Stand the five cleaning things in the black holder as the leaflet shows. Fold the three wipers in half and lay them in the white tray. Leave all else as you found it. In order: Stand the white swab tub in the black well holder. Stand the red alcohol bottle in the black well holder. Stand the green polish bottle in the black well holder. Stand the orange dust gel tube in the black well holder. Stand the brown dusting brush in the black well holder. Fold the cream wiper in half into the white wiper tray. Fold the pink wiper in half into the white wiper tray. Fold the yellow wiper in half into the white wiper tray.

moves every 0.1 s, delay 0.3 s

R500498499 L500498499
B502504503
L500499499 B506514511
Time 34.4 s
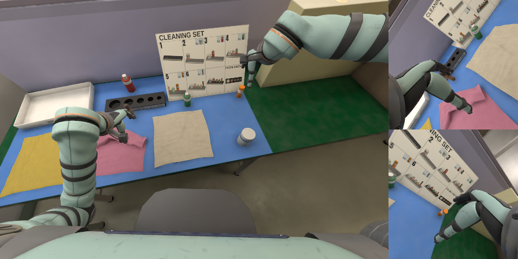C561 R546585353500600500502500600081t513490603i518589604m503590605e608528289 L441610313500600500498500400081t513510603i518411604m503410605e414619245

B511528521
B516540529
B520549535
B521553539
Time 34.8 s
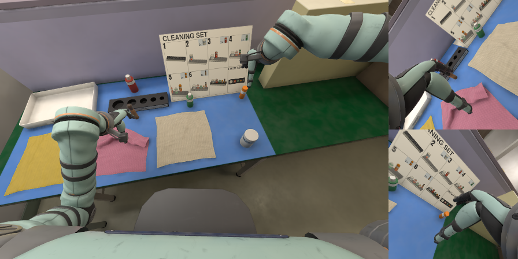C560 R545585353499600500502500600081t513490603i518589604m503590605e607528288 L439610313499600500498500400081t513510603i518411604m503410605e413619247

B521553540
B520549536
B517541530
B512530523
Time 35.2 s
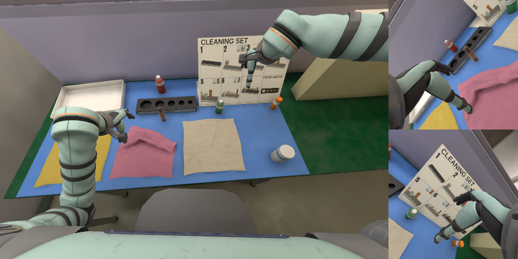C561 R546585353500600500502500600081t513490603i518589604m503590605e612528285 L440611312500600499498499400081t513510603i518411604m503410605e418619244

B506516513
R505499497
hold
hold
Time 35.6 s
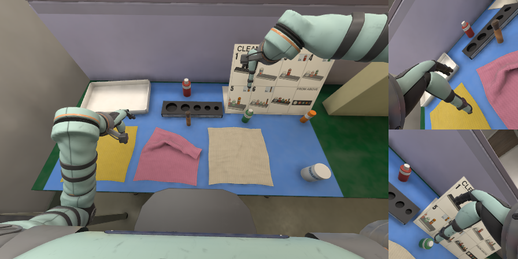C561 R547585352501600500502500600081t513490603i518589604m503590605e611528287 L441611312501600500498500400081t513510603i518411604m503410605e417619244

hold
hold
hold
hold
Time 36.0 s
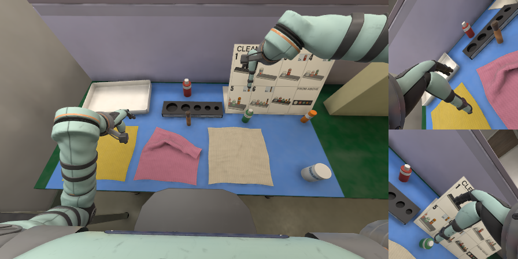C560 R545585353499600500502500600081t513490603i518589604m503590605e606528289 L440610313500600500498500400081t513510603i518411604m503410605e413619246

hold
hold
hold
L496498512t500495501i500505501m500506500
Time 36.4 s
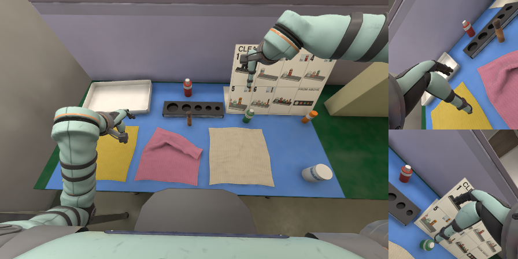C561 R546585353500600500502500600081t513490603i518589604m503590605e608528289 L441611313500600500498500400081t513510603i518411604m503410605e414619245

L491497527t500489501i500511501m500511500
L488496540t500492501i500512501m500512500
L486496548t500495500i500505500m500505500
L485495551t500495500i500504500m500505500
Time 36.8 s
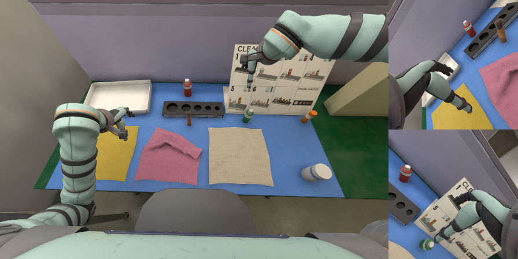C561 R546585353500600500502500600081t513490603i518589604m503590605e608528289 L439610317500600500498500400081t513508604i518414605m503413605e414619247

L485495551t500499500i500499500m500501500
L485495551t500490501i500506500m500504500
L485495552t500498500i500501500m500501500e502481533
L484495552502501500500t500492500i500504500m500503500e503479533
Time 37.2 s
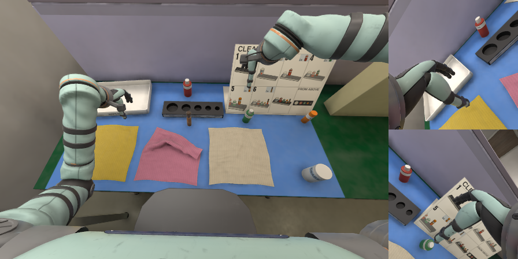C561 R546585353500600500502500600081t513490603i518589604m503590605e608528289 L433609337500600499498499400064t513499605i518423606m503423605e411613261

L485495551t501484499i500510500m500506500
L487498545t500502500i500499500m499500500
L489502537m500498500
L492506524
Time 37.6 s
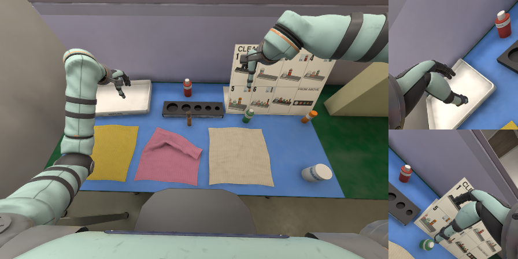C561 R546585352500600500502500600081t513490603i518589604m503590605e608528289 L427608360501600499497499400055t513493605i518426606m504425605e411604275

L496508511
L498505503
hold
L500499499
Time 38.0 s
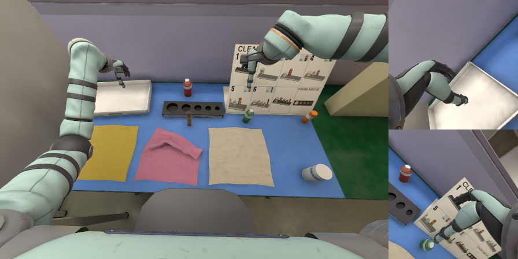C561 R546585352500600500502500600081t513490603i518589604m503590605e608528288 L422610374500600499497499400058t513495605i518425606m503425605e412596285

hold
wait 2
L500497498
hold
L501497498
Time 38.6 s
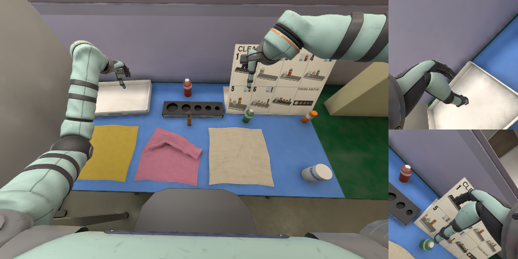C561 R546585352500600500502500600081t513490603i518589604m503590605e608528288 L422612375500600500497500400059t513496605i518425606m503425605e412596285

hold
L500498499
hold
R499499498
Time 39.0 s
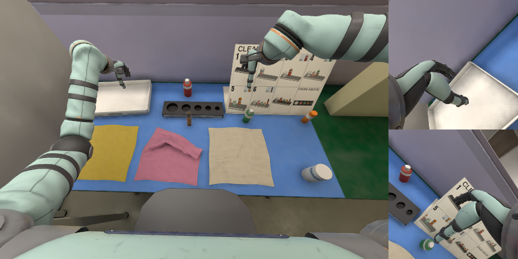C561 R546585352500600500502500600081t513490603i518589604m503590605e608528288 L422611375500600500497500400059t513496605i518425606m503425605e412596285

R497501496499500502500
R493504493496501506500
R488508489493501511500
R482511484490501515500
R478512479487503519500
R474510475484505524500
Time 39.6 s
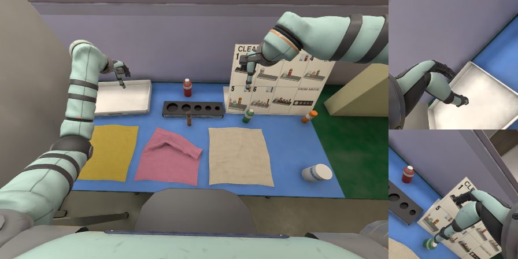C561 R544587351496600497502503600081t513490603i518589604m503590605e608529289 L422611375500600500497500400059t513496605i518425606m503425605e412596285

R470507472482506528500
R468501471479508532500
R468494471476510535500
R470485474473513538500
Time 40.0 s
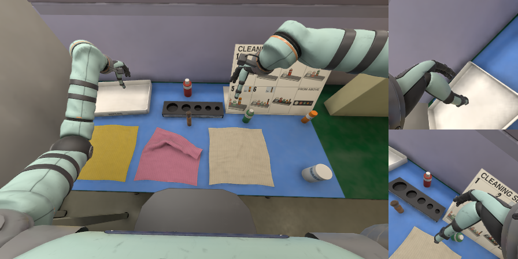C561 R534592342468592479503523597081t513490603i518589604m503590605e610536288 L422611375500600500497500400059t513496605i518425606m503425605e412596285

R475475479470516541500
R484467487467519543500
R496462496464523545500e512537477
R510459506461525546500e513536472
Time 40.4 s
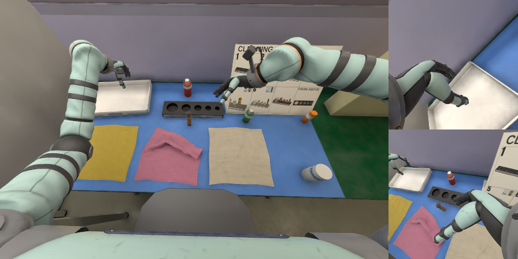C561 R518589329425553461497556583081t513490603i518589604m503590605e614549285 L422611375500600500497500400059t513496605i518425606m503425605e412596285

R526461517459527547500e512536468
R543468525457529547500e511535463
R560479529456530546500e511533458
R574493529455530546500e510529455
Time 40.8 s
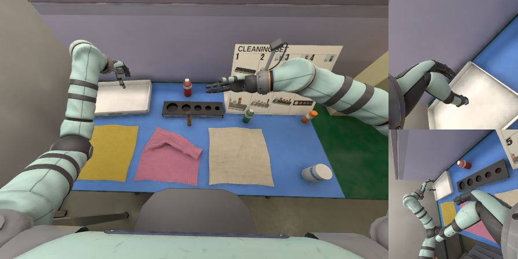C561 R515571328404477484472582549081t513490603i518589604m503590605e620564275 L422611375500600500497500400059t513496605i518425606m503425605e412596285

R584508525454531546500
R590523517454531545500
R591536504455530544500
R587544490456529543500e504507448
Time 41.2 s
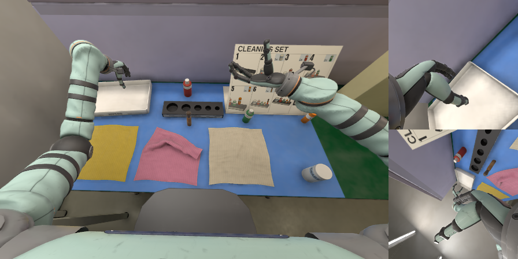C561 R541560343446434553431570517081t513490603i518589604m503590605e626576257 L422611375500600500497500400059t513496605i518425606m503425605e412596285

R580549477458529541500e502503449
R570551464460527538500e501497450
R558548454462525537500e499493453
R546541447464524535500e498489456
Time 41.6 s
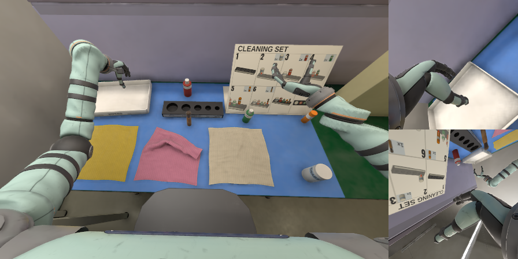C561 R582576348514476596406526520081t513490603i518589604m503590605e629580234 L422611375500600500497500400059t513496605i518425606m503425605e412596285

R535534443467522532500e497486459
R525527442469520529500e496485463
R515518443472518527500e496481468
R508510446475516524500e496479472
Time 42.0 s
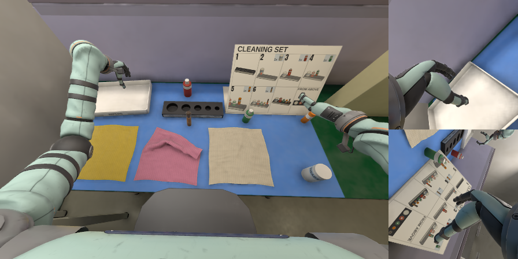C561 R609599329542547578414494550081t513490603i518589604m503590605e629576213 L422611375500600500497500400059t513496605i518425606m503425605e412596285

R503505450477513521500e496479476
R499500456480511519500e497477482
R496496462483509516500e498477485
R495494468485508514500e498482488
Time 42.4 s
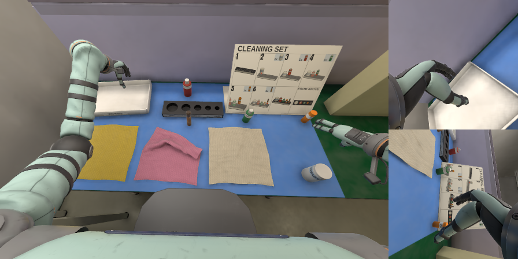C561 R617610303530587539434489575081t513490603i518589604m503590605e627568198 L422611375500600500497500400059t513496605i518425606m503425605e412596285

R494494474488506511500
R495494480491504508500
R496495486493503506500
R498495492496502504500
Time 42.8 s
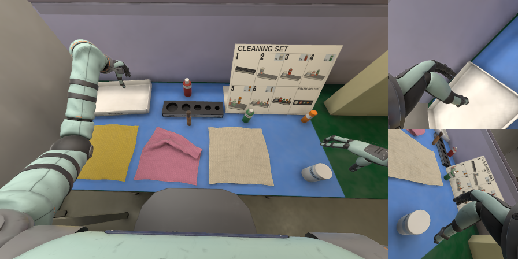C561 R615610286509599511448496585081t513490603i518589604m503590605e626559190 L422611375500600500497500400059t513496605i518425606m503425605e412596286

hold
R499498499
hold
hold
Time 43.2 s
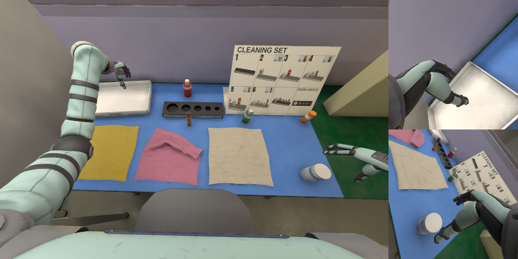C560 R613609280500600500452500588081t513490603i518589604m503590605e625555188 L422612376500600500497500400059t513496605i518425606m503425605e412596286

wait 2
R499498499
R499497498
hold
R499498499
hold
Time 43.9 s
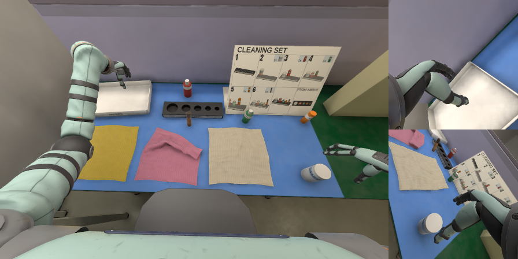C560 R613608279500600500452500588081t513490603i518589604m503590605e625555188 L422612376500600500497500400059t513496605i518425606m503425605e412596286

hold
R499510499t500505501i500495501m500495500e499512502
R500522498e497525500
R500529498i500495501m500495500e495527502
R500533499t500504500i500496500m500495500e496524504
R500532499t500506501i500497501m500499500e496520502
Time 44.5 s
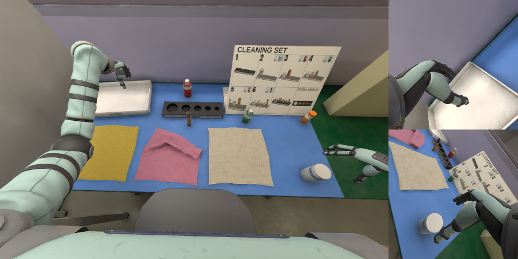C560 R613610279500600500452500588081t513490604i518588605m503589605e625557188 L422611376500600500497500400059t513496605i518425606m503425605e412596286

R500528498500500499500t500502500i500499500m500498500e496518503
R500520498t500505500i500496500m500495500
R499512499i500497500
R499505500i500497500
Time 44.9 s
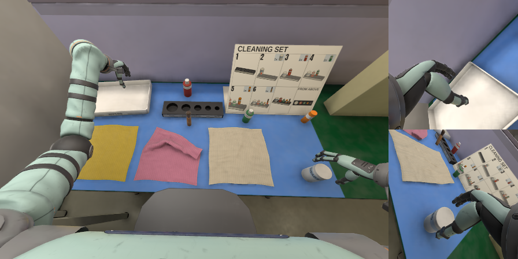C561 R613624279500600500452500588073t513497604i518581606m503583605e622568188 L422611376500600500497500400059t513496605i518425606m503425605e412596286

Rt500503500
Rt500510500i500494500m500497500
Rt500502500i500498500m500496500
Rt500504500i500497500m500495500
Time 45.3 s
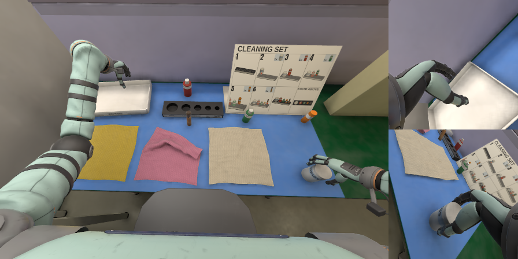C561 R613631279500600500452500588064t513502605i518578606m504578605e621572188 L422611375500600500497500400059t513496605i518425606m503425605e412596286

Rt500504500i500497500m500495500
Rt500504500i500498500m500495500
Rt500504500i500498500m500495500
Rt500498500i500497500m499500500
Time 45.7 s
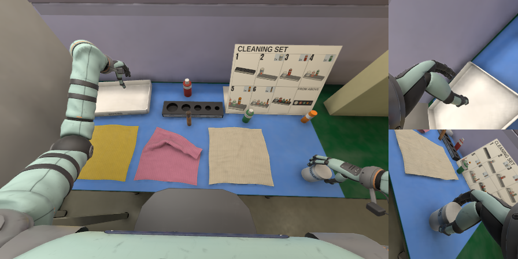C561 R613631279500600500452500588056t513506605i518575606m504574605e621572188 L422611375500600500497500400059t513496605i518425606m503425605e412596286

Rm500501500
hold
Ri500497500
hold
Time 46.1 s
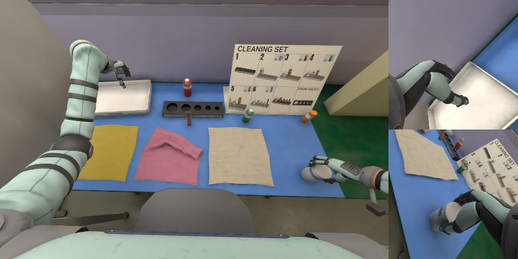C561 R613631279500600500452500588051t513508605i518572606m503571605e621572188 L422611375500600500497500400059t513496605i518425606m503425605e412596286

hold
Rt500505500m500498500
Rt500513499i500494499m500495499
Rt501520497i500489498m500493499
Ri500488498
Rt501520497i500486498m500492499
hold
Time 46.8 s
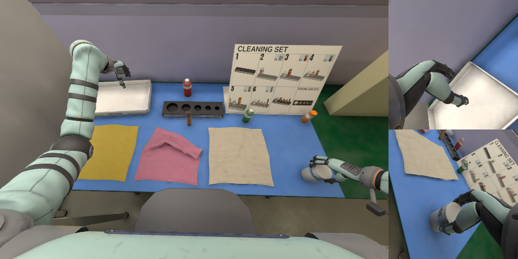C561 R613631279500600500452500588048t513509605i518569606m504570605e621572188 L422611375500600500497500400059t513496605i518425606m503425605e412596286

hold
Ri499486498e496510501
Re487526498
Re480538499
Re478540502
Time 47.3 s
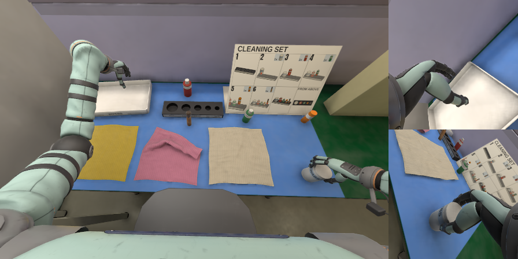C561 R613631279500600500452500588047t513510604i518568605m503570605e621572188 L422611375500600500497500400059t513496605i518425606m503425605e412596286

R499497499e480534505
R499488499
R500476499
R500463499
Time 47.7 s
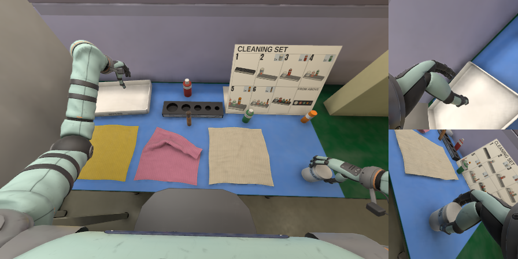C561 R613631279500600500452500588047t513510604i518568605m503570605e614586188 L422611375500600500497500400059t513496605i518425606m503425605e412596286

R499452500
R496447501
R491448504
R477462512e518477515
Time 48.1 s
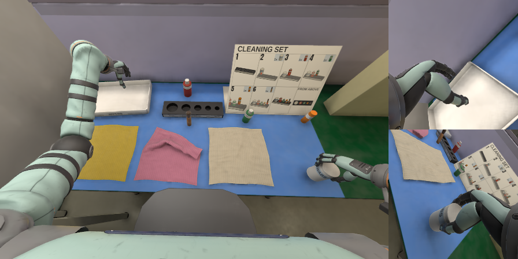C561 R613621279501600500452500588046t513510604i518567605m503570605e615584188 L422611375500600500497500400059t513496605i518425606m503425605e412596286

R463477520e518487525
R456489524e519489532
R453496525e519489538
R452498526e518489547
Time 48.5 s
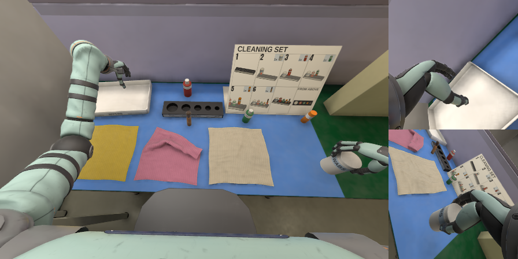C561 R608601281501600500452501588046t513510604i518567605m503570605e623571191 L422611376500600500497500400059t513496605i518425606m503425605e412596286

R451498526
R451498526
R452499525e508481565
R453499525e500497567
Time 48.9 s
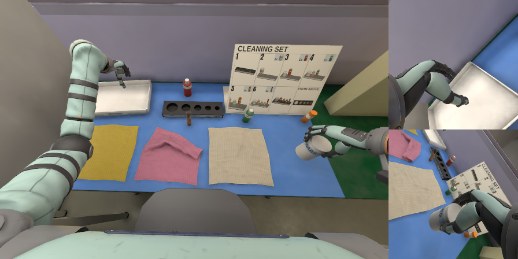C561 R589599293501600499452501588046t513510604i518567605m503570605e631565208 L422611375500600500497500400059t513496605i518425606m503425605e412596285

R454498526e492516568
R453498526e482529569
R451498527e473533569
R451497526e466530564
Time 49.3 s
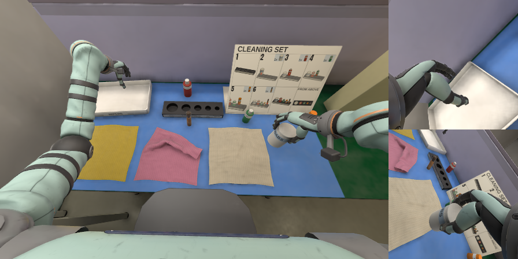C561 R568600304501600500453501588046t513510604i518567605m503570605e635558236 L422611375500600500497500400059t513496605i518425606m503425605e412596285

R451498525
R451498525
R451498526
R451498526
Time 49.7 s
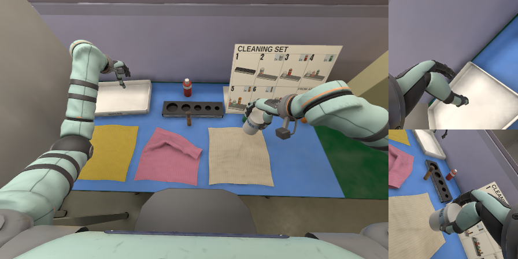C561 R548599315501600500453501588046t513510604i518567605m503570605e624570264 L422611375500600500497500400059t513496605i518425606m503425605e412596285

R451499526
R452499526
R453499525e451506526
R453498525
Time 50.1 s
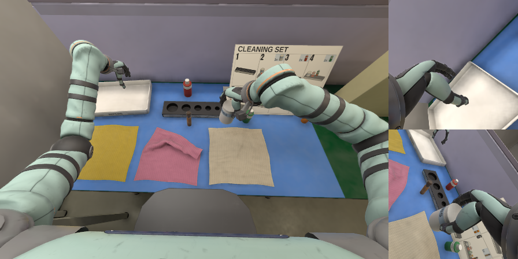C561 R527599327501600499453501588046t513510604i518567605m503570605e606576285 L422611375500600500497500400059t513496605i518425606m503425605e412596285

R452499525
R452499525
R452499525
R453499526
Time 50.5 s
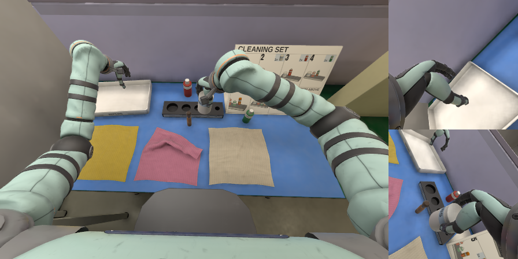C561 R506599339501600499453501588046t513510604i518567605m503570605e585577297 L422611375500600500497500400059t513496605i518425606m503425605e412596285

R454501525
R460513521e456492502
R468527517e464498498
R482536510
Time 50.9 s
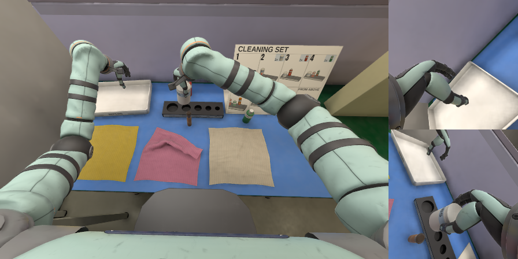C561 R485599350501600499453501588046t513510604i518567605m503570605e564573303 L422611375500600500497500400059t513496605i518425606m503425605e413596285

R495539503
R501532499
R502523498
R501513499
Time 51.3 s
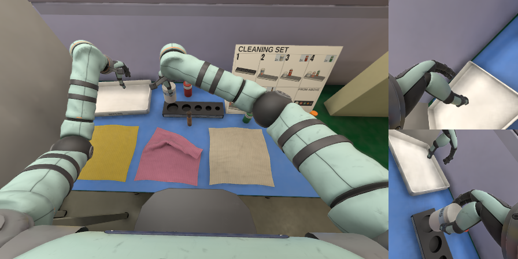C561 R472610358501600499453501588046t513510604i518567605m503570605e549573303 L423611375500600500497500400059t513496605i518425606m503425605e413597285

R500506499
R500503498
R501502498
hold
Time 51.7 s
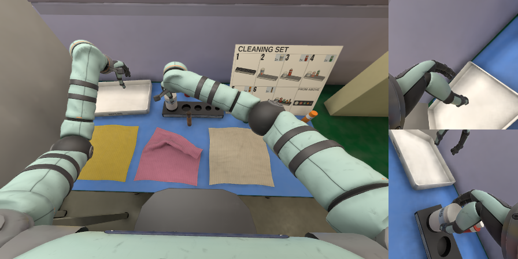C561 R471621358500600500452500588046t513510604i518567605m503570605e547578301 L423611375500600500497500400059t513496605i518425606m503425605e413596285

hold
hold
R501498499
hold
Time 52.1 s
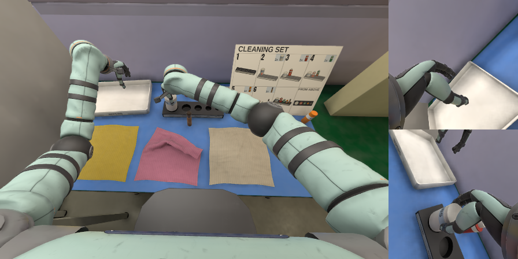C561 R471623358500600500452500588046t513510604i518567605m503570605e547578300 L423611375500600500497500400059t513496605i518425606m503425605e413596285

R500499498502500497500
R499500497504500494500
R499500498504500495500
R500500499
R501502498t502520497i498488498m502492498
R501504498
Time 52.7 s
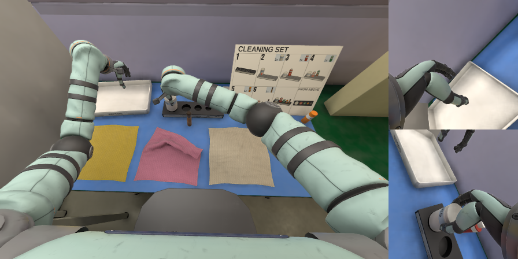C561 R471623358505600503452500588046t513510604i518567605m503570605e546578300 L422611375500600500497500400059t513496605i518425606m503425605e413596285

R501503499
R501501499
hold
hold
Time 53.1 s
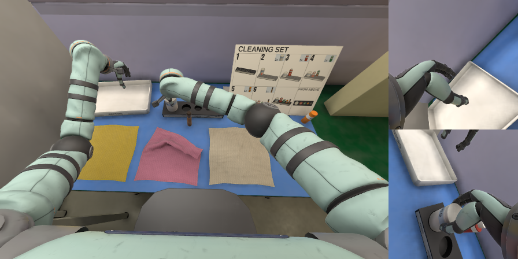C561 R471625358507600505452499588046t513510604i517567605m504569605e545579300 L423611375500600500497500400059t513496605i518425606m503425605e413596285

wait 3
R502498498
R503498498
hold
hold
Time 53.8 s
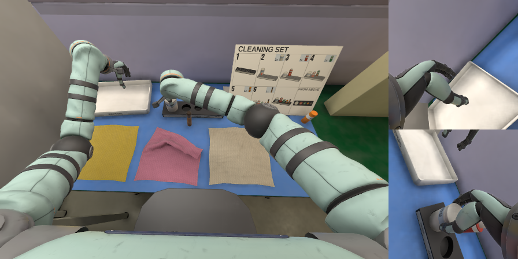C561 R471626358507600505452499588046t514509604i517567605m504569605e545579300 L423611375500600500497500400059t513496605i518425606m503425605e413596285

Rt500520497m500493499
hold
R501503499
R501508499
R501508498
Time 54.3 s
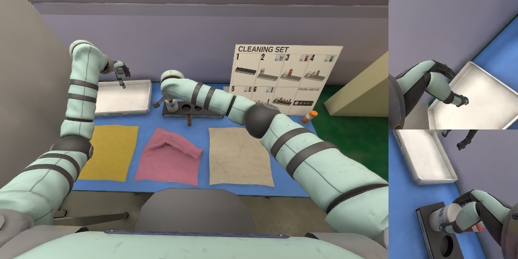C561 R471626358507600505452499588046t514509604i517567605m504569605e545579300 L423611375500600500497500400059t513496605i518425606m503425605e413596285

R501506499t500515498i500491499m501494499
Rt500505500i500497500m500498500
Rt500499500i500501500m500501500
Rt500499500i500501500m500501500
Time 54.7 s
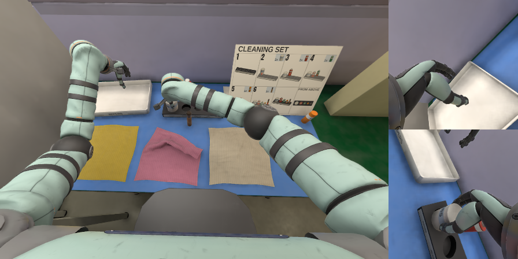C561 R471629358507600504452499588046t513510604i517567605m503569605e545580299 L423611375500600500497500400059t513496605i518425606m503425605e413596285

Rt500498500i500502500m500502500
R501499498t500498500i499502500m500502500
Rt500495500i500506500m500505500
Rt500496500
Rm500502500
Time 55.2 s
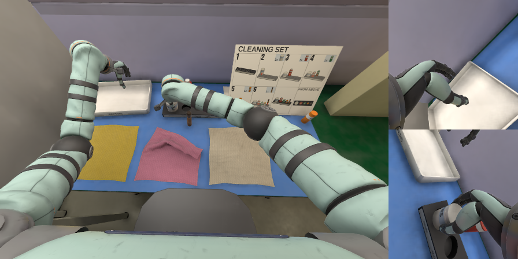C561 R471630358507600504452499588051t513507604i517569605m503571605e545581299 L423611375500600500497500400059t513496605i518425606m503425605e413596285

Rt500499500
R501496499t500503500i501497500m501497500 L503498499
R501485499i501498500m501499500 L514498501500501500500
R503472499500499500500t500510500i500494500m500497500 L528497503500503500500
R513462497500498500500t500501500i500499500m500499500e517486510 L541497505500505501500
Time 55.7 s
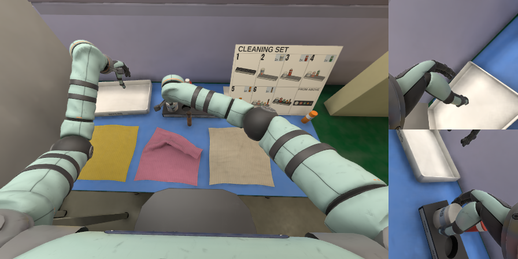C561 R471630358507600505452499588059t513503605i517575605m503575605e545581299 L423611375500600500497500400059t513496605i518425606m503425605e413596285

R524460495499496501500t500507500i500494500m500496500 L551496507500506501500
R539472493499493501500t499498500i500501500m500498500 L555496507500506500500
R550487491499491501500i500501500 L555496507500506500500
R554496490498491501500 L554497507500506500500
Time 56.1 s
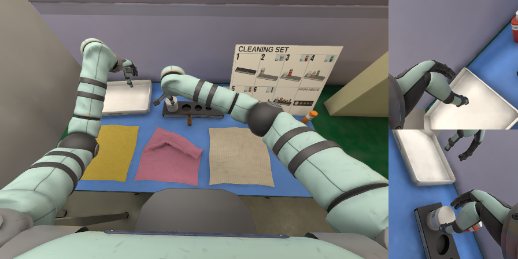C561 R473620357507600505451499587050t513509605i518571605m503573605e549577301 L434611377500600500493500400059t513496605i518425606m503425605e418596288

R555499490498490500500 L554496507501507500500
R555500490498490500500 L553496507501507500500
R555500489498490501500 L553496507500506499500
R555500490498491501500 L551498507500506499500e525480514
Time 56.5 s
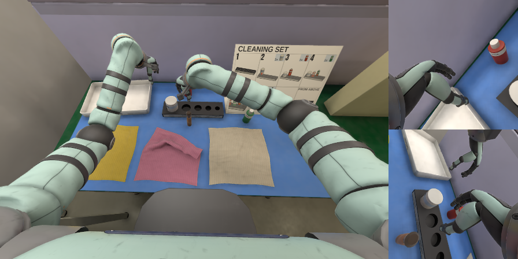C561 R492612354504600504441499581050t513508605i518571605m503571605e570578301 L457610380499600499484499401059t513496605i518425606m504425605e429593293

R555500490498491501500 L545500506501505500500e516477514
R555500490498490501500 L532504504e510480511
R555500490498490500500 L520507502500501499500e509488506
R554500490499490500500 L509507500
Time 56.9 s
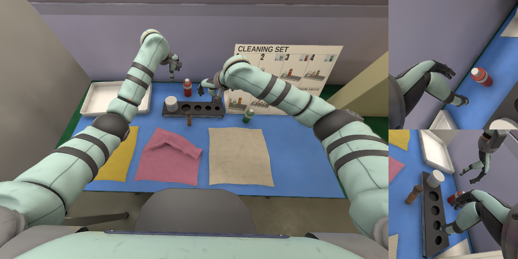C561 R516613350503600503430500571051t512508605i518571605m503571605e593578293 L480610384499600499474499403059t513496605i518425606m504425605e441587299

R553500491499491501500 L502505499
R550501491498492501500
R546503492499493500500
R534506494
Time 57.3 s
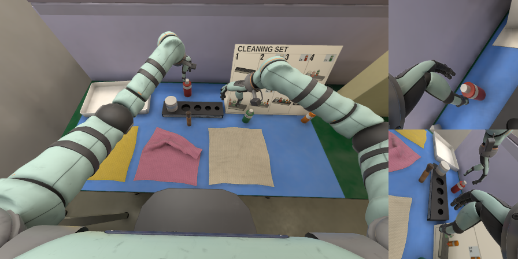C561 R539613346501600501420500560051t512508605i518571605m503571605e610575281 L490613386499600500472499404059t513496605i518425606m504425605e445582302

R521509495
R510508497
R503505499
hold
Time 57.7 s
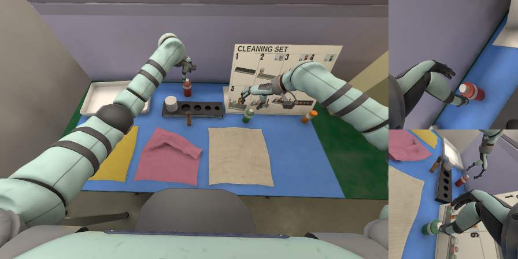C561 R559615343500600501415500552051t512508605i518571605m503571605e619572272 L490614386500600500472500404059t513496605i518425606m504425605e445582302

hold
hold
hold
hold
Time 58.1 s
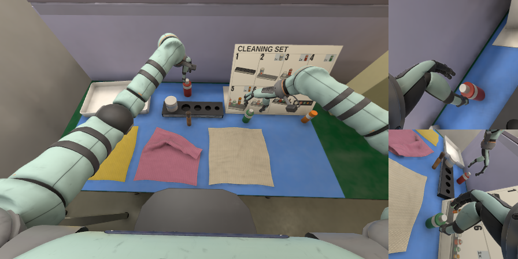C561 R562618343500600500415500552051t512508605i518571605m503571605e620573270 L490614386500600500472500404059t513496605i518425606m504425605e445582302

R497498499 L498498498
hold
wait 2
L499510499
L499521499
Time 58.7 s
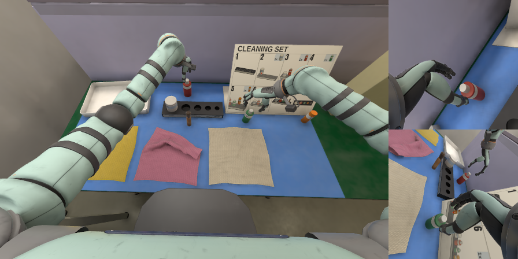C561 R561618343500600500415500552051t512508605i518571605m503571605e620573270 L490614386500600500472500404059t513496605i518425606m504425605e445582302

L499526499
L499526499501500500500t500499500i500501500m500503500
L499521498t500497500i500504500m500504500
L498513498
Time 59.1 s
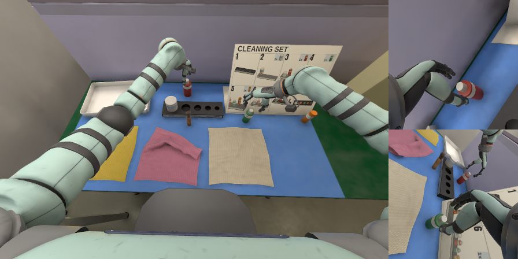C561 R561618343500600500415500552051t512508605i518571605m503571605e620573270 L490619386500600500472500404059t513496605i518425606m504425605e445583301

L498505499
L499500499m500501500
Lt500493500i500504500m500504500
Lt500497500i500503500m500503500
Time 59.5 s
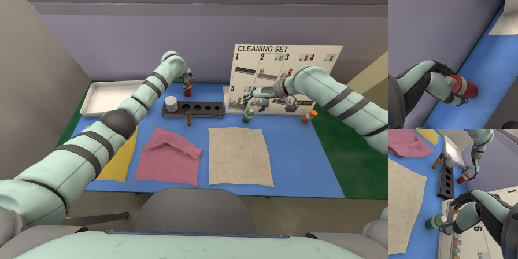C561 R561618343500600500415500552051t512508605i518571605m503571605e620573270 L490628386500600500472500404054t513494605i518428606m504428605e446586300

Li500504500m500505500
Lt500497500i500505500m500505500
Li500505500m500505500
Li500505500m500505500
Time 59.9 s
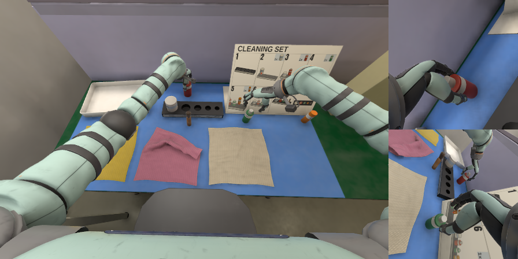C561 R561618343500600500415500552051t512508605i518571605m503571605e620573270 L490629386500600500472500404047t513490605i518431606m504431605e446586300

Lt500496500i500506500m500505500
Lt500500499i500501500m500505500
Lt500499499i500502499m500501499
Lt500490499i500506499m500502499
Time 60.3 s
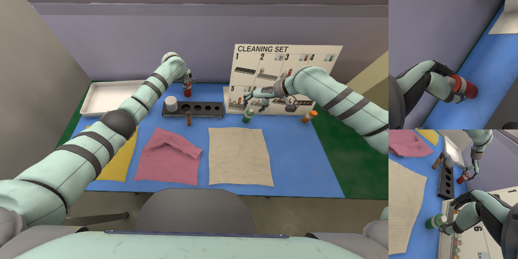C561 R561618343500600500415500552051t512508605i518571605m503571605e620573270 L490629386500600500472500404040t513488605i518436606m504436605e446586300

Lt501482498i500511498m500503499
Lt501479496i500513497m500505498
Lm500506498
Lt501480496i499515497m500508498
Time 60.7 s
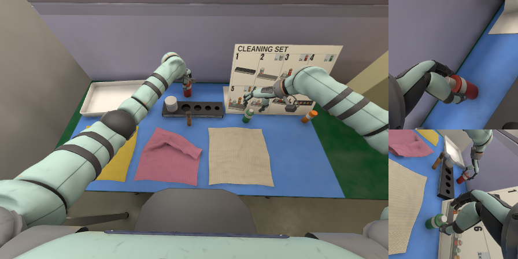C561 R561618343500600500415500552051t512508605i518571605m503571605e620573270 L490629386500600500472500404037t513488605i518438605m504439605e446586300

hold
hold
L499488498
L499477496
L499468487
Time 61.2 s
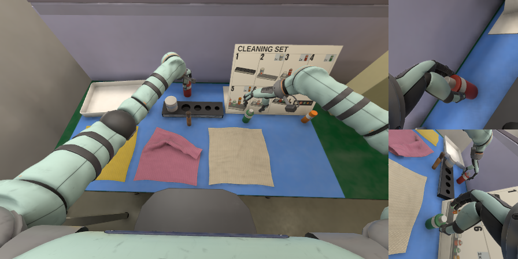C561 R561618343500600500415500552051t512508605i518571605m503571605e620573270 L490629386500600500472500404035t513486605i518439606m503439605e446586300

L498465476
L497475463
L496489453e483527480
L496499454
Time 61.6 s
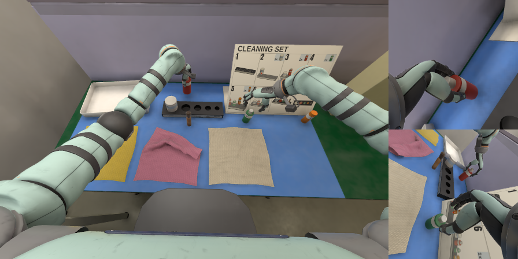C561 R561618343500600500415500552051t512508605i518571605m503571605e620573270 L490619383500600501472501404035t513486605i518439606m503440605e444587299

L497504460
L498508472
L499510484
L499508492
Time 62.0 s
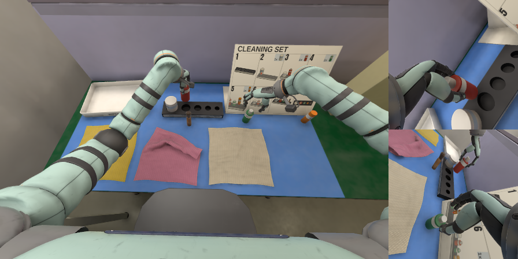C561 R561618343500600500415500552051t512508605i518571605m503571605e620573270 L489615365500600501472501404035t513486605i518439606m503440605e437598291

L499504496
L499503498
L499502499
hold
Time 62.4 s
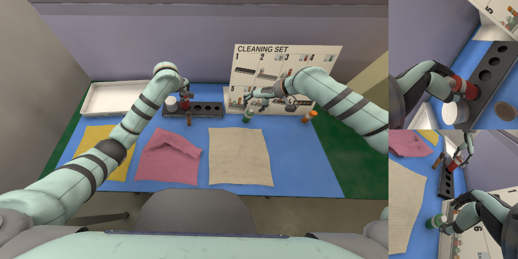C561 R561618343500600500415500552051t512508605i518571605m503571605e620573270 L488619359500600501472501404035t513486605i518439606m503440605e435603286

L499499499
hold
Lt502479495
L500498499
L501500499
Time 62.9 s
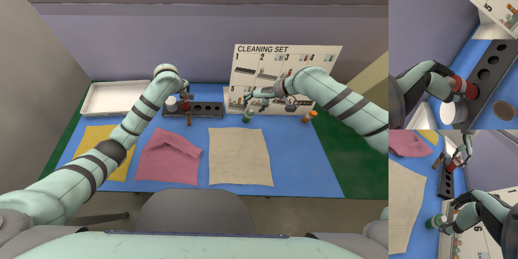C561 R561618343500600500415500552051t512508605i518571605m503571605e620573270 L488621359500600500472500404035t513486605i518439606m503440605e435604285

L501502499
L500504499
L500505499
L499504499
L499501499
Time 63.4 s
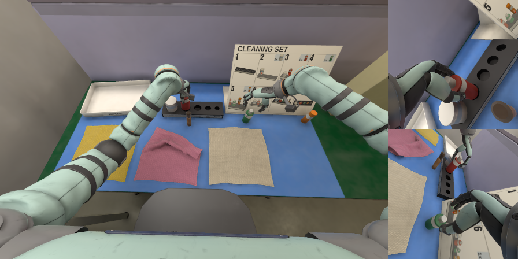C561 R561618343500600500415500552051t512508605i518571605m503571605e620573270 L489622359500600500472500404035t513486605i518439606m503439605e435604285

hold
hold
R500509499 L499503499
R501519500 L499508499
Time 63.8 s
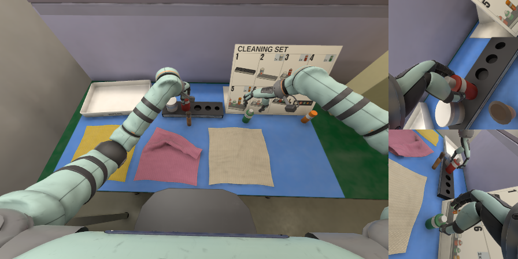C561 R561618343500600500415500552051t512508605i518571605m503571605e620573270 L489624359500600500472500404035t513486605i518439606m503439605e435604285

R500524500 L499509499
R500524499499500500500t500502500i500497500m500497500 L499507499t502485497i499511497m501505499
R499518499i500498500m500499500 Lt501495499i500504499m500502499
R499511499t501509500i500494500m500497500 Lt500501500i500499500m500499500
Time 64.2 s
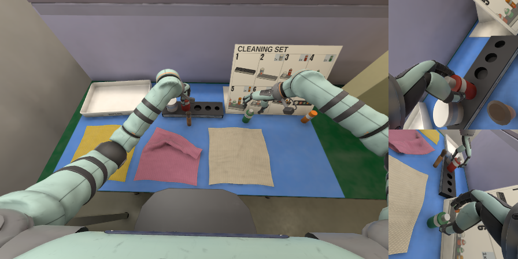C561 R562623343500600500415500552051t512508605i518571605m503571605e619575270 L489626359500600500472500404035t513486605i518439606m503439605e435605284

R499505499t500503500i500497500 Li500498500m500498500
R500500499501500500500t500506500i500495500m500497500 Lt500501500i500498500m500498500
Rt500499500i500501500m500499500 Lt500501500i500498500m500497500
R499498499t500502500i500498500m500497500 L499499499t500505500i500493500m500494500
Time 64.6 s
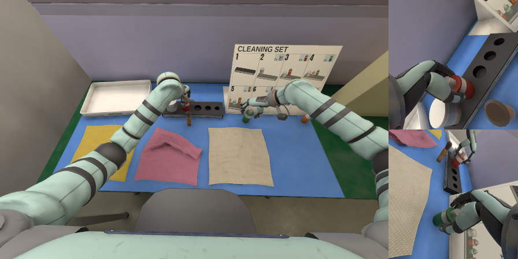C561 R562632343500600499415501552046t513510605i518568605m503569605e617580270 L489628359500600500472500404037t513488604i518438606m503439605e435605284

Rt500504500i500495500m500495500 Lm500494500
Ri500495500 Lt500502500
Rt500505500i500495500m500495500 Lt500499500i500499500
Rt500505500i500495500m500495500
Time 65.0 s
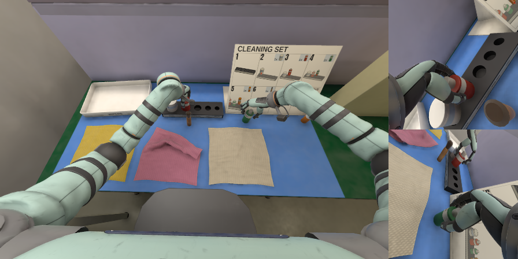C561 R562632343500600500415500552040t513513605i518566605m503567605e617580269 L489628359500600500472500404043t513490605i518435606m503435605e434605284

Ri500495500m500495500
Rt500501500i500499500m500499500
Rt500508498i500496499m500498499
Rt501516496i500492498m500497499
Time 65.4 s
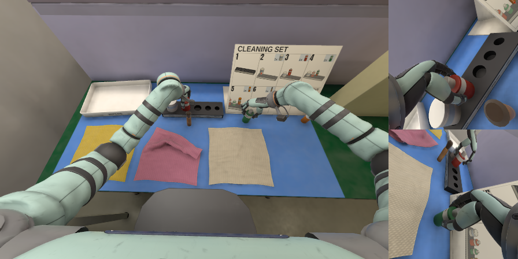C561 R562632343500600500415500552030t513518605i518560605m504561605e617580269 L489628359500600500472500404049t513492605i518430606m503431605e434605284

Rt502521494i499488497m500494498
Rt502519495
Rt501516496i499488497m500493498
Rt501513497i500490497m500494498 L499497499
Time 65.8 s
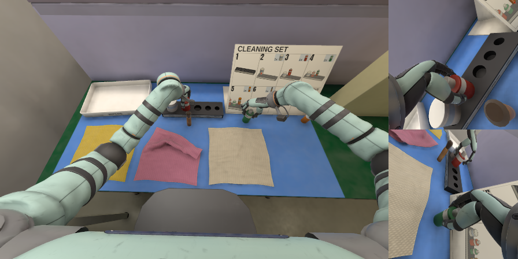C561 R562632343500600500415500552027t513520604i518559605m503560605e617580269 L489628359500600500472500404048t513491605i518431606m503431605e434605284

L499487499
L498476498t500499500
Ri499491498m501495499 L494465494500498500500i500501500
L486461489500496500500
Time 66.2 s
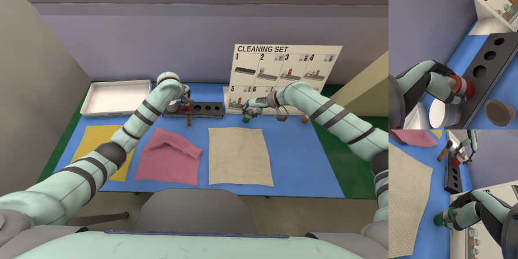C561 R562632343500600500415500552026t513520604i518558605m503559605e617580269 L489627359500600500472500404048t513491605i518431606m503431605e434605284

L475471481500495500500
L465486474500494500500
L460495471500493500500e478515478
L459500470499493500500
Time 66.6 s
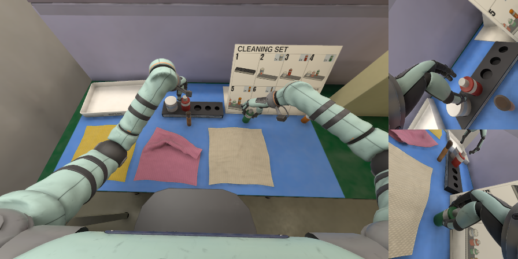C561 R562632343500600500415500552026t513520605i518559605m503560605e617580269 L485613356500600501475501403047t513491605i518431606m503431605e435604285

L458502470499494500500
L459502470499494500500
L459502470499493501500
L459502470500493501500
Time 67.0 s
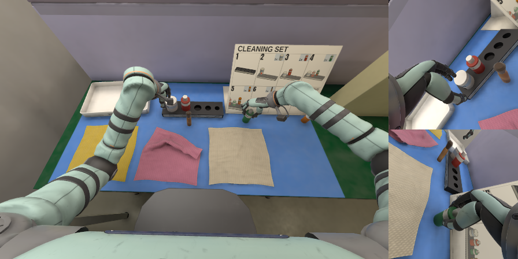C561 R562632343500600500415500552026t513520605i518559605m503560605e617580269 L468612343500600501485501401047t513491605i518431606m503431605e427610276

L463504473500494500500
L468506477499495500500
L478508483
L486510489
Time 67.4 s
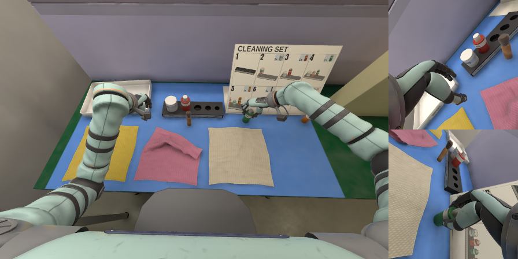C561 R562632343500600500415500552026t513520605i518559605m503560605e617580269 L451613331500600501494501400047t513491605i518431606m503431605e417615262

L493508495
L498504498
L500501499
hold
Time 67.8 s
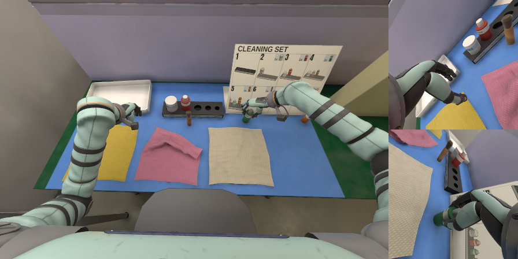C561 R562632344500600500415500552026t513520605i518559605m503560605e617581270 L443617325500600500498500400047t513491605i518431606m503431605e411617251

hold
L499499499
hold
R500493499
R500483499
R499470500500502500500
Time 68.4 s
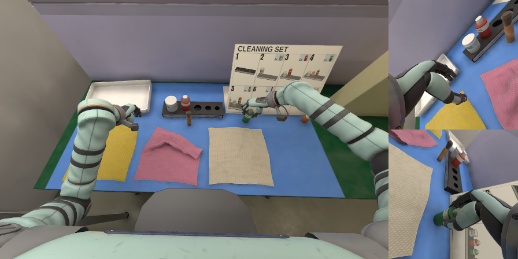C561 R562632344500600500415500552026t513520605i518559605m503560605e617580269 L442618325500600500498500400047t513491605i518431606m503431605e410617250

R497458500500505500500
R487457502500508500500t500515496i500489497m500494498
R472466505499511500500t500517495i500488497m500493497
R459478509500512500500t501519494i500487496m500492497
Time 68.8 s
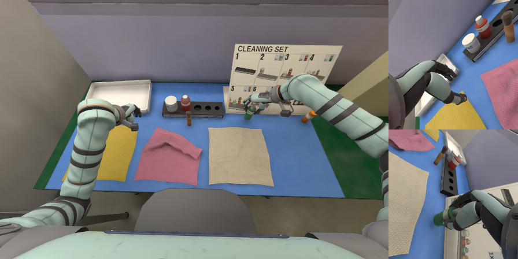C561 R562623344500600500416500554027t513520605i518559605m503560605e618577270 L442618325500600500498500400047t513491605i518431606m503431605e410617250

R452489511500512500500
R449496511500513501500m501493498
R449498511500513501500i499488497e465512528
R449498511501513500500
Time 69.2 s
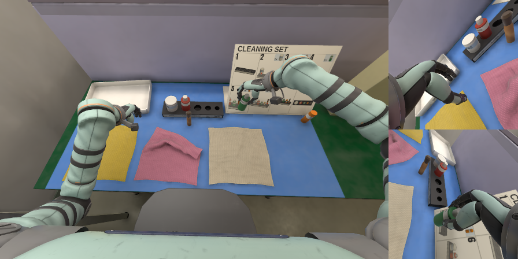C561 R549611347501600500426501567026t512520604i518558605m503559605e616571277 L442618325500600500498500400047t513491605i518431606m503431605e410617250

R449499510501513500500
R449500511500512500500
R449501511500510500500
R456508509501507500500
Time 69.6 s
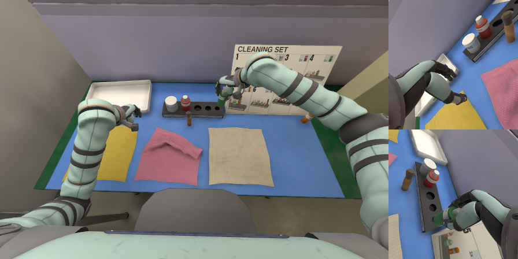C561 R526611352500600499440501580026t513520604i519558605m504559605e602574289 L442618325500600500498500400047t513491605i518431606m503431605e410617250

R468519506501504500500
R481523503
R493520500
R499514499
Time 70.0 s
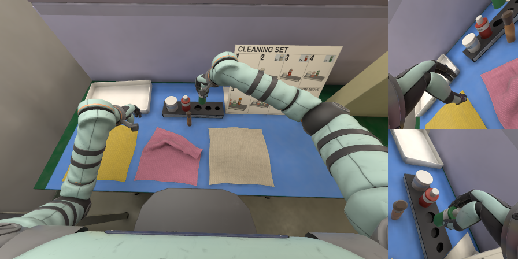C561 R506614357500600499451501587026t513520604i519558605m504559605e583576299 L442618325500600500498500400047t513491605i518431606m503431605e411617249

R501508499t502516496i499489497m500493498
R501504499t502513497i499491498m500494498
R501503499
R501502499
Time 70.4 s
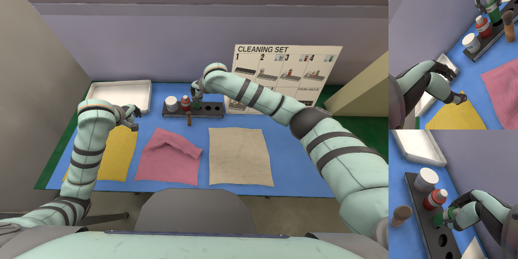C561 R502622358500600500452500588026t513520604i519558605m504559605e577581298 L442618325500600500498500400047t513491605i518431606m503431605e411617249

hold
hold
hold
hold
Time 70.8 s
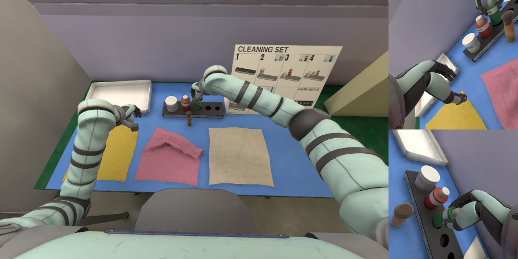C561 R503624358500600500452500588026t513520604i518558605m503559605e577582298 L442618325500600500498500400047t513491605i518431606m503431605e411617249

hold
R502498499
hold
hold
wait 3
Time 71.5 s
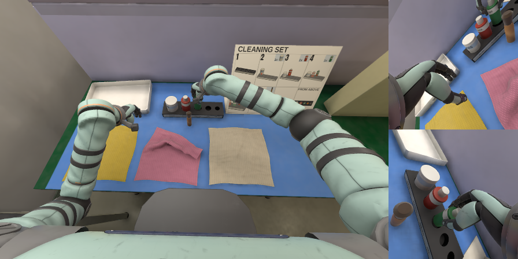C561 R503624358500600500452500588026t513520604i518558605m503559605e577582298 L442618325500600500498500400047t513491605i518431606m503431605e411617249

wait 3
R501501499
R502504500
R502505500
R501505499
R500503499
R500501499
hold
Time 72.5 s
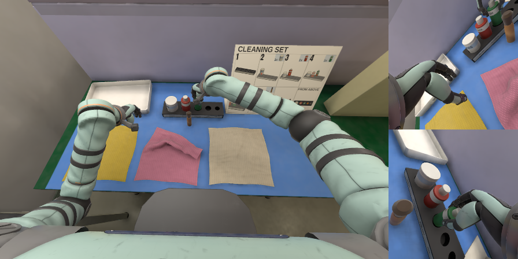C561 R503626358500600500452500588026t513520604i518558605m503559605e577583297 L442618325500600500498500400047t513491605i518431606m503431605e411617249

hold
hold
R501503499
R501508499
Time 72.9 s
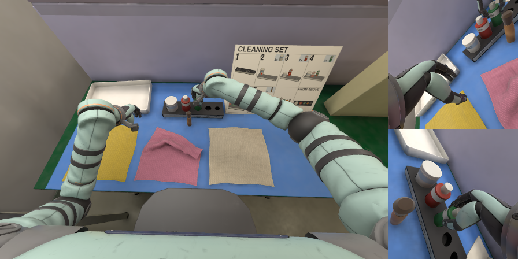C561 R503627358500600500452500588026t513520604i518558605m503559605e577583297 L442618325500600500498500400047t513491605i518431606m503431605e411617249

R500509499
R500506498t500510498i499493498m501496499
R500502498t500503500i500498500m500499500
Rt500499500i500501500m500501500
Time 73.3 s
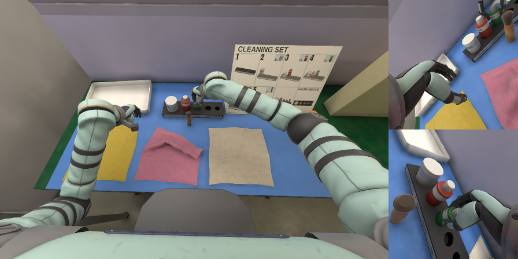C561 R504630358500600500452501588026t513520604i518558605m503559605e577584297 L442618325500600500498500400047t513491605i518431606m503431605e411617249

Rt500499500i500502500m500502500
Rt500499500i500502500m500502500
Rt500498500i500502500m500503500
Rt500495500i500505500m500505500
Rm500503500
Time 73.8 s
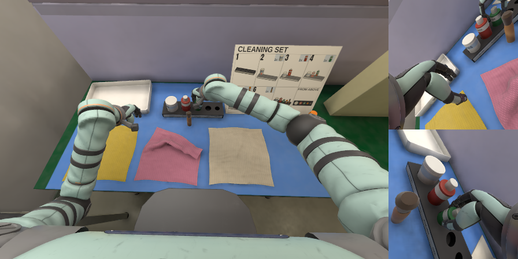C561 R503631358500600500452500588030t513517605i518560605m503561605e576585296 L442618325500600500498500400047t513491605i518431606m503431605e411617250

Rt500498500
hold
R501496499
R501486499
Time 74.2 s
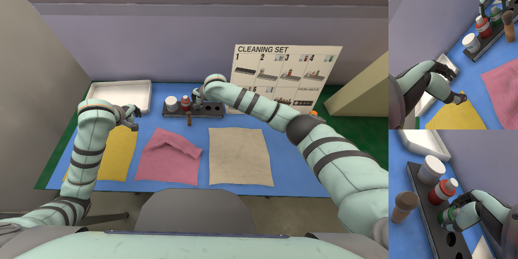C561 R503631358500600500452500588039t513513605i518565606m503565605e576585296 L442618325500600500498500400047t513491605i518431606m503431605e411617249

R500473500t500498500i499502500m500502500
R500459500t500497500i499503500m500503500
R501450499500501500500
R504447498500506500500i500501500
R510450498500511500500
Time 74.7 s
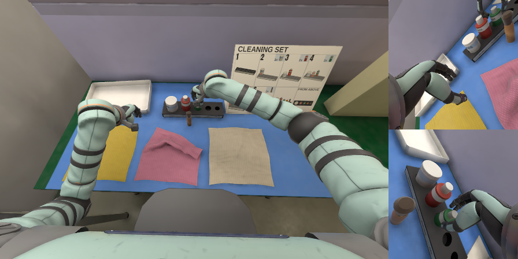C561 R503626358500600500452500588039t513513605i518565606m503565605e577583297 L442618325500600500498500400047t513491605i518431606m503431605e411617249

R526464496500514500500
R542482494499515500500
R551495493499515500500
R554504493500515500500
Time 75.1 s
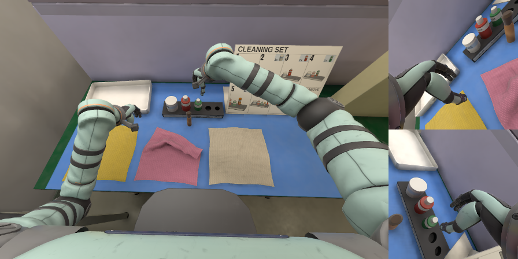C561 R505604358500600500460500592044t513511605i517567606m503568605e580573301 L442618325500600500498500400047t513491605i518431606m503431605e411617249

R554507493500515499500 L501498499
R553507493500516499500
R552507492499516500500
R552507492499515500500
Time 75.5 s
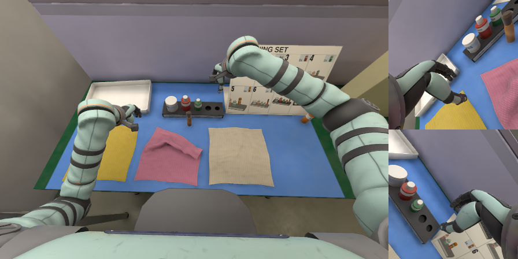C561 R525601356499600500482500598044t513511605i518567606m503568605e594571296 L442618325500600500498500400047t513491605i518431606m503431605e410617249

R552507493500515499500
R552507493500516499500
R552506493500516499500
R552506493500515499500e522490477
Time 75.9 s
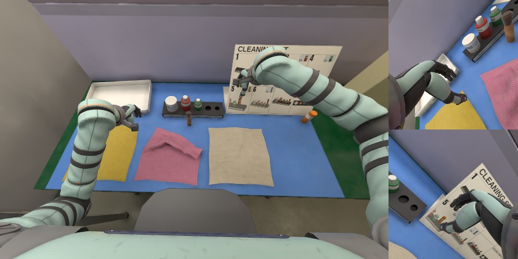C561 R549604353499600500505500600044t513511605i518567606m503568605e608570286 L442618325500600500498500400047t513491605i518431606m503431605e410617250

R551506493500515500500
R552506493500516500500
R552506493500515499500
R552506493500515499500
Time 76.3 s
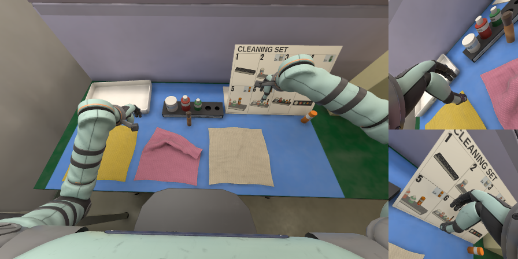C561 R572607350500600500528500596044t513511605i518567606m503568605e619567275 L442618325500600500498500400047t513491605i518431606m503431605e410617250

R551506493499516500500
R551506493500516500500
R551506493500515499500
R551506493500514499500
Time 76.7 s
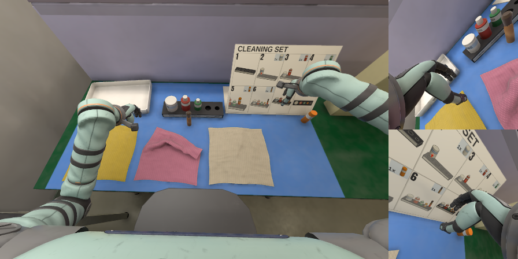C561 R595611348500600500550500587044t513511605i518567606m503568605e626563265 L442618325500600500498500400047t513491605i518431606m503431605e410617250

R547507493500510499500
R541508493500506499500
R531510495
R519510497
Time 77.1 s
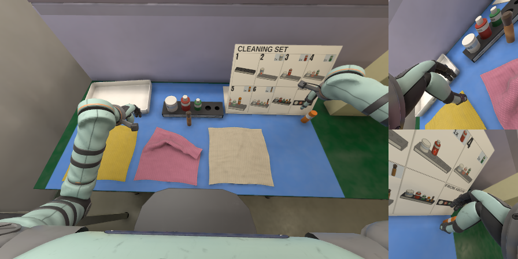C561 R618614345499600500568501573044t513511605i518567606m503568605e629560259 L442618325500600500498500400047t513491605i518431606m503431605e410617250

R508508498
R502504499
R499501499
hold
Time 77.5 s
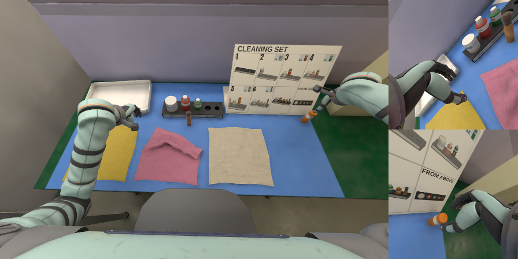C561 R632619343500600499572501569044t513511605i518567606m503568605e631560255 L442618325500600500498500400047t513491605i518431606m503431605e410617250

hold
hold
hold
hold
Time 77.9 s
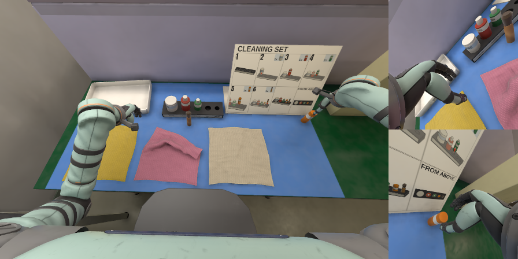C561 R632621343500600499572500569044t513511605i518567606m503568605e631560255 L442618325500600500498500400047t513491605i518431606m503431605e410617250

R498498499
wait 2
R499497500
hold
R499499499
R500507499
R501515500
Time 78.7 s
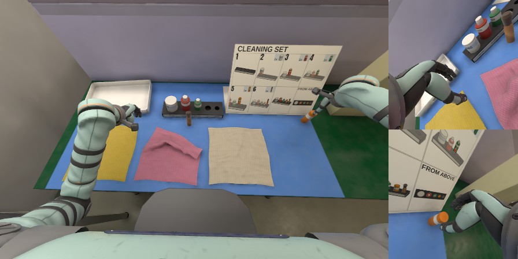C561 R632621343500600499572500569044t513511605i518567606m503568605e631560255 L442618325500600500498500400047t513491605i518431606m503431605e410617250

R501519500
R500519499501500500500t500503500i500497500m500497500
R499514499t500504500i500498500m500499500
R499508499t500510498i500494499m500497499
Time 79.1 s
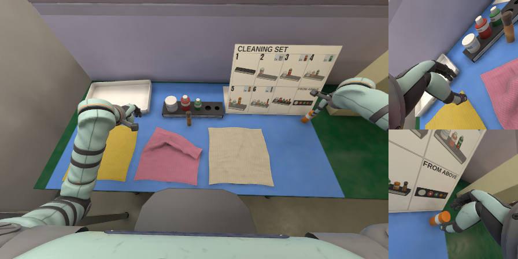C561 R632625344500600499572500569044t513511605i518567606m503568605e630563256 L442618325500600500498500400047t513491605i518431606m503431605e410617250

R499503499t500501500i500498500m500499500
Rt500507499i500494499m500496500
Rt500498500i500501500m500498500
Rt500501500i500498500m500498500
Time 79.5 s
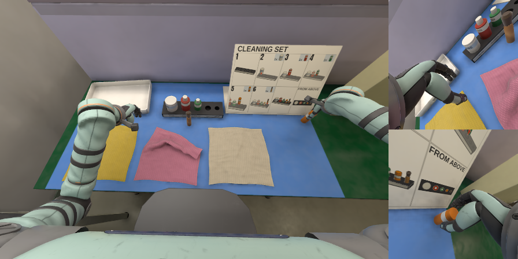C561 R633632344500600500572500569038t513515605i518565605m503566605e629567256 L442618325500600500498500400047t513491605i518431606m503431605e410617250

Rt500503500i500496500m500495500
Rt500503500i500496500
Rt500504500i500496500m500495500
Rt500503500i500496500m500495500
Rm500495500
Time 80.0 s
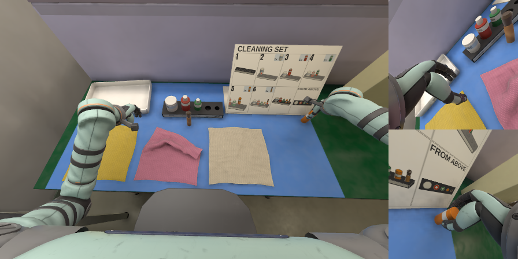C561 R633632344500600500572500569029t513519604i518559605m503561605e629567256 L442618325500600500498500400047t513491605i518431606m503431605e410617250

Rt500498500i500501500m500495500
Rt500502500i500499500m500500499
Rt500511498i500494499m500498499
Rt501518495i500490497m500497498
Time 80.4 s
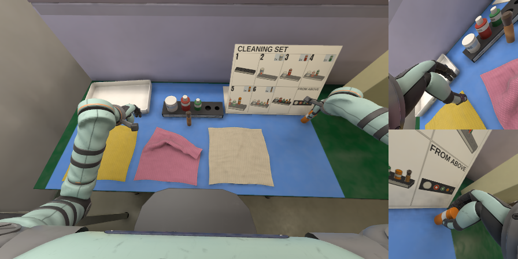C561 R633632344500600500572500569023t513521604i518556605m503556605e629567256 L442618325500600500498500400047t513491605i518431606m503431605e410617250

Rt501513497i500492498
Rt501512497i499491498m500495499
hold
hold
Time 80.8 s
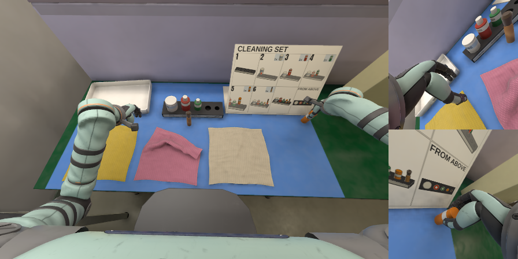C561 R633632344500600500572500569020t513523604i518555605m503556605e629567256 L442618325500600500498500400047t513491605i518431606m503431605e410617250

hold
R499488499
R498476499
R491464498500499500500
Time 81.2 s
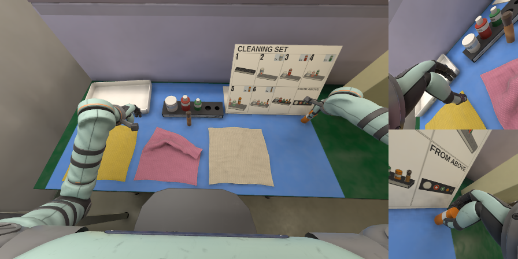C561 R633632344500600500572500569020t513523604i517555605m503555605e629567256 L442618325500600500498500400047t513491605i518431606m503431605e410617250

R482458496500496500500
R467469494500490500500t501513496i500491497m501495498e504480497
R454484492500486500500t501515496i500490497m501494498
R447493491500484500500t501517495i500489496
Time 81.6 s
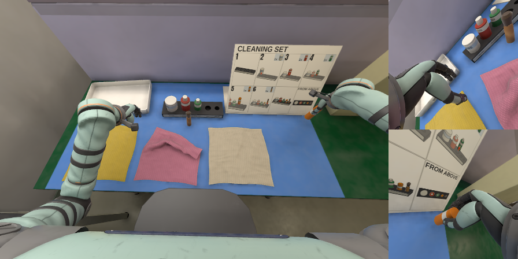C561 R630621343500600500571500570020t513523604i517555605m503555605e630562255 L442618325500600500498500400047t513491605i518431606m503431605e410617250

R445497490499483500500t501518494i499488496
R445499490499483501500m500493497
R445499490500483501500t502518494i499489496
R445499491500483501500
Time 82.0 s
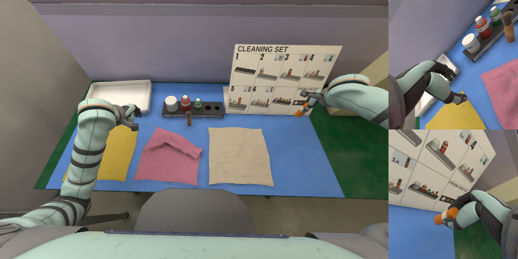C561 R611615340501600501555499584020t513523604i518555605m504555605e631557254 L442618325500600500498500400047t513491605i518431606m503431605e410617250

R445498492500483500500
R445498496500483500500
R446498501500483501500
R447499507499483501500
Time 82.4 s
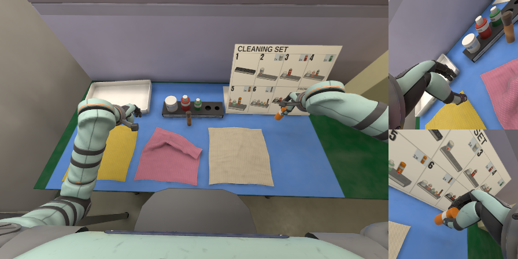C561 R587615336500600501532499595019t513523604i517555605m503555605e630561257 L442618325500600500498500400047t513491605i518431606m503431605e410617250

R448499513500483500500
R449498517500483500500
R450498520500483501500
R450498521500483501500
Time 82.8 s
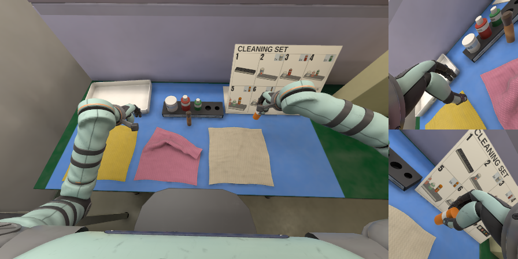C561 R564615338500600500507500600019t513523604i517555605m503555605e623569268 L442618325500600500498500400047t513491605i518431606m503431605e410617250

R450498521501485501500
R451498521501491500500
R452499521
R456503519
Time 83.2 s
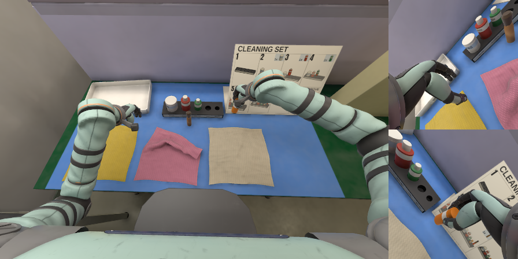C561 R541615347500600500481500598019t513523604i517555605m503555605e610576281 L442618325500600500498500400047t513491605i518431606m503431605e410617250

R463508515
R476512510
R488513505t500518495m501494498
R497511501
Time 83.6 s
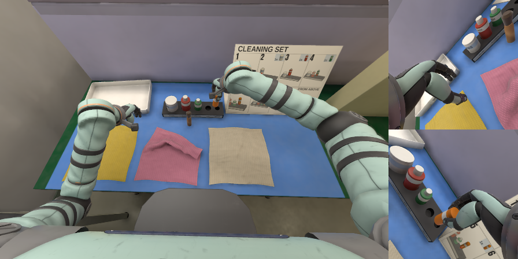C561 R521616356501600500476501597019t513523604i517555605m503555605e593578293 L442618325500600500498500400047t513491605i518431606m503431605e411617250

R500506500t499512497i500492498m501496499
R501503499
R500502499
Rt501513497m500495498
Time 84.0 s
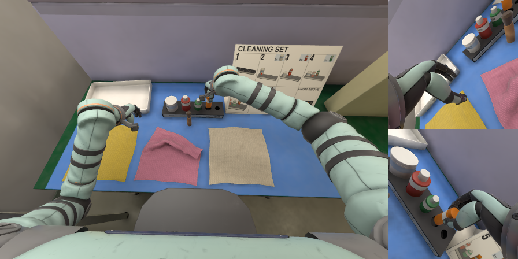C561 R516622358501600500476500597020t513523604i517555605m504555605e585581295 L442618325500600500498500400047t513491605i518431606m503431605e411617249

hold
hold
hold
R501499499
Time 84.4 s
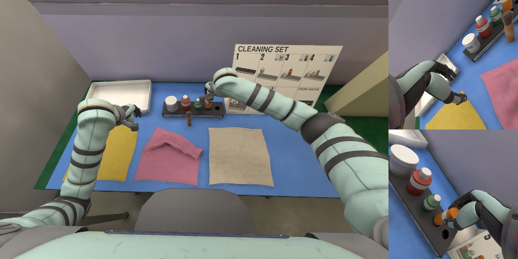C561 R516623358500600500476500597020t512522604i518555605m504555605e585582295 L442618325500600500498500400047t513491605i518431606m503431605e411617250

R502499499
hold
hold
hold
R501504498
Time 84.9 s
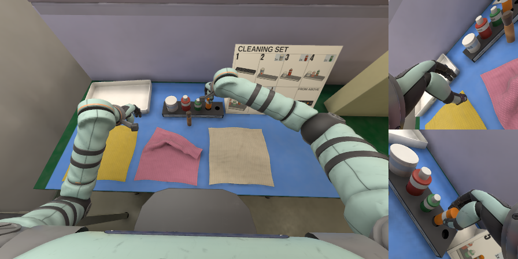C561 R516623358500600500476500597020t512522605i518555605m503555605e585582295 L442618325500600500498500400047t513491605i518431606m503431605e411617250

R501510498
R500508499t502513496
R500502499
hold
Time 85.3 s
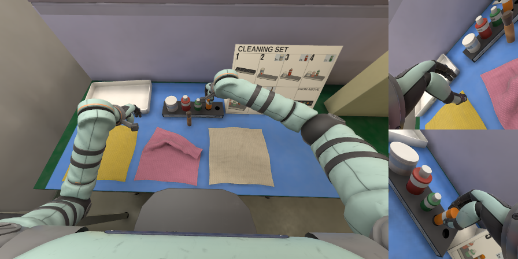C561 R517625358500600500476500597020t512522605i518555605m503555605e585583295 L442618325500600500498500400047t513491605i518431606m503431605e411617250

hold
R500504499
R500509499
R500509499
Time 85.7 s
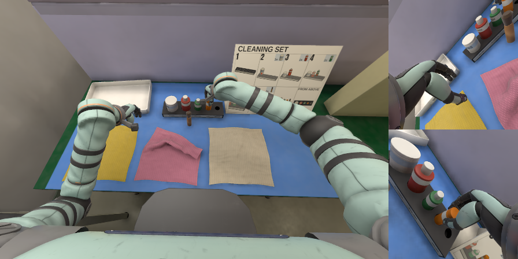C561 R517627358500600500476500597020t513522604i518555605m503555605e585584294 L442618325500600500498500400047t513491605i518431606m503431605e411617250

R500506499t501510498i500494499m500497499
Rt500503500i500498500m500499500
Rt500499500i500501500m500501500
Rt500499500m500501500
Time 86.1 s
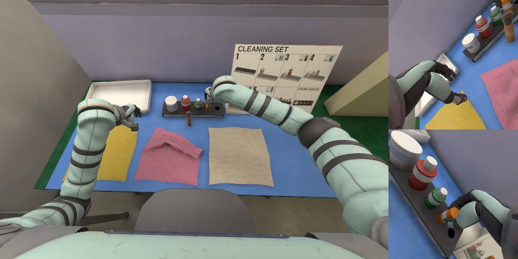C561 R516630358500600500476500597020t513522604i518555605m503555605e584585293 L442618325500600500498500400047t513491605i518431606m503431605e411617250

Rt500498500i500502500m500502500
Rt500498500i500502500m500503500
Rt500496500i500504500m500504500
Rm500504500
Rt500498500i500503500
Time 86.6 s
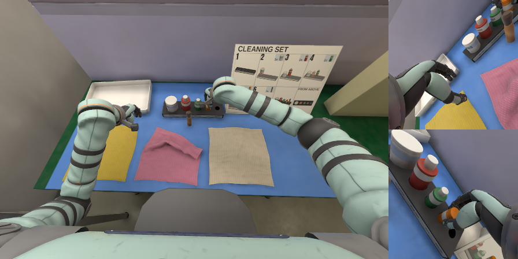C561 R516631358500600500476500597025t513520605i518557605m503557605e584586293 L442618325500600500498500400047t513491605i518431606m503431605e411617250

hold
R500497499t500499500i500502500m500502500
R500486499500499500500t500497500i500504500m500503500e503491504
R499472498500498500500
R494461493500495500500
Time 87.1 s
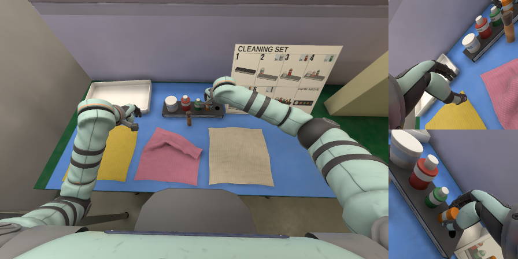C561 R516631358500600500476500597032t513517605i518561606m503561606e584586293 L442618325500600500498500400047t513491605i518431606m503431605e411617250

R486457486500491500500
R474466476500489500500
R465479469500489500500
R463489467499490500500
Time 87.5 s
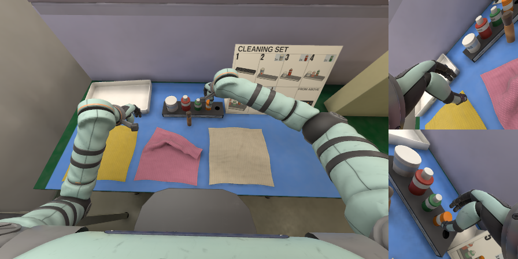C561 R515621357500600500473500596037t513515605i518565606m503564606e586581295 L442618325500600500498500400047t513491605i518431606m503431605e411617249

R466494470499491500500
R474501477500494501500
R483505484500497501500
R492506491
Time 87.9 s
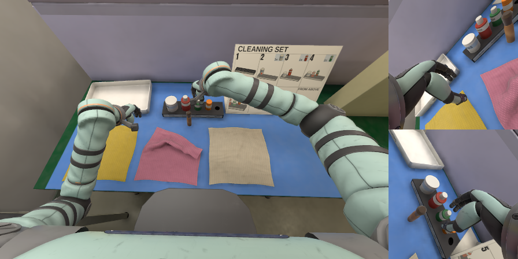C561 R502611345501600500458500591038t513514605i518565606m503564606e581578299 L442618325500600500498500400047t513491605i518431606m503431605e411617250

R498504496
hold
hold
hold
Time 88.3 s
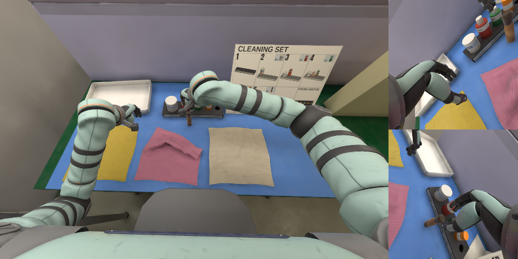C561 R493613338500600500452500588038t513514605i518565606m503564606e576580299 L443618325500600500498500400047t513491605i518431606m503431605e411617250

R500508499
R500518498
R501525498500499500500
R501530498
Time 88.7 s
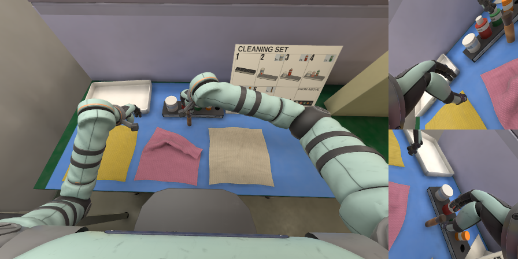C561 R493614338500600500452500588038t513514605i518565606m503564606e576580299 L442618325500600500498500400047t513491605i518431606m503431605e411617250

R500527499
R500522499t500504500i500497500m500497500
R501516499m500498500
R501510499t500510498i499494499m500496499
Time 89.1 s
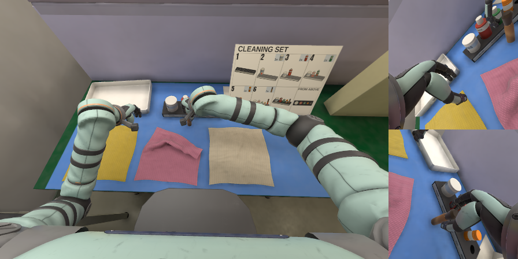C561 R493626337500600500452500587038t513514605i518565606m503564606e576586296 L442618325500600500498500400047t513491605i518431606m503431605e411617250

R501504499t500501500i500498500m500499500
Rt500507499i500495499m500497499
Rt500497501i500500501m500499500
Rt500503500i500496500m500495500
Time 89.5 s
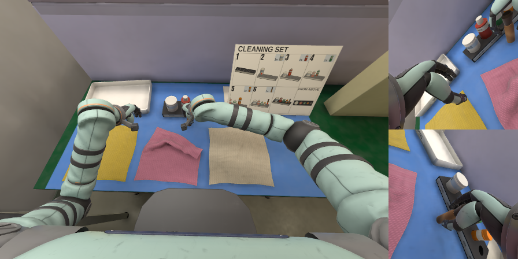C561 R493633338500600500452500587028t513520604i518561605m503561605e576590293 L442618325500600500498500400047t513491605i518431606m503431605e411617250

R500499499t500502500i500496500
Rt500504500i500494500m500495500
Rt500503500i500495500m500495500
Rt500503500i500495500m500495500
Rt500501500i500494500m500495500
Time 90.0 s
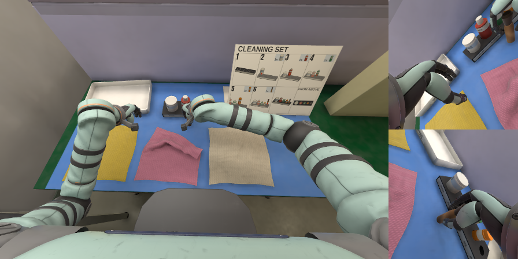C561 R493633338500600500452500587021t513523604i518556605m503557605e576590293 L442618325500600500498500400047t513491605i518431606m503431605e411617250

Rt500499500i500494500m500501500
Rt500506499i500496499m500498499
Rt501515496i499494497m500496498
hold
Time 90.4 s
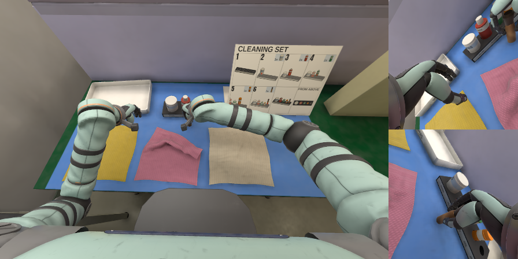C561 R493633338500600500452500587016t513523605i518551606m503553606e576590293 L442618325500600500498500400047t513491605i518431606m503431605e411617250

hold
Rt501512496i500493498m501493498
hold
hold
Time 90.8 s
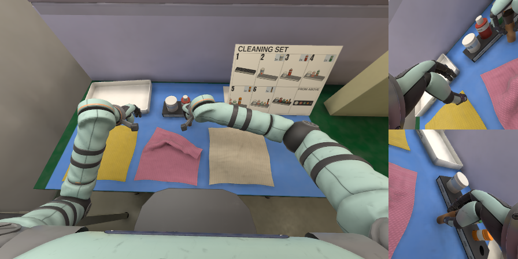C561 R493633337500600500452500587012t513526604i517549605m503553605e576590293 L442618325500600500498500400047t513491605i518431606m503431605e411617250

R501489499
R502479499e502488507
R508469501500503500500
R517464504500506500500
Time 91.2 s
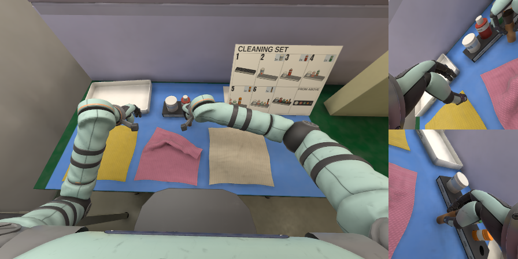C561 R493632337500600500451500587011t514527604i518548605m503553606e576590293 L442618325500600500498500400047t513491605i518431606m503431605e411617250

R530473508500508500500t500512497m500492497
R541486512500509500500t500514495i499493497m500491496
R547495514500509500500t500512497i499495498m501492497
R548498515500509499500
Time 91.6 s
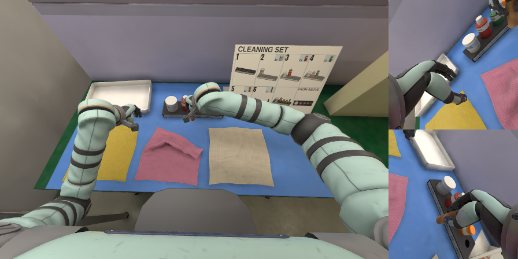C561 R498620339500600500457500590011t514527604i518548605m503553606e579584296 L443618325500600500498500400047t513491605i518431606m503431605e411617250

R545498518500509499500t500511497m501492497
R539499522500509500500t500513495
R526502525t500512496
R512505526t500514495i499494498m500491496
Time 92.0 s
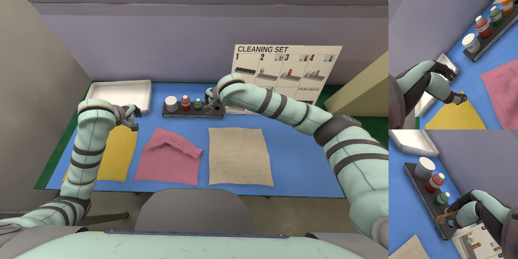C561 R518618346500600500470500595011t513527604i518547605m504553606e591581292 L442618325500600500498500400047t513491605i518431606m503431605e410617250

R503508518t500516494i499493497
R500510508m501490495
R500507501t500513495i500494498m501491496
R500504499t500510497i500497499m501492497
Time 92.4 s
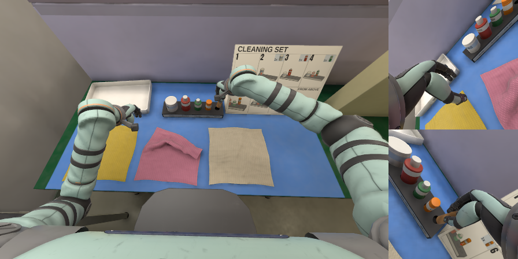C561 R528620357500600499476500597010t514527604i517547605m503553606e595579291 L442618325500600500498500400047t513491605i518431606m503431605e410617250

R500502499
R500501499
R500500499t499511497
hold
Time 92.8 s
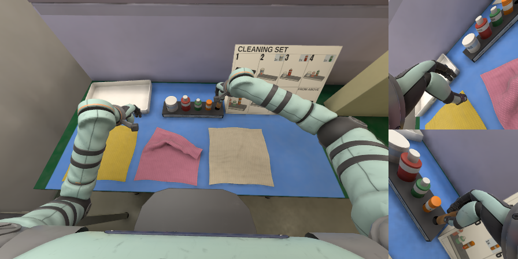C561 R528624358500600500475500597010t513527604i518547604m503553606e594581291 L442618325500600500498500400047t513491605i518431606m503431605e410617250

hold
R497500498502500496500
R493501496504500492500
R494501497503500494500
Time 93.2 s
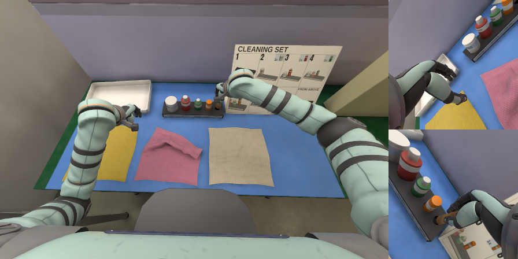C561 R528624358500600500475500597011t513527604i518547604m503553606e594581291 L442618325500600500498500400047t513491605i518431606m503431605e411617249

R498501498
R501503499
R501505499
R500504499
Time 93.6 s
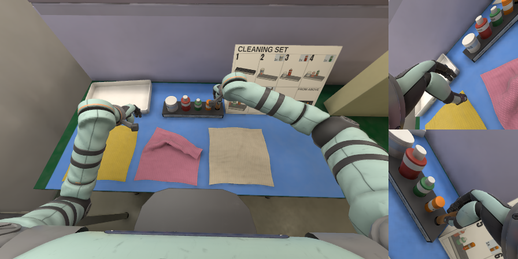C561 R526625358508600504475498597011t513527604i518547604m503553606e591582292 L442618325500600500498500400047t513491605i518431606m503431605e411617250

hold
R500499499
hold
hold
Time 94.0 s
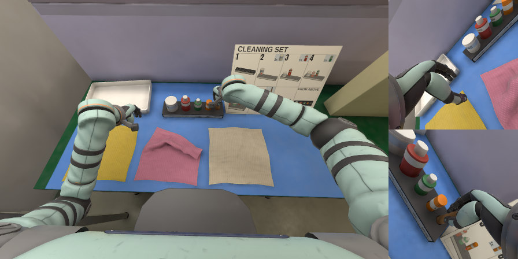C561 R526627358508600503475499597011t513527604i518547604m503553606e591583292 L442618325500600500498500400047t513491605i518431606m503431605e410617250

R500504499i500498499m501491496
R500509499
R500509498
R501506499t500508497m501493497
R501502499t500503499i500499500m500498499
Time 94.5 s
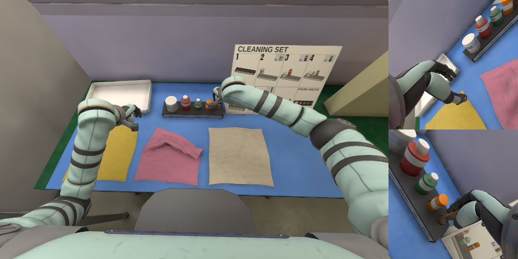C561 R526629358508600503475499597011t513527604i518547604m503553606e591584291 L442618325500600500498500400047t513491605i518431606m503431605e411617250

Rt500499500i500501500m500501500
Rt500499500i500502500m500501500
Rt500498500i500502500m500502500
R500499499t500498500i500503500m500502500
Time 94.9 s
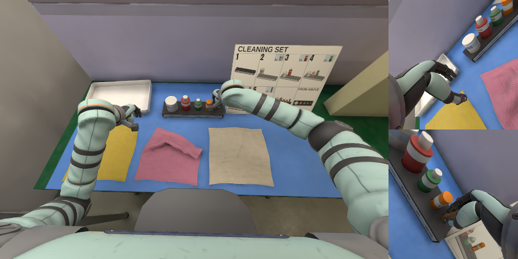C561 R526632357508600503475499597012t513526604i518547605m503554606e590585291 L442618325500600500498500400047t513491605i518431606m503431605e411617250

Rt500495500i500508500m500505499
Rm500503499
Ri500507501
hold
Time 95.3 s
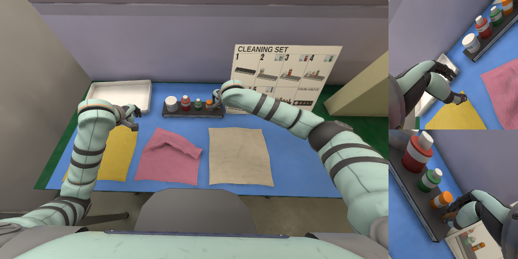C561 R526632357508600503475499597017t513524604i518550604m503556606e590585291 L442618325500600500498500400047t513491605i518431606m503431605e411617250

R500496499 L502499498
R500486499 L511500496
R500474499t500497500i500503500m500503500e503487507 L521502493
R501461499500501500500t500491500i500509500m500508500e505481509 L531504491
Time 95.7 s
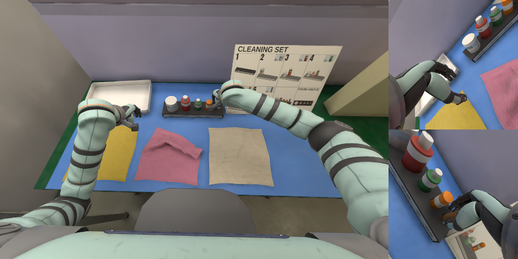C561 R526632357508600503475499597026t513520604i518558605m503559605e590585291 L443618325500600500498500400047t513491605i518431606m503431605e411617250

R503454496t500490500i500510500m500509500e506479508 L539505489
R512461485500503501500e516483499 L544506487
R522476473500505501500 L545506487
R528494466499505502500 L545506487
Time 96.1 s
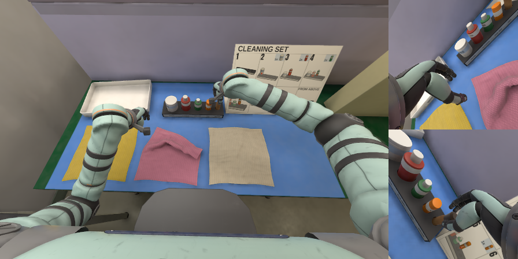C561 R526619357508600504476498597035t513516604i518563605m503564605e592580293 L453620322500600500498500400047t513491605i518431606m503431605e416619250

R530509463499505502500 L544506487e519502506
R531516462499506501500 L544507487e508497515
R531517462499506501500 L543507487501500500500e505494522
R531517461499506502500 L543507487e512495520
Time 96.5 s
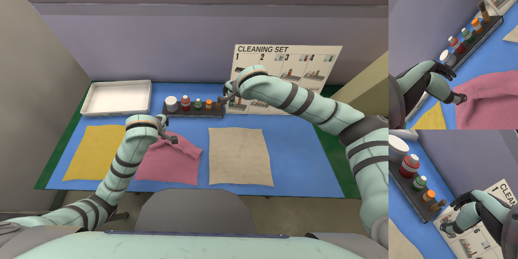C561 R536612346505600503482498598046t513510604i518568605m503568605e602576289 L473624317500600500498500400047t513491605i518431606m503431605e428622250

R531517461499506502500 L543507487e523498511
R531517461499505501500 L544506487e530500505
R531517461499505501500 L544506487
R530516462499506502500 L542508488500501499500
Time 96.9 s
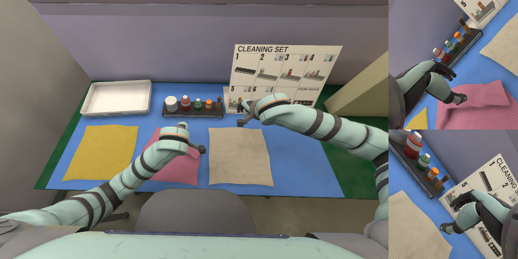C561 R550620329503600503491498600046t513510604i518568605m503568605e616577274 L492627311499600502498502400047t513491605i518431606m503431605e433621257

R529517463499505501500 L539511489
R526522467500503500500 L534515490e518495505
R521526473500502500500 L527519491e509494512
R513527482 L517520494e500494516
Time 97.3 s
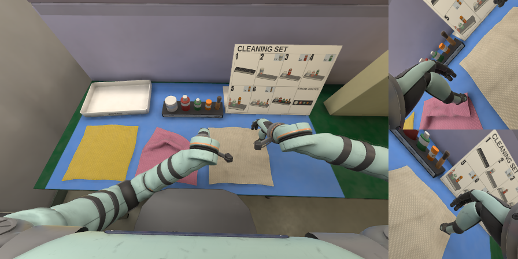C561 R563627313500600502500498600046t513510604i518568605m503568605e627573256 L511631306499600501497501400047t513491605i518431606m503431605e446620258

R506524491 L508519498e497496512
R502517496 L502514499e496498506
R500510498 L499509499
R499503499 L499503499
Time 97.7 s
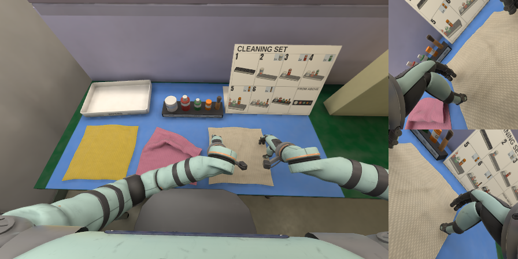C561 R571639303500600502502498600046t513510604i518568605m503568605e631571243 L522640304499600502497502400047t513491605i518431606m503431605e451618262

hold
hold
R500501500 L499503500t499500500m500501500
Rt500503500i500497500m500498500 Lt499497500i500503499m500503500
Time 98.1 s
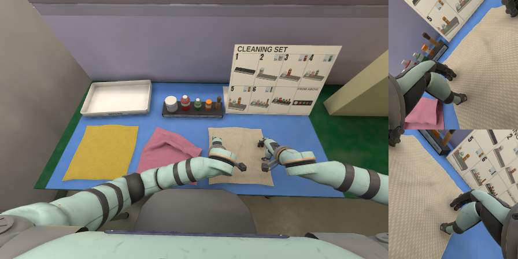C560 R572643303500600502502498600046t512510604i518569605m503568605e631573242 L522643304500600501497501400047t513490604i518431606m503431605e451618264

R500502500t500506500i500495500m500495500 L499503499t500495500i500505500m500505500
hold
Ri500495500m500495500 Lt500495500i500505500m500505500
Rt500501500i500495500m500495500 Li500505500m500505500
Ri500495500m500495500 Lt500495500i500506500m500505500
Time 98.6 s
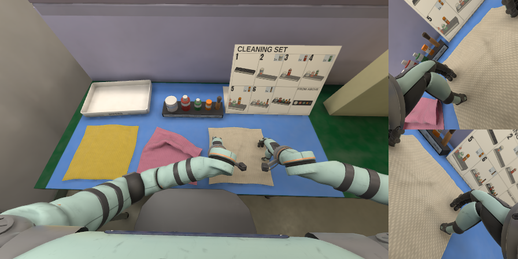C560 R572643303500600501502499600045t512510604i518568605m503567605e631573242 L523643304500600501497501400045t513490604i518434605m503432605e451618264

Ri500494500m500495500 Lt500499500i500505500
Rm500495500 Li500506500m500505500
Ri500494500m500495500 Lt500499500i500507500m500505500
Ri500494500m500495500 Li500502499m500505500
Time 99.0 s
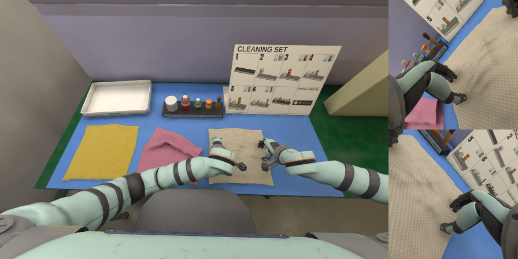C560 R572643303500600502502498600041t513510604i518565606m503562605e631573242 L523643304500600501497501400041t513490604i518437606m503437605e451618264

Ri500493500m500495500 L499504499m500505500
R499502498i500498499m500494499 Lm500505500
Rm500494499 Lm500505500
Rm500494499 Li500499500m501500500
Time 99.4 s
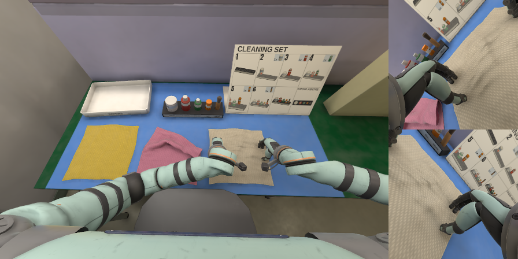C560 R572643304500600502502498600039t512509604i518562606m503559606e631573242 L523643304500600502497502400039t513491604i518438606m503442605e451618264

Rm500495500 Lt501484499i499508499m500503499
Rm500495500 Lt502471494i499516496m500508497
Rm500495500 Lt504461488i499522493m500511496
Rt501509500i500497500m500498499 Lt504463487i500518493m501511496
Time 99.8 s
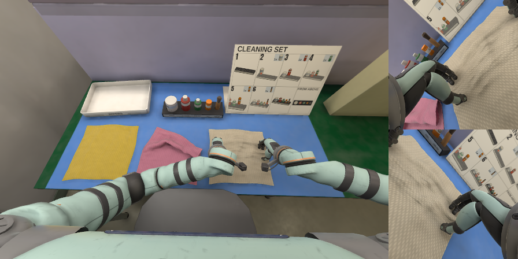C560 R572643303500600502502498600033t512511604i518560605m503554605e631574242 L523643304500600501497501400036t512491604i518439605m503445605e451618264

Rt502523496i499487497m500495497 Lt503477490i500513495m501510497
Rt504535489i499479493m501491495 Lt502481491i500513495m500508498
Rt504538486i499479492m501490495 Lt502480491i499514495m500508498
Rt503525489i500486494m500490497 Lt501479489i497515494m500508497
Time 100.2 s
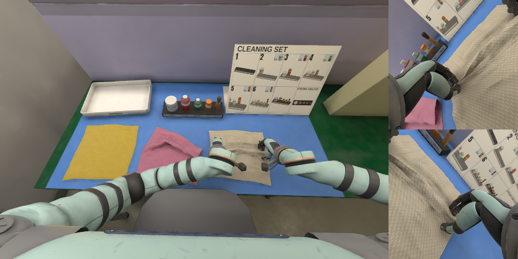C560 R572643303501600502502498600031t512511604i518560605m503550605e631574242 L523644304500600501497501400001t514467600i517454601m504454602e451618264

Rt502518492i500488495m500492498 Lt500477488m501509497
Rt503518492i499487495m500491498 Lt501475488i494515494m501509497
Rt502519491i498485494m501491497 Lt502477489i498517493
Rt503520489i499484493m501490496 Lt502478490i500516493
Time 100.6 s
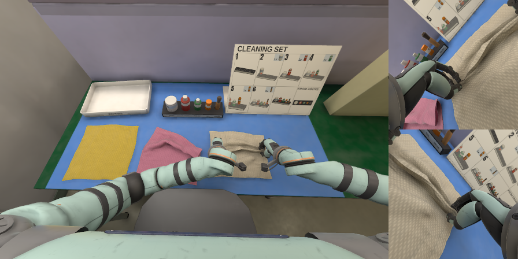C561 R572644303500600501502499600000t513535599i517546601m504543601e630574242 L523644304500600501497501400000t517468601i522456602m504458602e451618264

Rt504522488i501482492m502490496 Lt501476488i498516492m498509496
Rt503520490i500484493 Lt500479491i498514494m498508497
Rt502518492i500486494m500491496 Lt500484494i499511496m498506498
Rt501515494i499489495m501493497 Lt499488496i498508497m500503499
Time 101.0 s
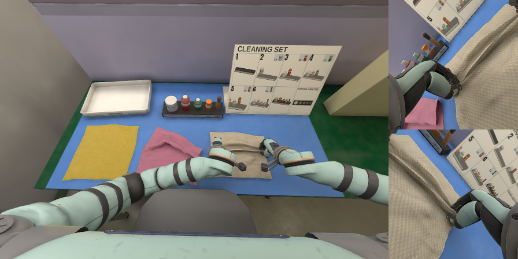C560 R572644303501600502502498600000t513534601i516545603m504540603e631574242 L523643304500600502497502400000t516469602i518457604m506459603e451618264

Rt501511497i500492497m500494498 Lt498491498i498505498m500502500
Rt501507499i502494499m500496499 Lt498494499i499504499m500501500
Rt500504500i500496500m501497500 Lt498496500i500502500m500501501
Rt500502500i500497500m501498500 Lt498497500i500501500m500500501
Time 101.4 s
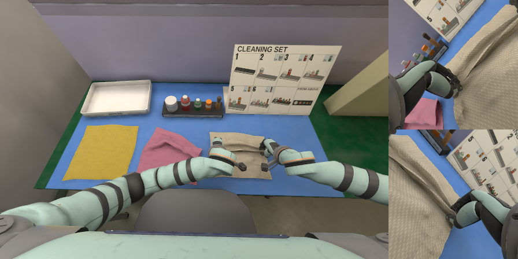C560 R572643303501600502502498600000t513533602i515544603m504539604e630574242 L523643304500600502497502400000t515469603i518457604m503462603e451618264

Rt499500500i500498500 Lt498498500
Rt499500500m501499500 L498500499
Rt499499500i500499500 L498494499t498499499
L498493500t498501500i501497501m500496501
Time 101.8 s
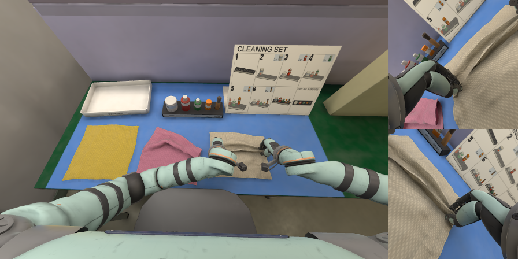C560 R572643303501600502502498600000t514532603i517544605m503537605e630574242 L523643304500600502497502400000t515470604i517457604m503462604e451618264

Rt499499500i500501500 L498495500t498510501i501486502m499484502
Lt499518501i501478501m500477501
Lt499518500i500481500m500476500
Rt498499501m500500501 Li500485499m501486498
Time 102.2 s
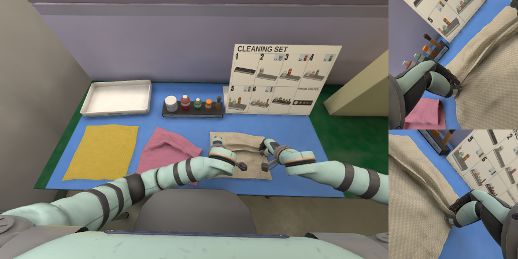C561 R572643303501600502502498600000t514531604i518543605m504537605e630573242 L522642304500600501497501400000t514470604i517457605m504461605e451618263

Lm500490499
hold
Lm500497500
hold
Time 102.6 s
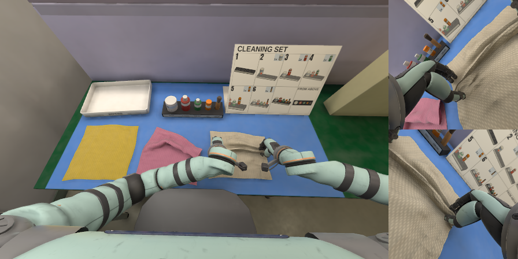C561 R572643303501600502502498600000t515530604i518544605m504537605e631574242 L522641304500600501497501400039t512487605i518435606m503436606e451618263

hold
L500501499
L500503499
L499505500
L499506500
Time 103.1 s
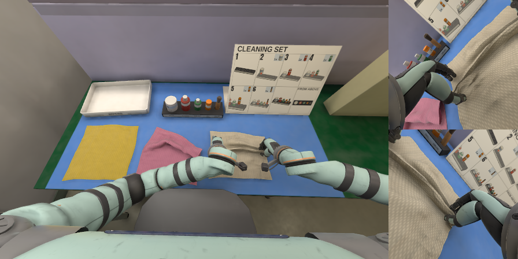C561 R572643303501600502502498600000t515530604i518544605m504537605e631573242 L522641304500600501497501400046t512490604i518431605m504431605e451618263

L499504499
Lt501500500
hold
hold
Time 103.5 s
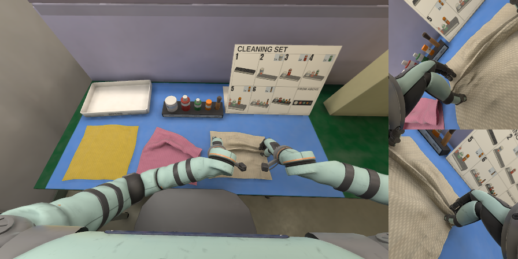C560 R572643303501600502502498600000t515530604i518544605m504537605e631574242 L523643304500600501497501400046t512490604i518431605m504432605e451618263

hold
L499504499t501497500i499503500m500502500
Lt501495500i500505500m500504500
hold
Li500505500
Li500505500m500504500
Li500505500m500504500
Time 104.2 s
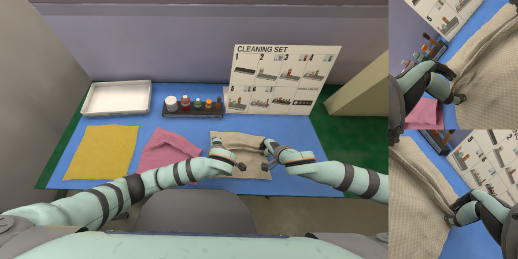C560 R572643303501600502502498600000t515530604i518544605m504537605e631574242 L523643304500600501497501400045t512490604i518433605m504432605e451618263

Lt501499500i500505500m500504500
Li500505500m500504501
Li500505500m500504501
Li500506499m500505500
Li500506500m500501500
Li500506500
hold
Li500506500
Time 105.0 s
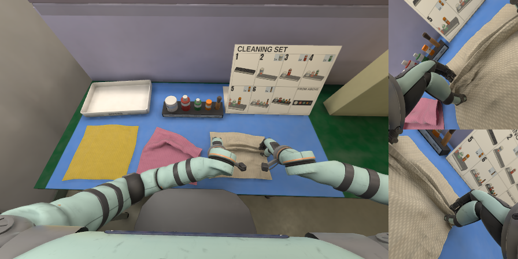C560 R572643303501600502502498600000t515530604i518544605m504537605e631574242 L523643304500600502497502400041t512491604i518438606m504437605e451618263

Lt501491500i499506499m500502500
Lt502477496i499515495m500507498
Lt503464490i499523491m500512496
Lt504462487i499522491m500512496
L499503501t503472489i499514494m500510497
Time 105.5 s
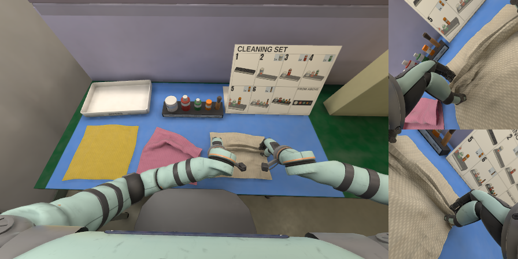C560 R572643303501600502502498600000t515530604i518544605m504537605e631574242 L523643304500600502497502400037t512489604i518441606m504438605e451618264

Li500512496m500508499
Lt504480490i501514495m500506499
Lt504479490i502515495m500506500
Lt504477488i501517493m500506499
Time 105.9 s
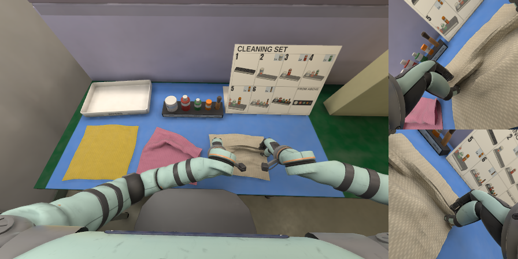C560 R572643303501600502502498600000t515530604i518544605m504537605e631574242 L523644304500600501497501400002t512468601i514456601m504450601e451618263

Lt503475488i499518492m500506499
Lt503474487i499519491m500506498
R499501499t498501500i500499500 L500501499t503475488i498517492
R499496501t499507498i499495499m500498499 L500496501t503477490i499516493m501505499
R499488504t500514495i499491496m500496497 L500488504t502479491i499515494m501504499e504497504
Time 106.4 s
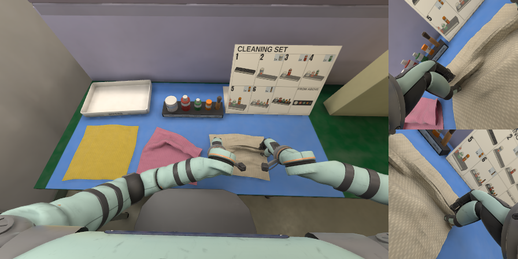C560 R572643303501600502502498600000t515530604i518544605m504537605e631574242 L522644304500600502497502400000t513469602i517458603m503456602e451618263

R499478508t500518493i499489495m500494496 L500477508t502480492e505494510
R499469511 L499469510t502480492i499514494e506491517
R500462513 L498462513t502480492m500503499e507487523
R499457516 L496458515t502480492i499513494e508484524
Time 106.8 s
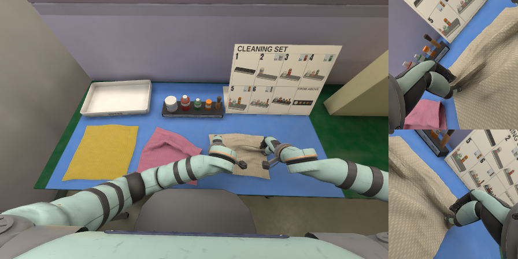C561 R572640304501600501502499600000t514531604i517543605m503537605e631572242 L522640305500600501497501400000t513470603i517459604m504457603e451618264

R493457517m498494496 L490457516e505485521
R484460517 L482460515501499500500t502481493e502491514
R472468515500499500500 L471468513501498500500e495499504
R461477513500498500500 L461477511i499513495e488505496
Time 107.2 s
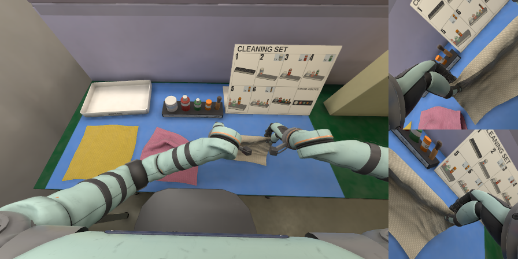C561 R571623311501600502502498600000t515531604i518543605m506538605e632562247 L521624312500600501497501400000t513470604i517459605m504457603e454613272

R455485511501498500500 L456486508500498501500m500504499e481508492
R453490509501498500500 L454490506501498501500e478508492
R453491508501498500500 L453491505501498501500i500514494e475507493
R453491508501498500500 L453492505501498500500t502480493m500504499e475505494
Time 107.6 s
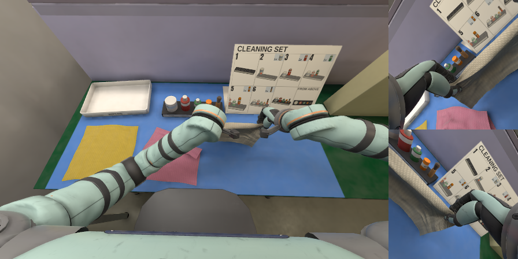C561 R558611318500600502500498600000t516531604i518543605m506538605e627564260 L508611317500600502499502400000t513470604i517459605m504457603e451612274

R453491508500498500500 L453492506500497500500t502479492e474504494
R453492509500498500500 L453492506e474502495
R453491509501498501500 L454492505501498501500m501505498e471499496
R453491508501498501500 L454492505501498501500e469498496
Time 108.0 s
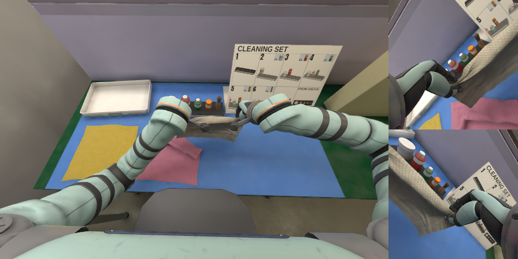C561 R538608322500600502497498600000t516532604i518543605m506538605e613574279 L488608320501600503502503400000t513471605i517460605m503458604e441615270

R454491508501498500500 L453491506500498501500e468496497
R455492508501498500500 L454491505500498501500
R458492507 L459492505501498500500
R464493505500499501500 L465493504
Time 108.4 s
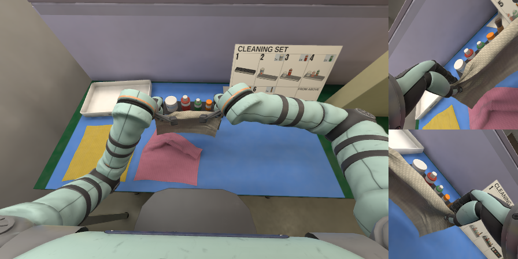C561 R517605326500600503495497600000t516532604i518543605m506538605e594576293 L467605323500600503505503400000t513471605i517460605m504459604e429615268

R474495503 L474494503500499501500
R485496502 L485496502
R495497500 L494497500
R500498499
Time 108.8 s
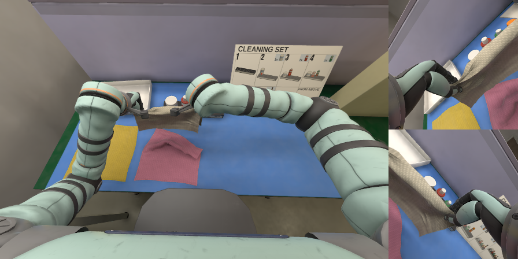C561 R500602329500600503493497600000t516532604i518543605m506538605e577574301 L451602325500600504507504400000t513471605i517460605m504459604e416613265

hold
hold
hold
hold
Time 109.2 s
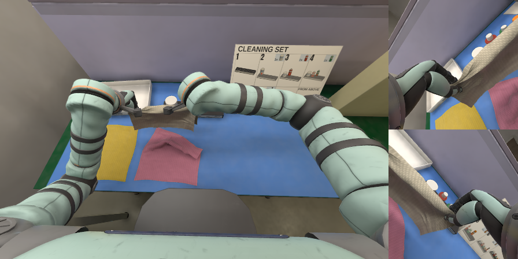C561 R497602330500600503493497600000t516532604i518543605m506538605e573574303 L447602326499600503507503400000t513471605i517460605m504459604e413612265

L502499499
hold
hold
hold
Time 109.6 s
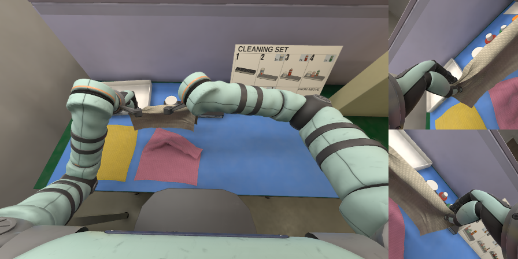C561 R498602330500600503493497600000t516532604i518543605m506538605e573574302 L448602326499600503507503400000t513471605i517460605m504459604e413612265

hold
B500506500
B501517500
B502529500
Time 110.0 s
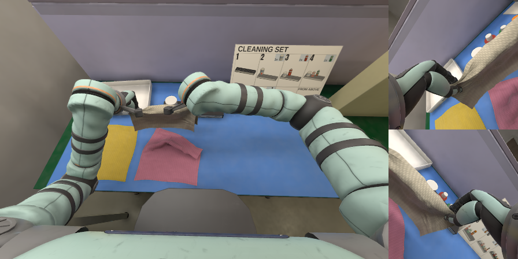C561 R498602330500600503493497600000t516532604i518543605m506538605e573574302 L448602326499600503507503400000t513471605i517460605m504459604e414612265

L494500500 B502540500
B502550499
L497499499 B503557499
B503561500
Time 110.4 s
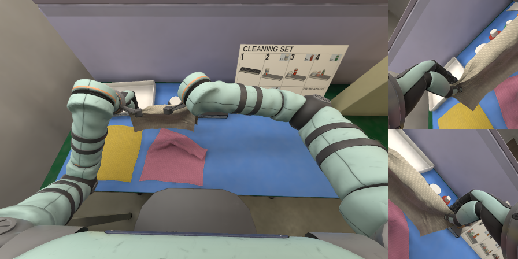C561 R497602330499600503493497600000t516532604i518543605m506538605e573574303 L447602326499600503507504400000t513471605i517460605m504459604e413612265

B503563500
B504562499
B504558499
B503552500
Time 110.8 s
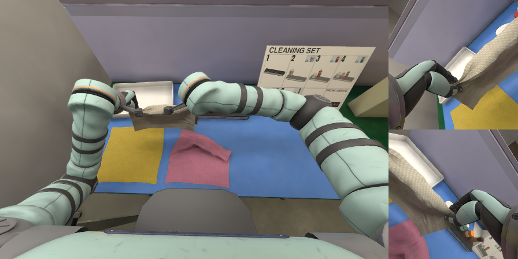C561 R498602330500600503493497600000t516532604i518543605m506538605e576574302 L448602326499600503507503400000t513471605i517460605m504459604e417612265

B502543500
B501533500
B501521500
hold
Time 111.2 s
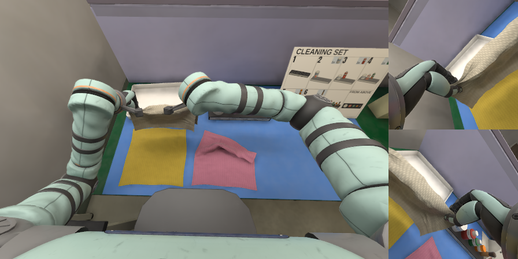C561 R498602329500600503493497600000t516532604i518543605m506538605e577574302 L448602326500600503507503400000t513471605i517460605m504459604e417612265

hold
hold
hold
hold
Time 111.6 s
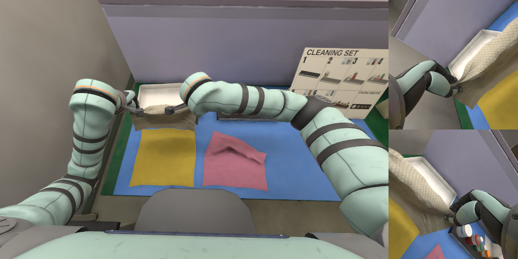C561 R499602330500600503493497600000t516532604i518543605m506538605e575574302 L449602326500600503507503400000t513471605i517460605m504459604e416612265

hold
hold
hold
hold
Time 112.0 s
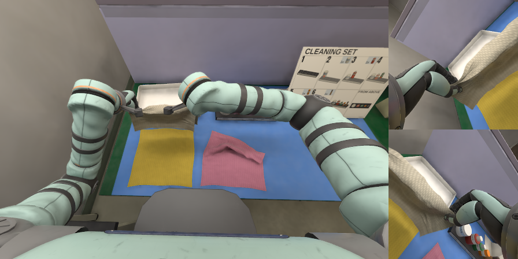C561 R498602330500600503493497600000t516532604i518543605m506538605e573574303 L448602326499600503507503400000t513471605i517460605m504459604e414612265

R500506509502500500500 L500505508502500500500
R498514519504500501500 L498512519504500500500
R496520526506500501500 L496518528506500501500
R496523531507500501500 L496522532507500501500
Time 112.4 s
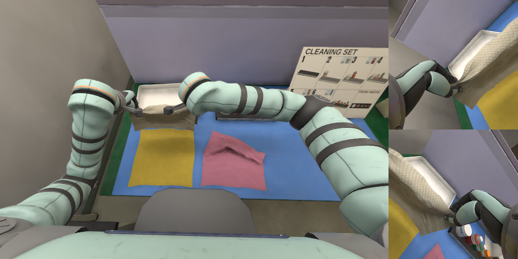C561 R497602330500600504493496600000t516532604i518543605m506538605e573574303 L448602326499600504507504400000t513471605i517460605m504459604e413612265

R497524534507500501500 L496523533507500500500
R497523534508500501500 L497523534508501500500
R497523533508499501500e493501501 L497523534508501500500
R498523534508499501500e491499502 L497523534508500500500
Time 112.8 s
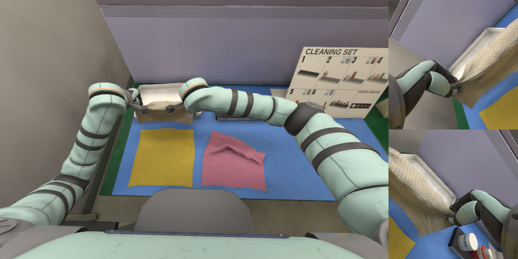C561 R496612343499599511493489599000t516532604i518543605m506538605e572579301 L446611339498599511508511401000t513471605i517460605m504459604e409611263

R498523534508500501500e487501501 L498523534508500501500
R498523534507500501500 L498523534508500501500
R499524534507500501500 L498524534507500500500
R499524533506500501500 L499524533506500500500
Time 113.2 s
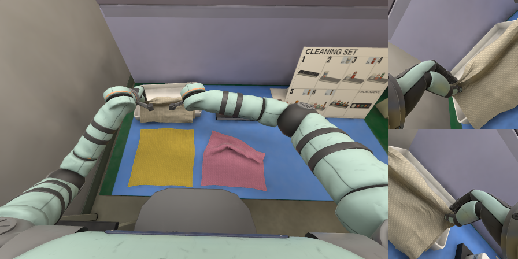C561 R494622359498598522493478597000t516532604i518543605m506538605e568580301 L445622355498598522507522403000t513471605i517460605m504459604e406608265

R499523531504500501500 L499523531
R499520528 L499520527
R499514520501500500500t499511496i499495498m498499498 L499515520t501485495i499507497m500500499
R500508512t498500499i500505500m498509500 L499509512t500497498i500494500m499492500
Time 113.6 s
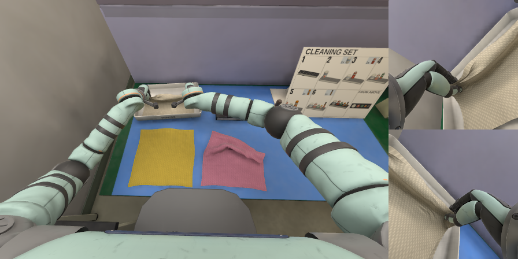C561 R493634374498595530493470595000t516532604i518543605m506538605e560581300 L444634370497595530507530405000t513471605i517460605m504459604e409607269

R500503507t497492500i500512500m498516500 L500502507t500505500i500486502m499487501
R500499504t497490501i501512501m499517501 L501499505t500508500i501486500m499487501
R501497504t498491501m499512500 L501498504i501488500e500495507
R501498504t499496500m500505500 L501498504t500504500i500495499m500497500
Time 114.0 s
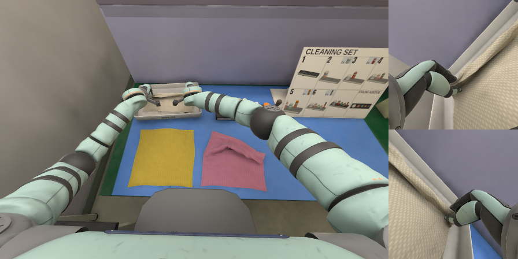C561 R493640382498595530493470595000t515532604i517545605m504541605e550581299 L443640378497595530507530405002t513470604i517457605m504454604e413605275

R501498504t500499500i500501500 L500498505
R501498505 L500498505
R500497505 L500497506
R500497505 L501497506
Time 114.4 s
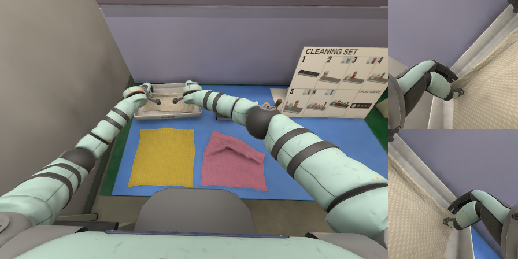C561 R492640384498595531493469595020t512523604i518556606m503556605e546580299 L443640380497595530507530405021t513477604i518444605m503444605e413603277

L501497503
hold
R502497498 L501497499501500500500
hold
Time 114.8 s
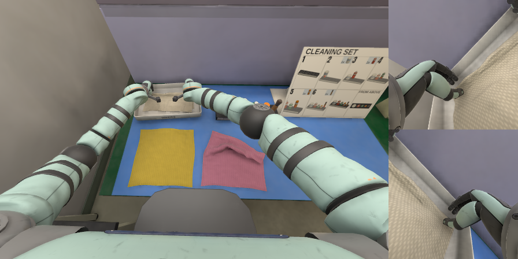C561 R492640387498595531493469595020t513523604i518556605m504556605e542579299 L443640383497595530507530405021t513477604i518444605m503444605e414602280

hold
R501498498
hold
R501491498 L501492499
R501479498e512491507 L501481498
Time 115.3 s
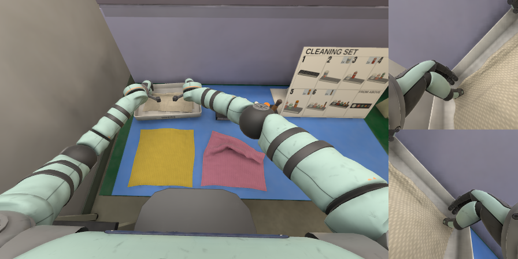C561 R492640387498595531493469595020t513523604i518556605m504556605e541579299 L443639384497595531507531405021t513477604i518444605m503444605e414602280

R504468494t500495500i500505500m500506500e525488510 L504470495t499506500i500494500m500494500
R510459487t500489500i500511500m500511500e539488511 L511462491t500512500i500489500m500488500
R518463477499501501500t500488500i500512500m500512500e547492507 L520466483499502500500t500512500i500488500m500488500
R527476467496502501500t500491500e549498500 L528478476496504501500
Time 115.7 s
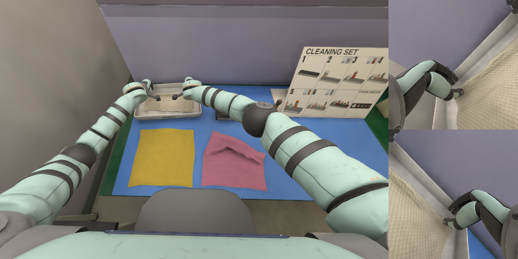C561 R492636387498595531493469595020t513523604i518556605m504556605e544577300 L443636383497595531507531405021t513477604i518444605m503444605e414602280

R532487461494503500500e547503495 L534489471494505501500t500504500
R533494458493503500500e544504492 L537495469493506501500i500499500
R533497458492504500500 L538498468492507501500
R533497459491504500500 L538499468492507501500
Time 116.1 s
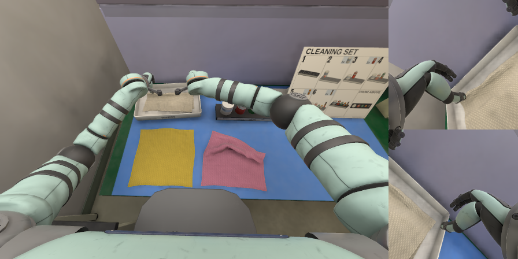C561 R499622378498596529495471596043t513512605i518567606m504567605e564574303 L450624377498596529504529404044t513488604i518432605m503432605e413602279

R533497458491504500500 L538500468492508502500
R533496458492504500500e535498485 L538500468492508502500e518505500
R533497458492505500500e534496485 L537499468492507501500
R533497459491505500500e532495483 L537499468492507501500
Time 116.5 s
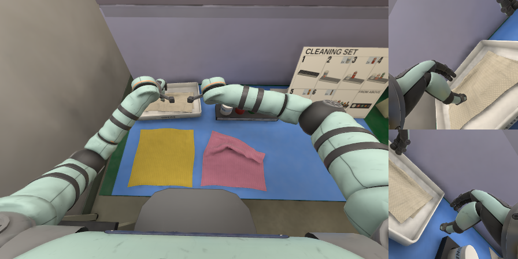C561 R513621360498598519500481598046t513510605i518569605m504569605e583576299 L466623363499598519494518402046t513490604i518431605m503431605e419606278

R533497459491504500500e532493482 L538500468492507501500
R532497458492504500500 L538500468492507501500
R532497458492505500500 L537500468492508501500e517498507
R533496459491505500500 L537499469493508501500e507488516
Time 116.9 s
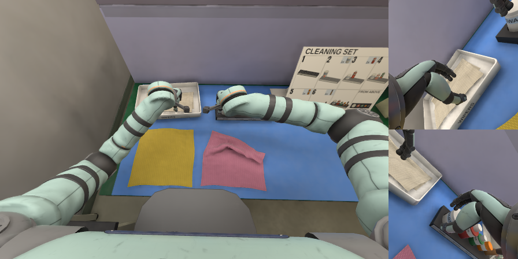C561 R528619342499600508506492600046t513510605i518569605m504569605e598575292 L483623349498600507483507402046t513490604i518431605m503431605e428609277

R532497459491504500500 L536500469492507501500e507485519
R532498459491504501500 L536500468492507501500e512486518
R530504460492504501500 L536503469493507501500e512484519
R526515462492504500500 L534507471493506501500e510480521
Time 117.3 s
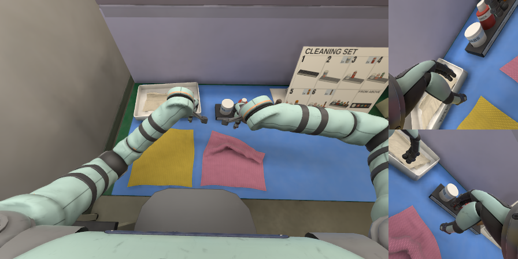C561 R542618324498600497512504599046t513510605i518569605m504569605e612570282 L500624335496600497472496404046t513490604i518431605m503431605e436609279

R518528470494503499500 L528515475494504500500e510486515
R509539481 L520525481e509499502
R502540488499501500500 L512529488e506506494
R499533492 L505526494
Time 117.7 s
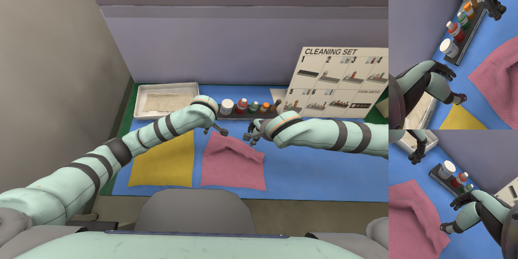C561 R555621307496599486518515597046t513510605i518569605m504569605e623565269 L515626322492599487462485409046t513490604i518431605m503431605e441602288

R499523494 L500520498
R499514496 L499514499
R499507498 L499507500
hold
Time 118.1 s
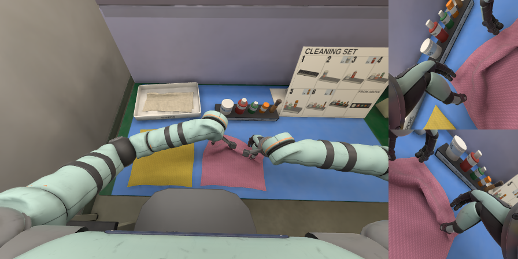C561 R557638301496598483519517597046t513510605i518569605m504569605e624573263 L522638316493598484461482410046t513490604i518431605m503431605e443603287

hold
R500501506499497500500 L497500500500498500500
R500501512499494500500 L495500501500495500500
R499500515500494500500m500502501 L494500502500494500500
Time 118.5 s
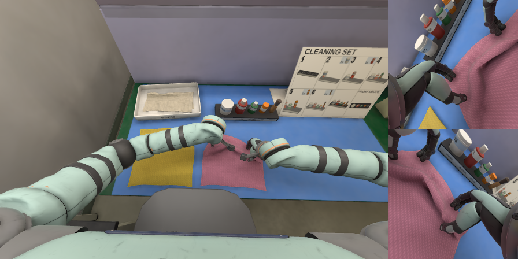C560 R557642301496599484519517597046t513510605i518568605m504568605e623576262 L522642316493599484461483410046t513490604i518432605m503432605e443604286

R499500516500494500500i500506500 L494500502500494500500m500499500
R500500517500493500500i500507500m500504501 L494500503499493501500
R500500517500493500500i500508500 L494500503499493501500
R500500516499494500500m499505501 L494500502500494500500
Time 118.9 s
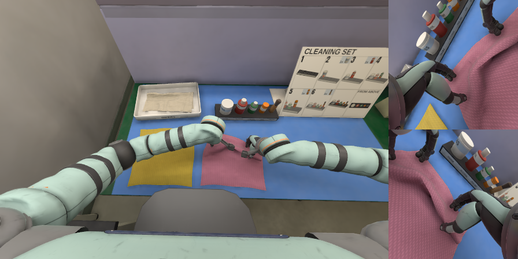C560 R557642305498599483513517598042t513510605i518564605m504566605e623575264 L521642317494599484466483407046t513490604i518432605m503432605e443605286

R500500516499494500500i500508501m499506501 L495500501500495500500i500498501
R500500516500494500500 L495500501500495501500m500499501
R500500516500494500500i501508501m500506502 L495500502500495501500
R500501515500494500500i501508500m500505501 L495500502500495500500m500499501
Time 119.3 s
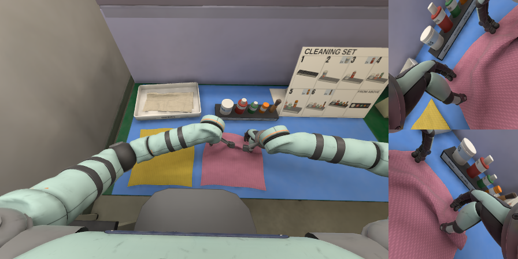C560 R558642312499599483503517598043t513510605i517566605m504566605e622573266 L519642318496599484475483405046t513490604i518432605m504432605e443606284

R500501512500495500500 L495501502499495500500
R500501507
Ri500507500m500505501 Li499498499
hold
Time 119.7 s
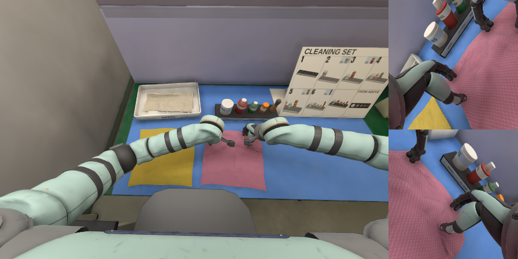C560 R558642318501599483494517598045t513510605i518568606m503568605e622572269 L518642318497599484481484403046t513490604i518432606m504431606e443606283

R499501501 Li499497499
R500499501e499496503 L498499500i499498500m499498500
R500489498 L498490498500499500500
R502478493500501500500m500504501 L498479494501499500500i500500501
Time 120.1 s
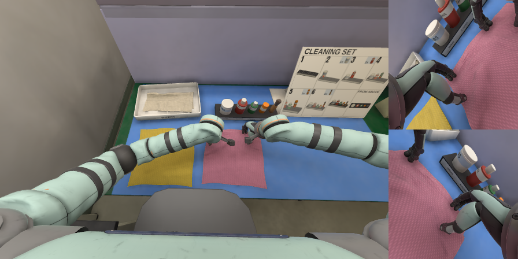C560 R558642320501599484492516598046t513510605i518569605m503569605e621572269 L518642319497599483483483403046t513490604i518431605m504432605e443607283

R508474479505504500500i500497500m500499500 L499474481505497500500i501502500m500501500e504506493
R514479464509507500500i500495500m500496499 L500478467510495499500e504513484
R516496457510508500500i500494500 L500496462511494499500e501516478
R514512460510508500500 L499514466510495499500e497514479
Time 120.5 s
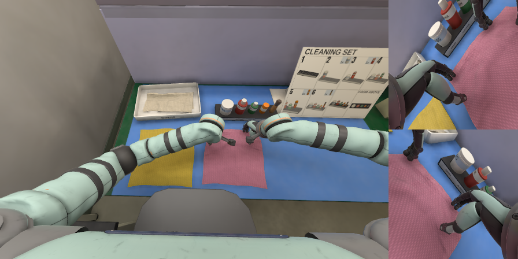C561 R558638318501599484493516598051t513510605i518575605m503573606e623568268 L517638317497599484484483403048t513490604i517429605m503430605e444607281

R508521472507505500500 L499522478506497500500e494508488
R503522484503503499500 L499521490503498500500e495502497
R501517492 L499515497
R500510496 L499509499
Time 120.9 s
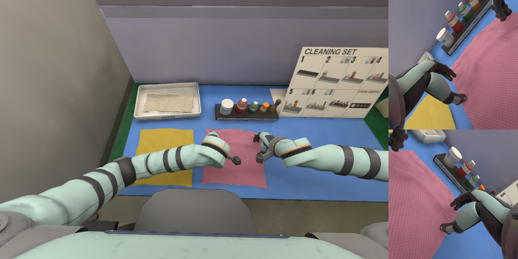C560 R565636303500600498504502600047t513510605i518569605m503569605e629566255 L517636304500600499492499400046t513490604i518431605m503431605e444613274

R499504497 L499504499
R499503497500500500500
hold
hold
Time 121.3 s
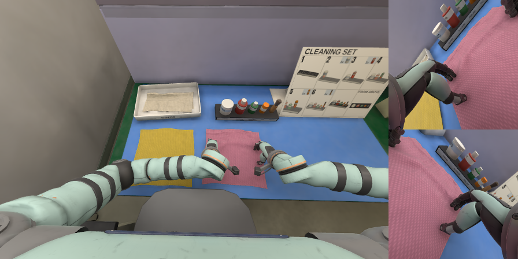C561 R566643299500600501506499600046t512510604i518569605m503569605e629571251 L517643302500600502494502400047t513490604i518432605m503432605e442614273

Rt501498500m501498500
R500502499t501501500i500497500m500497500 Lt500497500i500503500m500503500
Rt501504500i500495500m500495500 Lt500495500i500505500m500505500
Li500505500
Ri500495500m500495500 Li500505500
Rt500504500i500495500m500495500 Lt500495500i500505500m500505500
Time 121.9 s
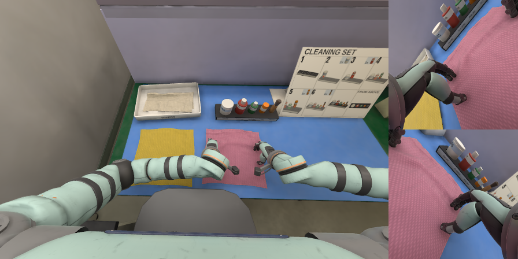C560 R566643299500600501506499600045t512511604i518568605m503570605e630571251 L518643302500600501494501400046t513490604i518432605m503431605e443614273

Rt500504500i500494500m500495500 Li500505500m500505500
Rt501500500i500494500m500495500 Lt500499500i500505500m500505500
Ri500494499m500495500 Li500505500m500505500
Ri500493499m500495500 Li500505500m500505500
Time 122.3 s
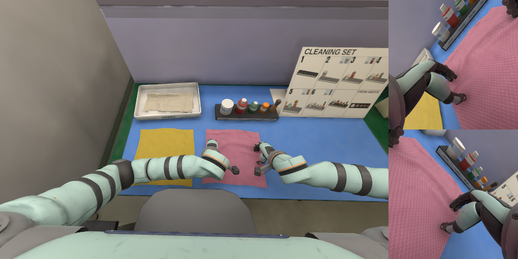C560 R566643299500600501506499600040t512512604i518565606m503565605e630571251 L518643302500600501494501400041t513489604i518437605m503434605e443614273

Rt500501500m500495500 Lt500499500i500506500m500505500
Ri500495500m500495500 Li500506500m500505500
Ri500496500m500495500 Li500501499m500505500
Ri500496500m500495500 Lm500505500
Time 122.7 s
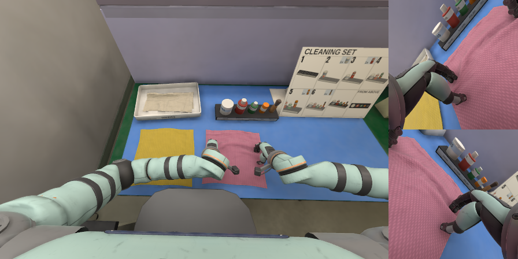C560 R566643299500600501506499600036t512511604i518560605m503560605e630571251 L518643302500600501494501400038t513490604i518440606m503439605e443614273

Ri500495500m500495500 Lm500505500
Ri500495500m500495500 Lm500505500
Ri500495500m500495500 Lt500498500i500499500m500501500
Ri500494500m500495500 Lt501484498i499508498m500504498
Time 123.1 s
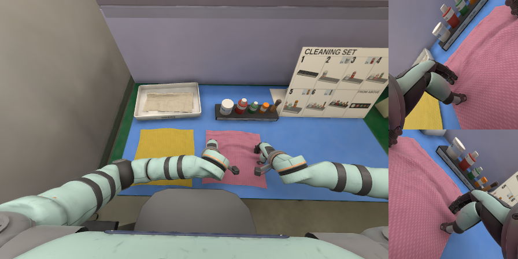C560 R566643299500600501506499600032t512511604i518555605m503556605e630571251 L518643302500600502494502400035t513490604i518441605m503444605e442614273

Rt500503500i500496500m500497500 Lt502470493i499516495m501508496
Rt501517498i499490496m500495498 Lt504461487i499522492m501511495
Rt503530493i499481492m501491496 Lt504467487i499517493m501510496
Rt504537486i498475487m501488494 Lt502482492i500512496m500509498
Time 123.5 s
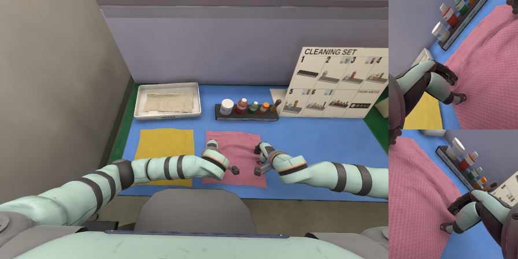C560 R566643299500600502506498600028t512511604i518552606m503552606e630571251 L518643302500600501493501400029t512487604i518445604m503447604e443614273

Rt504531487i498482491m501490496 Lt502482492i500514495m500507499
Rm500493497 Lt503480491i500515494m500507499
Rt504523489i498483492m500494498 Lt502478489i497516493m500508498
Rt504524488i498482491m500493497 Lt504477488i500518492m500508497
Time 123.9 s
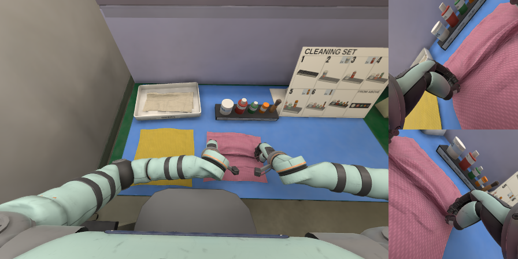C561 R566644299500600501506499600000t513530601i518540602m504541601e629571251 L517644302500600501494501400000t514467600i519455602m504457601e442614273

Rt503522490i498483492m500494498 L499499500t503479490i500517493m500507498
R500496502t503521491i498484493m499494498 L500495502t503481492i500515494
R500490505t503520493i498486494m499495499 L500489505t502482492m502506498
R500481510t503519493m500495499 L500481509t502482493i499514494m502506498
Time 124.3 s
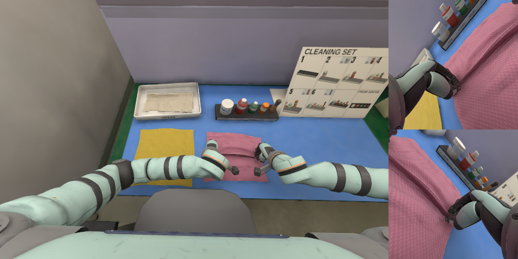C560 R566644299500600501506499600000t512530602i517539603m505540602e629571251 L517644302500600501494501400000t513467602i517456603m503460602e442614273

R500473514t503519493m501495499 L499474513t502483493m501505498
R499466517m500493498 L499466517t502484494i500512495e509493509
R500461520t503519493 L498461520e511492511
R497459522 L495460521m500506498e512493509
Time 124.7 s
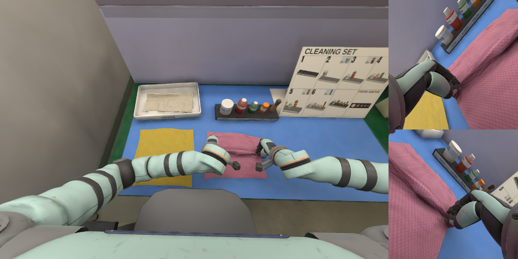C561 R566638302500600501506499600000t512529603i518538604m504538603e629569252 L517638305500600501494501400000t513468603i517457604m505461604e443613273

R492460523501499500500 L490461520501499500500e510494507
R482465521501498500500i497488494 L480465518501498500500i499512495e503497503
R470472518500497500500t503519494 L469471514501497500500e495502499
R461480514500497500500e479511539 L460480510501497500500e485505496
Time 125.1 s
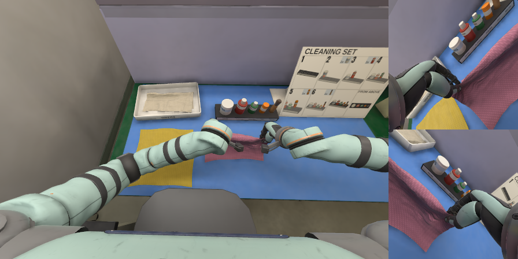C561 R565622311500600501506499600000t512529604i518538604m505538605e630559257 L516622314500600501494501400000t513468603i517458604m502462604e448610277

R456486511501498500500i497488494 L455487507501497500500i499512495m502505498e479507493
R454489509501498500500 L454490505501497501500e476506492
R454491509501497500500 L454491504
R454491508501497500500 L454492504500498501500i495509496m499506496
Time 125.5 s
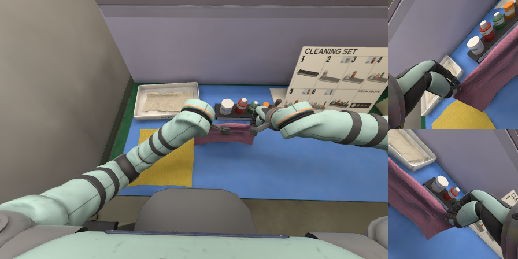C561 R552611319500600501502499600000t512529604i519538604m505538605e624559270 L502611320500600502497502400000t513469603i517458605m503463604e446611276

R454491508501497500500 L454492504500497500500t500481493m498507496
R454491508 L455491504501497500500e471500495
R454491508501498500500 L455491504501497501500i496510495e468497497
R454491508501497500500 L454491504500497501500i496511495
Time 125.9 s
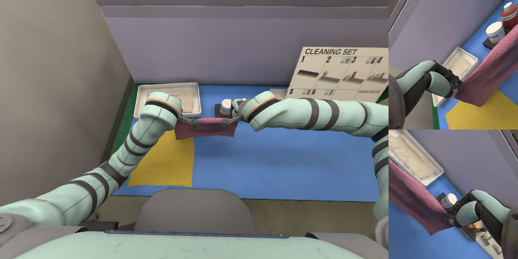C561 R532608323500600503498497600000t512529604i518538604m505538605e609565287 L482607322500600502501502400000t515469604i521461605m506462605e435614272

R455491508500497501500 L455491504500497501500i497512494
R459491507500498501500 L458492504501498501500t501481493i499513494
R464492506501498500500 L463492504501498501500
R474494504 L473494503
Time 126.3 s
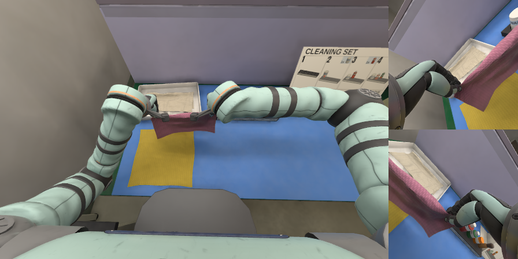C561 R512604327500600503495497600000t512529604i518538604m505538605e590566299 L462604324500600503505503400000t514469604i517459605m504462605e423613269

R484496503 L483495501
R494497501 L493496500
hold
hold
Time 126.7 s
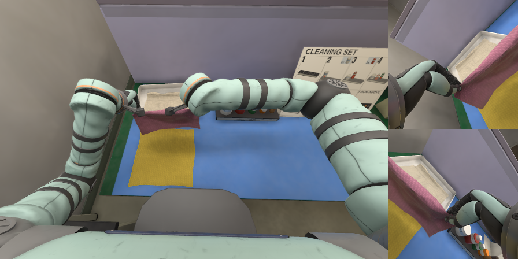C561 R498602330501600503493497600000t512529604i518538604m505538605e575565305 L448602326500600504507504400000t513468604i517459605m504462605e413611266

hold
L500499499
hold
L500498499
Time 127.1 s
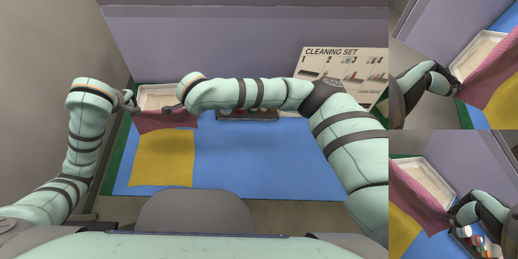C561 R496601330500600504493496600000t512529604i518538604m505538605e573564305 L447601326499600504507504400000t513468604i517459605m504462605e411611266

hold
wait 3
R500506509502500501500 L499506508502500500500
R500514519504500501500 L499514519504500500500
R499520527506500500500 L499519527506500501500
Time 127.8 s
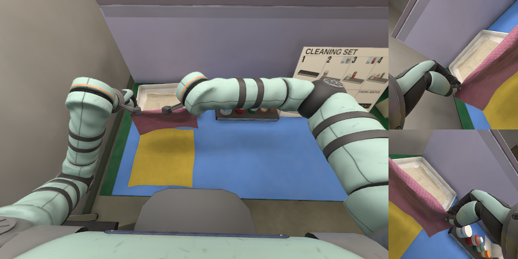C561 R497601330500600504493496600000t512529604i518538604m505538605e573564305 L447601326499600504507504400000t513468604i517459605m504462605e411611266

R499523531507500500500 L498523531507500501500
R499524533507500501500 L497524533507500500500
R499524533507499501500 L498523533508500500500
R499523534508499501500e492506499 L498523533508501501500
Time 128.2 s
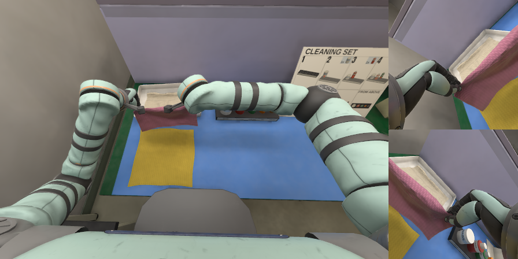C561 R496607338500600508493492599000t512529604i518538604m505538605e573569304 L446607334499600508508508401000t513468604i517459605m504462605e409611264

R499523534508500501500e490505500 L498523534508501501500
R499522534508500501500e487506499 L498522534508500500500
R499523534507500501500e484507499 L498522534507500500500
R499523534507499501500e480506499 L498522534507500501500
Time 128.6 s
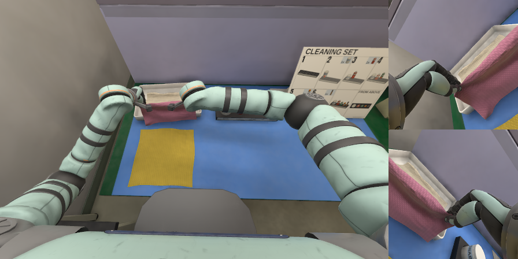C561 R495618353499598518493482598000t512529604i518538604m505538605e570573303 L445618349498598518507518402000t513468604i517459605m504462605e406609264

R499523533506499500500 L498524533506500501500
R499522531504500500500 L498522531504501500500
R499520528 L498520527
R500514520t502513495i499494497m498498498 L499515519t501488495i500507497m500501498
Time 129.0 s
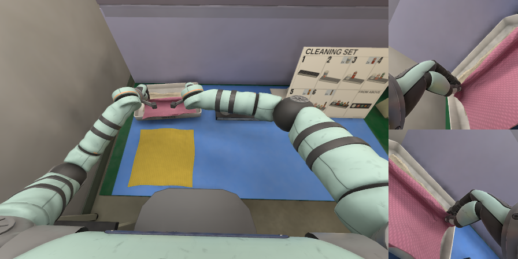C561 R494629368498596527493472596000t512529604i518538604m505538605e563576303 L444628365497596527507527404000t513468604i517459605m504462605e408607269

R501508512t501502499i500509502m498508500 L500509512501500500500t500500499i501493501m499490500
R502503507t501495500i500515501m499515500 L500503507t499508500i501485501m499486500
R502500505t501493500i500517501m500514500 L500500505t499510501i500486500m499484500
R501498504t500492501i499513500m500512501 L501498504t499509501m500489500
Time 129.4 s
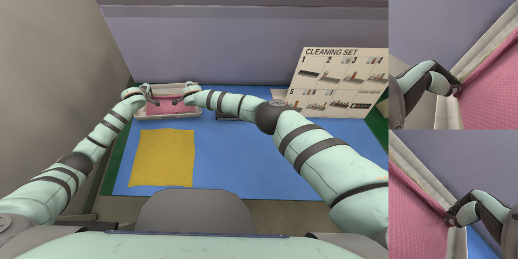C561 R493638380498595530493470595000t512529604i518539604m505538605e551578301 L443638377498595530507530405000t514468604i517459605m504462605e412605275

R500498503t500496501i500506500m500506501 L501498504t500504500i500496499
R500498504i500501499 L501498505i500499500m500498500
R500498505i500499500 L500498505
R500497505 L500497506
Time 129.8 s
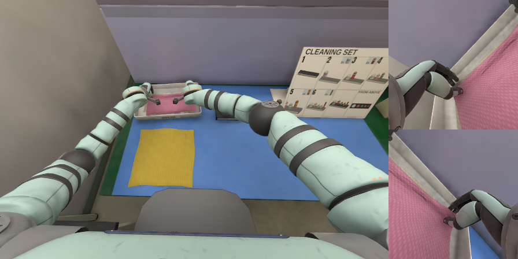C561 R493639384498595531493469595017t513524604i518555606m504553605e547578301 L443639380498595531507531405018t513476605i518445606m503446605e413604277

R501497505 L500497505i500501500
R501497502 L501497503
hold
hold
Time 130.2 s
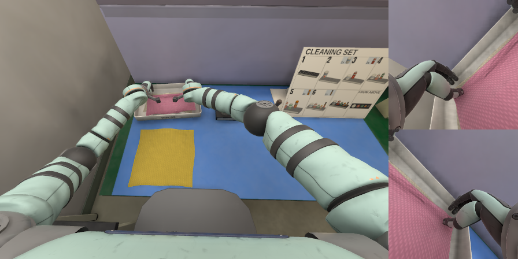C561 R493639386498595531493469595021t513522605i518556605m504556606e544577300 L443639383498595531507531405021t513477604i518444606m503444605e414603279

hold
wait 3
R502498497
hold
hold
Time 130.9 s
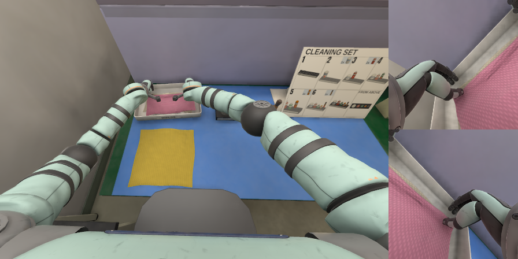C561 R492639387498595531493469595021t513522605i518556606m504556606e542577300 L443639384498595531507531405020t513477604i518445605m503444605e414602280

hold
R501485498 L501486499
R501471496t500499500i500502500m500502500 L501473497t500503500i500497500m500497500e493494504
R501463487t500493500i500507500m500507500e528484511 L501464489t500509500i500491500m500492500e488494500
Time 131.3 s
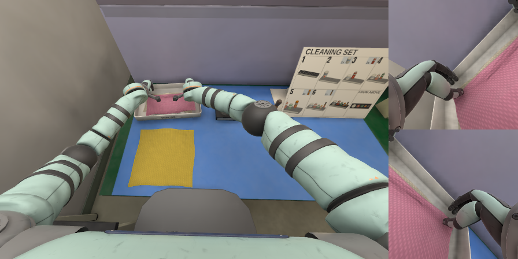C561 R493639387498595531493469595021t513522605i518556606m504556606e543577300 L443639384498595531507531405020t513477604i518445605m503444605e414602280

R501462476499500501500t500488500i500513500m500512500e533484510 L501462479499500500500t500513500i500487500m500488500
R501475462497501500500e531494503 L501474466497501500500
R501492451494501500500e525505498 L501492454494501500500
R501502446493501500500e520510496 L501501449493501500500
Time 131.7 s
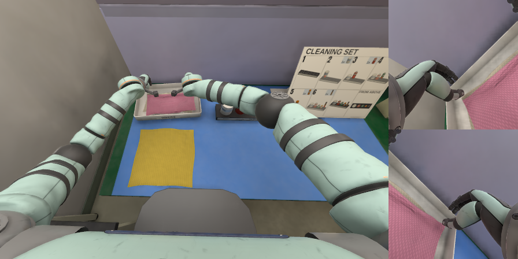C561 R493627383498595531493469595028t513519605i518560606m504560606e551573303 L443627380498595531507531405030t513482604i518439606m503439605e411601279

R501505446493502500500e516513494 L501505449493502500500
R500506446493502499500e511515494 L501507449493502500500
R500506446493502499500e508515493 L501507449493501500500
R500507446493502500500e506516492 L501507449493501500500
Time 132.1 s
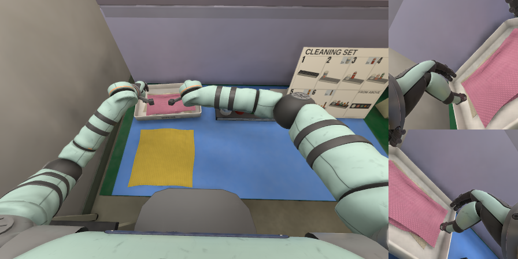C561 R493624363498597524495476597045t513511605i518569606m504568606e563573304 L443624361498597523505524403046t513490604i518432605m503432605e405604270

R500507446493502500500e504517490 L501506449493502500500
R500507446493502499500e501519489 L501507448493502499500
R500506446493501499500e499520489 L501507448493501499500
R500506446493501500500e497522487 L501507449493501500500
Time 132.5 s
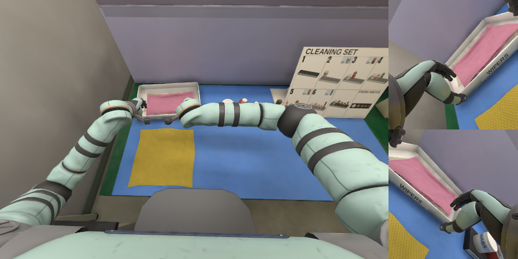C561 R493627340499599514497485599045t513511605i518569606m504568606e568580300 L444627339499599515503515401046t513490604i518431605m503432605e400608256

R500508447493502500500e495524485 L501509450493502500500
R500513450495502499500e494525483 L501515454495501500500
R500519455497501499500e494524482 L501521460497500500500
R500522469e497517486 L501522470
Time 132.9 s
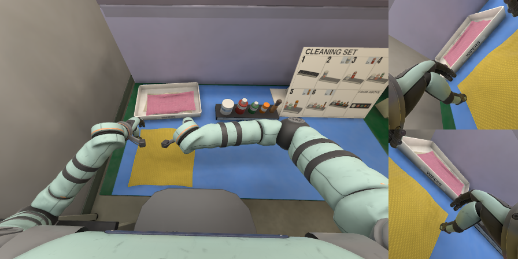C561 R493630317499600505499495600045t513511605i518569606m504568606e569589296 L444631317500600505500505400046t513490604i518431605m503432605e396610241

R500524483e499509492 L501521481
R501519493 L501516490
R501511498 L501510495
R501505499 L500504498
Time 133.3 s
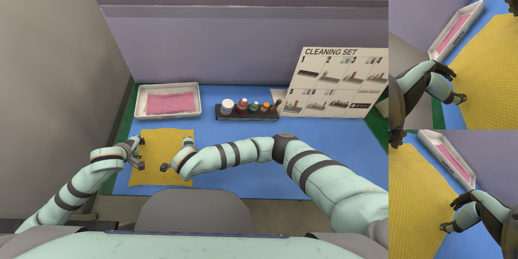C560 R493639301500600502501498600045t513511605i518569606m504568606e567598289 L444640302500600502500502400046t513490604i518431605m503432605e393609226

hold
hold
Rt500499500
Rm500500499
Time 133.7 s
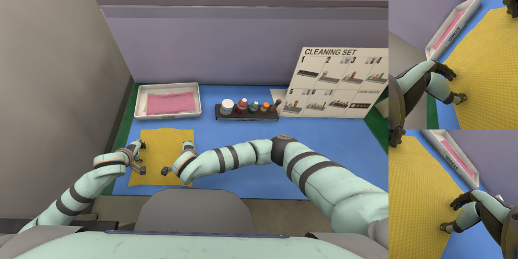C560 R493643300500600501501499600045t513511605i518569606m504569606e566600288 L444643301500600502500502400046t513489604i518431605m503431605e393608222

hold
Rt500502500i500497500m500497500 Lt500497501i500503500m500503501
Rt500504500i500495500m500496501 Lt500495501i500505500m500505501
Rm500496501 Lm500505500
Rt500505500i500495500m500495500 Lt500495500i500505500m500506500
Ri500494500 Li500505500m500506500
Ri500494500m500495500 Lt500495500i500506500m500506500
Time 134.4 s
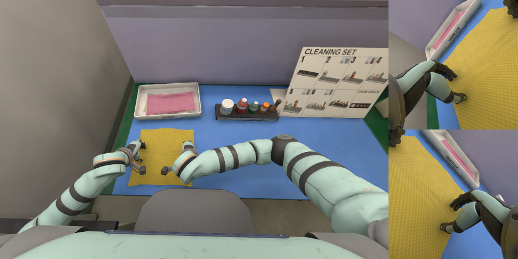C560 R493643300500600501501499600043t513511605i518566606m504567605e566600288 L444643301500600502500502400043t513489605i518434606m503432606e393608223

Rt500505500i500494500m500495500 Li500506500m500506500
Ri500494500m500495500 L500502500t500499500i500506500m500506500
Ri500493500m500495500 Li500506500m500506500
Rt500501500i500493500m500495500 Li500506500m500506500
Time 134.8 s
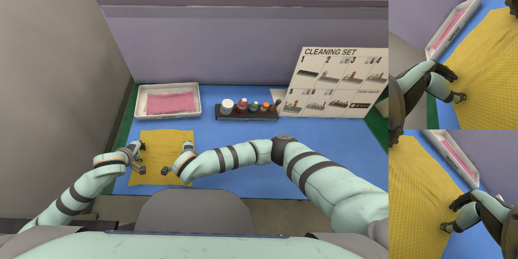C560 R493643300500600501501499600038t513511605i518561606m504563605e566600288 L444643301500600501500501400037t513488605i518441606m503437606e393608223

Ri500497499m500495500 Li500506500m500506500
Rm500494500 Li500506500m500506500
Rm500494500 Lm500506500
Rm500494500 Lm500506499
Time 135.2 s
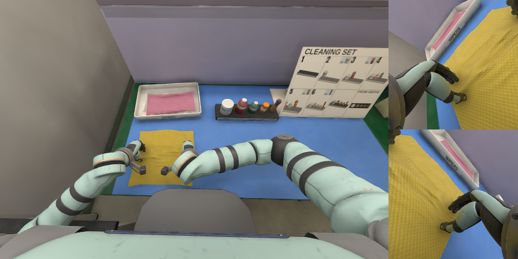C560 R493643300500600502501498600034t513512605i518558606m504558606e566600288 L444643301500600502500502400032t513489605i518448606m503442606e393608223

Rm500494500 Lm500507499
Rt500502500m500496500 Lt500496499i500502499m500502499
Rt501516498i500492498m500496498 Lt501482497i499511496m501504498
Rt502530492i499483494m500492496 Lt502469492i498519492m501507497
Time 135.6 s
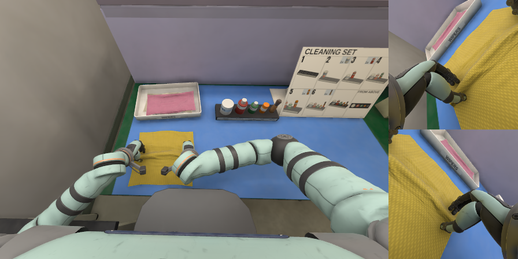C560 R493643300500600501501499600030t513512605i518556605m504553606e566600288 L444643301500600502500502400027t513489605i518452606m503447606e393608223

Rt504539486i499477491m500489494 Lt504460486i498522488m501510495
Rt504533486i499482492m500490495 Li498517491m500510496
Rt502521490i500487494m500492497 Lt503472487i498517491m500507497
Rt503522489i500486494m500493498 Li497519490m500505499
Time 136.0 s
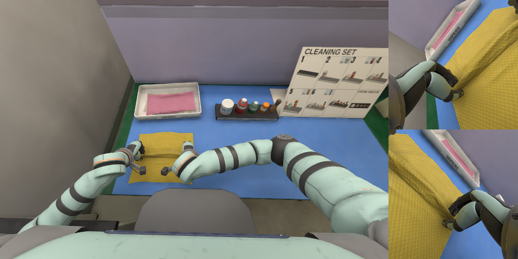C560 R493643300500600501501499600005t513528602i517545602m504546603e566600288 L444643301500600501500501400004t513474603i518463602m504454603e393608223

Ri499485494 Lt504472487m500505499
Rt503524488i499484493m501493498 Lt503474489i498517490
Rt503525487i498483492m502493498 Lt504472488i497517489m500506498
Rt503526486i498482491m502493497 Lm501506498
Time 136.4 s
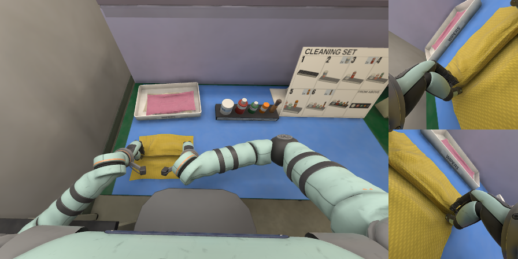C560 R493644300500600501501499600000t514532601i518543602m503539601e566600288 L444643301500600502500502400000t513474603i517463603m504460601e393608222

Rt502521491i498485494m502494499 Lt502478492i498513493m501503500
Rt501516495i499489497m501496500 Lt501484496i498509496m501501501
Rt500511497i499492498m501498500 Lt501489497i499506497m500500501
Rt500510498i499494499m501498500 Lt501490498i499504498
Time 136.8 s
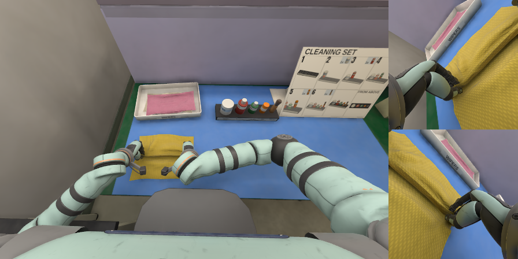C560 R493643300500600502501498600000t514531602i517541603m503537602e567600288 L444643301500600502500502400000t513474603i518463603m504462602e393608222

R501501499t499508498i499496499 Lt500493499i499503499m500500501
Rt500506499i499497499m500499500 Lt500494499i499502499
Rt499505499m500499500 Lt500496499i499502499m500500501
Rt499504499i500498499 Lt500497499i499501499
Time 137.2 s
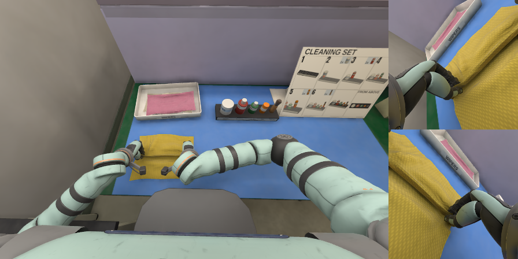C560 R493643300500600502501498600000t514530604i518541605m503537604e567600288 L444643301500600502500502400000t513474604i518463604m504462603e393608222

R501501500t500505499i500497499 L500501500t500495499i500502499
R501497503t500511497i499493497m501497499 L501496503t501489497i499506497m500502499
R501491507t501518493i498489495m501495497 L501490508t502483495i499510496m500504498
R501482512t501520492i498487494m501494497 L501482513t502480493i498512494m500505497
R502475515 L501475516
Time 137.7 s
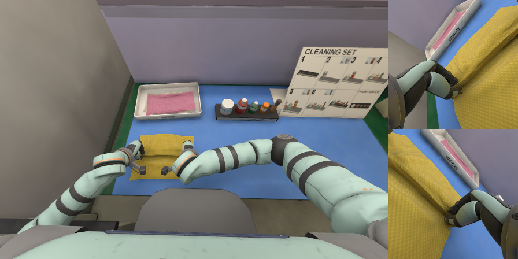C560 R493643300500600501501499600000t514529604i518540605m503537605e566600288 L444643301500600501500501400000t513474604i517462604m504461604e393608222

R503469520500499500500i496490495e503482514 L501468519
R503463525501498500500e504476518 L502463522500499501500m501503498
R504461527501497500500i497488494 L502461523501497501500
R505461528501497500500 L503460522501497500500
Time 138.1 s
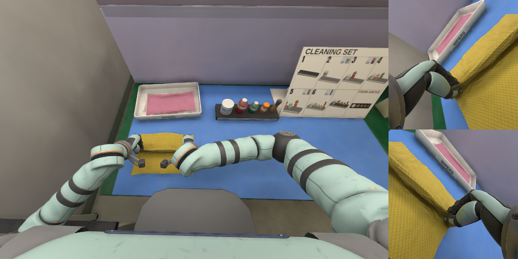C561 R493636305500600501501499600000t514530604i520539605m503536605e567597290 L444636306500600502500502400000t513473604i517462604m503463604e394610228

R507461527501497500500 L504460522501497500500m500504498e512498544
R507461526501497500500 L505461522501497501500
R507464524501498500500 L505464520501497501500
R506469521501498500500 L505468517501498500500
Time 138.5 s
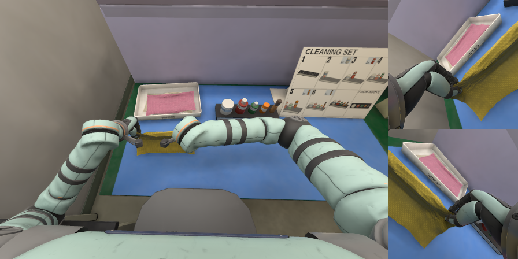C561 R494620317500600502497498600000t513530604i518540605m503536605e569587297 L445620316500600502503502400000t513473604i518462604m504463604e399611245

R504477515 L503476512
R503485508 L502484507
R502492503501500500500 L501492502
R502497500
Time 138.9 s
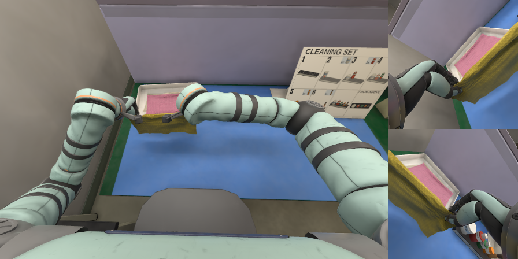C561 R496605328500600503493497600000t513530604i518540605m503536605e572577301 L447605325500600503507503400000t513473604i518462604m503464603e405609263

hold
hold
hold
hold
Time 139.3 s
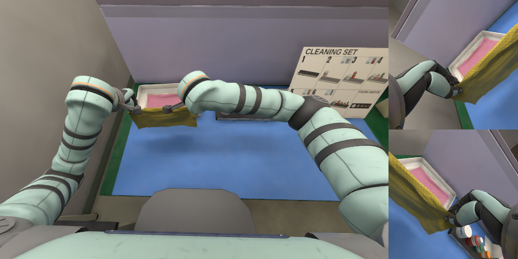C561 R497601330500600504492496600000t513530604i518540605m503536605e572574302 L447601327500600504507504400000t513473604i518462604m503464603e405607267

hold
hold
hold
hold
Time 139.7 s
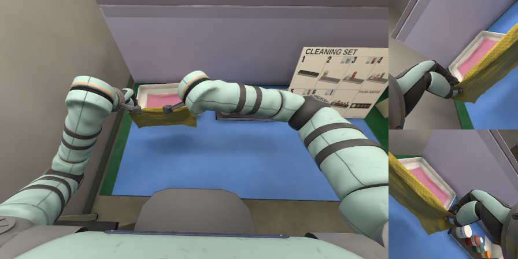C561 R497601330500600504492496600000t513530604i518540605m503536605e572574302 L447601327500600504507504400000t513473604i518462604m503464603e405607267

hold
hold
hold
hold
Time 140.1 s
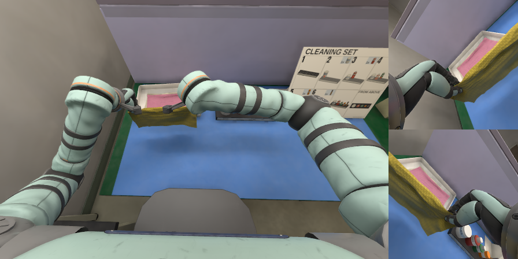C561 R497601330500600504492496600000t513530604i518540605m503536605e572574302 L447601327500600504507504400000t513473604i518462604m503464603e405607267

hold
hold
hold
R501507508502500500500 L499508508502499500500
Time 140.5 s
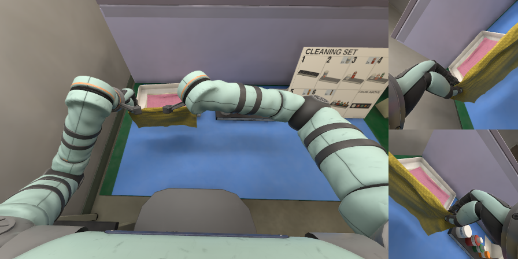C561 R497601330500600504492496600000t513530604i518540605m503536605e572574302 L447601327500600504507504400000t513473604i518462604m503464603e405607267

R500515518504500500500 L498516518504499500500
R499521525505500500500 L498521525505500501500
R498524530507500501500 L497523530507500501500
R498526532508500501500 L497525532508500501500
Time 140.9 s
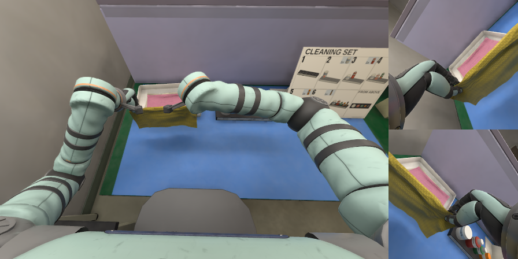C561 R497603333500600505492495600000t513530604i518540605m503536605e572575302 L447603330500600505508505400000t513473604i518462604m503464603e406607267

R499525532507500501500 L497525532508501501500
R499524533507500501500e494501501 L496523533508501501500
R499523534508500500500e491499501 L496523533508500501500
R499523534508500500500e488501501 L497523534508500501500
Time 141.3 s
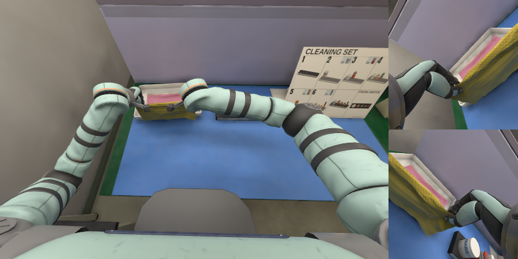C561 R496614347499599514493486599000t513530604i518540605m503536605e571579300 L446614344499599514508514401000t513473604i518462604m503464603e405607265

R499523533508500501500e486502501 L497522534508500501500
R499524533507499501500 L497524533507501500500
R499523533506499501500 L497524532506501500500
R499522530 L497523530504500501500
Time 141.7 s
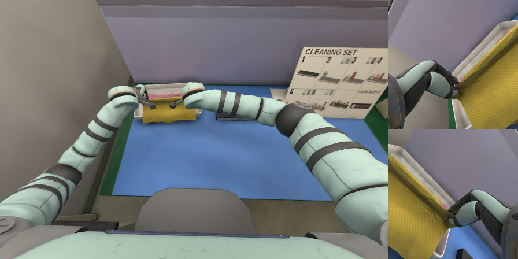C561 R494624363499597524493476597000t513530604i518540605m503536605e567579301 L445624359498597524507525403000t513473604i518462604m503464603e405606267

R499521526502500500500m501496497 L497521526
R500516519t501513495i499494497m501501499 L498515519t501486495i499505497m501498500
R501510511t500502499i500506500m500511501 L499510511t500496499i500492501m500489502
R501504506t500493500i500513501m500516501 L499505506t500504500i500484502m500483502
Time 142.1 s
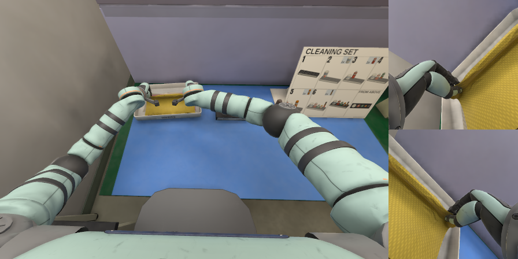C561 R493634377498595530493470595000t513530604i518540605m503536605e558580301 L444634374498595530507530405000t513473604i518462604m503463603e408605273

R501500503t500491501i500516501 L499501504t500506501i500482502m500486501
R501499503i500512500m501512500 L500499503i500487500m501489500
R500499504i500505500m501506500 L501499504i500495499m501495500
R500499504t500499500 L501499505t500501500
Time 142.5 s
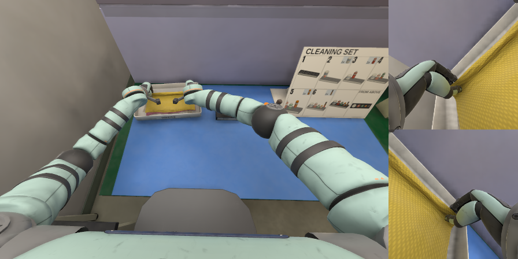C561 R493638382498595531493469595006t513529604i518548605m503547605e551580300 L443638379497595531507531405008t513472604i518452605m503452605e411603277

R500498504 L500498505i500501500
R501497505 L500498505
R501497505 L500497505
R501497502 L500497503
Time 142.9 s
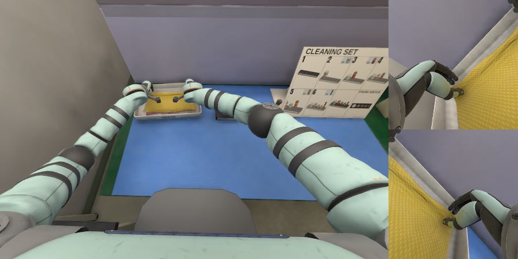C561 R493638385498595531493469595020t513523605i518556606m504555605e548579300 L443638381497595531507531405020t513477605i518444605m504445605e412602278

hold
R501498498
hold
R501496498t500497500i500502500m500503500 L501496499t500503500i500497500m500497500
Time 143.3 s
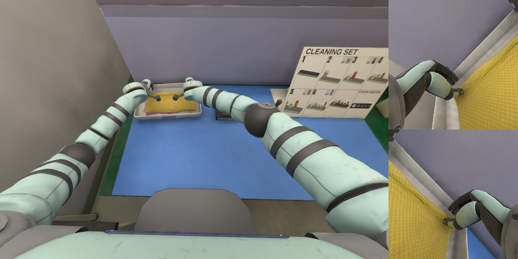C561 R493638387498595531493469595020t513523604i518556606m504555605e545578300 L443638383497595531507531405020t513477605i518445605m504444605e413601280

R501486498499500500500t500492500i500508500m500508500 L501485499499501500500t500508500i500492500m500492500
R501473496497501500500t500487500i500512500m500513500e512487507 L501473497498501500500t500513500i500487500m500487500e493489506
R502464485496502500500e523486509 L500464488496501500500
R502461473496502500500e531490507 L499461476495501500500
R502472459495501500500e531499503 L497472462495502500500
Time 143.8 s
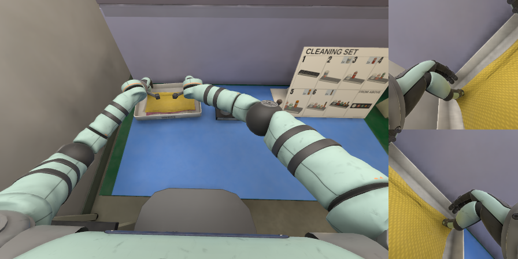C561 R493634387498595530493470595029t513519605i518560606m504560605e546578300 L443634383498595530506530405029t513481605i518440605m504440605e413600281

R503487450495501500500e528507497 L496487453495502500500
R504496446495502500500e524513494 L495496449495501500500
R505500445494502500500e520515492 L493500448495501500500
R506503444494501499500e517517490 L492502447494502500500
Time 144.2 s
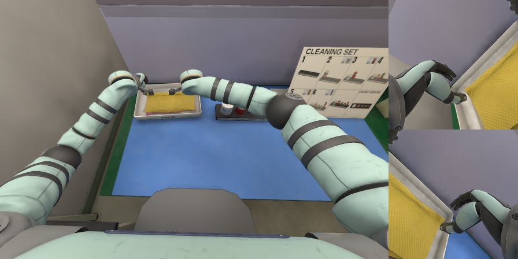C561 R493621373498597524495476597046t513510605i518568606m504569605e558574303 L442621371498597524504524403046t513490605i518431605m504431605e405598278

R507502444494501499500e514517489 L491502448494502500500
R508502445494502500500e512519488 L490502448494501500500
R509502445495502500500e510520487 L489502448495501500500
R511502444495502499500e509521485 L488502448495501500500
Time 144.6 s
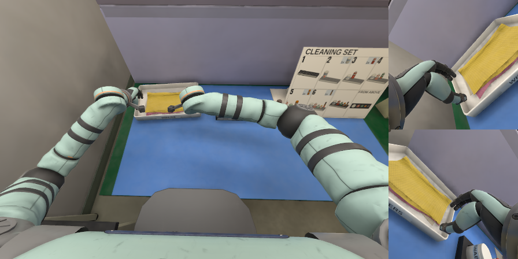C561 R495622350499599517497483599046t513510604i518568606m504569605e569580300 L439622349499599517502517401047t513490605i518431605m504431605e396602264

R512502445494502499500e507522483 L486502449494501500500
R513502451495502500500e507521482 L485501454494502500500
R514502459496502500500e508519483 L485501462496501500500
R516501470496501499500 L484501473497500500500
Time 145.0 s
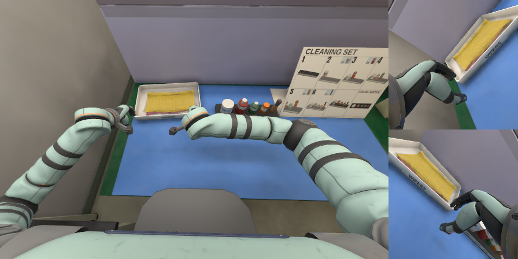C561 R500623326500600510500490600046t513510604i518568606m504569605e574589294 L434623326499600510500510400047t513490605i518431605m504431605e387601247

R516501481 L484500483
R510500490 L490499492
L497499497499500500500
hold
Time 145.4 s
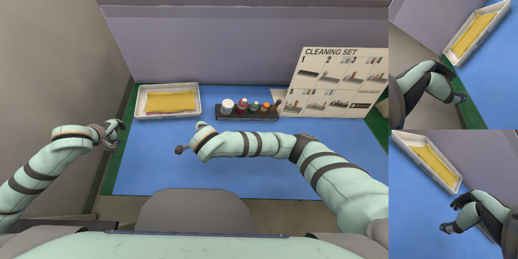C561 R506624310500600504501496600046t513510604i518568606m504569605e578597288 L427624312500600505498505400047t513490605i518431605m504431605e380594232

hold
R501499499 L501498499
hold
hold
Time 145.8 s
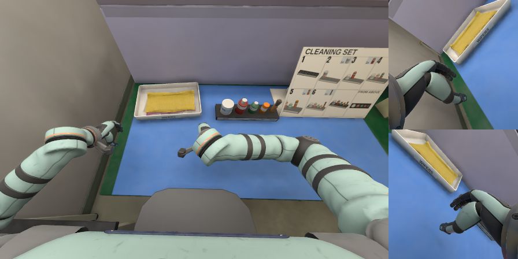C561 R507624309500600504501496600046t513510604i518568606m504569605e580598286 L425624311500600503498503400047t513490605i518431605m504431605e378592229

hold
hold
hold
hold
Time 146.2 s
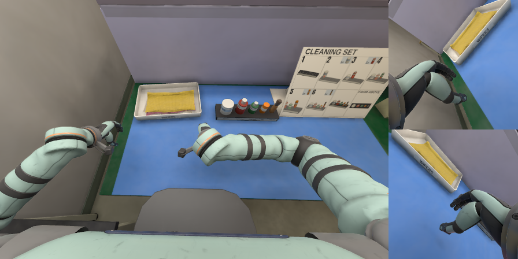C561 R508624309500600504502496600046t513510604i518568606m504569605e580598286 L425624311500600503498503400047t513490605i518431605m504431605e378592229

hold
hold
hold
hold
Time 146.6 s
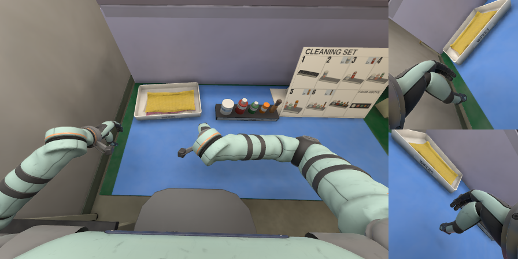C561 R508624309500600504502496600046t513510604i518568606m504569605e580598286 L425624311500600503498503400047t513490605i518431605m504431605e378592229

done
